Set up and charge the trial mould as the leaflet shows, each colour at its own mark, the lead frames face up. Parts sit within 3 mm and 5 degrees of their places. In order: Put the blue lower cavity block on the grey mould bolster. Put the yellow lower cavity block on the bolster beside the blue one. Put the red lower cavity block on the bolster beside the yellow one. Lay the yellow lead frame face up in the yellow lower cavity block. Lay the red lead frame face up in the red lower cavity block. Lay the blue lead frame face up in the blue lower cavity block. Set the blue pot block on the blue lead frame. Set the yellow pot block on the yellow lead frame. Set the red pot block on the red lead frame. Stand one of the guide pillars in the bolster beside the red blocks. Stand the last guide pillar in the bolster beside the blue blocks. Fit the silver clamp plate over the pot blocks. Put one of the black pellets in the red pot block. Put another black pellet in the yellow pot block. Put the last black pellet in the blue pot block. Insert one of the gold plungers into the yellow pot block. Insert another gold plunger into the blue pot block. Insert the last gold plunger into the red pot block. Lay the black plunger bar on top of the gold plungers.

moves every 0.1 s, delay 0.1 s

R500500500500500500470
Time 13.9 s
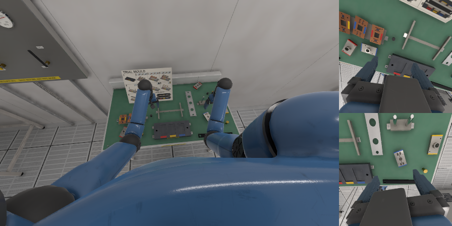C561 R578679362500600500597500524094e557646289 L466679360500600500597500525094e452636282 E485561

R501504500
R502510500500499500500
R504522500500497500500
R507535501500495500500
R510544502500494500500
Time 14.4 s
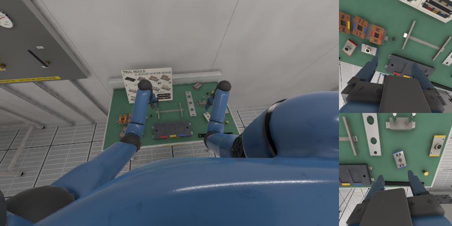C561 R580687362500600500596500528064e557646288 L466679360500600500597500525094e452636282 E485561

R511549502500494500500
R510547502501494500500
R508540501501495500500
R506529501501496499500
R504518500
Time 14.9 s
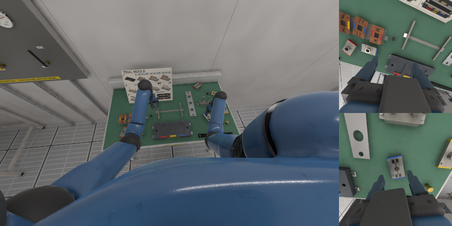C561 R585711363500600500593500538064e558646288 L466679360500600500597500525094e452636282 E485561

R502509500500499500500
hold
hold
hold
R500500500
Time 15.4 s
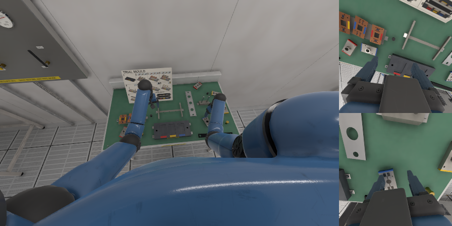C561 R586715363500600500592500539064e559646288 L466679360500600500597500525094e452636282 E485561

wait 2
R500499499
R499499496
R497500491
R495500483
R493500477500499500500
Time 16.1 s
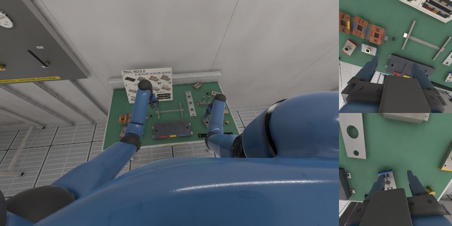C561 R585715361500600500592500539064e558647286 L466679360500600500597500525094e452636282 E485561

R493499476
R493499478
R495500485
R497501491
R499500496500499500500
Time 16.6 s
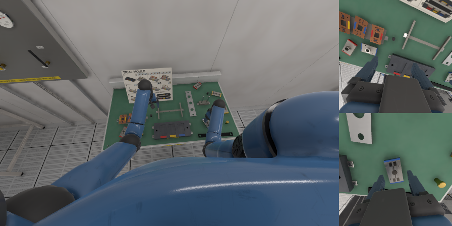C561 R582715350500600500592500540064e554650275 L466679360500600500597500525094e452636283 E485561

R500500499
R500500500500500500500
hold
hold
R500507500
R500515500
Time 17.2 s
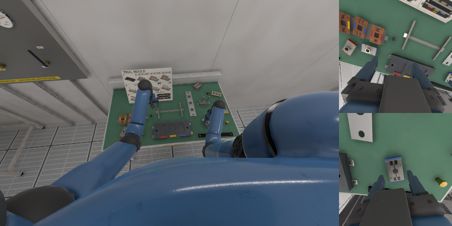C561 R581715349500600500591500540064e554650274 L466679360500600500597500525094e452636282 E485561

R500520500
R500520500
R500515500
R500509500
hold
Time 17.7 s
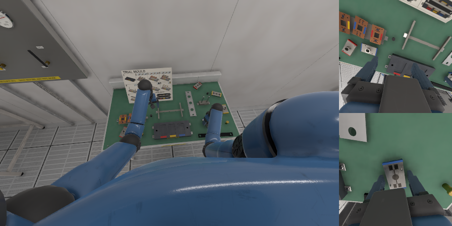C561 R581724349500600500591500540064e554650275 L466679360500600500597500525094e452636282 E485561

hold
R500499500500500500478
R500500500
hold
hold
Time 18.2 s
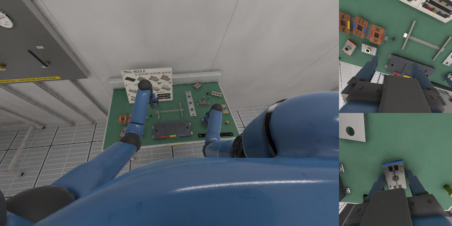C561 R581725349500600500591500540063e554650276 L466679360500600500597500525094e452636282 E485561

hold
hold
hold
R500499500500500500490
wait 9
R499493500
R497486499
R490477497500502500500
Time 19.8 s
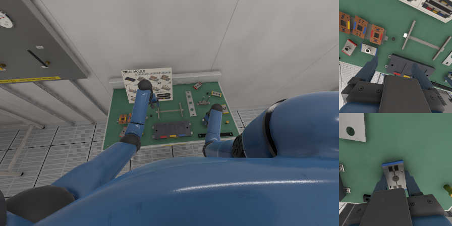C561 R581725349500600500591500540050e554650275 L465679360500600500597500525094e452636282 E485561

R480470494500504500500
R466476491500505500500
R455486489500507500500
R450493487500508500500
R450497487500508500500
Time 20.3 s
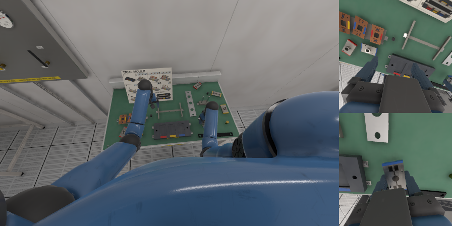C561 R567714346500600500594500533050e550651268 L465679360500600500597500525094e452636282 E485561

R450499487500508501500
R449499487500508501500
R450498487500508500500 L500499499
R452499487500508500500
R458500490500507501500
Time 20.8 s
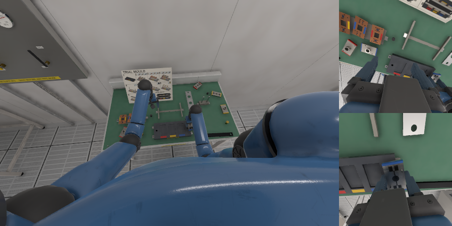C561 R536714338501600500599499516050e548652259 L465679360500600500597500525094e452636282 E485561

R466501492500505501500
R477501495500503501500
R487501497500502500500
R494502499
R498503499
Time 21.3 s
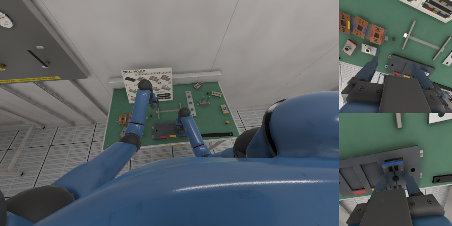C561 R523715335501600500600499509050e547652259 L466679359500600500597500525094e452636282 E485561

R500502500
R500501500
hold
hold
hold
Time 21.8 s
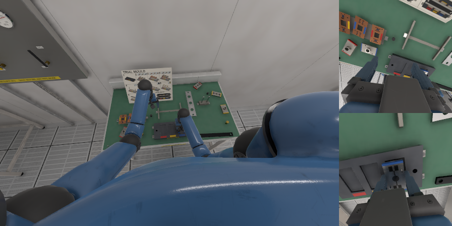C561 R523717335500600500600500509050e547652259 L466679359500600500597500525094e452636282 E485561

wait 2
R500496499
R500494499
R501494499
hold
R500499499
R500502499
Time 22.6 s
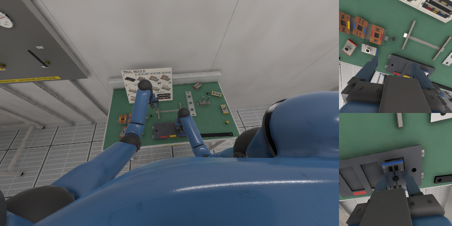C561 R523716335500600500600500509050e547652259 L466679360500600500597500525094e452636282 E485561

R500502499
R500500500
R500499500
hold
hold
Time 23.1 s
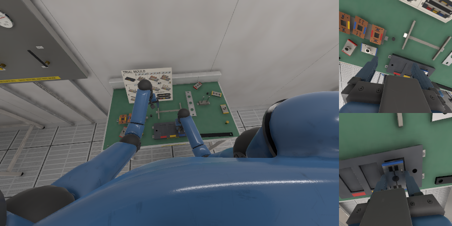C561 R523717335500600500600500509050e547652259 L466679359500600500597500525094e452636282 E485561

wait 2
R502499500
R503500501
R502501500
R501501500
R500502499
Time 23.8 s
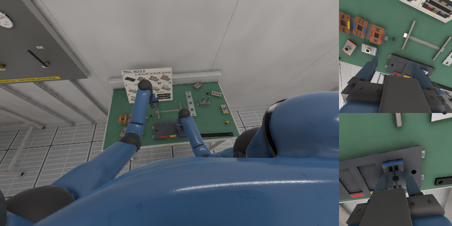C561 R524719335500600500600500509050e547652259 L466679359500600500597500525094e452636282 E485561

R500502500
R500502500
R500501500
hold
hold
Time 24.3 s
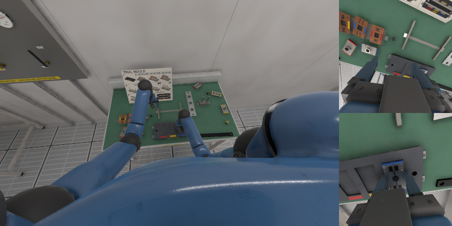C561 R524720335500600500600500509050e547652259 L466679360500600500597500525094e452636282 E485561

hold
hold
hold
R500499499
hold
hold
R500501500500500500510
R500501500500500500508
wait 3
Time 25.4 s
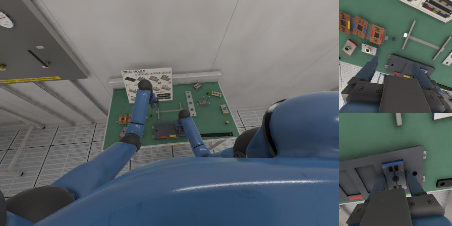C561 R524721335500600500600500509059e547652260 L466679360500600500597500525094e452636282 E485561

R500499499
hold
hold
hold
hold
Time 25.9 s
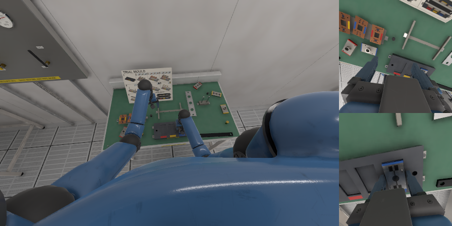C561 R524720335500600500600500509058e547652260 L466679360500600500597500525094e452636282 E485561

hold
R500494500
R502488500
R509482502500498500500
R518479503500495500506
R531481506500491500500
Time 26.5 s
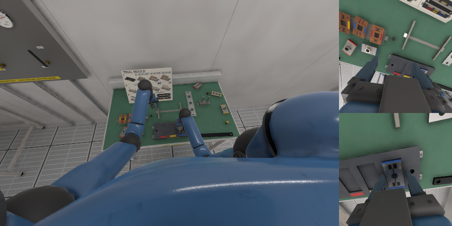C561 R527714336500600500599500511058e548652258 L466679360500600500597500525094e452636282 E485561

R542485508500489500500
R548487510500488500500
R549488510500487500500
R549488510500487499500
R550487511500487499500
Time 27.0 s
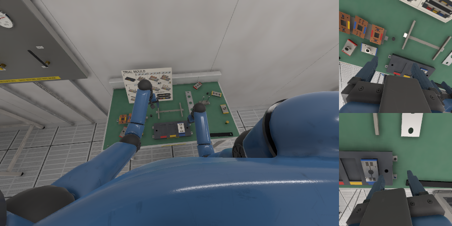C561 R548707340499600500595501531064e548652260 L466679360500600500597500525094e452636282 E485561

R550487510500486499500
R550488510500486499500
R549488510500487499500
R549487511500487499500
R549487510500487499500
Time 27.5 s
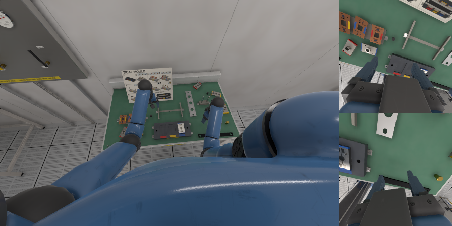C561 R578699346499600500583500556064e553651272 L466679360500600500597500525094e452636282 E485561

R547488510500488499500
R540490509500490499500
R531491506500492500500
R521494504500494500500
R513496503500496499500
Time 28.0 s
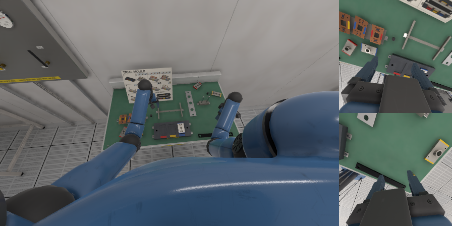C561 R600694350499600500570500571064e561648281 L465679360500600500597500525094e452636282 E485561

hold
R501499500
hold
hold
B502497502
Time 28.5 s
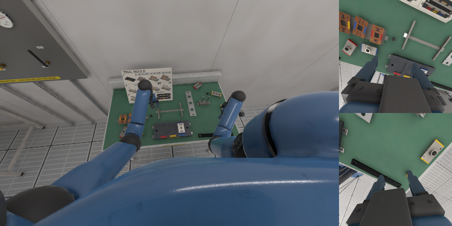C561 R602693350500600500569500573064e562647282 L466679360500600500597500525094e452636282 E485561

B507490508
B514479517
B520468525
B526459531
B531453536
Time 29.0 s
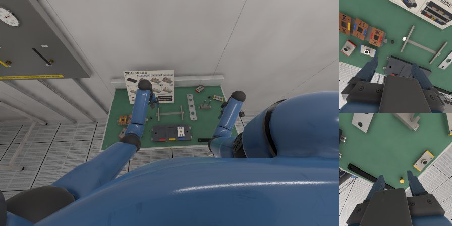C561 R602693351501600501569499573064e563648283 L466679360500600500597500525094e453636283 E485561

B533451539
B533451539
B531454538
B528458534
B523465529
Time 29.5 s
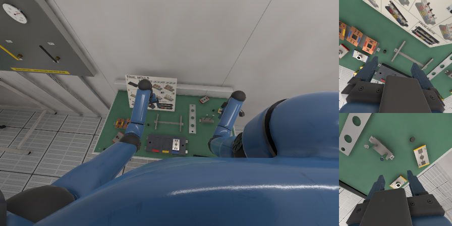C561 R602694350500600500569500573064e560647279 L465679359500600500597500525094e450636280 E485561

R499498498 B518473522
B511484513
hold
hold
hold
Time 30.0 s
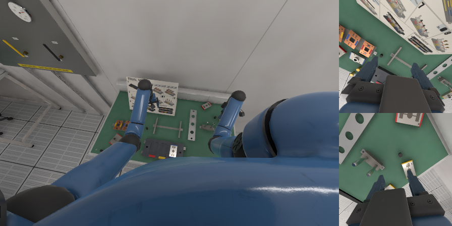C561 R601694350500600500569500573064e561647281 L465679359500600499597500525094e451636281 E485561

hold
hold
hold
hold
hold
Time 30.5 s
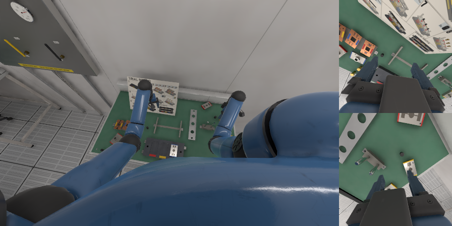C561 R602694350500600500569500573064e562647282 L465679359500600500597500525094e452636282 E485561

hold
hold
R499500499 L499500499
R500505500e500505500 L500505500e500505500
R501513501e500513500 L501513501e500513500
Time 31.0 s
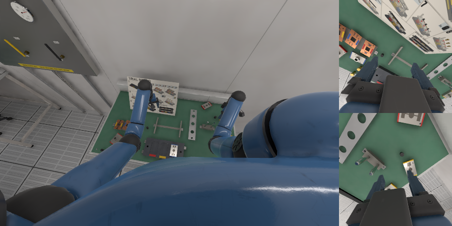C561 R602694351500600500569500573064e562648282 L466679360500600500597500525094e452636283 E485561

R501521501e500519500 L501521501e500519500
R500525500e500521499 L500525500e500521499
R500523499e500521499 L500523499e500521499
R500521499e500520500 L500521499e500521500
R500519500e500520500 L500519500e500520500
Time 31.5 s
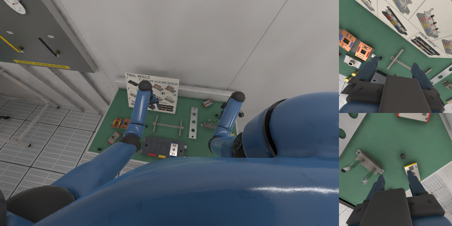C561 R602695350500600500569500573064e562648282 L466681360500600500597500525094e452636282 E485561

R500519500e500520500 L500518500e500520500
R500516500e500520500 L500516500e500520501
R500511500e500518501 L500511500e500517501
hold
hold
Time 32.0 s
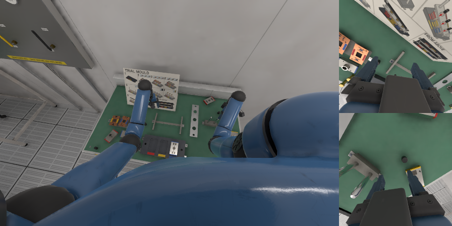C561 R602693350500600500569500573064e562647282 L466679359500600500597500525094e452636282 E485561

hold
hold
hold
E505499
E524494
E546489
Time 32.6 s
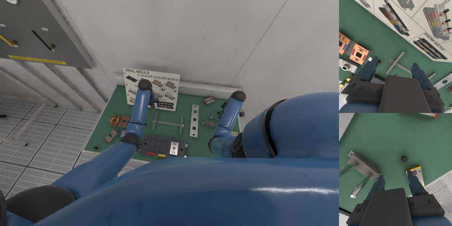C561 R604693349500600500570500572064e563648281 L467679360500600500597500524094e453636283 E486561

E559486
E549488
hold
hold
hold
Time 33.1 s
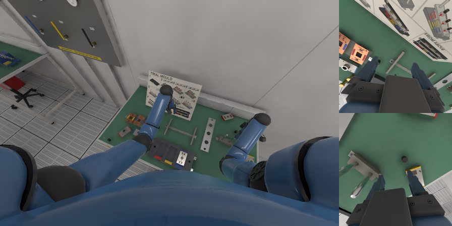C557 R628694320500600500584500554064e572649264 L498680363500600500600500500094e466637291 E500557

hold
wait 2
R501500500
R505500500500499500500
R512500499500497500500
R524500498500494500500
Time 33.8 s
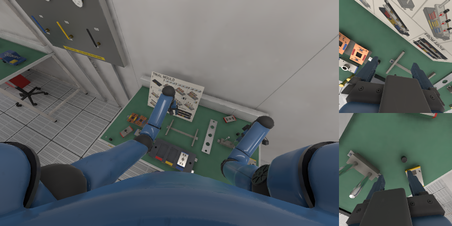C557 R630695319500600500584500554064e574648264 L499680363500600500600500500094e467637291 E500557

R533501498500491500500
R535501498500491500500 L500500500
R531501498500493500500
R522500498500495500500
R512499499500497499500
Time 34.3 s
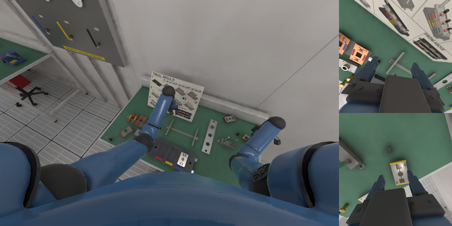C557 R645695318500600500576500565064e583644268 L499680363500600500600500499094e466637291 E500557

R505499500500498499500
hold
hold
hold
hold
R500507499
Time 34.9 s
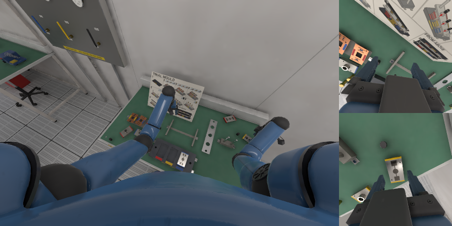C557 R649695318500600500574500567064e586643269 L499680363500600500600500500094e466637291 E500557

R500515499
R500519499
R500519500
R500515500
R500509500
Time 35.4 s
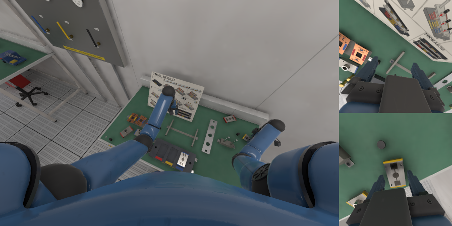C557 R649704318500600500574500567064e586643269 L499680363500600500600500500094e466637291 E500557

R500504500
hold
hold
R500499500500500500478
hold
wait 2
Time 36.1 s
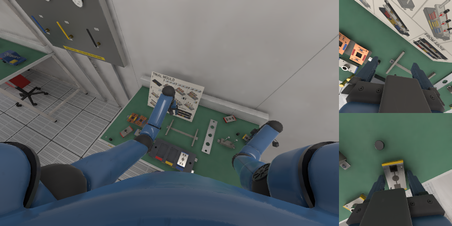C557 R649705318500600500574500567064e586643269 L499680363500600500600500500094e466637291 E500557

hold
hold
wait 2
R500493500
R498486501
R492475507500502500500
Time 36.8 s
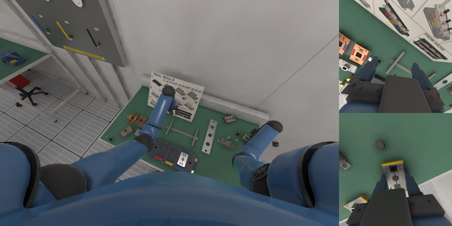C557 R649704318500600500574500567050e585643269 L499680363500600500600500500094e466637291 E500557

R482468513500504500500
R469475520501506500500
R459486525501508500500
R453494526500509500500
R450496524500510500500
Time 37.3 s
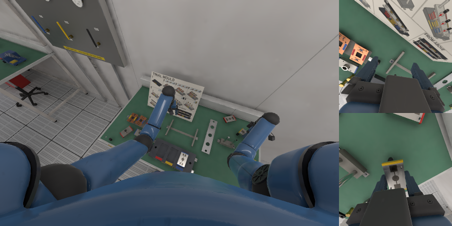C557 R634694328500600500581500559050e577645271 L499680363500600500600500500094e466637291 E500557

R448497519500510500500
R448496514500511500500
R446497508500512501500
R445497503500512501500
R445497497500512500500
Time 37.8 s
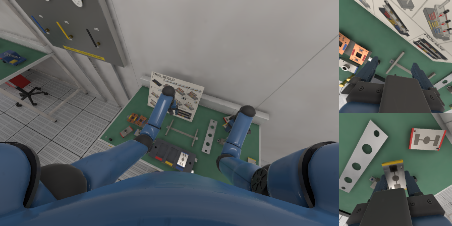C557 R608693336500600500591500542050e567648268 L499680363500600500600500500094e466637291 E500557

R446496493500512500500
R447497488501512500500
R448497484501512500500
R449497480500513501500
R450497477500513501500
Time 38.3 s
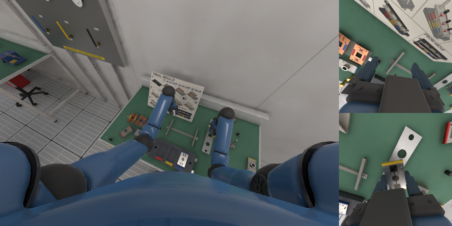C557 R578692332501600500598499520050e556652257 L499680363500600500600500500094e466637291 E500557

R451497475500512501500
R452497473500511500500
R453497472500511500500
R453497471500512501500
R453497470500512501500
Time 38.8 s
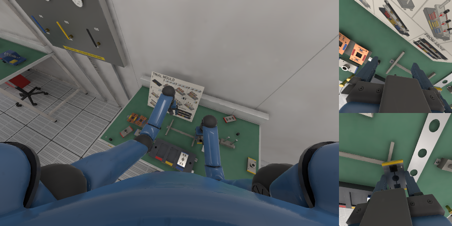C557 R551692319501600500600499497050e553653241 L499680363500600500600500500094e466637291 E500557

R454498470499511501500
R454498471499511501500
R453498472500512500500
R453499473500512500500
R454499475500511501500
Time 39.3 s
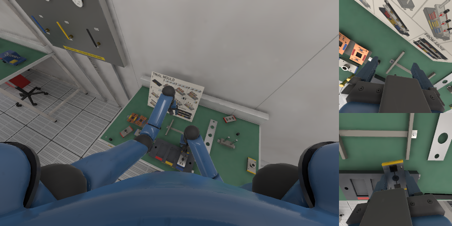C557 R525691303501600500597499475050e558652233 L499680363500600500600500500094e466637291 E500557

R460502480500510501500
R467506485500508501500
R479508490500505501500
R489508495
R496507498500501500500
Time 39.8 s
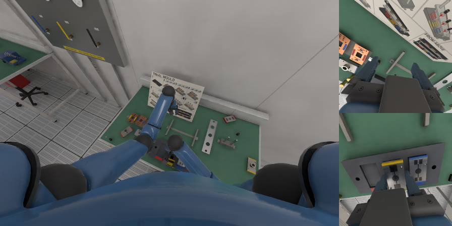C557 R506694293500600500591500459050e560653236 L499680363500600500600500500094e467637291 E500557

R499505500
R500503500
R500501500
hold
hold
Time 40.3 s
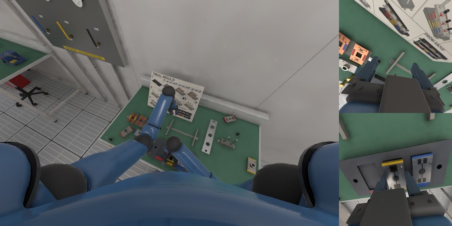C557 R505698293500600500591500458050e560653236 L499680363500600500600500500094e466637291 E500557

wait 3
R499500500
R499502500
R500503500
R500503500
R500502500
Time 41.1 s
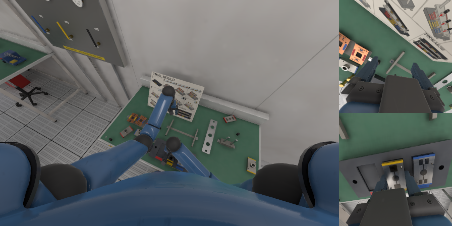C557 R504699293500600500591500458050e560653236 L499680363500600500600500500094e466637291 E500557

R500501500
hold
R500499500499500500500
hold
hold
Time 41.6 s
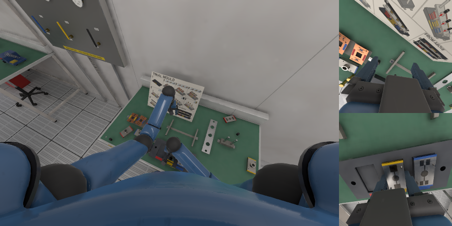C557 R504700293500600500591500458050e560653236 L499680363500600500600500500094e466637291 E500557

R500500500500500500510
R500500500500500500508
hold
hold
hold
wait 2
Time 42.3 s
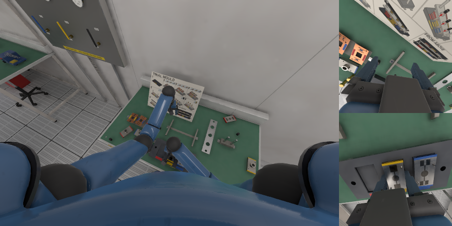C557 R504701293500600500591500458050e560653236 L499680363500600500600500500094e466637291 E500557

hold
hold
hold
R500493500
R501487501
R507484504500502500500
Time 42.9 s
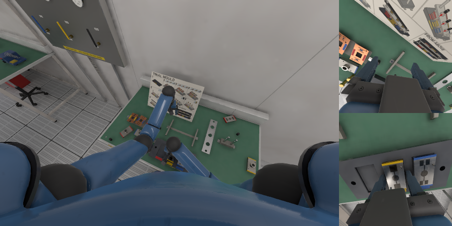C557 R504699293500600500591500458058e559653237 L499680363500600500600500500094e466637291 E500557

R515484509500504500506
R527488516500506500500
R537494522500508500500
R543498526500510500500
R545499527501510499500
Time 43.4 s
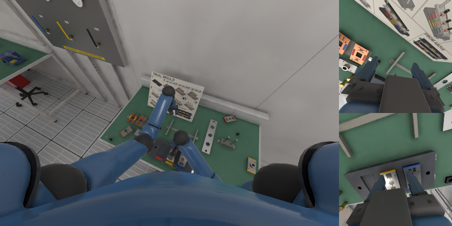C557 R516693300500600500587500451064e558653235 L499680363500600500600500500094e466637292 E500557

R546499528501510499500
R546498528500511499500
R546498528500511499500
R546499528500510499500
R546499528500510499500
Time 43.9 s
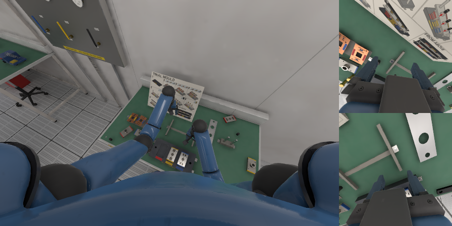C557 R544692316499600500574500433064e553653241 L499680363500600500600500500094e466637291 E500557

R546498528501511499500
R546498528501511499500
R546498529500510499500
R546498529500510499500
R546498528500511499500
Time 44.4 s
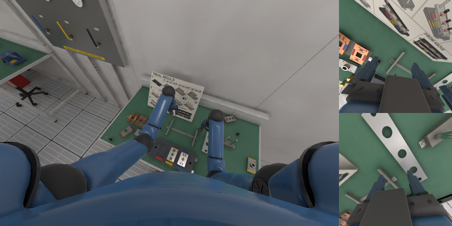C557 R569691332500600500559500419064e556652257 L499680363500600500600500500094e466637292 E500557

R546498528500511499500
R546498528501510500500
R545498528501510500500
R545498528500511499500
R545498528500511499500
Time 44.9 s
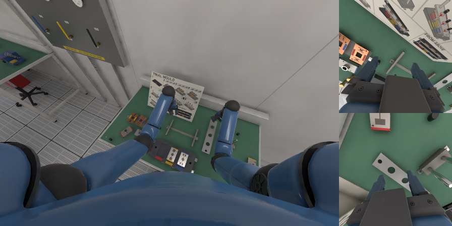C557 R594690347499600500542500409064e567646276 L499680363500600500600500500094e466637291 E500557

R545498528501510499500
R543498527501509499500
R539499524500509499500
R529504518500507500500
R519510512501504500500
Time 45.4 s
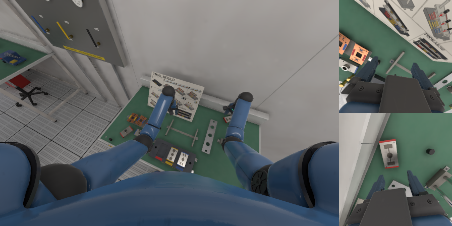C557 R616690359500600499526499403064e578636290 L499680363500600500600500500094e466637291 E500557

R509513506501502499500
R503511502
R500505501
hold
hold
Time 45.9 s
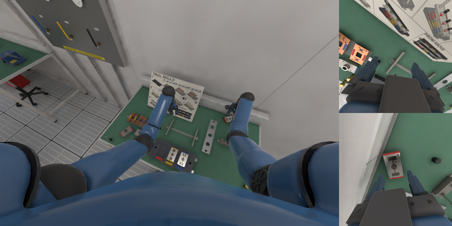C557 R622695363500600500522500402064e582632293 L499680363500600500600500500094e466637291 E500557

hold
R500500500
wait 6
R501500500
hold
R500499500
hold
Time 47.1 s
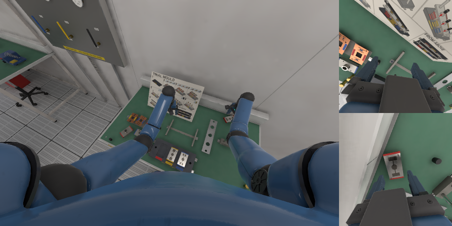C557 R622695363500600500522500402064e582632294 L499680363500600500600500500094e466637291 E500557

R500504500
R500511500
R500517501
R500520501
R499518500
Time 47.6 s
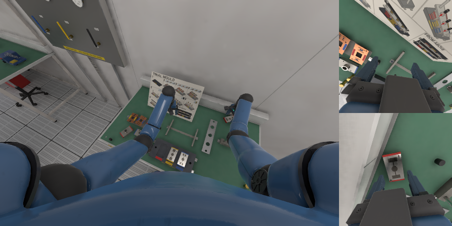C557 R622701363500600500522500402064e582631295 L499680363500600500600500500094e466637291 E500557

R500512500
R500506500
hold
hold
R500499500500500500478
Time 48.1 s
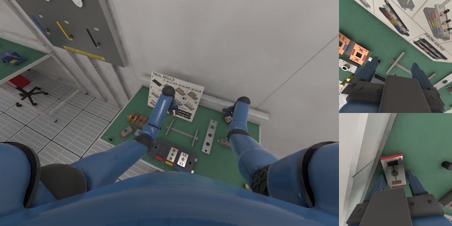C557 R622705363500600500522500402064e582631295 L499680363500600500600500500094e466637291 E500557

hold
hold
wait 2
R500500500
hold
R500500500500500500490
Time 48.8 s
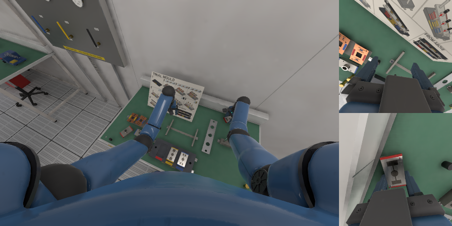C557 R622705363500600500522500402050e583631295 L499680363500600500600500500094e466637292 E500557

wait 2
R500494500 L495501500500501500471
R500486499 L487502501500502500500
R500471500 L475504501500504500500
R499460500 L465506501500506500500
R499455500 L456508501500507500500
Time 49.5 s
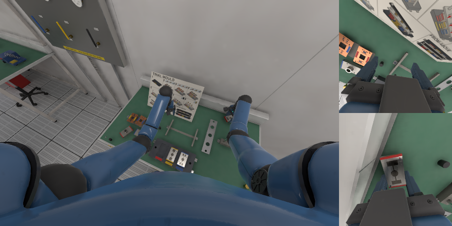C557 R621700363500600500522500402050e581632294 L493681363500600500600500496094e463638290 E500557

R497454499500499500500 L451509502500507500500
R492464496500498500500 L450510503500507500500
R484477492500497500500 L450510503501508500500
R471490486500494500500 L450510502501508500500
R461497480500492500500 L450510502500508501500
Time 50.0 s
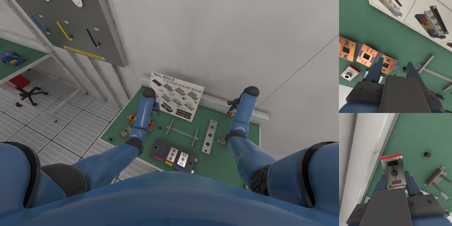C557 R618681361500600500524500403050e579634292 L467687365501600500598499482065e452642287 E500557

R455501477500492500500 L449510502500508501500
R453502476500491500500 L450509502500508500500
R452503476500491500500 L451510502500508500500
R453504477500491500500 L454509503500507501500
R454505477500491500500 L460507502500506501500
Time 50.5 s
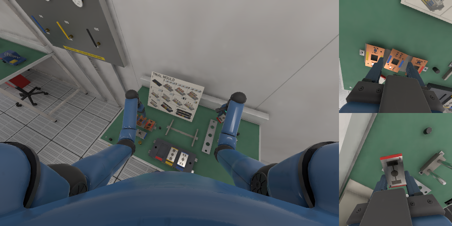C557 R591682348500600500541500409050e564647275 L437693367501600499594499465065e441642288 E500557

R454507476500491500500 L468505501501505500500
R453507476500491500500 L479504501501504500500
R453506476500491500500 L487502500
R453505477500491500500 L494500500
R453504477500491500500
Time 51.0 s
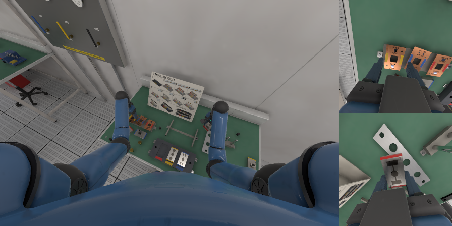C557 R565686336500600500557500418050e554652259 L424696368500600500591500459065e437641289 E500557

R453502476500491500500
R453501476500490500500
R453500477500490500500
R452499477500491501500
R452499476500491501500
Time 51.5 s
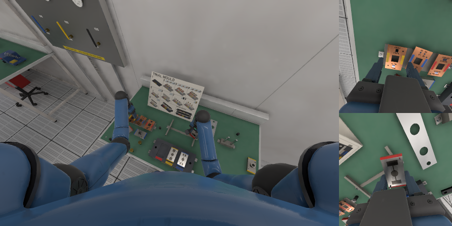C557 R539688323501600500571499429050e552653247 L424696368500600500591500459065e437641289 E500557

R453499476500491500500
R453500477500491500500
R452501477500491501500
R452502477500491501500
R452503477500491500500
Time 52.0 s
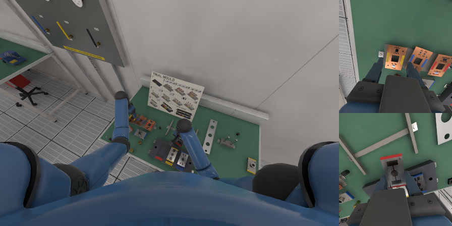C557 R516689311500600500581500441050e552653244 L424696368500600500591500459065e437641289 E500557

R453503477500491500500
R455503478500491501500
R462505482500493501500
R470507486500495500500
R480509491500496500500
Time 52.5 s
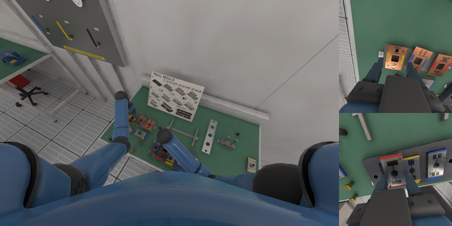C557 R492692300500600500589500455050e549653247 L424696368500600500591500459065e437641289 E500557

R489509495
R496506499
R499503500
R500502500
R500501500501500500500
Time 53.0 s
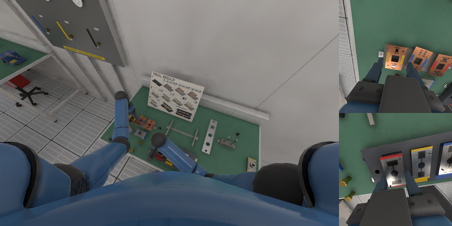C557 R486697297500600499591499458050e547653248 L424696368500600500591500459065e437641289 E500557

hold
hold
hold
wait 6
R500501500 L500506499
R500503500 L500512499
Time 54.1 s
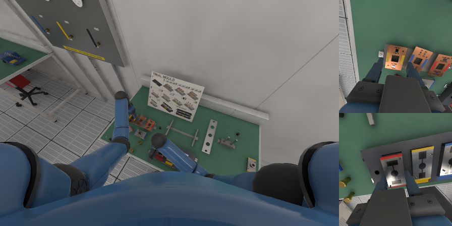C557 R486697297500600500591500458050e547653248 L424696368500600500591500459065e437641289 E500557

R500504500 L500516499
R500504500 L500517500
R501502500 L500513500
R500501500 L500508500
R500500500
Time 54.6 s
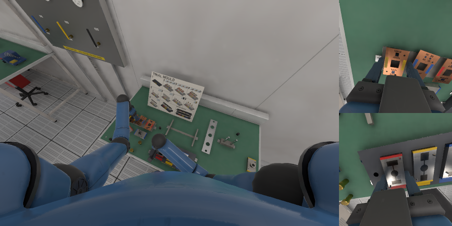C557 R486700297500600500591500458050e547653248 L424705368500600500591500459065e437641289 E500557

hold
hold
R500500500500500500510 L500500499500500500489
R500500500500500500508
hold
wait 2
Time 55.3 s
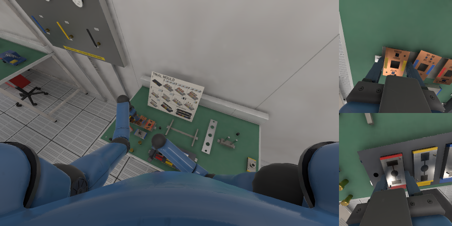C557 R486700298500600500591500458051e547653248 L424705368500600500591500459065e437641289 E500557

L500499500
hold
L500499500500500500496
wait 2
R500494500 L501493500
R502488500 L503487498
R507484501 L509483492
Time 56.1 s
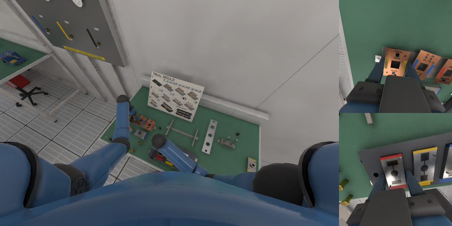C557 R486700297500600500591500458058e547653248 L424704368500600500591500459057e437641289 E500557

R514483503 L517481484
R526487507 L528485474
R537494511 L536492467
R544497513 L540496464
R547497513 L540497464
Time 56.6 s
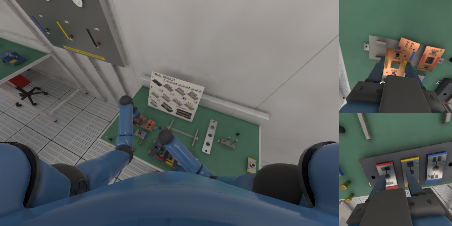C557 R499693301500600500591500458058e553653244 L438696355500600501591500459057e444648274 E500557

R548497513 L540498464
R548497514 L540498464
R548497515 L539498464
R548497514 L539498464
R548497514 L540498464
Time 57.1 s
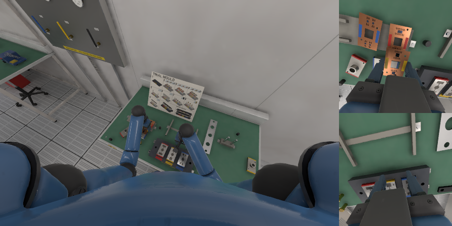C557 R526691309500600500591500458058e555653237 L459694335500600501591500459057e447652256 E500557

R548497515 L540498464
R547497515 L540498464
R545498514 L540499464
R538498512 L540500465
R530498509 L540500465
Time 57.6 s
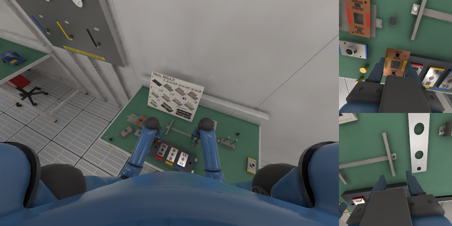C557 R549689315499600500591500458058e553653239 L479693317500600501591501459057e446653246 E500557

R521499507 L540500464
R513499504 L538501466
L533501471
R501500500 L527502476
R500500500 L519503484
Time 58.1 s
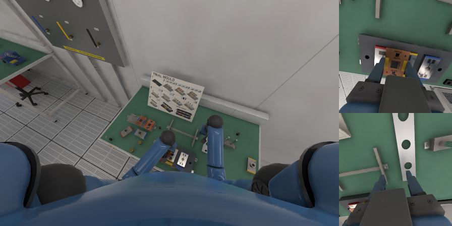C557 R559689318500600500591500458058e553653242 L500693297500600501591501459057e444653244 E500557

L511504491
L505505497
L502505499
L500503500
L500502500
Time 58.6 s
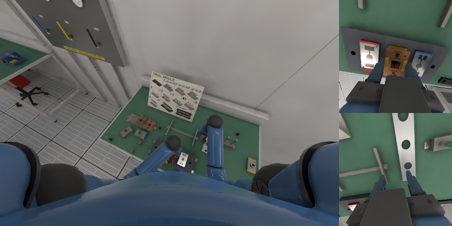C557 R559689318500600500591500458058e553653242 L505695293500600500591500459057e444653244 E500557

hold
hold
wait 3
L499501499
L498502498
L498502499
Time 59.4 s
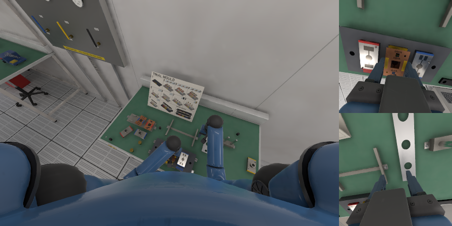C557 R559689318500600500591500458058e553653242 L504697293500600500591500459057e443653243 E500557

L499502500
L500504500
L500505499
L500505500500501500500
L500504500
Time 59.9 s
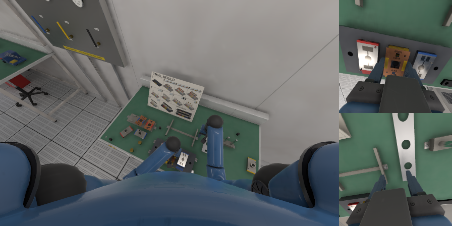C557 R559689318500600500591500458058e553653242 L504699293500600500591500459057e443653243 E500557

L500502500
L500501500
hold
L500500500
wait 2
L500500500500500500510
L500500500500500500507
hold
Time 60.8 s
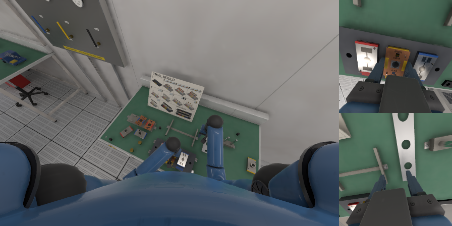C557 R559689318500600500591500458058e553653242 L504700293500600500591500458057e443653243 E500557

hold
hold
hold
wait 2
R494500502500500500512 L500494499
R487501505 L498488500
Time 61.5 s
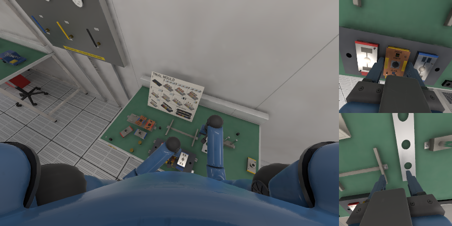C557 R559689318500600500591500458058e553653242 L504700293500600500591500458064e443653243 E500557

R475501509 L491485501
R464502512 L482485503
R455503514 L469489504
R450503516 L458494505
R449503516 L452497506
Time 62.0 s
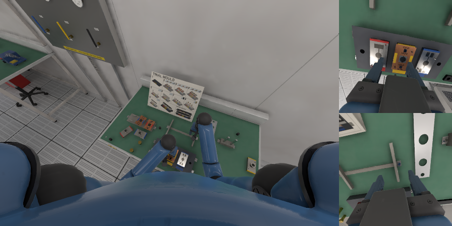C557 R544690324501600500591499458070e552653247 L496693294500600500591500458064e440653240 E500557

R449503516 L449498507
R449503517 L449497507
R449502517 L449497507
R450503517 L449498507
R450503517 L449498507
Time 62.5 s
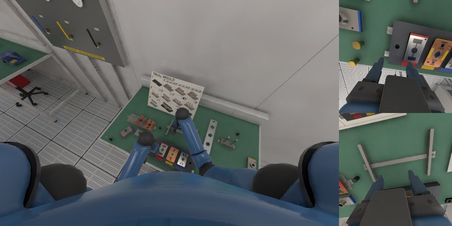C557 R516692333501600500591499458070e545651261 L469691298501600500591499458064e437651227 E500557

R449503517 L449497508
R449503517 L448497507
R450503517 L449498507
R450502517 L452498507
R450502516 L458498506
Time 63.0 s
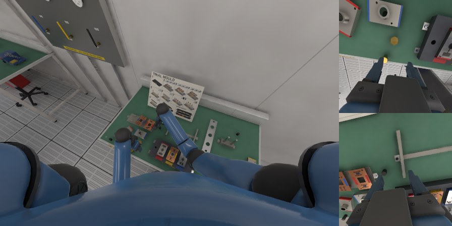C557 R485694344501600500591499458070e527642280 L438690302501600500591499458064e448651226 E500557

R452503516 L466498505
R459502514 L477498504
R467501511 L487499502
R477501507 L494500501
R487500504
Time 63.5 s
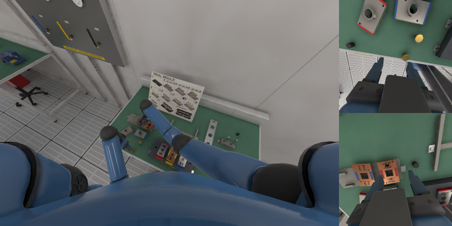C557 R464696350501600500591499458070e514630289 L425689304501600500591499458064e450652231 E500557

R495499502
R499500501
hold
hold
hold
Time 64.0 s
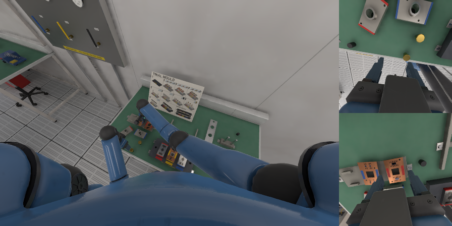C557 R460696352500600500591500458070e511627292 L424689304500600500591500458064e449652232 E500557

R500506500
R500513500
R501517500
R501517500
R500513500
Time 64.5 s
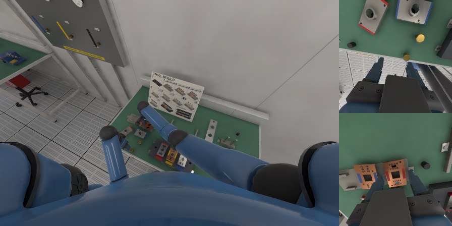C557 R460702352500600500591499458070e511626293 L424689304500600500591500458064e449652232 E500557

R500508500
R500504500
hold
hold
R500499500500500500484
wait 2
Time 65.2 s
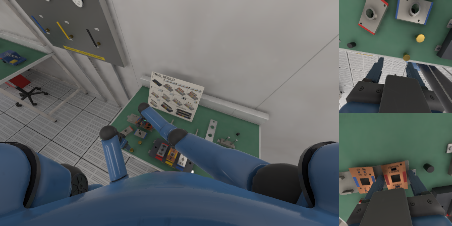C557 R460705352500600500591500458070e510625294 L424689304500600500591500458064e449652232 E500557

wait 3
R500500500500500500496
hold
hold
R500494499
R501488498
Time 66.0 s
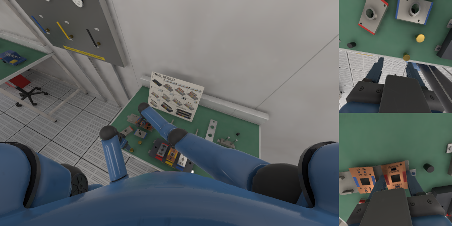C557 R460705352500600500591499458057e510625294 L424689304500600500591500458064e449652232 E500557

R505483491
R510481481 L500499499
R517484470
R522488461500500500500 L501499500500500500506
R524492456 L503500506
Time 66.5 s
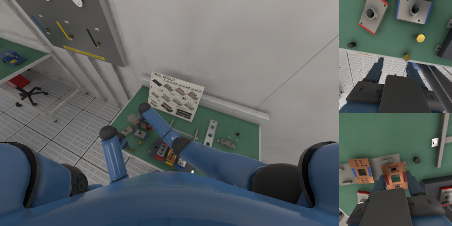C557 R464697344500600500591500458057e517635284 L424689304500600500591500458064e450652231 E500557

R525494455 L504501514
R525496455 L507503527500502500500
R525498455 L511505539500503500500
R524499456 L513505547500503500500
R523500458 L514505551500503500500
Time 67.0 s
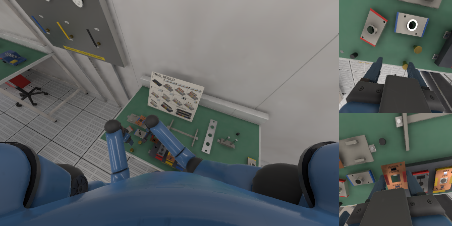C557 R477693320500600501591500458057e533649264 L428690316500600500590500456070e446653241 E500557

R520501464 L515505553500504500500
R516502472 L515505552501504500500
R511503481 L514506552501503500500
R506504489 L513506551501503500500
R502505495 L512504544501503500500
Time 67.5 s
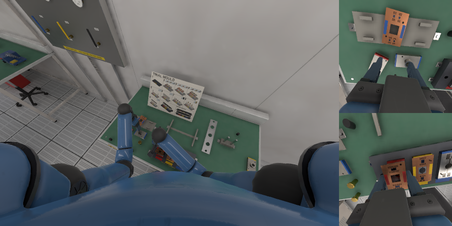C557 R487694302500600500591500458057e546653250 L437694347500600499586500450070e443649272 E500557

R501505498 L510503535501503500500
R500503500 L506502524
R500502500 L503501514
L502500506
hold
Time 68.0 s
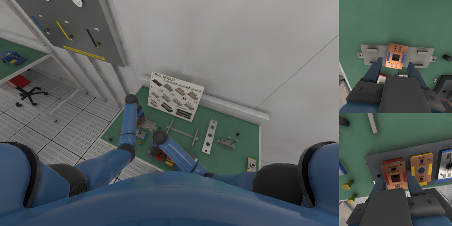C557 R487696301500600500591500458057e546653249 L441696361500600500585500447070e444645282 E500557

hold
hold
hold
R500502500 L500507500
R500504500 L501514499
R500505500 L501517499
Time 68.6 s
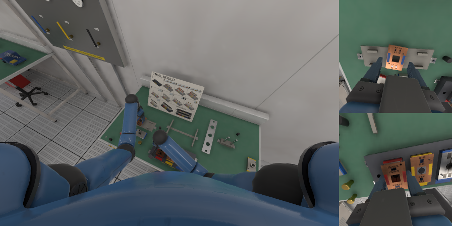C557 R487697301500600500591500458057e546653249 L441697362500600500585501447070e444645282 E500557

R500505500 L500517500
R500505500 L500513500
R500504500 L500508500
R500503500
hold
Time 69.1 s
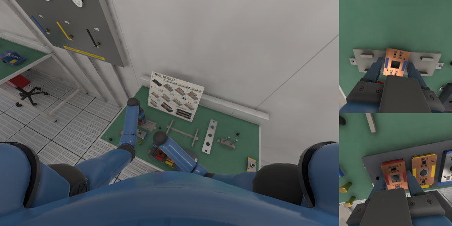C557 R487700301500600500591500458057e547653249 L441705362500600500585500447070e444645282 E500557

hold
L500500499
hold
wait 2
R500500500500500500510 L500500500500500500484
R500500500500500500507
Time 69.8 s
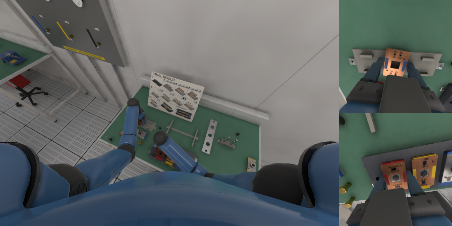C557 R487700301500600500591500458057e547653249 L441705362500600500585500447070e444645281 E500557

hold
L500499500
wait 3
L500500500500500500496
hold
hold
L500499500
R501495499e501495500 L500494500e500495501
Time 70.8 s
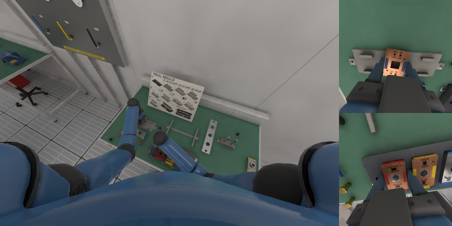C557 R487700301500600500591500458064e547653249 L441705362500600500585500447057e444645282 E500557

R501486499e501487500 L500486500e500486501
R500479500e500480500 L500479500e500480501
R500476500e499479501 L500475499e500479500
R500475500e499480501 L500475499e500480500
R500478500e500480500 L500479499e500480501
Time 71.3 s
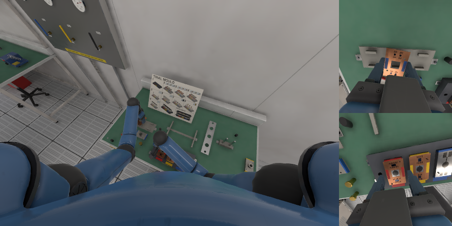C557 R488699301500600500591500458064e547653249 L441704362500600500585501447057e444645282 E500557

R500485500e501480499 L500485500e500479501
R500494500e501487499 L500493500e500487501
hold
hold
hold
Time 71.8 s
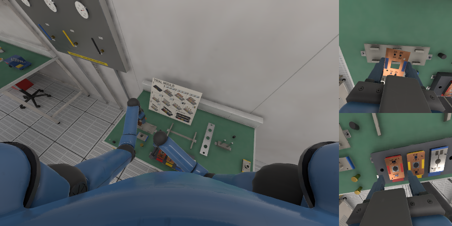C557 R488700301500600500591500458064e547653249 L441705362500600500585500447057e444645282 E500557

hold
B499499500
B491497500
B476494500
B462491499
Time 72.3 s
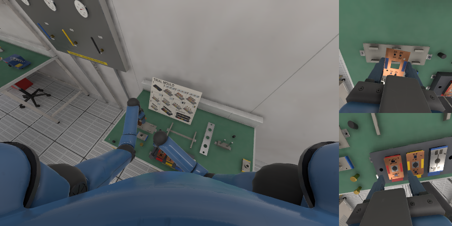C558 R488700300500600499591499458064e547652246 L442706360500600499585500447057e444645279 E500557

B456489499
B458490500
B470493500
R499501503 B487497500
hold
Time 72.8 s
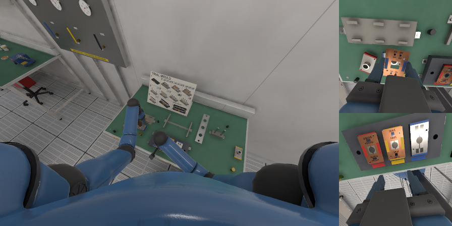C556 R487699303500600501591501458064e546653253 L441703364499600502585501447057e443646286 E500557

L498507510498500499500
hold
hold
hold
hold
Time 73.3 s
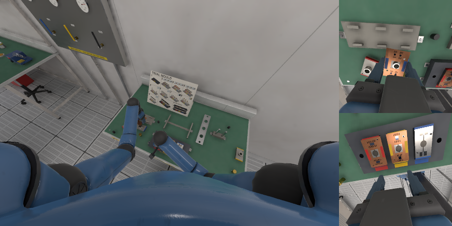C558 R488700300500600500591500458064e547653247 L441705361500600499585499447057e444645281 E500557

hold
hold
hold
R505500501 L505501498
R513499499 L512499490
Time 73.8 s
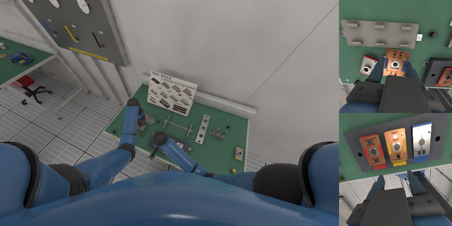C557 R488700300500600500591500458064e547653248 L442705361500600500585500447057e444645281 E500557

R525498498 L522499482500499500500
R536498499 L531500476500498500500
R544499501 L539501473500498500500
R548499502 L542502471500498500500
R550499502 L543503470500497500500
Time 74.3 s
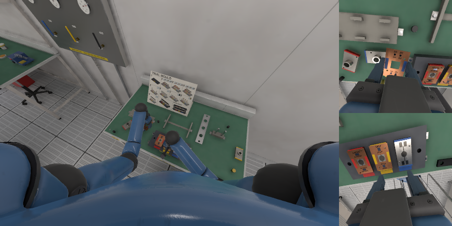C557 R508699301500600500591500458064e556653239 L459706349500600500586501450057e448650269 E500557

R550499502 L543503469
R550499501 L543502469500498499500
R551499501 L543501469499498499500
R551499502 L543502469499498499500
R551498502 L543502470500497499500
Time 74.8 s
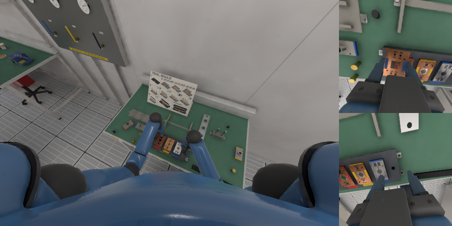C557 R534699302499600500591501458064e559652228 L481707333500600500588500453057e451652260 E500557

R551498503 L543502470
R550499503 L543502470500498500500
R549499502 L543502470499498500500
R548499502 L541502472499498499500
R541499502 L536502476500498499500
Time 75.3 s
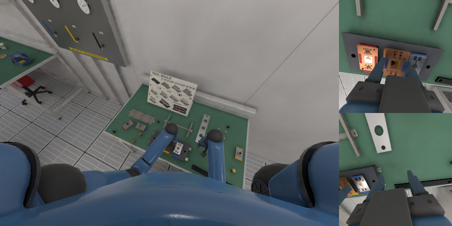C557 R564698303499600500591501458064e549651225 L507708314500600500590500457057e454652255 E500557

R533499502 L529503481500498499500
R522499502 L519504487
R513500501 L511505492
R506500500 L505505497
L501505499
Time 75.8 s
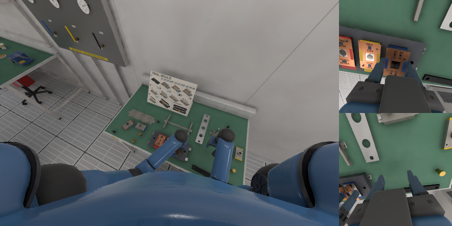C557 R575698303500600500591500458064e547652229 L516711308500600500591500459057e456652254 E500557

L500503500
L500502500
hold
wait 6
R499500499 L499500499
hold
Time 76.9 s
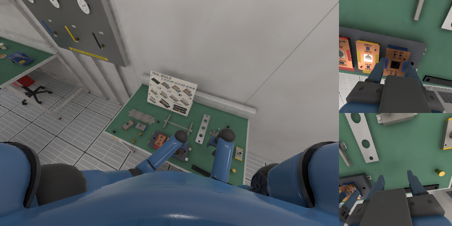C557 R575698303500600500591500458064e547652228 L516712308500600500591500459057e456652254 E500557

hold
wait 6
L500500500
L500501500
L500503500
L500505500
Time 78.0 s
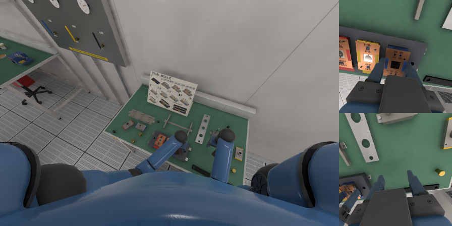C557 R574698303500600500591500458064e547652228 L516713307500600500591500459057e456652254 E500557

L500505499
L500504500
L500503500
hold
hold
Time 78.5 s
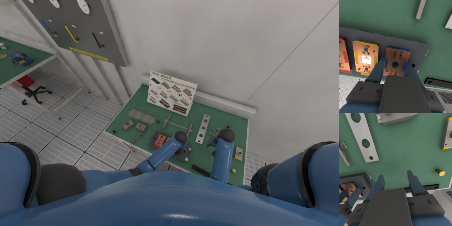C557 R574698303500600500591500458064e547652228 L516715307500600500591500459057e456652254 E500557

hold
hold
L500500500500500500510
L500500500500500500507
hold
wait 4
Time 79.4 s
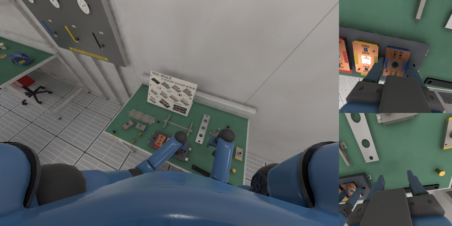C557 R574698303500600500591500458064e547652228 L516715307500600500591500459064e456652254 E500557

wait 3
L499494500
L498488500500499500500
L493485504500496500500
L487486508500492500500
L479491512500488500500
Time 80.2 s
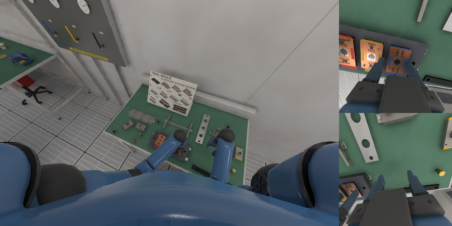C557 R574698303500600500591500458064e547652228 L513709309501600500594500465064e455652254 E500557

L473497516500485500500
L470500518500483501500
L469500518500482501500
L469500519500482500500
L469500519500482500500
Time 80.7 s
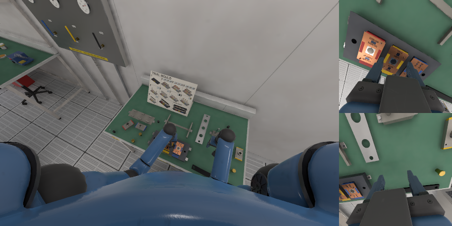C557 R574698303500600500591500458064e547652228 L497709319501600500600499496064e451652253 E500557

L468499519500482501500
L468499518500482501500
L469500519500482500500
L469500519501482500500
L469500519501482501500
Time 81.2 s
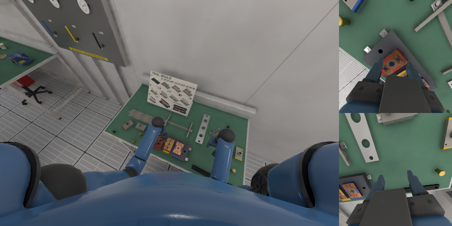C557 R574698303500600500591500458064e547652228 L479708330501600500595499531064e449652256 E500557

L469500518500482501500
L469500518500482500500
L469500519500482500500
L469501519500482501500
L469502519500482501500
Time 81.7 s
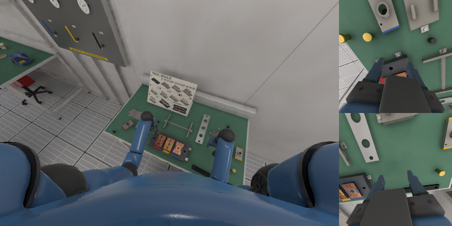C557 R574698303500600500591500458064e547652228 L464709339501600500581500559064e448652260 E500557

L469502519500482500500
L469501518501482500500
L469501518501483501500
L470501518500483501500
L474501515500485500500
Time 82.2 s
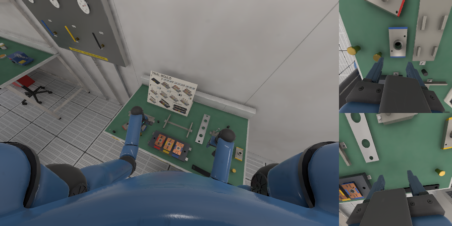C557 R574698303500600500591500458064e547652228 L445710351500600500553500585064e445649271 E500557

L480501512500489500500
L486501508500492500500
L492500505500495500500
L497500502
hold
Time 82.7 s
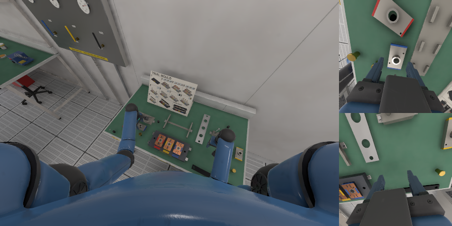C557 R574698303500600500591500458064e547652228 L438710355501600500541500591064e443648276 E500557

hold
L500499500
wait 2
L501508501
L502516502
L501521501
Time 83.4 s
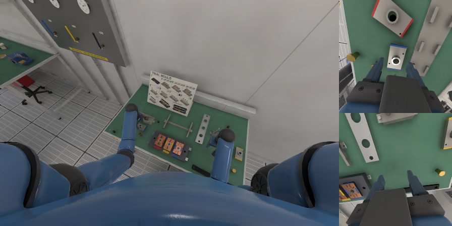C557 R574698303500600500591500458064e547652228 L438712355501600500541500591064e443647276 E500557

L500522500
L500516500
L500509500
L500504500
hold
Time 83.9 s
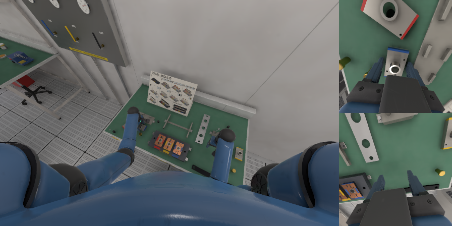C557 R574698303500600500591500458064e547652228 L438721355501600500541500591064e443647277 E500557

hold
L500500500500500501478
hold
hold
L500499500
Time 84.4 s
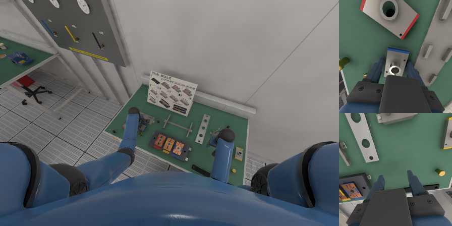C557 R574698303500600500591500458064e547652228 L438722355500600500541500591058e443647277 E500557

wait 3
L500499500500500500490
hold
hold
R506501499 L502493499
R514503498 L505485498501502500500
R526505498 L514475496501508499500
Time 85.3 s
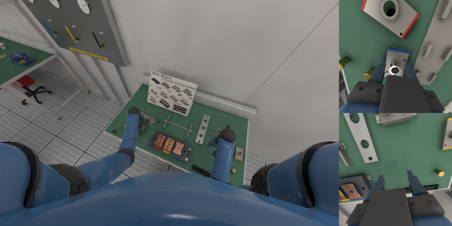C557 R577699302500600500591500458064e547652229 L440719355500600500542500591050e444647276 E500557

R537507497 L524469491500513500500
R546510496 L532475488500516500500
R551511495 L536485486500518500500
R552511496 L536491485499519500500
R552511496 L536492484499519500500
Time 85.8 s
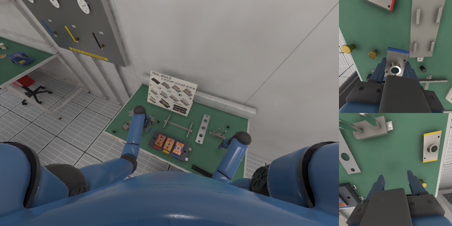C557 R599703300500600500591500458064e548653237 L454709349500600500565500576050e447649270 E500557

R551511496 L535494483500519500500
R549510496500501499500 L534495482500519500500
R543508496 L534496482500518499500
R535507497 L534497482500519499500
R523505498 L533498481500519500500
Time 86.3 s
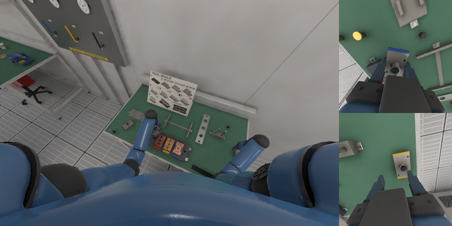C557 R625709298500600500591500457064e560653249 L473707340500600500588500548050e450651263 E500557

R513502499 L532498480500518500500
R506500499 L532498479500519500500
L531498479500519499500
L531497479500519499500
L531498477500519500500
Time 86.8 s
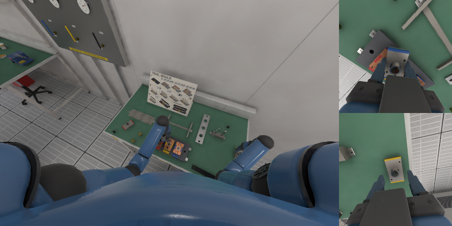C557 R630710298500600500591500457064e565652251 L493707327500600500600500509050e453652258 E500557

L531498476500518500500
L531498476500518500500
L530498476500519500500
L528498476499518500500
L524497479499515499500
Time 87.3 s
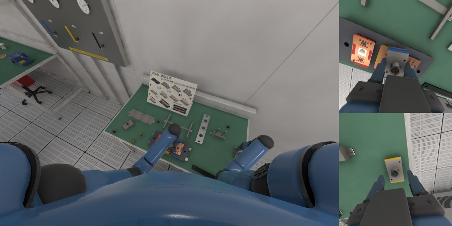C557 R630710298500600500591500457064e564652251 L510707314499600500596501473050e455652255 E500557

L519497483500513499500
L513499488500509500500
L508500493500505500500
L504501497
L501502499
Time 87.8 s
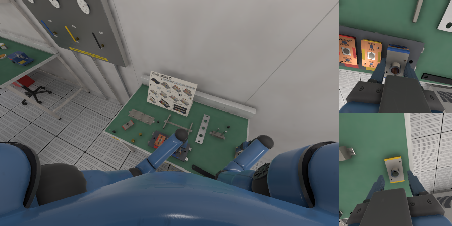C557 R630710298500600500591500457064e564652252 L516708308500600500591500459050e456652255 E500557

L499502499
hold
L500499500
hold
hold
hold
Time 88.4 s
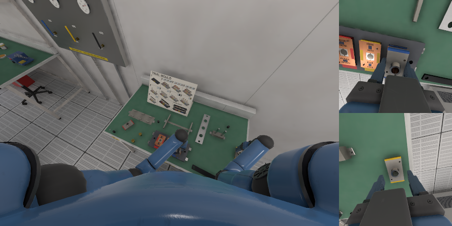C557 R630710298500600500591500457064e564652251 L516709308500600500591500459050e456652255 E500557

hold
R500508500 L499499499500501500500
R500517500 L499500498
R499521500 L499500499
R499522499 L500501500
R500517499 L500503500
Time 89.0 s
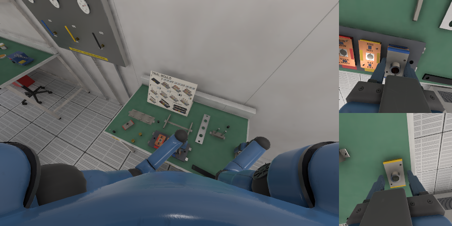C557 R630719298500600500591500457064e565652252 L516710308500600500591500459050e456652254 E500557

R500510500 L500504499
R500504500 L500503499
L500501500
L500499500
hold
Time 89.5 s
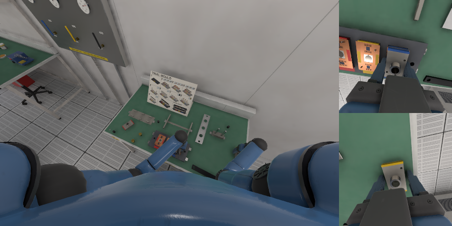C557 R630722298500600500591500457064e565652252 L516712307500600500591500459050e456652254 E500557

hold
R500499500500500500478 L500500500500500500510
L500500500500500500508
hold
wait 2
R500500499
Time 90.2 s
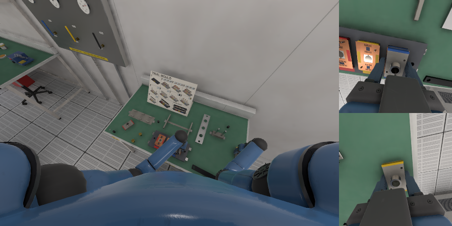C557 R630722298500600500591500457050e565652252 L516712308500600500591500459058e456652255 E500557

hold
hold
R500500500500500500490
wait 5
R498494500 L500493500
R495487500 L499486500
R486476502 L496479501500501500500
R475468503 L491476503500501500506
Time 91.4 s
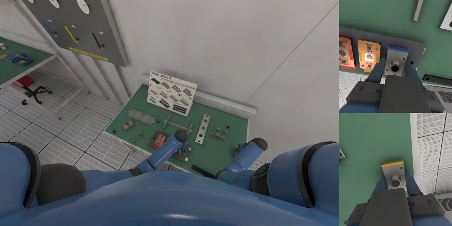C557 R629720298500600500591500457050e563652251 L516709308500600500591500459058e456652254 E500557

R463473504 L478483509500502500500
R453483506 L466493516500504500500
R448490506 L457498520500505500500
R447492506 L452501522500505500500
R447493506 L451503523500505500500
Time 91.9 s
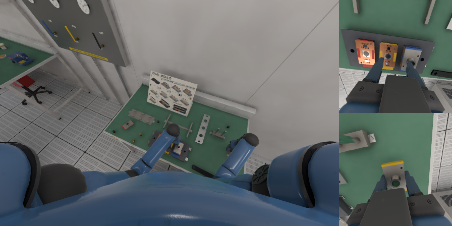C557 R605708301501600500590499457050e550653240 L499702315500600500588500452064e450653252 E500557

R447493507 L451504524500505501500
R447493507 L451504524501505501500
R447493506 L451504524501505500500
R446494506500499501500 L451505523500505500500
R446494507 L451504524500505501500
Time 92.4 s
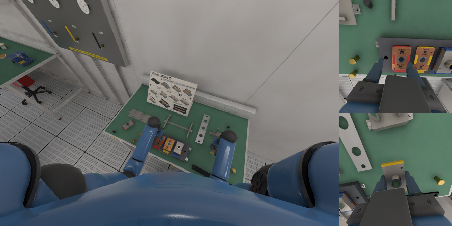C557 R575705305501600500591499458050e548652229 L472705329501600499583499444064e447653254 E500557

R447493507 L451504524501505501500
R447493507 L451504524501505501500
R447493507 L450505524501506501500
R446493507 L450504524500506501500
R446494508 L451504524500505501500
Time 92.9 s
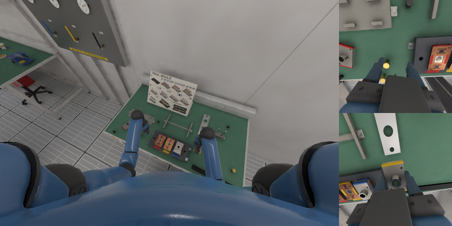C557 R549703308501600500591499458050e554652229 L448707341501600500577499437064e445652261 E500557

R446495508 L451504525501505501500
R446496507 L451504524501505500500
R445497507 L453503523500505500500
R446498507 L459503520500504501500
R449499507 L467502516500503501500
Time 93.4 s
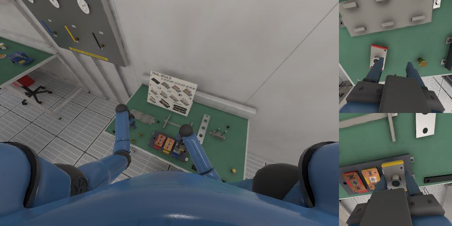C557 R520702312501600500591499458050e554653241 L421709354501600500571499429064e438647276 E500557

R458504506 L477501511501502501500
R468510505 L487500506501502501500
R481511503 L495500502
R492510501 L499499500500500500500
R498507500
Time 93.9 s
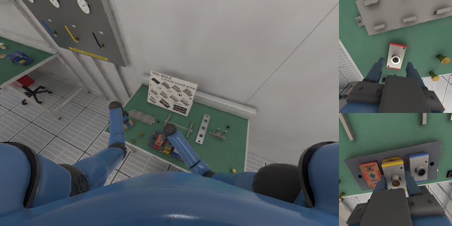C557 R500706315500600500591500458050e547653251 L410711360500600500568500426064e433643283 E500557

R499504500
R499502500
R500500500
R500499500
hold
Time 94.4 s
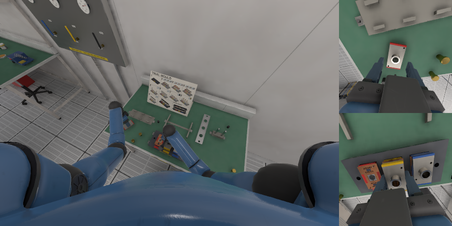C557 R499709315500600500591500458050e547653251 L410710359500600500568500426064e433643283 E500557

hold
hold
hold
R500499500 L501507500
R500501500 L502516501
R500503500 L501521501
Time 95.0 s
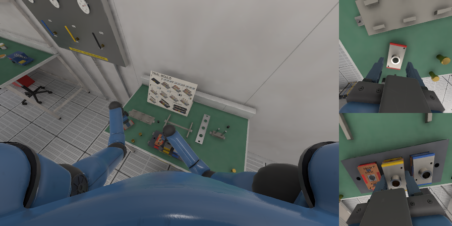C557 R499710315500600500591500458050e547653251 L410713360500600500568500426064e433643284 E500557

R500504500 L500521500
R500503500 L500516499
R500501499 L500509499
R500499499 L500504500
hold
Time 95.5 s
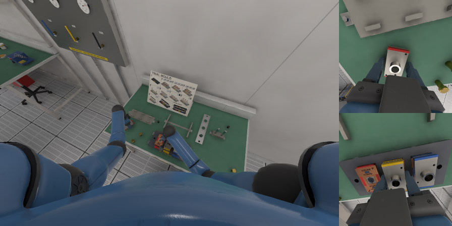C557 R499712315500600500591500458050e547653251 L411722360500600500568500426064e433642286 E500557

hold
R500500500500500500510 L500499499500500500478
R500500500500500500508
hold
hold
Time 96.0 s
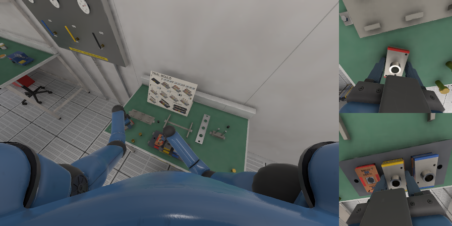C557 R499712315500600500591500458060e547653251 L411722360500600500568500426050e433642286 E500557

hold
hold
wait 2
R501494500 L502494500
R501487500 L504488498
R503480500 L510478496501498500500
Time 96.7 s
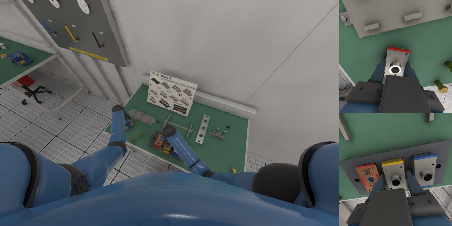C557 R499710315500600500591500458058e547653251 L411721359500600500568500426050e433642285 E500557

R508476501500500500470 L520471490500497500500
R520480503 L530474485500496500500
R532487506 L538482481500494500500
R542492510 L543490478500493500500
R547493512 L545494478500493500500
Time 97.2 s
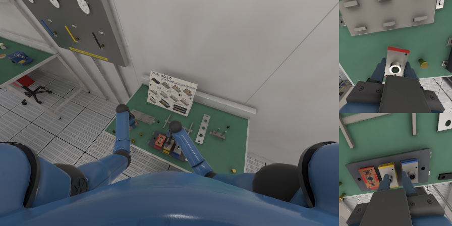C557 R512701319500600500591500458028e550653249 L428709351500600500575500433050e441649272 E500557

R549494512 L545496477500493500500
R549494512 L545496477500492500500
R549493512 L545496477500492499500
R550493512 L545496478500493499500
R550494512 L545496477500493500500
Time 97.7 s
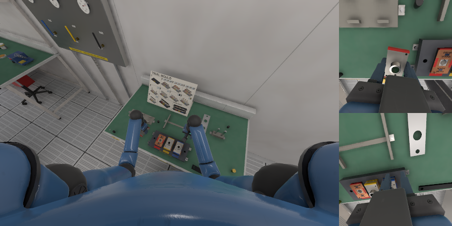C557 R540697325499600500591501458028e552653247 L453708338500600500583500445050e446652258 E500557

R550494512 L545496477500493500500
R550493513 L545496478500493499500
R549493513 L543497480500493499500
R549494513 L536498482500494500500
R550494513 L528498486500496500500
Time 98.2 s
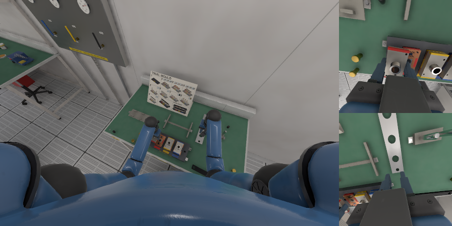C557 R564694331499600500591501458028e554653253 L474707327500600500589500455050e447653252 E500557

R549493513 L519498491500497499500
R546494512 L512499494
R539495510 L506501497500499500500
R531495508 L502503499
R521496505 L500502500
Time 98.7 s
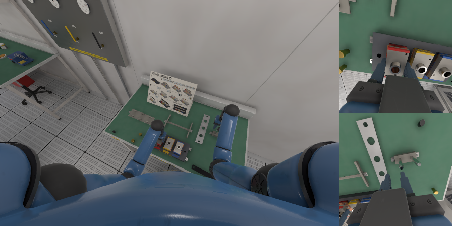C557 R589691337499600500591500458028e560651263 L482708323500600500591500459050e448653250 E500557

R513498503 L499500500
R506499501 L499499500
hold
hold
hold
hold
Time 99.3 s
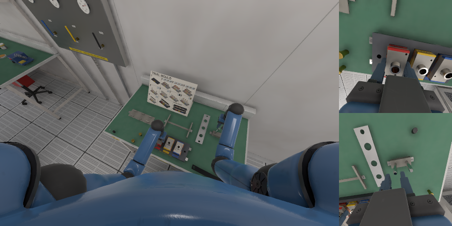C557 R594690338500600500591500458028e563649266 L482709323500600500591500459050e448653250 E500557

R500506499 L500499498
R499514499 L500500497
R499522499 L500500498
R499527500 L500501499
R500526500 L500503500
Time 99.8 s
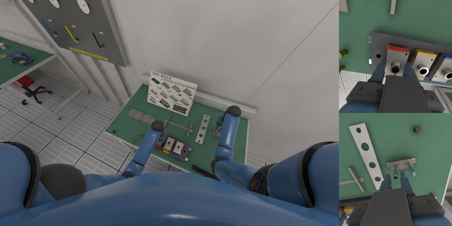C557 R593700338500600500591500458028e562650265 L482710322500600500591500459050e448653250 E500557

R500520499 L500504500
R500513499 L500503500
R500508499 L500501499
L500499499
hold
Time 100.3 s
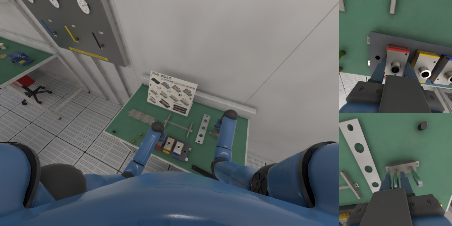C557 R593707338500600500591500458028e562650264 L482712322500600500591500459050e448653250 E500557

L500498500
hold
hold
R500500500500500500481 L500500500500500500510
L500500500500500500508
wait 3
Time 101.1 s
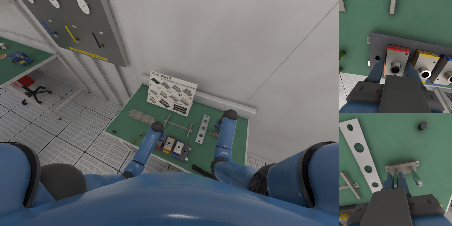C557 R593707338500600500591500458014e562650265 L482712323500600500591500459060e448653250 E500557

hold
hold
R500500500500500500494
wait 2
R500493500 L500494500
R499485500 L500487500
R497477500 L497480500
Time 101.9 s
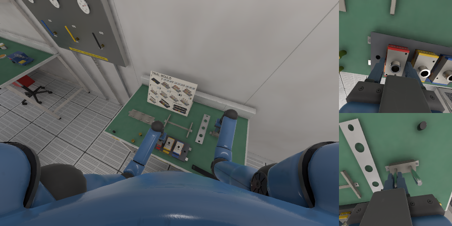C557 R593704338500600500591500458014e562650265 L482710323500600500591500459058e448653250 E500557

R492473499 L493477500
R478478497 L482482502
R463488496 L470489504
R453493496 L459494506
R447495495 L452496508
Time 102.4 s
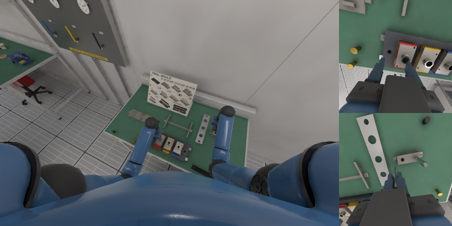C557 R578694337500600500591500458014e557651261 L469701325500600500591500459058e446653249 E500557

R445495495 L450497508
R446495495 L450497507
R446495495 L450497507
R446496495 L451497508
R445496496 L451497508
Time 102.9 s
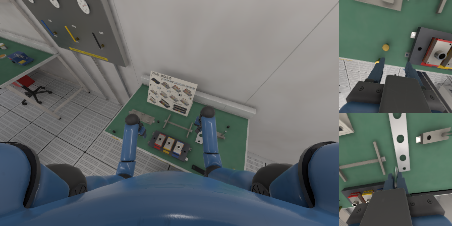C557 R548692334501600500591499458014e552652257 L442700329501600500591500459058e445653250 E500557

R445495496 L450497508
R445495496 L450497508
R445495496 L453497508
R445495495 L460497506
R445495496 L469497505
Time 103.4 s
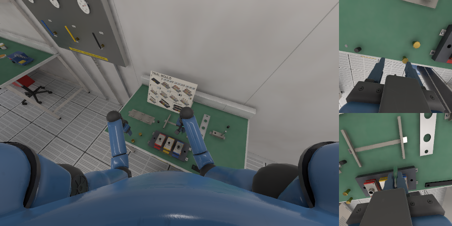C557 R521690332501600500591499458014e548652259 L418698333501600500591500459058e442652257 E500557

R445495496 L479498504
R445495496 L488499502
R445496496 L494499501
R445496496
R447498496
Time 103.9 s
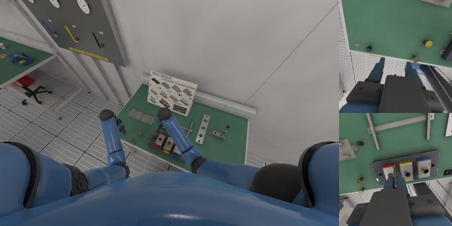C557 R487688329501600500591499458014e534648268 L409698334500600500591500459058e438651261 E500557

R451503496
R463512497
R477519498
R489519500
R496515500
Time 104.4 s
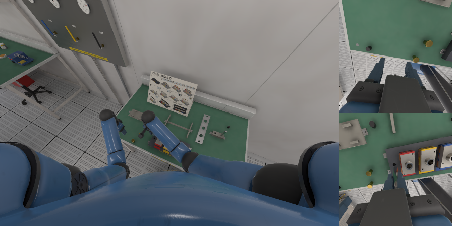C557 R470695328500600500591499458014e526644271 L410698334500600500591500459058e439651261 E500557

R500511500
R501507500
R500504500
R500503500
hold
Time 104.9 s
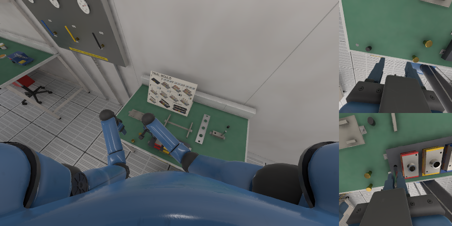C557 R470699328500600500591500458014e526644271 L410698334500600500591500459058e439651261 E500557

hold
hold
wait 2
R500503500
R500506500
R500508500
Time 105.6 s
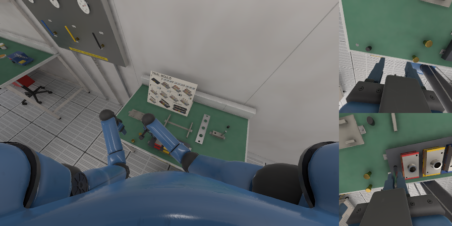C557 R470701328500600500591500458014e526644271 L410698334500600500591500459058e439651261 E500557

R501510500
R501510500
R500508500
R500506500
R500503500
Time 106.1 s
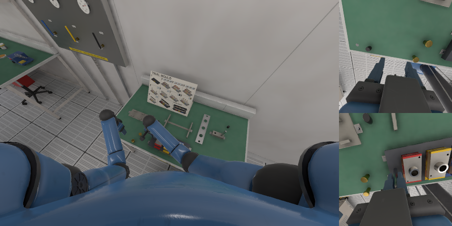C557 R470706328500600500591500458014e526644271 L410698334500600500591500459058e439651261 E500557

R500501499
hold
hold
R500499500
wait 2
R500500500500500500510
R500500500500500500509
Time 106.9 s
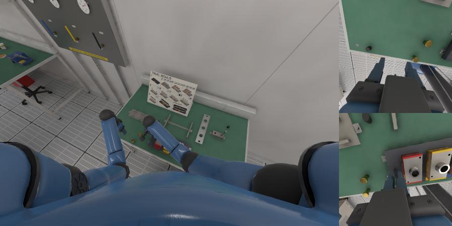C557 R470706328500600500591500458014e526644271 L410698334500600500591500459058e439651261 E500557

hold
hold
hold
hold
hold
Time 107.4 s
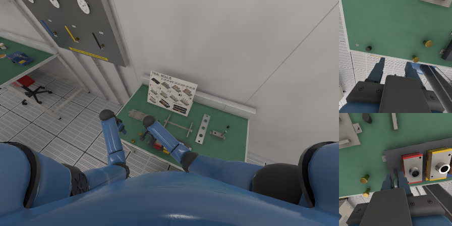C557 R470706328500600500591500458023e526644271 L410698334500600500591500459058e439651261 E500557

hold
R500493499
R500485500
R501475500
R503469500
R511474500
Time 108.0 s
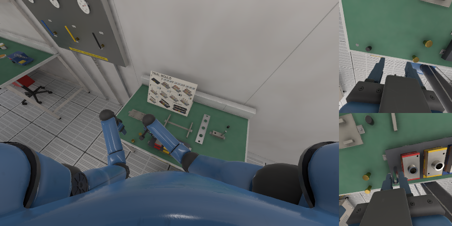C557 R470700328500600500591500458023e526644271 L410698334500600500591500459058e439651261 E500557

R522483501500500500506
R536492502
R547498502
R553499502
R554499502
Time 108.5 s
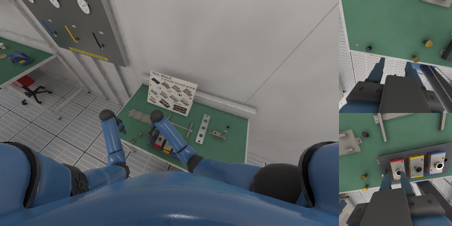C557 R485691329499600500591501458029e534648267 L410698334500600500591500459058e439651261 E500557

R554500502
R554500502
R553500502
R553500503
R554500503
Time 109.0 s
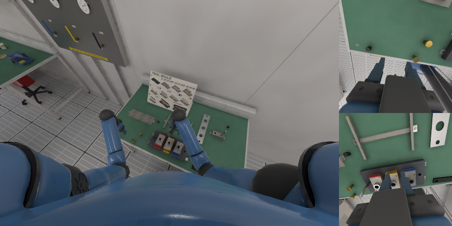C557 R515691330499600500591501458029e546652259 L410698335500600500591500459058e439651261 E500557

R555499502
R554499503
R554500503
R554500503
R554499503
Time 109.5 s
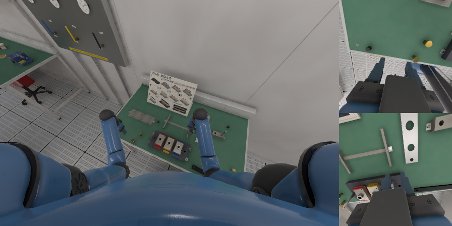C557 R548691331499600500591501458029e553652254 L410698335500600500591500459058e439651261 E500557

R555499503
R555500503
R554500504
R554499504
R554499503
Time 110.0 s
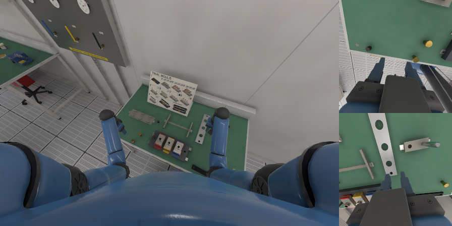C557 R575691332499600500591501458029e556652257 L410698335500600500591500459058e439651261 E500557

R553500503
R546499503
R537499503
R525499502
R515499501
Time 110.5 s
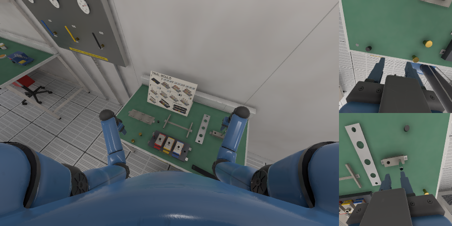C557 R602690333499600500591501458029e565650265 L409698334500600500591500459058e438651261 E500557

R507500501
hold
hold
hold
hold
R499506500
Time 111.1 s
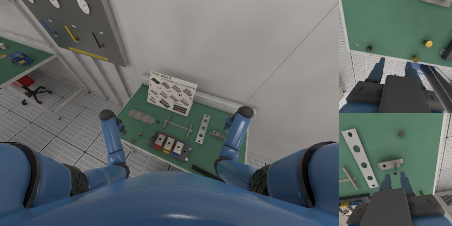C557 R605690333500600500591500458029e566649266 L410698334500600500591500459058e439651261 E500557

R499514500
R499522499
R500527500
R500526500
R500520500
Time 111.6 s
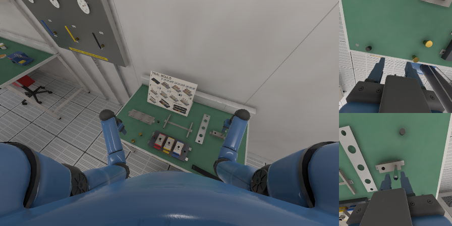C557 R605699333500600500591500458029e565650264 L410698335500600500591500459058e439651261 E500557

R500513500
R500508499
hold
hold
R500500500500500500480
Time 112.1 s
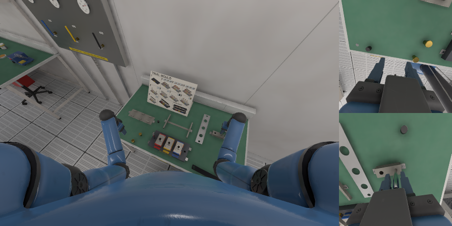C557 R605706333500600500591500458029e565650264 L410698334500600500591500459058e439651261 E500557

hold
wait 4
R500499500500500500494
hold
hold
R500493500
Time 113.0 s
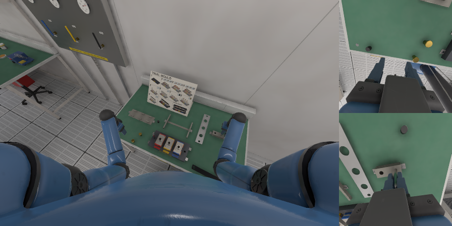C557 R605707333500600500591500458014e565650264 L410698334500600500591500459058e438651261 E500557

R499485500
R497477499
R492474496
R480481491
R467491486
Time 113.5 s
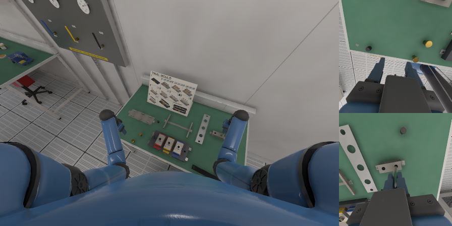C557 R603698332500600500591500458014e564650263 L409698334500600500591500459058e438651261 E500557

R457497482
R451499479
R449500478
R449501479
R449501479
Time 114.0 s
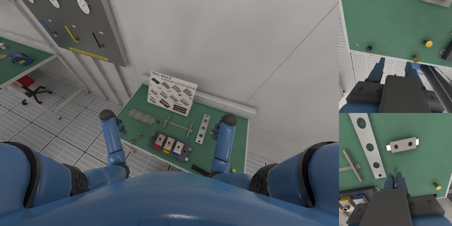C557 R577696321500600500591499458014e553653245 L410698335500600500591500459058e439651261 E500557

R449500479
R449500479
R449501479
R449501479
R450500479
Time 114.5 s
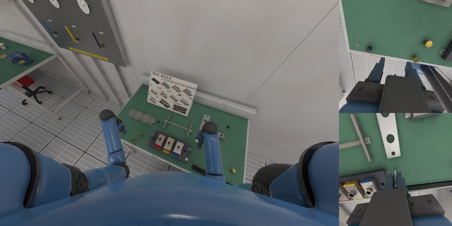C557 R548696310501600500591499458014e554652231 L410698335500600500591500459058e439651261 E500557

R457500482
R465501486
R475501491
R485502494
R493504498
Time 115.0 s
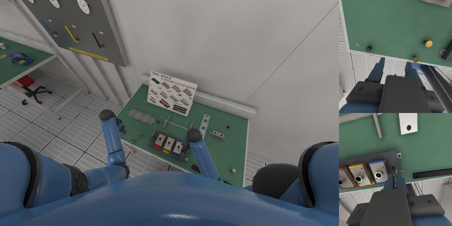C557 R529696302500600500591500458014e559652229 L410698334500600500591500459058e439651261 E500557

R498506500
R499505500
R500503500
hold
hold
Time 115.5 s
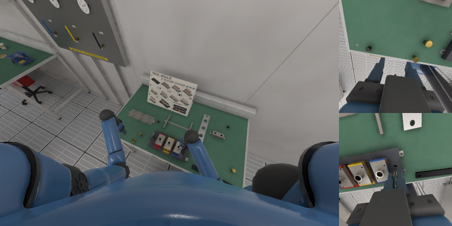C557 R528699302500600500591500458014e559652229 L410698334500600500591500459058e438651261 E500557

hold
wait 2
R500503500
R500507500
R500509500
R500510499
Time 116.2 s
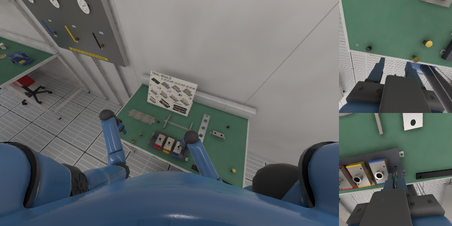C557 R528701302500600500591500458014e559652229 L410698334500600500591500459058e439651261 E500557

R500510499
R500509500
R500506500
R500503500
hold
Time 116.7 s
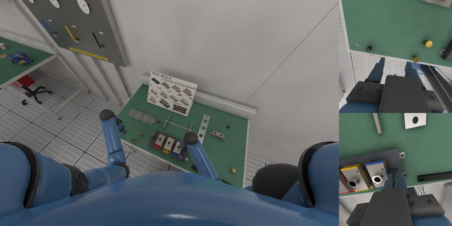C557 R528706302500600500591500458014e559652228 L410698334500600500591500459058e439651261 E500557

hold
hold
R500500500500500500510
R500500500500500500509
hold
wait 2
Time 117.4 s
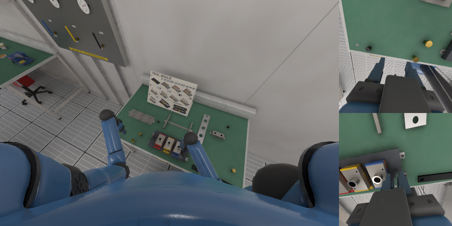C557 R528706302500600500591500458023e559652228 L410698335500600500591500459058e439651261 E500557

hold
hold
hold
R500494499
R500487499
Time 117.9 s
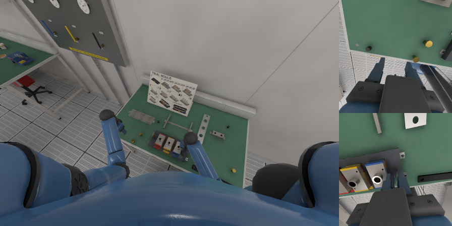C557 R528705302500600500591500458023e559652228 L410698334500600500591500459058e439651261 E500557

R500479500
R502473502
R506478507
R511489513500500499540
R519500522500500499540
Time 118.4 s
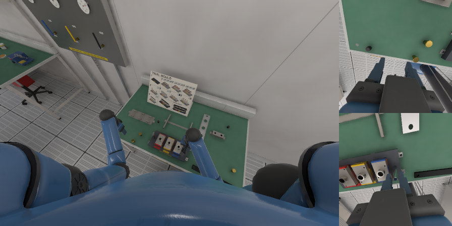C557 R531695305500600500591500458023e557652231 L410698335500600500591500459058e439651261 E500557

R526507530500500500540
R530511535500500500540
R532513537500500500540
R533513538501500500537
R533512538
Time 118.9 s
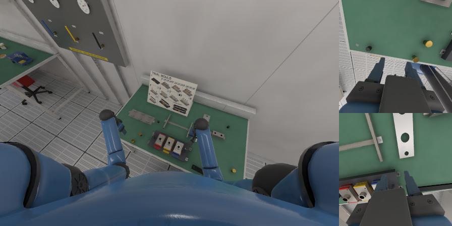C557 R547700323499600500591501458062e553653244 L410698334500600500591500459058e439651261 E500557

R533513537500500499500
R533513537
R532512537
R531512536
R526510531
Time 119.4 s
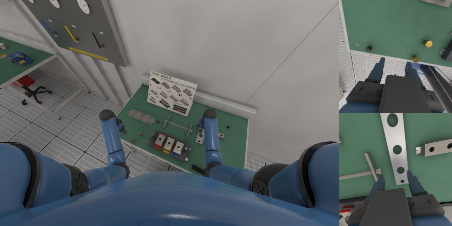C557 R565707343500600499591500458071e555651264 L410698334500600500591500459058e439651261 E500557

R521508524
R514505516
R508502509
R503501504
hold
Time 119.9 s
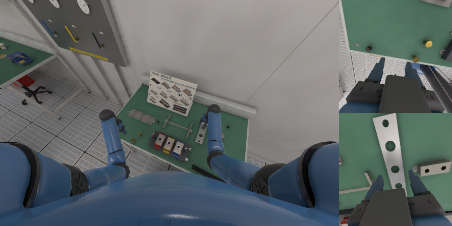C557 R572710352500600500591500458071e558648273 L410698334500600500591500459058e439651261 E500557

hold
hold
hold
R500508500
R500517501
R500522501
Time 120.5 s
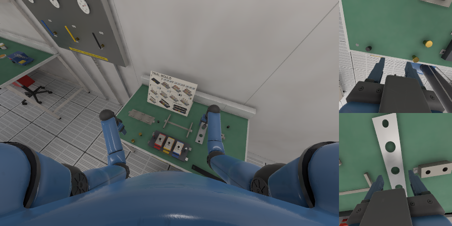C557 R573714352500600500591500458071e558648274 L410698335500600500591500459058e439651261 E500557

R500523500
R500518500
R500510500
R500504500
hold
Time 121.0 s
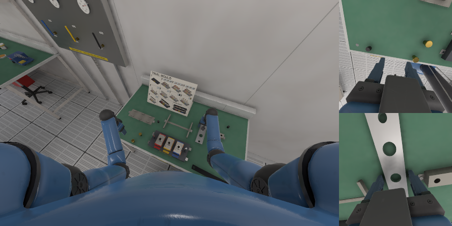C557 R572722352500600500591500458071e558647275 L410698334500600500591500459058e438651261 E500557

hold
R500500500500500500478
hold
hold
hold
R500499499
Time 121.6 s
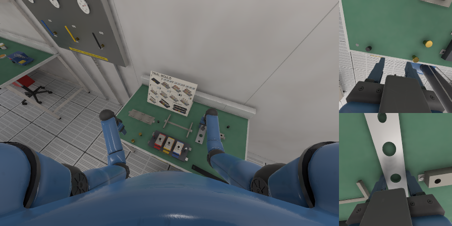C557 R572722352500600500591500458056e558647275 L410698334500600500591500459058e439651261 E500557

hold
R500499500
R500499500501500500490
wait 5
R498493500500501500500 L496502501500500500474
R496485498500503500500 L491505503
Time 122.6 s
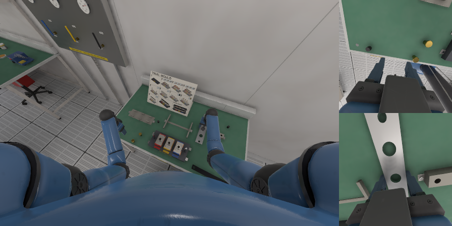C557 R572722352500600500591500458056e558647274 L409698335500600500591500459058e438651261 E500557

R488477493500507500500 L483509507
R479472489500512500500 L476513511
R472473486500516500500 L470516513
R470478485500518500500 L467518514
R469482484500519500500 L471516512
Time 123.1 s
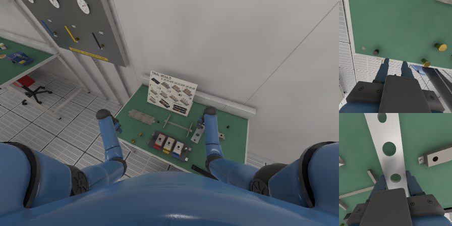C557 R562709347500600500580500440056e554650266 L397705340500600500591500459032e432648270 E500557

R469484484500519500500 L477512510
R470485484500518501500 L485507506
R470486484500518501500 L492504503
R470488484499519500500 L496502501
R469489484499519500500
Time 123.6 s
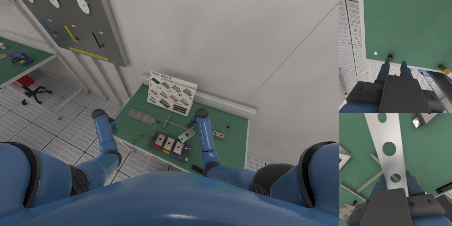C557 R545701338500600500553500415056e551652258 L388710344500600500591500459032e427646275 E500557

R469490484500518501500
R470491485500518501500
R470490485500519500500
R469490484500519500500
R469490484500519500500
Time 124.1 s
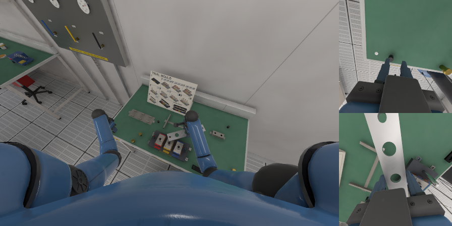C557 R530697331501600500523500403056e550652254 L388710344500600500591500459032e428646275 E500557

R470490484500519501500
R470491485500518501500
R470491485500518500500
R469493485500519500500
R470496485500518501500
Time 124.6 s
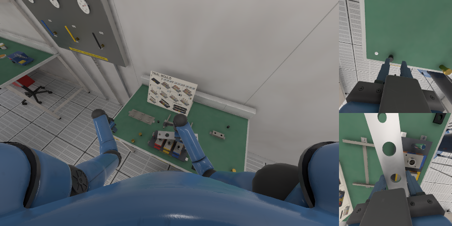C557 R513692322501600500487500401056e548652253 L388710344500600500591500459032e428646275 E500557

R475498487500515501500
R480499489500513500500
R486500492500509500500
R492501496500505500500
R497501498
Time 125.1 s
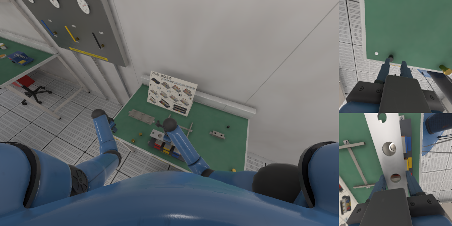C557 R499692315501600500460501409056e546652253 L388710344500600500591500459032e428646275 E500557

R499502499
hold
R500501500
hold
hold
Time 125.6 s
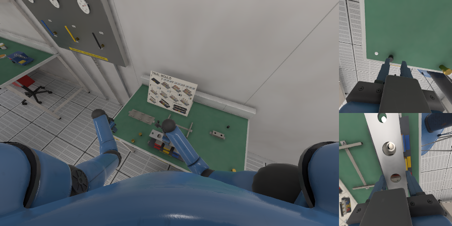C557 R499693315501600500459501409056e546652253 L388710344500600500591500459032e428646275 E500557

hold
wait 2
R501499499 L494504501
R501500499 L488509501
R501501499 L490514501
R500502500 L495518500
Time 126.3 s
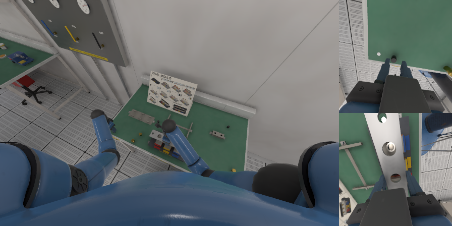C557 R499693315500600500459501409056e546652253 L385713345500600500591500459032e426645276 E500557

R500506500 L498515500
R500510500 L500510500
R501514499
R500516499
R500516500
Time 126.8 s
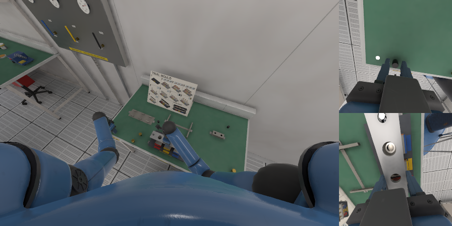C557 R499699315501600500459501409056e546652252 L384719345500600500591500459032e425644278 E500557

R500514500
R500512500
R500511500
R500508500
R501506499
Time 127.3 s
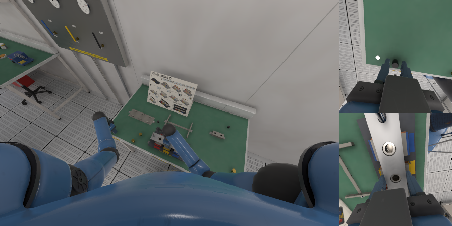C557 R499707315501600500459501409056e547653251 L384719345500600500591500459032e425644278 E500557

R500503499
R500501500
R500500500
hold
hold
R500500499500500500510 L500500500500500500483
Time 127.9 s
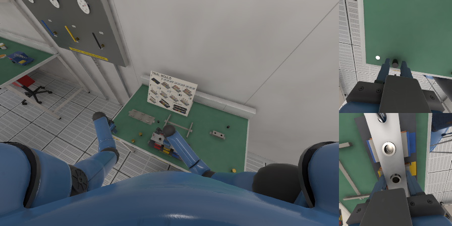C557 R499709315500600500459501409056e547653251 L384719345500600500591500459032e425644278 E500557

R500500499500500500508
hold
hold
hold
hold
hold
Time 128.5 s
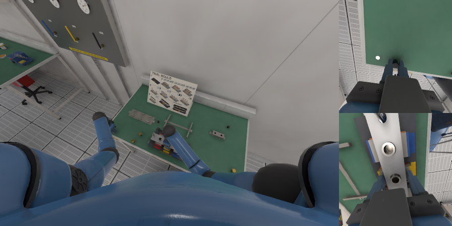C557 R499709315500600500459501409064e547653251 L384719345500600500591500459017e425644278 E500557

L500500500500500500497
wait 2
R501493500 L501494499
R504487500 L504487499
R513484501 L513479497
R525484501 L524472495
R539488503 L536474492
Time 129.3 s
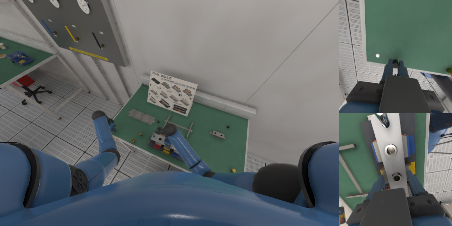C557 R504703315500600500459501409064e550653249 L388712344500600500591500459017e429647273 E500557

R549492505 L545479490
R552495508 L549483489
R552496512500500500500 L549485490
R551496515 L549486490
R551497518 L550487490
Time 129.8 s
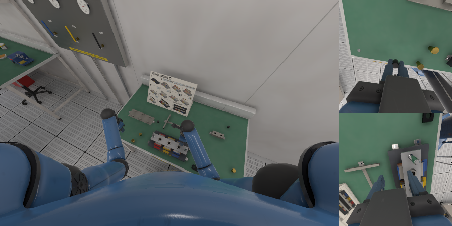C557 R527700319500600500459500409064e552653244 L410702339499600500591501459017e437651264 E500557

R550497521 L550487489
R547497523 L550486489
R540497522 L550486489
R532498519 L550486490
R521498514 L550486490
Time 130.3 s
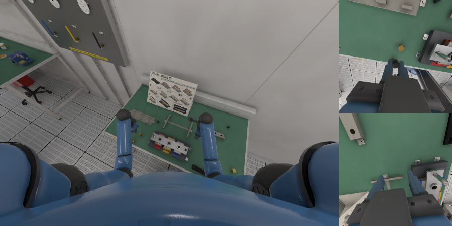C557 R555698330499600500459500409064e553653252 L440694332499600500591501459017e445653254 E500557

R512498509 L550487489
R506499504 L550490489
L550493490
L549498490
L545503491
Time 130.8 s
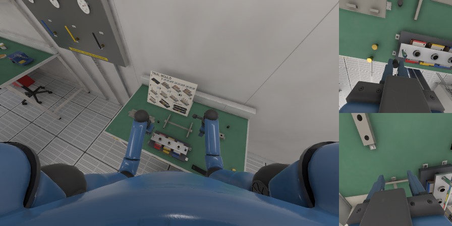C557 R560698334500600500459500409064e554652255 L465688327499600500591501459017e447653252 E500557

L534512493
L523519496
L514519498
L508514498
L503509499
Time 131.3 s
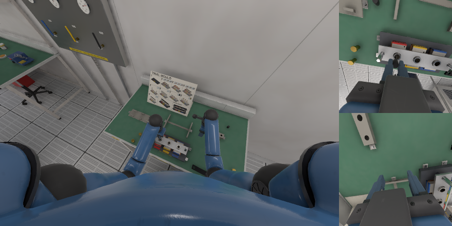C557 R560698334500600500459500409064e554652255 L481696323499600500591501459017e449653252 E500557

L501506500
L500504500
L500503500
hold
hold
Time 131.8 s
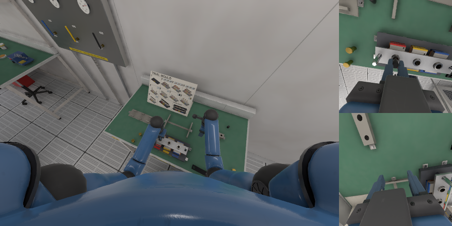C557 R560698334500600500459500409064e554652255 L482699323500600500591500459017e448653252 E500557

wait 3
L500502499
L500504499
L500506499
L500507500
L500508500
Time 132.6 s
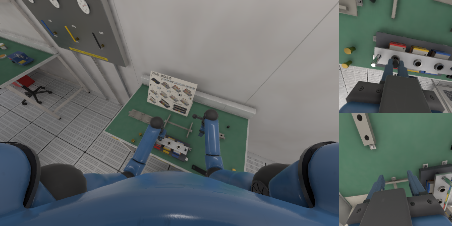C557 R560698334500600500459500409064e554652255 L482700323500600500591500459017e448653251 E500557

L500507500
L500506499
L500506500
L500504500
L500502500
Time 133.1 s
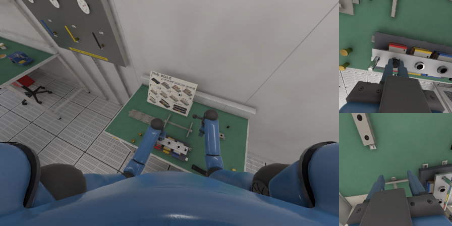C557 R560698334500600500459500409064e554652255 L482705323500600500591500459017e448653251 E500557

hold
hold
hold
L500500500500500500509
hold
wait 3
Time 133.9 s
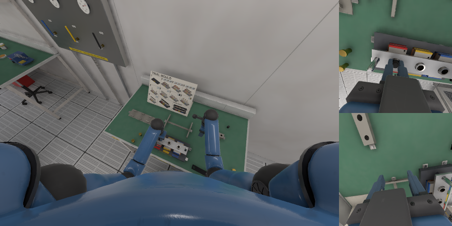C557 R560698334500600500459500409064e554652255 L482705323500600500591500459019e448653251 E500557

hold
hold
hold
hold
L500494500
L501488503
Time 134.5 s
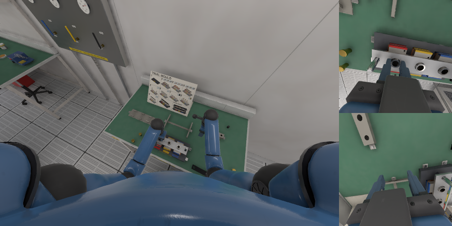C557 R560698334500600500459500409064e554652255 L482705323500600500591500459026e448653251 E500557

L503486512
L504488523500500500506
L504496534
L503506544
L499512548
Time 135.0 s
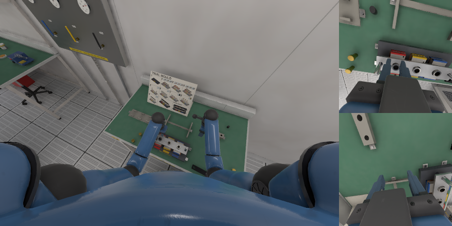C557 R560698334500600500459500409064e554652255 L484700335500600500591500459026e453650265 E500557

L495513548
L490513545
L486513542
L485511535
L486508527
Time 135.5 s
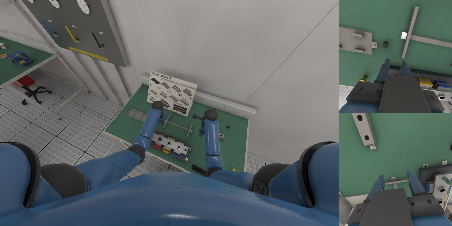C557 R560698333500600500459500409064e554652255 L479708360500600499591500459032e457642285 E500557

L490506518
L494504511
L497501505
hold
hold
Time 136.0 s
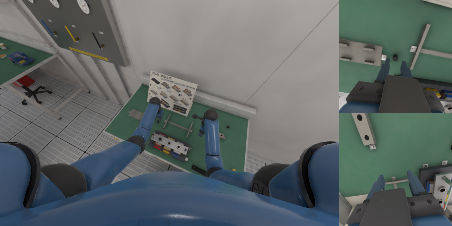C557 R560698333500600500459500409064e554652255 L475710368500600500591500459032e456639291 E500557

hold
hold
L500507499
L500513499
L500517500
L500517500
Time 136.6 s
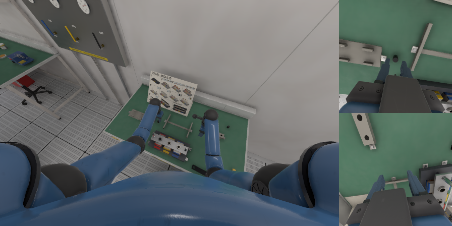C557 R560698334500600500459500409064e554652255 L475713367500600500591500459032e457639291 E500557

L500513500
L500508500
hold
hold
L500500500500500500483
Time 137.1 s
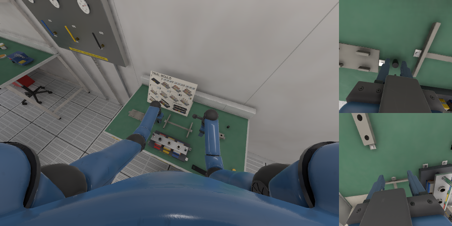C557 R560698333500600500459500409064e554652255 L475719367500600500591500459032e457638293 E500557

hold
hold
hold
hold
hold
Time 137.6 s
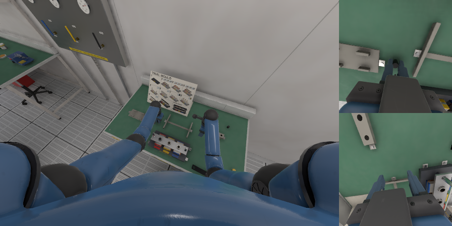C557 R560698333500600500459500409064e554652255 L475719367500600500591500459017e457638293 E500557

L500499499500500500497
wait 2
L500500500
hold
R501500500500500500468 L500499500
R505501502 L501494499
R513502504 L502488496
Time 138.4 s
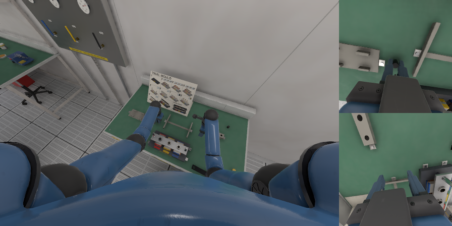C557 R560698334500600500459500409064e554652255 L475719367500600500591500459017e457638293 E500557

R525504507 L505480489
R536507511 L509474480
R544508514 L514476469
R549509514 L518480461
R551509515 L521484457
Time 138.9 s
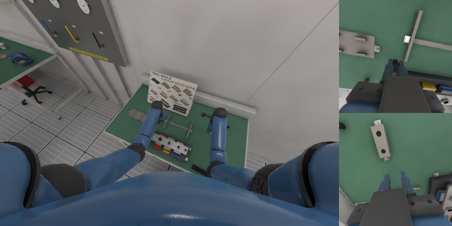C557 R578701339500600500459500409032e557651261 L480707356500600500591500459017e456644282 E500557

R551509515 L521487455
R550509516 L521489455
R550509516 L521489455
R550508516 L520489456
R548508515 L519490457
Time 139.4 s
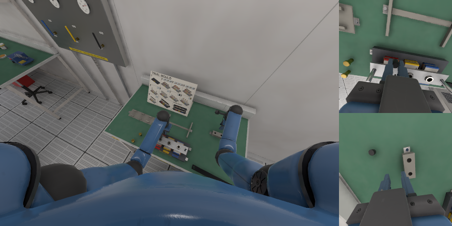C557 R609707348500600500459500409032e572644278 L493700330500600501591501459017e454651260 E500557

R541507513 L517492463
R533505510 L514494471
R523503507 L509497481
R513502505 L505500489
R505501503 L502503495
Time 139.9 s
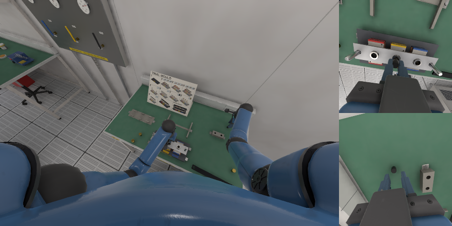C557 R625710353500600500459500409032e581637287 L499697316500600500591501459017e451652253 E500557

L500505498
L500504499
L500503500
hold
hold
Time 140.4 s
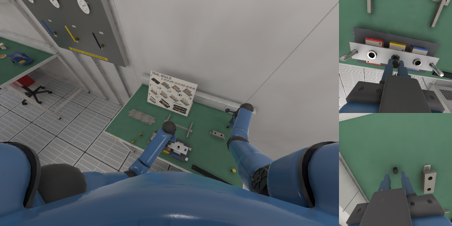C557 R626710353500600500459500409032e582636288 L499699315500600500591500459017e451652253 E500557

hold
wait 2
R501506500 L500502499
R501513500 L499504499
R501516499 L499506500
R500517499 L500507500
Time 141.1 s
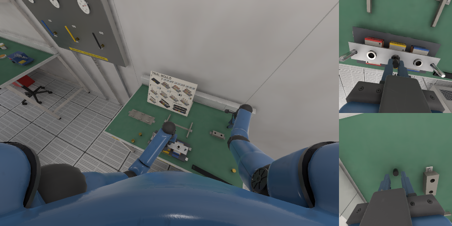C557 R626715353500600500459500409032e583635289 L499701315500600500591500459017e451653252 E500557

R500513500 L500507500
R500507501 L500507500
R500503500 L500506500
L500505499
L500504499
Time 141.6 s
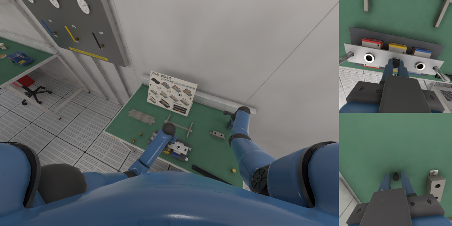C557 R626719353500600500459500409032e584633291 L499704315500600500591500459017e451653252 E500557

hold
L500501500
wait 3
R500500500500500500483 L500499500500500500509
hold
hold
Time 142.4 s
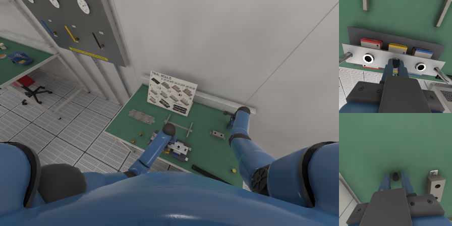C557 R626719353500600500459500409032e584633291 L499705315500600500591500459017e451653252 E500557

hold
hold
hold
hold
hold
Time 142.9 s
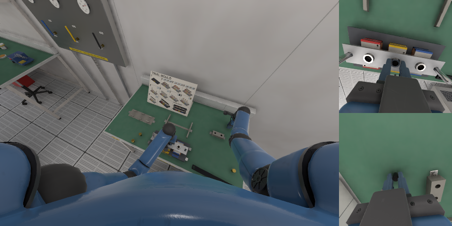C557 R626719353500600500459500409017e584633291 L499705315500600500591500459026e451653252 E500557

R500500500500500500497
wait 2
R498494499 L498495500
R495487499500499500500 L495489499
R487479497500495500500 L486489497500499500500
R477473494500491500500 L476493496500497500513
R466476490500487500500 L464499496500496500500
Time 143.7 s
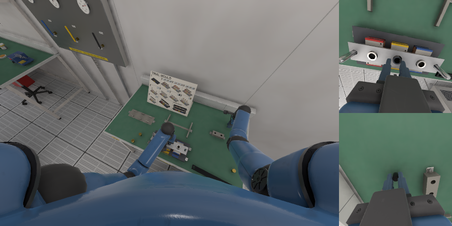C557 R623714353500600500462500408017e581637287 L496702315500600500591500459026e449653250 E500557

R458483488500484500500 L454504496500495500500
R454489487499482500500 L449506497500495500500
R454492486499482500500 L449506500500495500500
R454493485499482501500 L449507502500494500500
R455494485500482501500 L449507504500494501500
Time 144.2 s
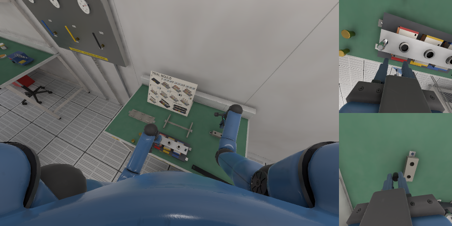C557 R599705346501600500494500400017e565648271 L469704314501600499595499469039e443653238 E500557

R456494484500482501500 L449506507501495501500
R456493483500482500500 L449506509501495501500
R456493483500482500500 L450506511500495501500
R456493482499482501500 L452506513500495501500
R456493482499482501500 L459505513500496501500
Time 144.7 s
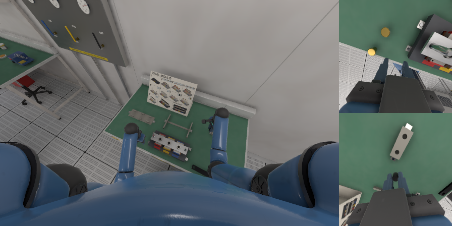C557 R574701337501600501528500404017e556652258 L441707318501600500598499479039e445653240 E500557

R457494482500482500500 L468504512500496501500
R457494481500482500500 L479503509
R457493479500482501500 L487501505500499501500
R458493479500483501500 L494500502
R458493479499483501500
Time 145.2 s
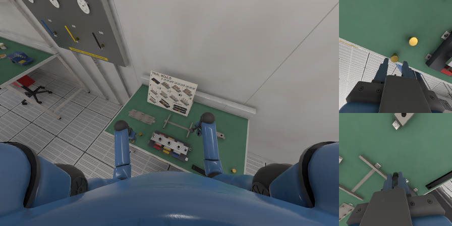C557 R552697327501600501557500418017e553653248 L428709323500600500599499483039e445653245 E500557

R458493478499482501500 L500500500
R459493478500482500500
R460494477500483500500
R461496478499483501500
R466502480499485501500
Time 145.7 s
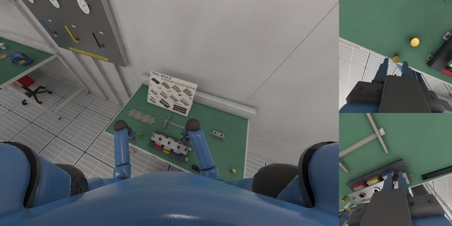C557 R529693315501600501581500441017e554653241 L428709323500600500599500483039e445653245 E500557

R473507484500489501500
R482509490500493501500
R490509495500496500500
R496508498500498500500
R499506499
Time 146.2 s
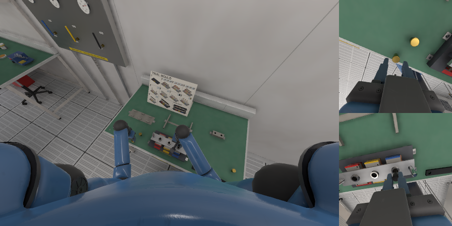C557 R516696308501600500591500458017e555653240 L428709323500600500599500483039e445653245 E500557

R500504500
R500503500
hold
hold
R500500500
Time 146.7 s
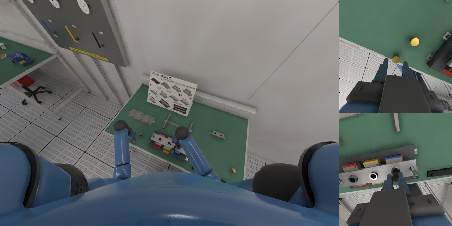C557 R516699308500600500591500458017e555653239 L428709323500600500599500483039e445653245 E500557

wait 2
R501502500 L501505500
R501504500 L502512500
R501506500 L501515500
R500507500 L500516500
R500507500 L500512500
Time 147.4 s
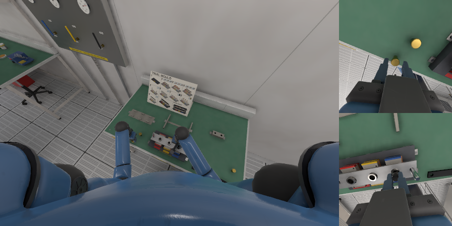C557 R516701308500600500591500458017e555653239 L428714323500600500599500483039e445653245 E500557

R500507500 L500507500
R500506500
R500505500
R500504500
hold
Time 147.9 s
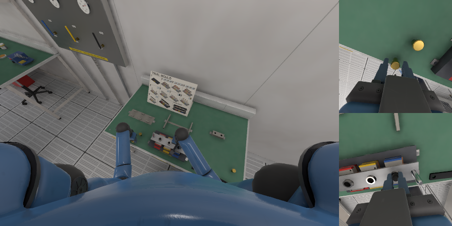C557 R516705308500600500591500458017e556653239 L428717323500600500599500483039e445653245 E500557

R500501500
hold
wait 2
R500499500500500500509 L500500500500500500481
hold
hold
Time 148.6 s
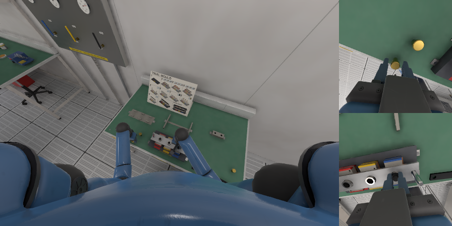C557 R516705308500600500591500458017e556653238 L428717323500600500599500483039e445653245 E500557

hold
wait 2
L500500500500500500495
hold
hold
R500494500 L502494499
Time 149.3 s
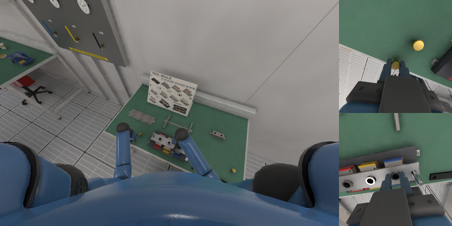C557 R516705308500600500591500458026e556653239 L428717323500600500599500483024e445653245 E500557

R501486500 L505487499500499500500
R504475501 L513479497500498500500
R509469502 L523473493500498500500
R521476504 L534474490500497500500
R533488506 L543478488500496500500
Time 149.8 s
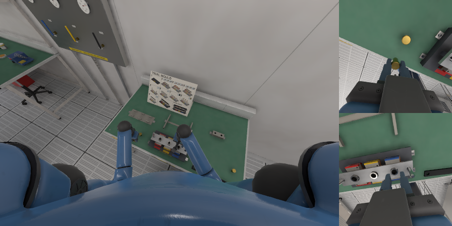C557 R521693309500600500591500458026e555653239 L438706320500600500599500487024e446653241 E500557

R544499505 L547481487500496499500
R551505502 L548484487500495499500
R553509497500500500500 L548485487500495499500
R551510491 L546485488499496499500
R544509487 L539488489499496499500
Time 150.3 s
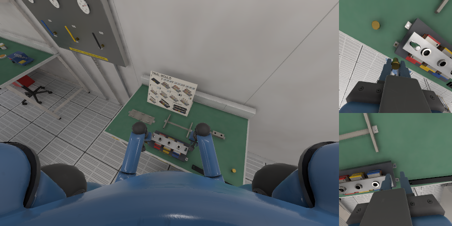C557 R545695309499600500591501458026e554652232 L461697314500600500600500495024e443653237 E500557

R535507487 L532490492500497499500
R523505490 L522493495500498499500
R513503493 L513496497
R506502497 L506498499500499500500
hold
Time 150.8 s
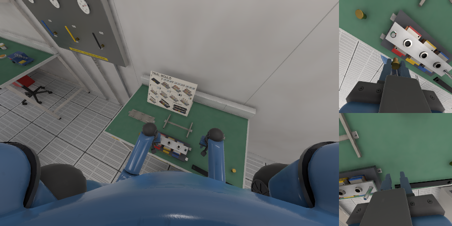C557 R559698303500600500591501458026e551651225 L474694310500600500600500499024e443653239 E500557

hold
hold
B499501496
B499503485
B500506469
B500510454
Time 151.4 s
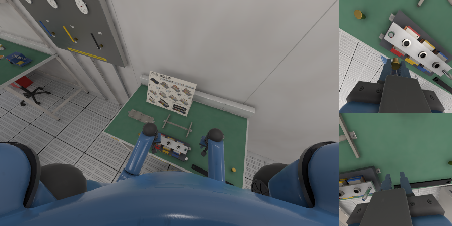C557 R559698303500600500591500458026e551651225 L475693310500600500600500500024e442653239 E500557

B500513443
B501514436
B501514433
B501514433
B501513439
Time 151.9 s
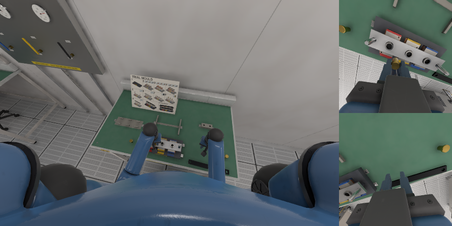C557 R559698303500600500591500458026e550651223 L475693310500600500600500500024e443653241 E500557

B501511448
B500509460
B500505475
hold
hold
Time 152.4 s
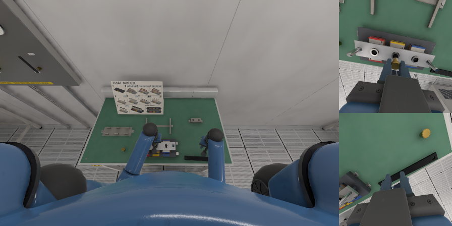C557 R560698303500600500591500458026e551651225 L475693310500600500600500500024e443653239 E500557

hold
hold
hold
hold
R504501501500499500513 L499502500
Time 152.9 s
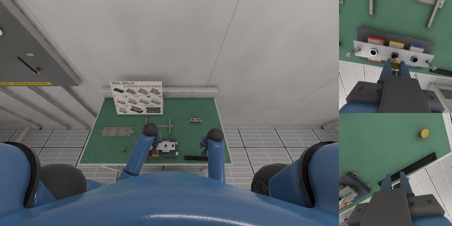C557 R559698303500600500591500458026e551651225 L475693310500600500600500500024e442653239 E500557

R510503503 L499504499
R519506506500498500500 L500505499
R528508508500496500500 L500506500
R536511510500495500500 L500505500
R541513512500495500500 L500503500
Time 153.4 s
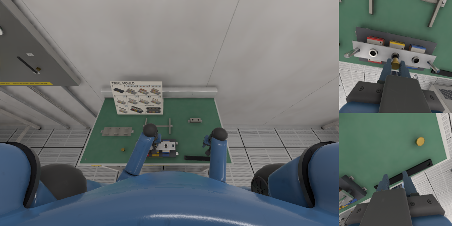C557 R567700306500600500592500462039e549652229 L474696310500600500600500500024e442653239 E500557

R541512512500495499500
R539511511500495499500
R533510509500496499500
R526507508500497499500
R517504505500497499500
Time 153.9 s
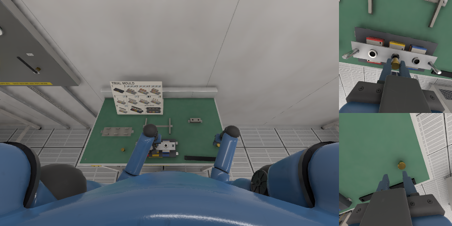C557 R590708312500600500596500471039e552653243 L474697310500600500600500500024e442653238 E500557

R510502503
R504501501
hold
hold
R500500500
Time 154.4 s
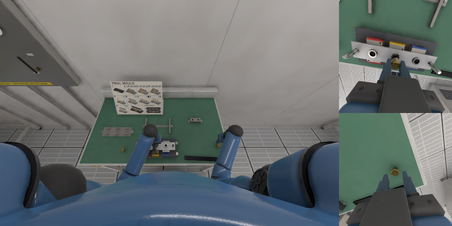C557 R594709313500600500596500473039e553653244 L474697310500600500600500500024e442653238 E500557

hold
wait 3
R499506500 L499501500
R499512500 L499504500
R499515500 L499506500
R500516500 L500506500
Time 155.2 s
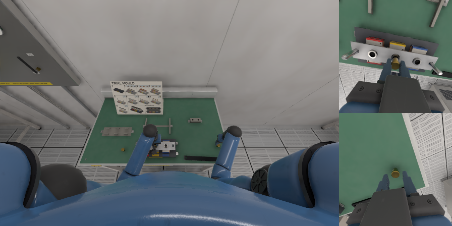C557 R594713313500600500596500473039e553653244 L474698310500600500600500500024e442653238 E500557

R500513500 L500507500
R500507500 L500507499
R500503500 L500505499
L500505500
L500504500
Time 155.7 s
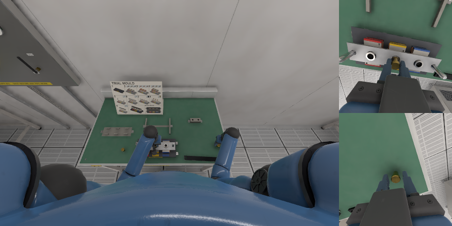C557 R594717313500600500596500473039e553653244 L474702310500600500600500500024e442653237 E500557

hold
L500500500
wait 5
L500499501
hold
hold
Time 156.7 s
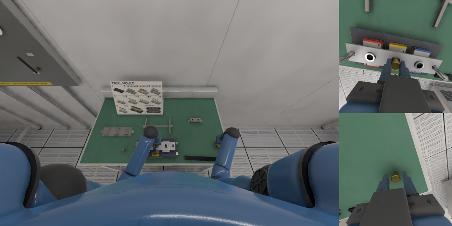C557 R594717313500600500596500473039e553653244 L474703310500600500600500500024e442653238 E500557

R500500500500500500481 L500500500500500500510
L500500500500500500509
hold
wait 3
R500499500500500500495
hold
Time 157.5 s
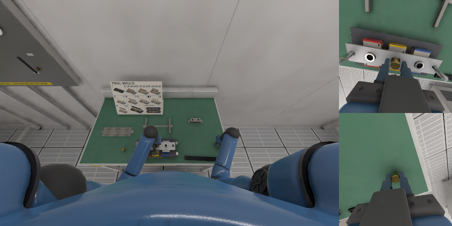C557 R594717313500600500596500473024e553653244 L474703310500600500600500500033e442653238 E500557

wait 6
R499493501 L500494500
R495486501 L498489499
R486478503500499500500 L492486494
R475472505500498501500 L484487488500500500506
R464476509500497501500 L473492482
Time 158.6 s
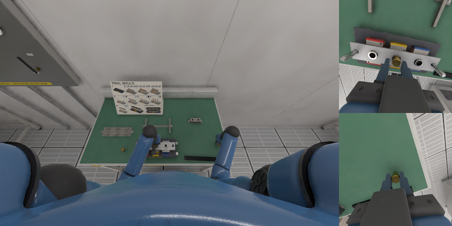C557 R591712314500600500596499474024e552653243 L472699309500600500600500500033e441653236 E500557

R455483513500496500500 L464498478
R451488516500496500500 L458504478
R450491517500497501500 L455508482
R450492518500497501500 L453510488
R450492518500496501500 L451510494
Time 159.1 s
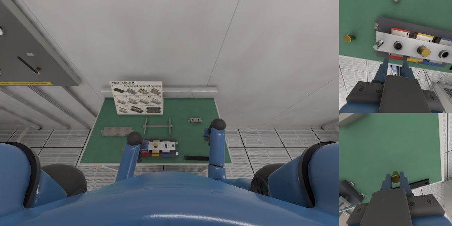C557 R567702322501600500598499480024e553653244 L453698299501600500600499500039e442650221 E500557

R449492517500496501500 L451511500
R448492515500496501500 L451511505
R447491511500496501500 L452512511
R447491506500496500500 L455512515
R447492500500496500500 L462511515
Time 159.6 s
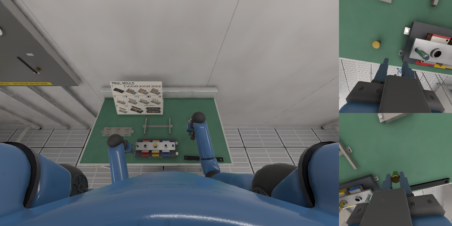C557 R538698330500600500599500487024e551653252 L426704300501600500600499500039e452651224 E500557

R447492494500496501500 L471509513
R449491487500496501500 L481505510
R452491480500497501500 L489502507
R455492474500497501500 L495501503
R459494470500497501500
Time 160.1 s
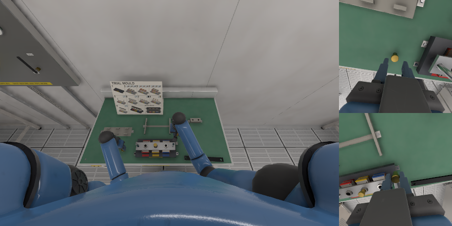C557 R510693325501600500600499494024e546652256 L412709306500600500600500500039e450652235 E500557

R467498471500497501500
R476503475
R485507483
R491508491500499500500
R496507496
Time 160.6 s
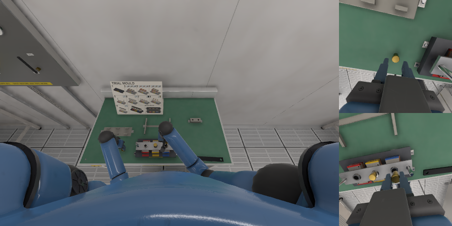C557 R494694311500600500600500498024e545652252 L412709306500600500600500500039e450653236 E500557

R499506499
R500505500
R500503500
hold
hold
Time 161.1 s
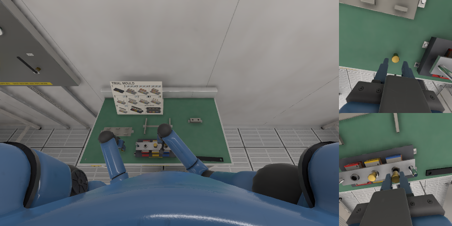C557 R493697310500600500600500499024e545652252 L412709306500600500600500500039e450653236 E500557

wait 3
R500502500 L500506501
R501504500 L500512501
R501506500 L500515501
R500507500 L500516500
R500507500 L500512500
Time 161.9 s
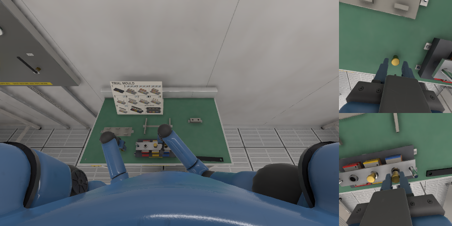C557 R493698310500600500600500499024e546652251 L412713306500600500600500500039e449653236 E500557

R500506500 L500507500
R500506500 L500503500
R500505499
R500503499
R500502500
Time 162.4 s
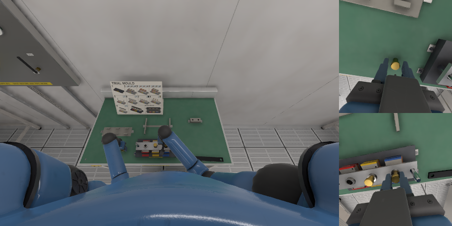C557 R493702310500600500600500499024e546653251 L412717306500600500600500500039e449653236 E500557

hold
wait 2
R500499500500500500510 L500500500500500500481
R500499500500500500509
hold
hold
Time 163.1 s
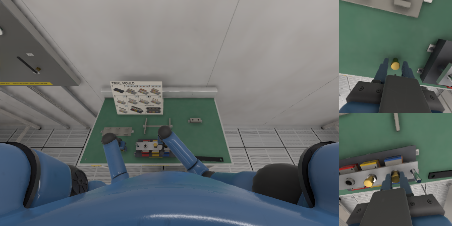C557 R493703310500600500600500499034e546653251 L412717306500600500600500500031e449653236 E500557

hold
hold
L500499500500500500495
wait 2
R500494500 L501494499
R501487500 L503487497
R503479500500499500500 L510479493
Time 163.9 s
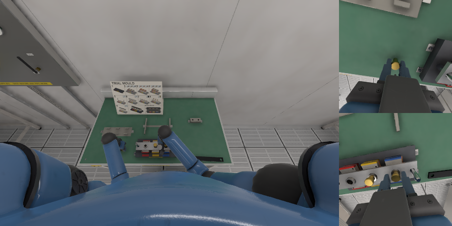C557 R493700310500600500600500499033e546652251 L412714306500600500600500500024e450652235 E500557

R506475501500497500511 L518472488
R513481503500493500500 L527470484
R521490504500489500500 L535471482
R528496505499485500500 L541473487
R532499505500482500500 L543474494
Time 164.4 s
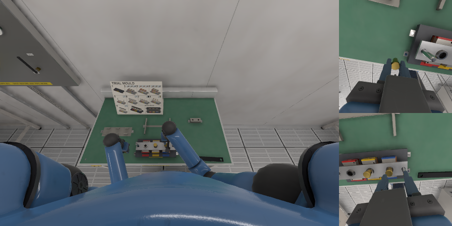C557 R502692312500600500599500516044e548653250 L428699298499600500600501500024e452650222 E500557

R533500504500481500500 L543475503
R532501502500482499500 L542476511
R531501501500482499500 L537482519
R531502499500481499500 L532491523
R531503497500481500500 L525504522
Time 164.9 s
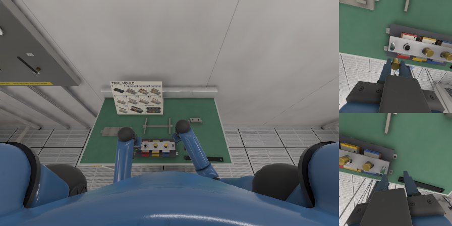C557 R520692313500600500587500550044e553653243 L450689305500600500600500500024e444652228 E500557

R530505495500482500500 L518514518
R530506493500482499500 L511515512
R529506491501482499500 L506511507
R528506489501482500500 L503508503
R528506488500481500500 L501506500
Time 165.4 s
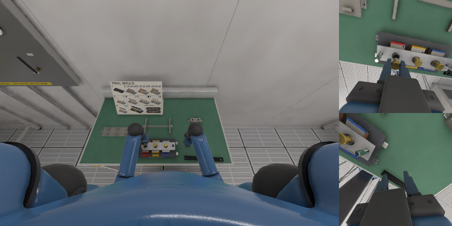C557 R535695309500600500567500574044e555653235 L455695311500600500600500500024e443652233 E500557

R528506487500481499500 L500504500
R528507485500482499500 L500502501
R527507484500482500500 L500501500
R526507482500481500500
R525507480500481499500
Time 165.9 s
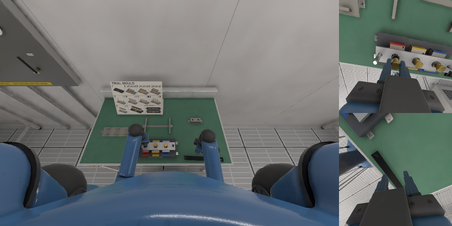C557 R550699301499600500537501593044e554651223 L455697311500600500600500500024e443652233 E500557

R524507479500482499500
R520506481500485499500
R516504484500488499500
R511503489500492500500
R507502493500495500500
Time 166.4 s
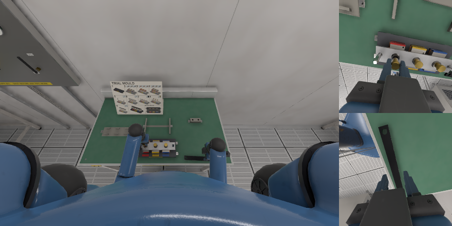C557 R562702291500600500508500600044e547647212 L455697311500600500600500500024e443652233 E500557

hold
hold
R500500500
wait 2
R500508500 L500502500
R500518501 L500504499
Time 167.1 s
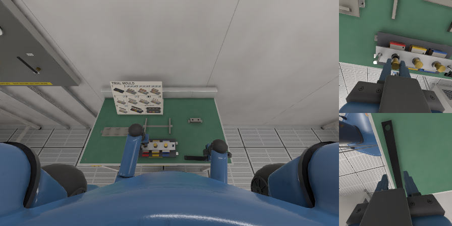C557 R563704290500600500506500600044e546647212 L455697311500600500600500500024e443652233 E500557

R500527500 L500505499
R500533500 L500506500
R500531500 L500507500
R500525500 L500507500
R500516500 L500506500
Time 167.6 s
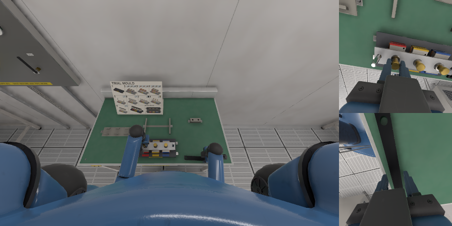C557 R562720290500600500506500600044e546648213 L455701310500600500600500500024e443652232 E500557

R500509500 L500504500
R500504500 L500503499
L500502499
hold
hold
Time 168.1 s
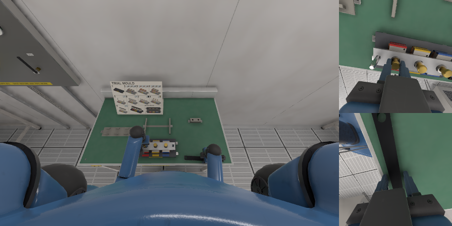C557 R562722290500600500506500600044e547648213 L455703310500600500600500500024e443652232 E500557

hold
R500500500500500500478 L500500500500500500510
L500500500500500500509
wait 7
R500500500500500500490
hold
hold
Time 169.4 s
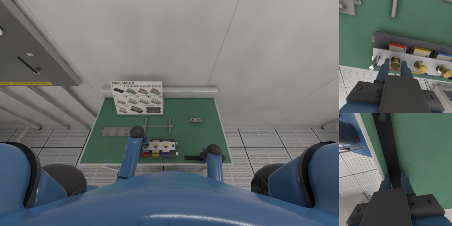C557 R563722290500600500506500600030e547648213 L455703310500600500600500500033e443652232 E500557

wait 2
R499494500 L500494500
R496487500 L500488501
R488479500 L498480504
R478472500500499500500 L495474508
R466472501 L489478518
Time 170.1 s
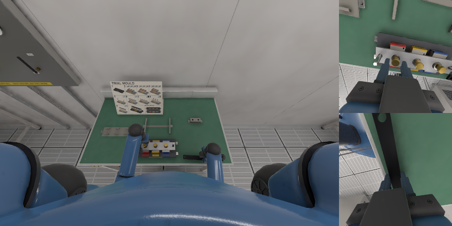C557 R557714290500600500506500600030e550647211 L454694312500600500600500500033e444653235 E500557

R457476503 L481487527
R453480504500499501500 L473493533
R452482505 L467496534
R451482507 L462497530
R451482508 L460497523
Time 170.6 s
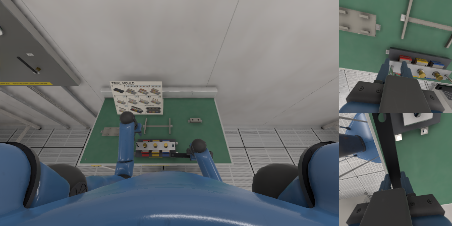C557 R532702292500600500505500600030e563649219 L439690329500600500600500500033e444653252 E500557

R451482508500499501500 L464497515
R452482509 L471497509
R452482511500499500500 L480498505
R452484513 L488499503
R451488515499499501500 L494500502
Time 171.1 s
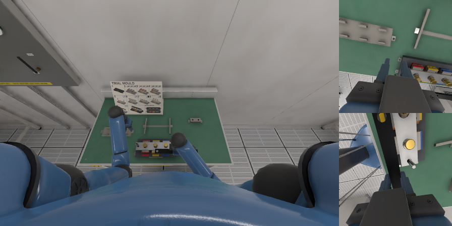C557 R508694298501600501503499600030e559652235 L425689334500600500600500500033e442652259 E500557

R451492516
R452495517500499500500
R455497517
R462499515500499501500
R470499513
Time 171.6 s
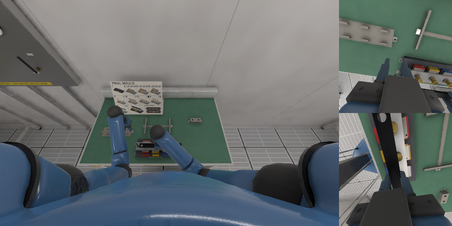C557 R481691307501600500501500600030e539651256 L425689335500600500600500500033e442652259 E500557

R480500509
R488501505
R495502502
R499501500
R500501500
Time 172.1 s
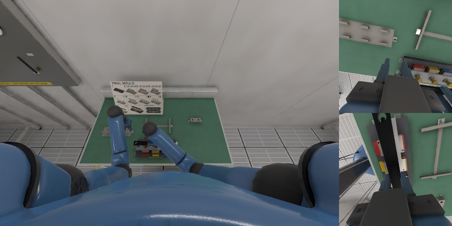C557 R474692310500600500501500600030e534650260 L425689335500600500600500500033e442652259 E500557

R500501500
hold
hold
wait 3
R500502499
R499505499
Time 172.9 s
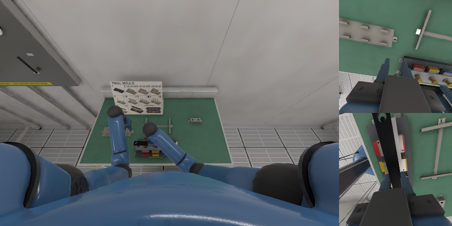C557 R474693310500600500501500600030e534650259 L425689335500600500600500500033e442652259 E500557

R499508499
R500509499
R500509500
R500508500
R500506500
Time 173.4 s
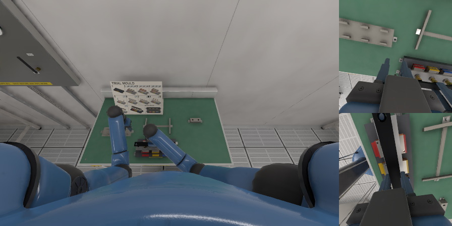C557 R474697310500600500501500600030e534650259 L425689335500600500600500500033e442652259 E500557

hold
R500501500
hold
hold
R500499499500500500510
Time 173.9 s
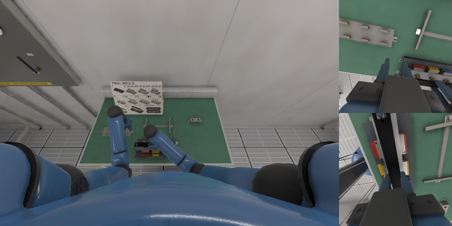C557 R474699310500600500501500600030e535650259 L425689335500600500600500500033e442652259 E500557

R500499499500500500509
hold
hold
R501500500
hold
hold
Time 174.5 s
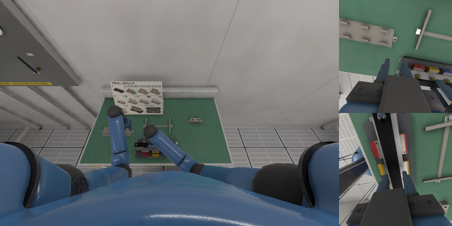C557 R474699310500600500501500600039e535650259 L425689335500600500600500500033e442652260 E500557

R500500500
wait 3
R501493499 L495499499500500500540
R505488498 L488499499500500500540
R515487496 L477500500500500500540
R527488492500500500540 L468500500500500500540
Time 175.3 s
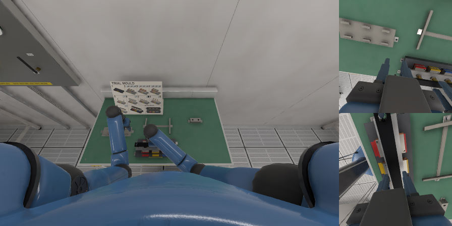C557 R475697310500600500501500600039e535650258 L422689334500600500600500500039e441652260 E500557

R540491489500500500540 L466499500500500500540
R549494487500500500540 L470499500500500500527
R552495485500500500540 L480500500
R553496485500500499540 L488499500
R553497485500500499500 L494499499
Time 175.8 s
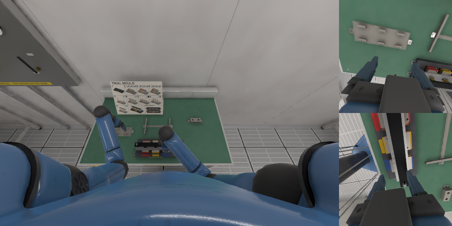C557 R500692303499600500501500600076e553653243 L406689335501600500600499499094e436650264 E500557

R552497485
R552498485 L500500500
R553498486
R552498486
R550498486
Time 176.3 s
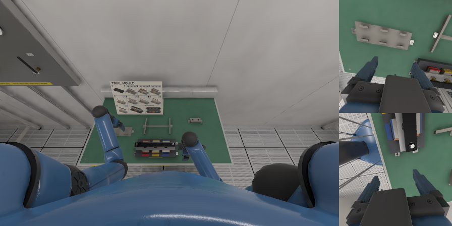C557 R529690294499600500501500600094e562650222 L405689335501600500600499500094e436650264 E500557

R544498488
R536498490
R524499494
R514500497
R507500499
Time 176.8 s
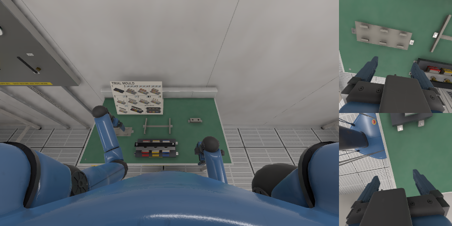C557 R548689289499600500501500600094e556647211 L405689335500600500600500500094e436650264 E500557

R503500499
hold
R500500500
hold
hold
R500500501
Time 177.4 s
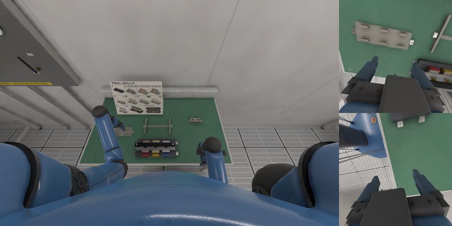C557 R549689288500600500501500600094e556647210 L405689335500600500600500500094e436650264 E500557

R500501501
hold
hold
hold
hold
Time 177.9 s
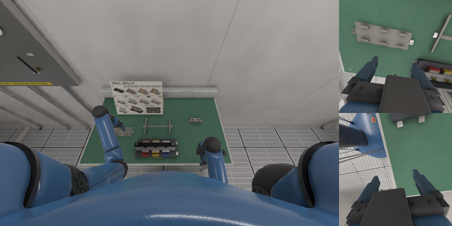C557 R549689288500600500501500600094e556647210 L405689335500600500600500500094e436650264 E500557

hold
hold
hold
hold
hold
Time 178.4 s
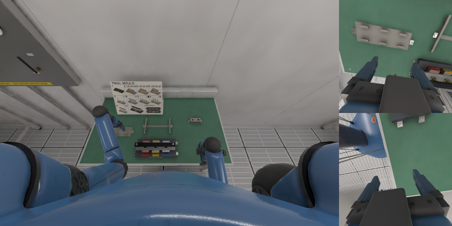C557 R549689288500600500501500600094e556647210 L405689335500600500600500500094e436650264 E500557

done
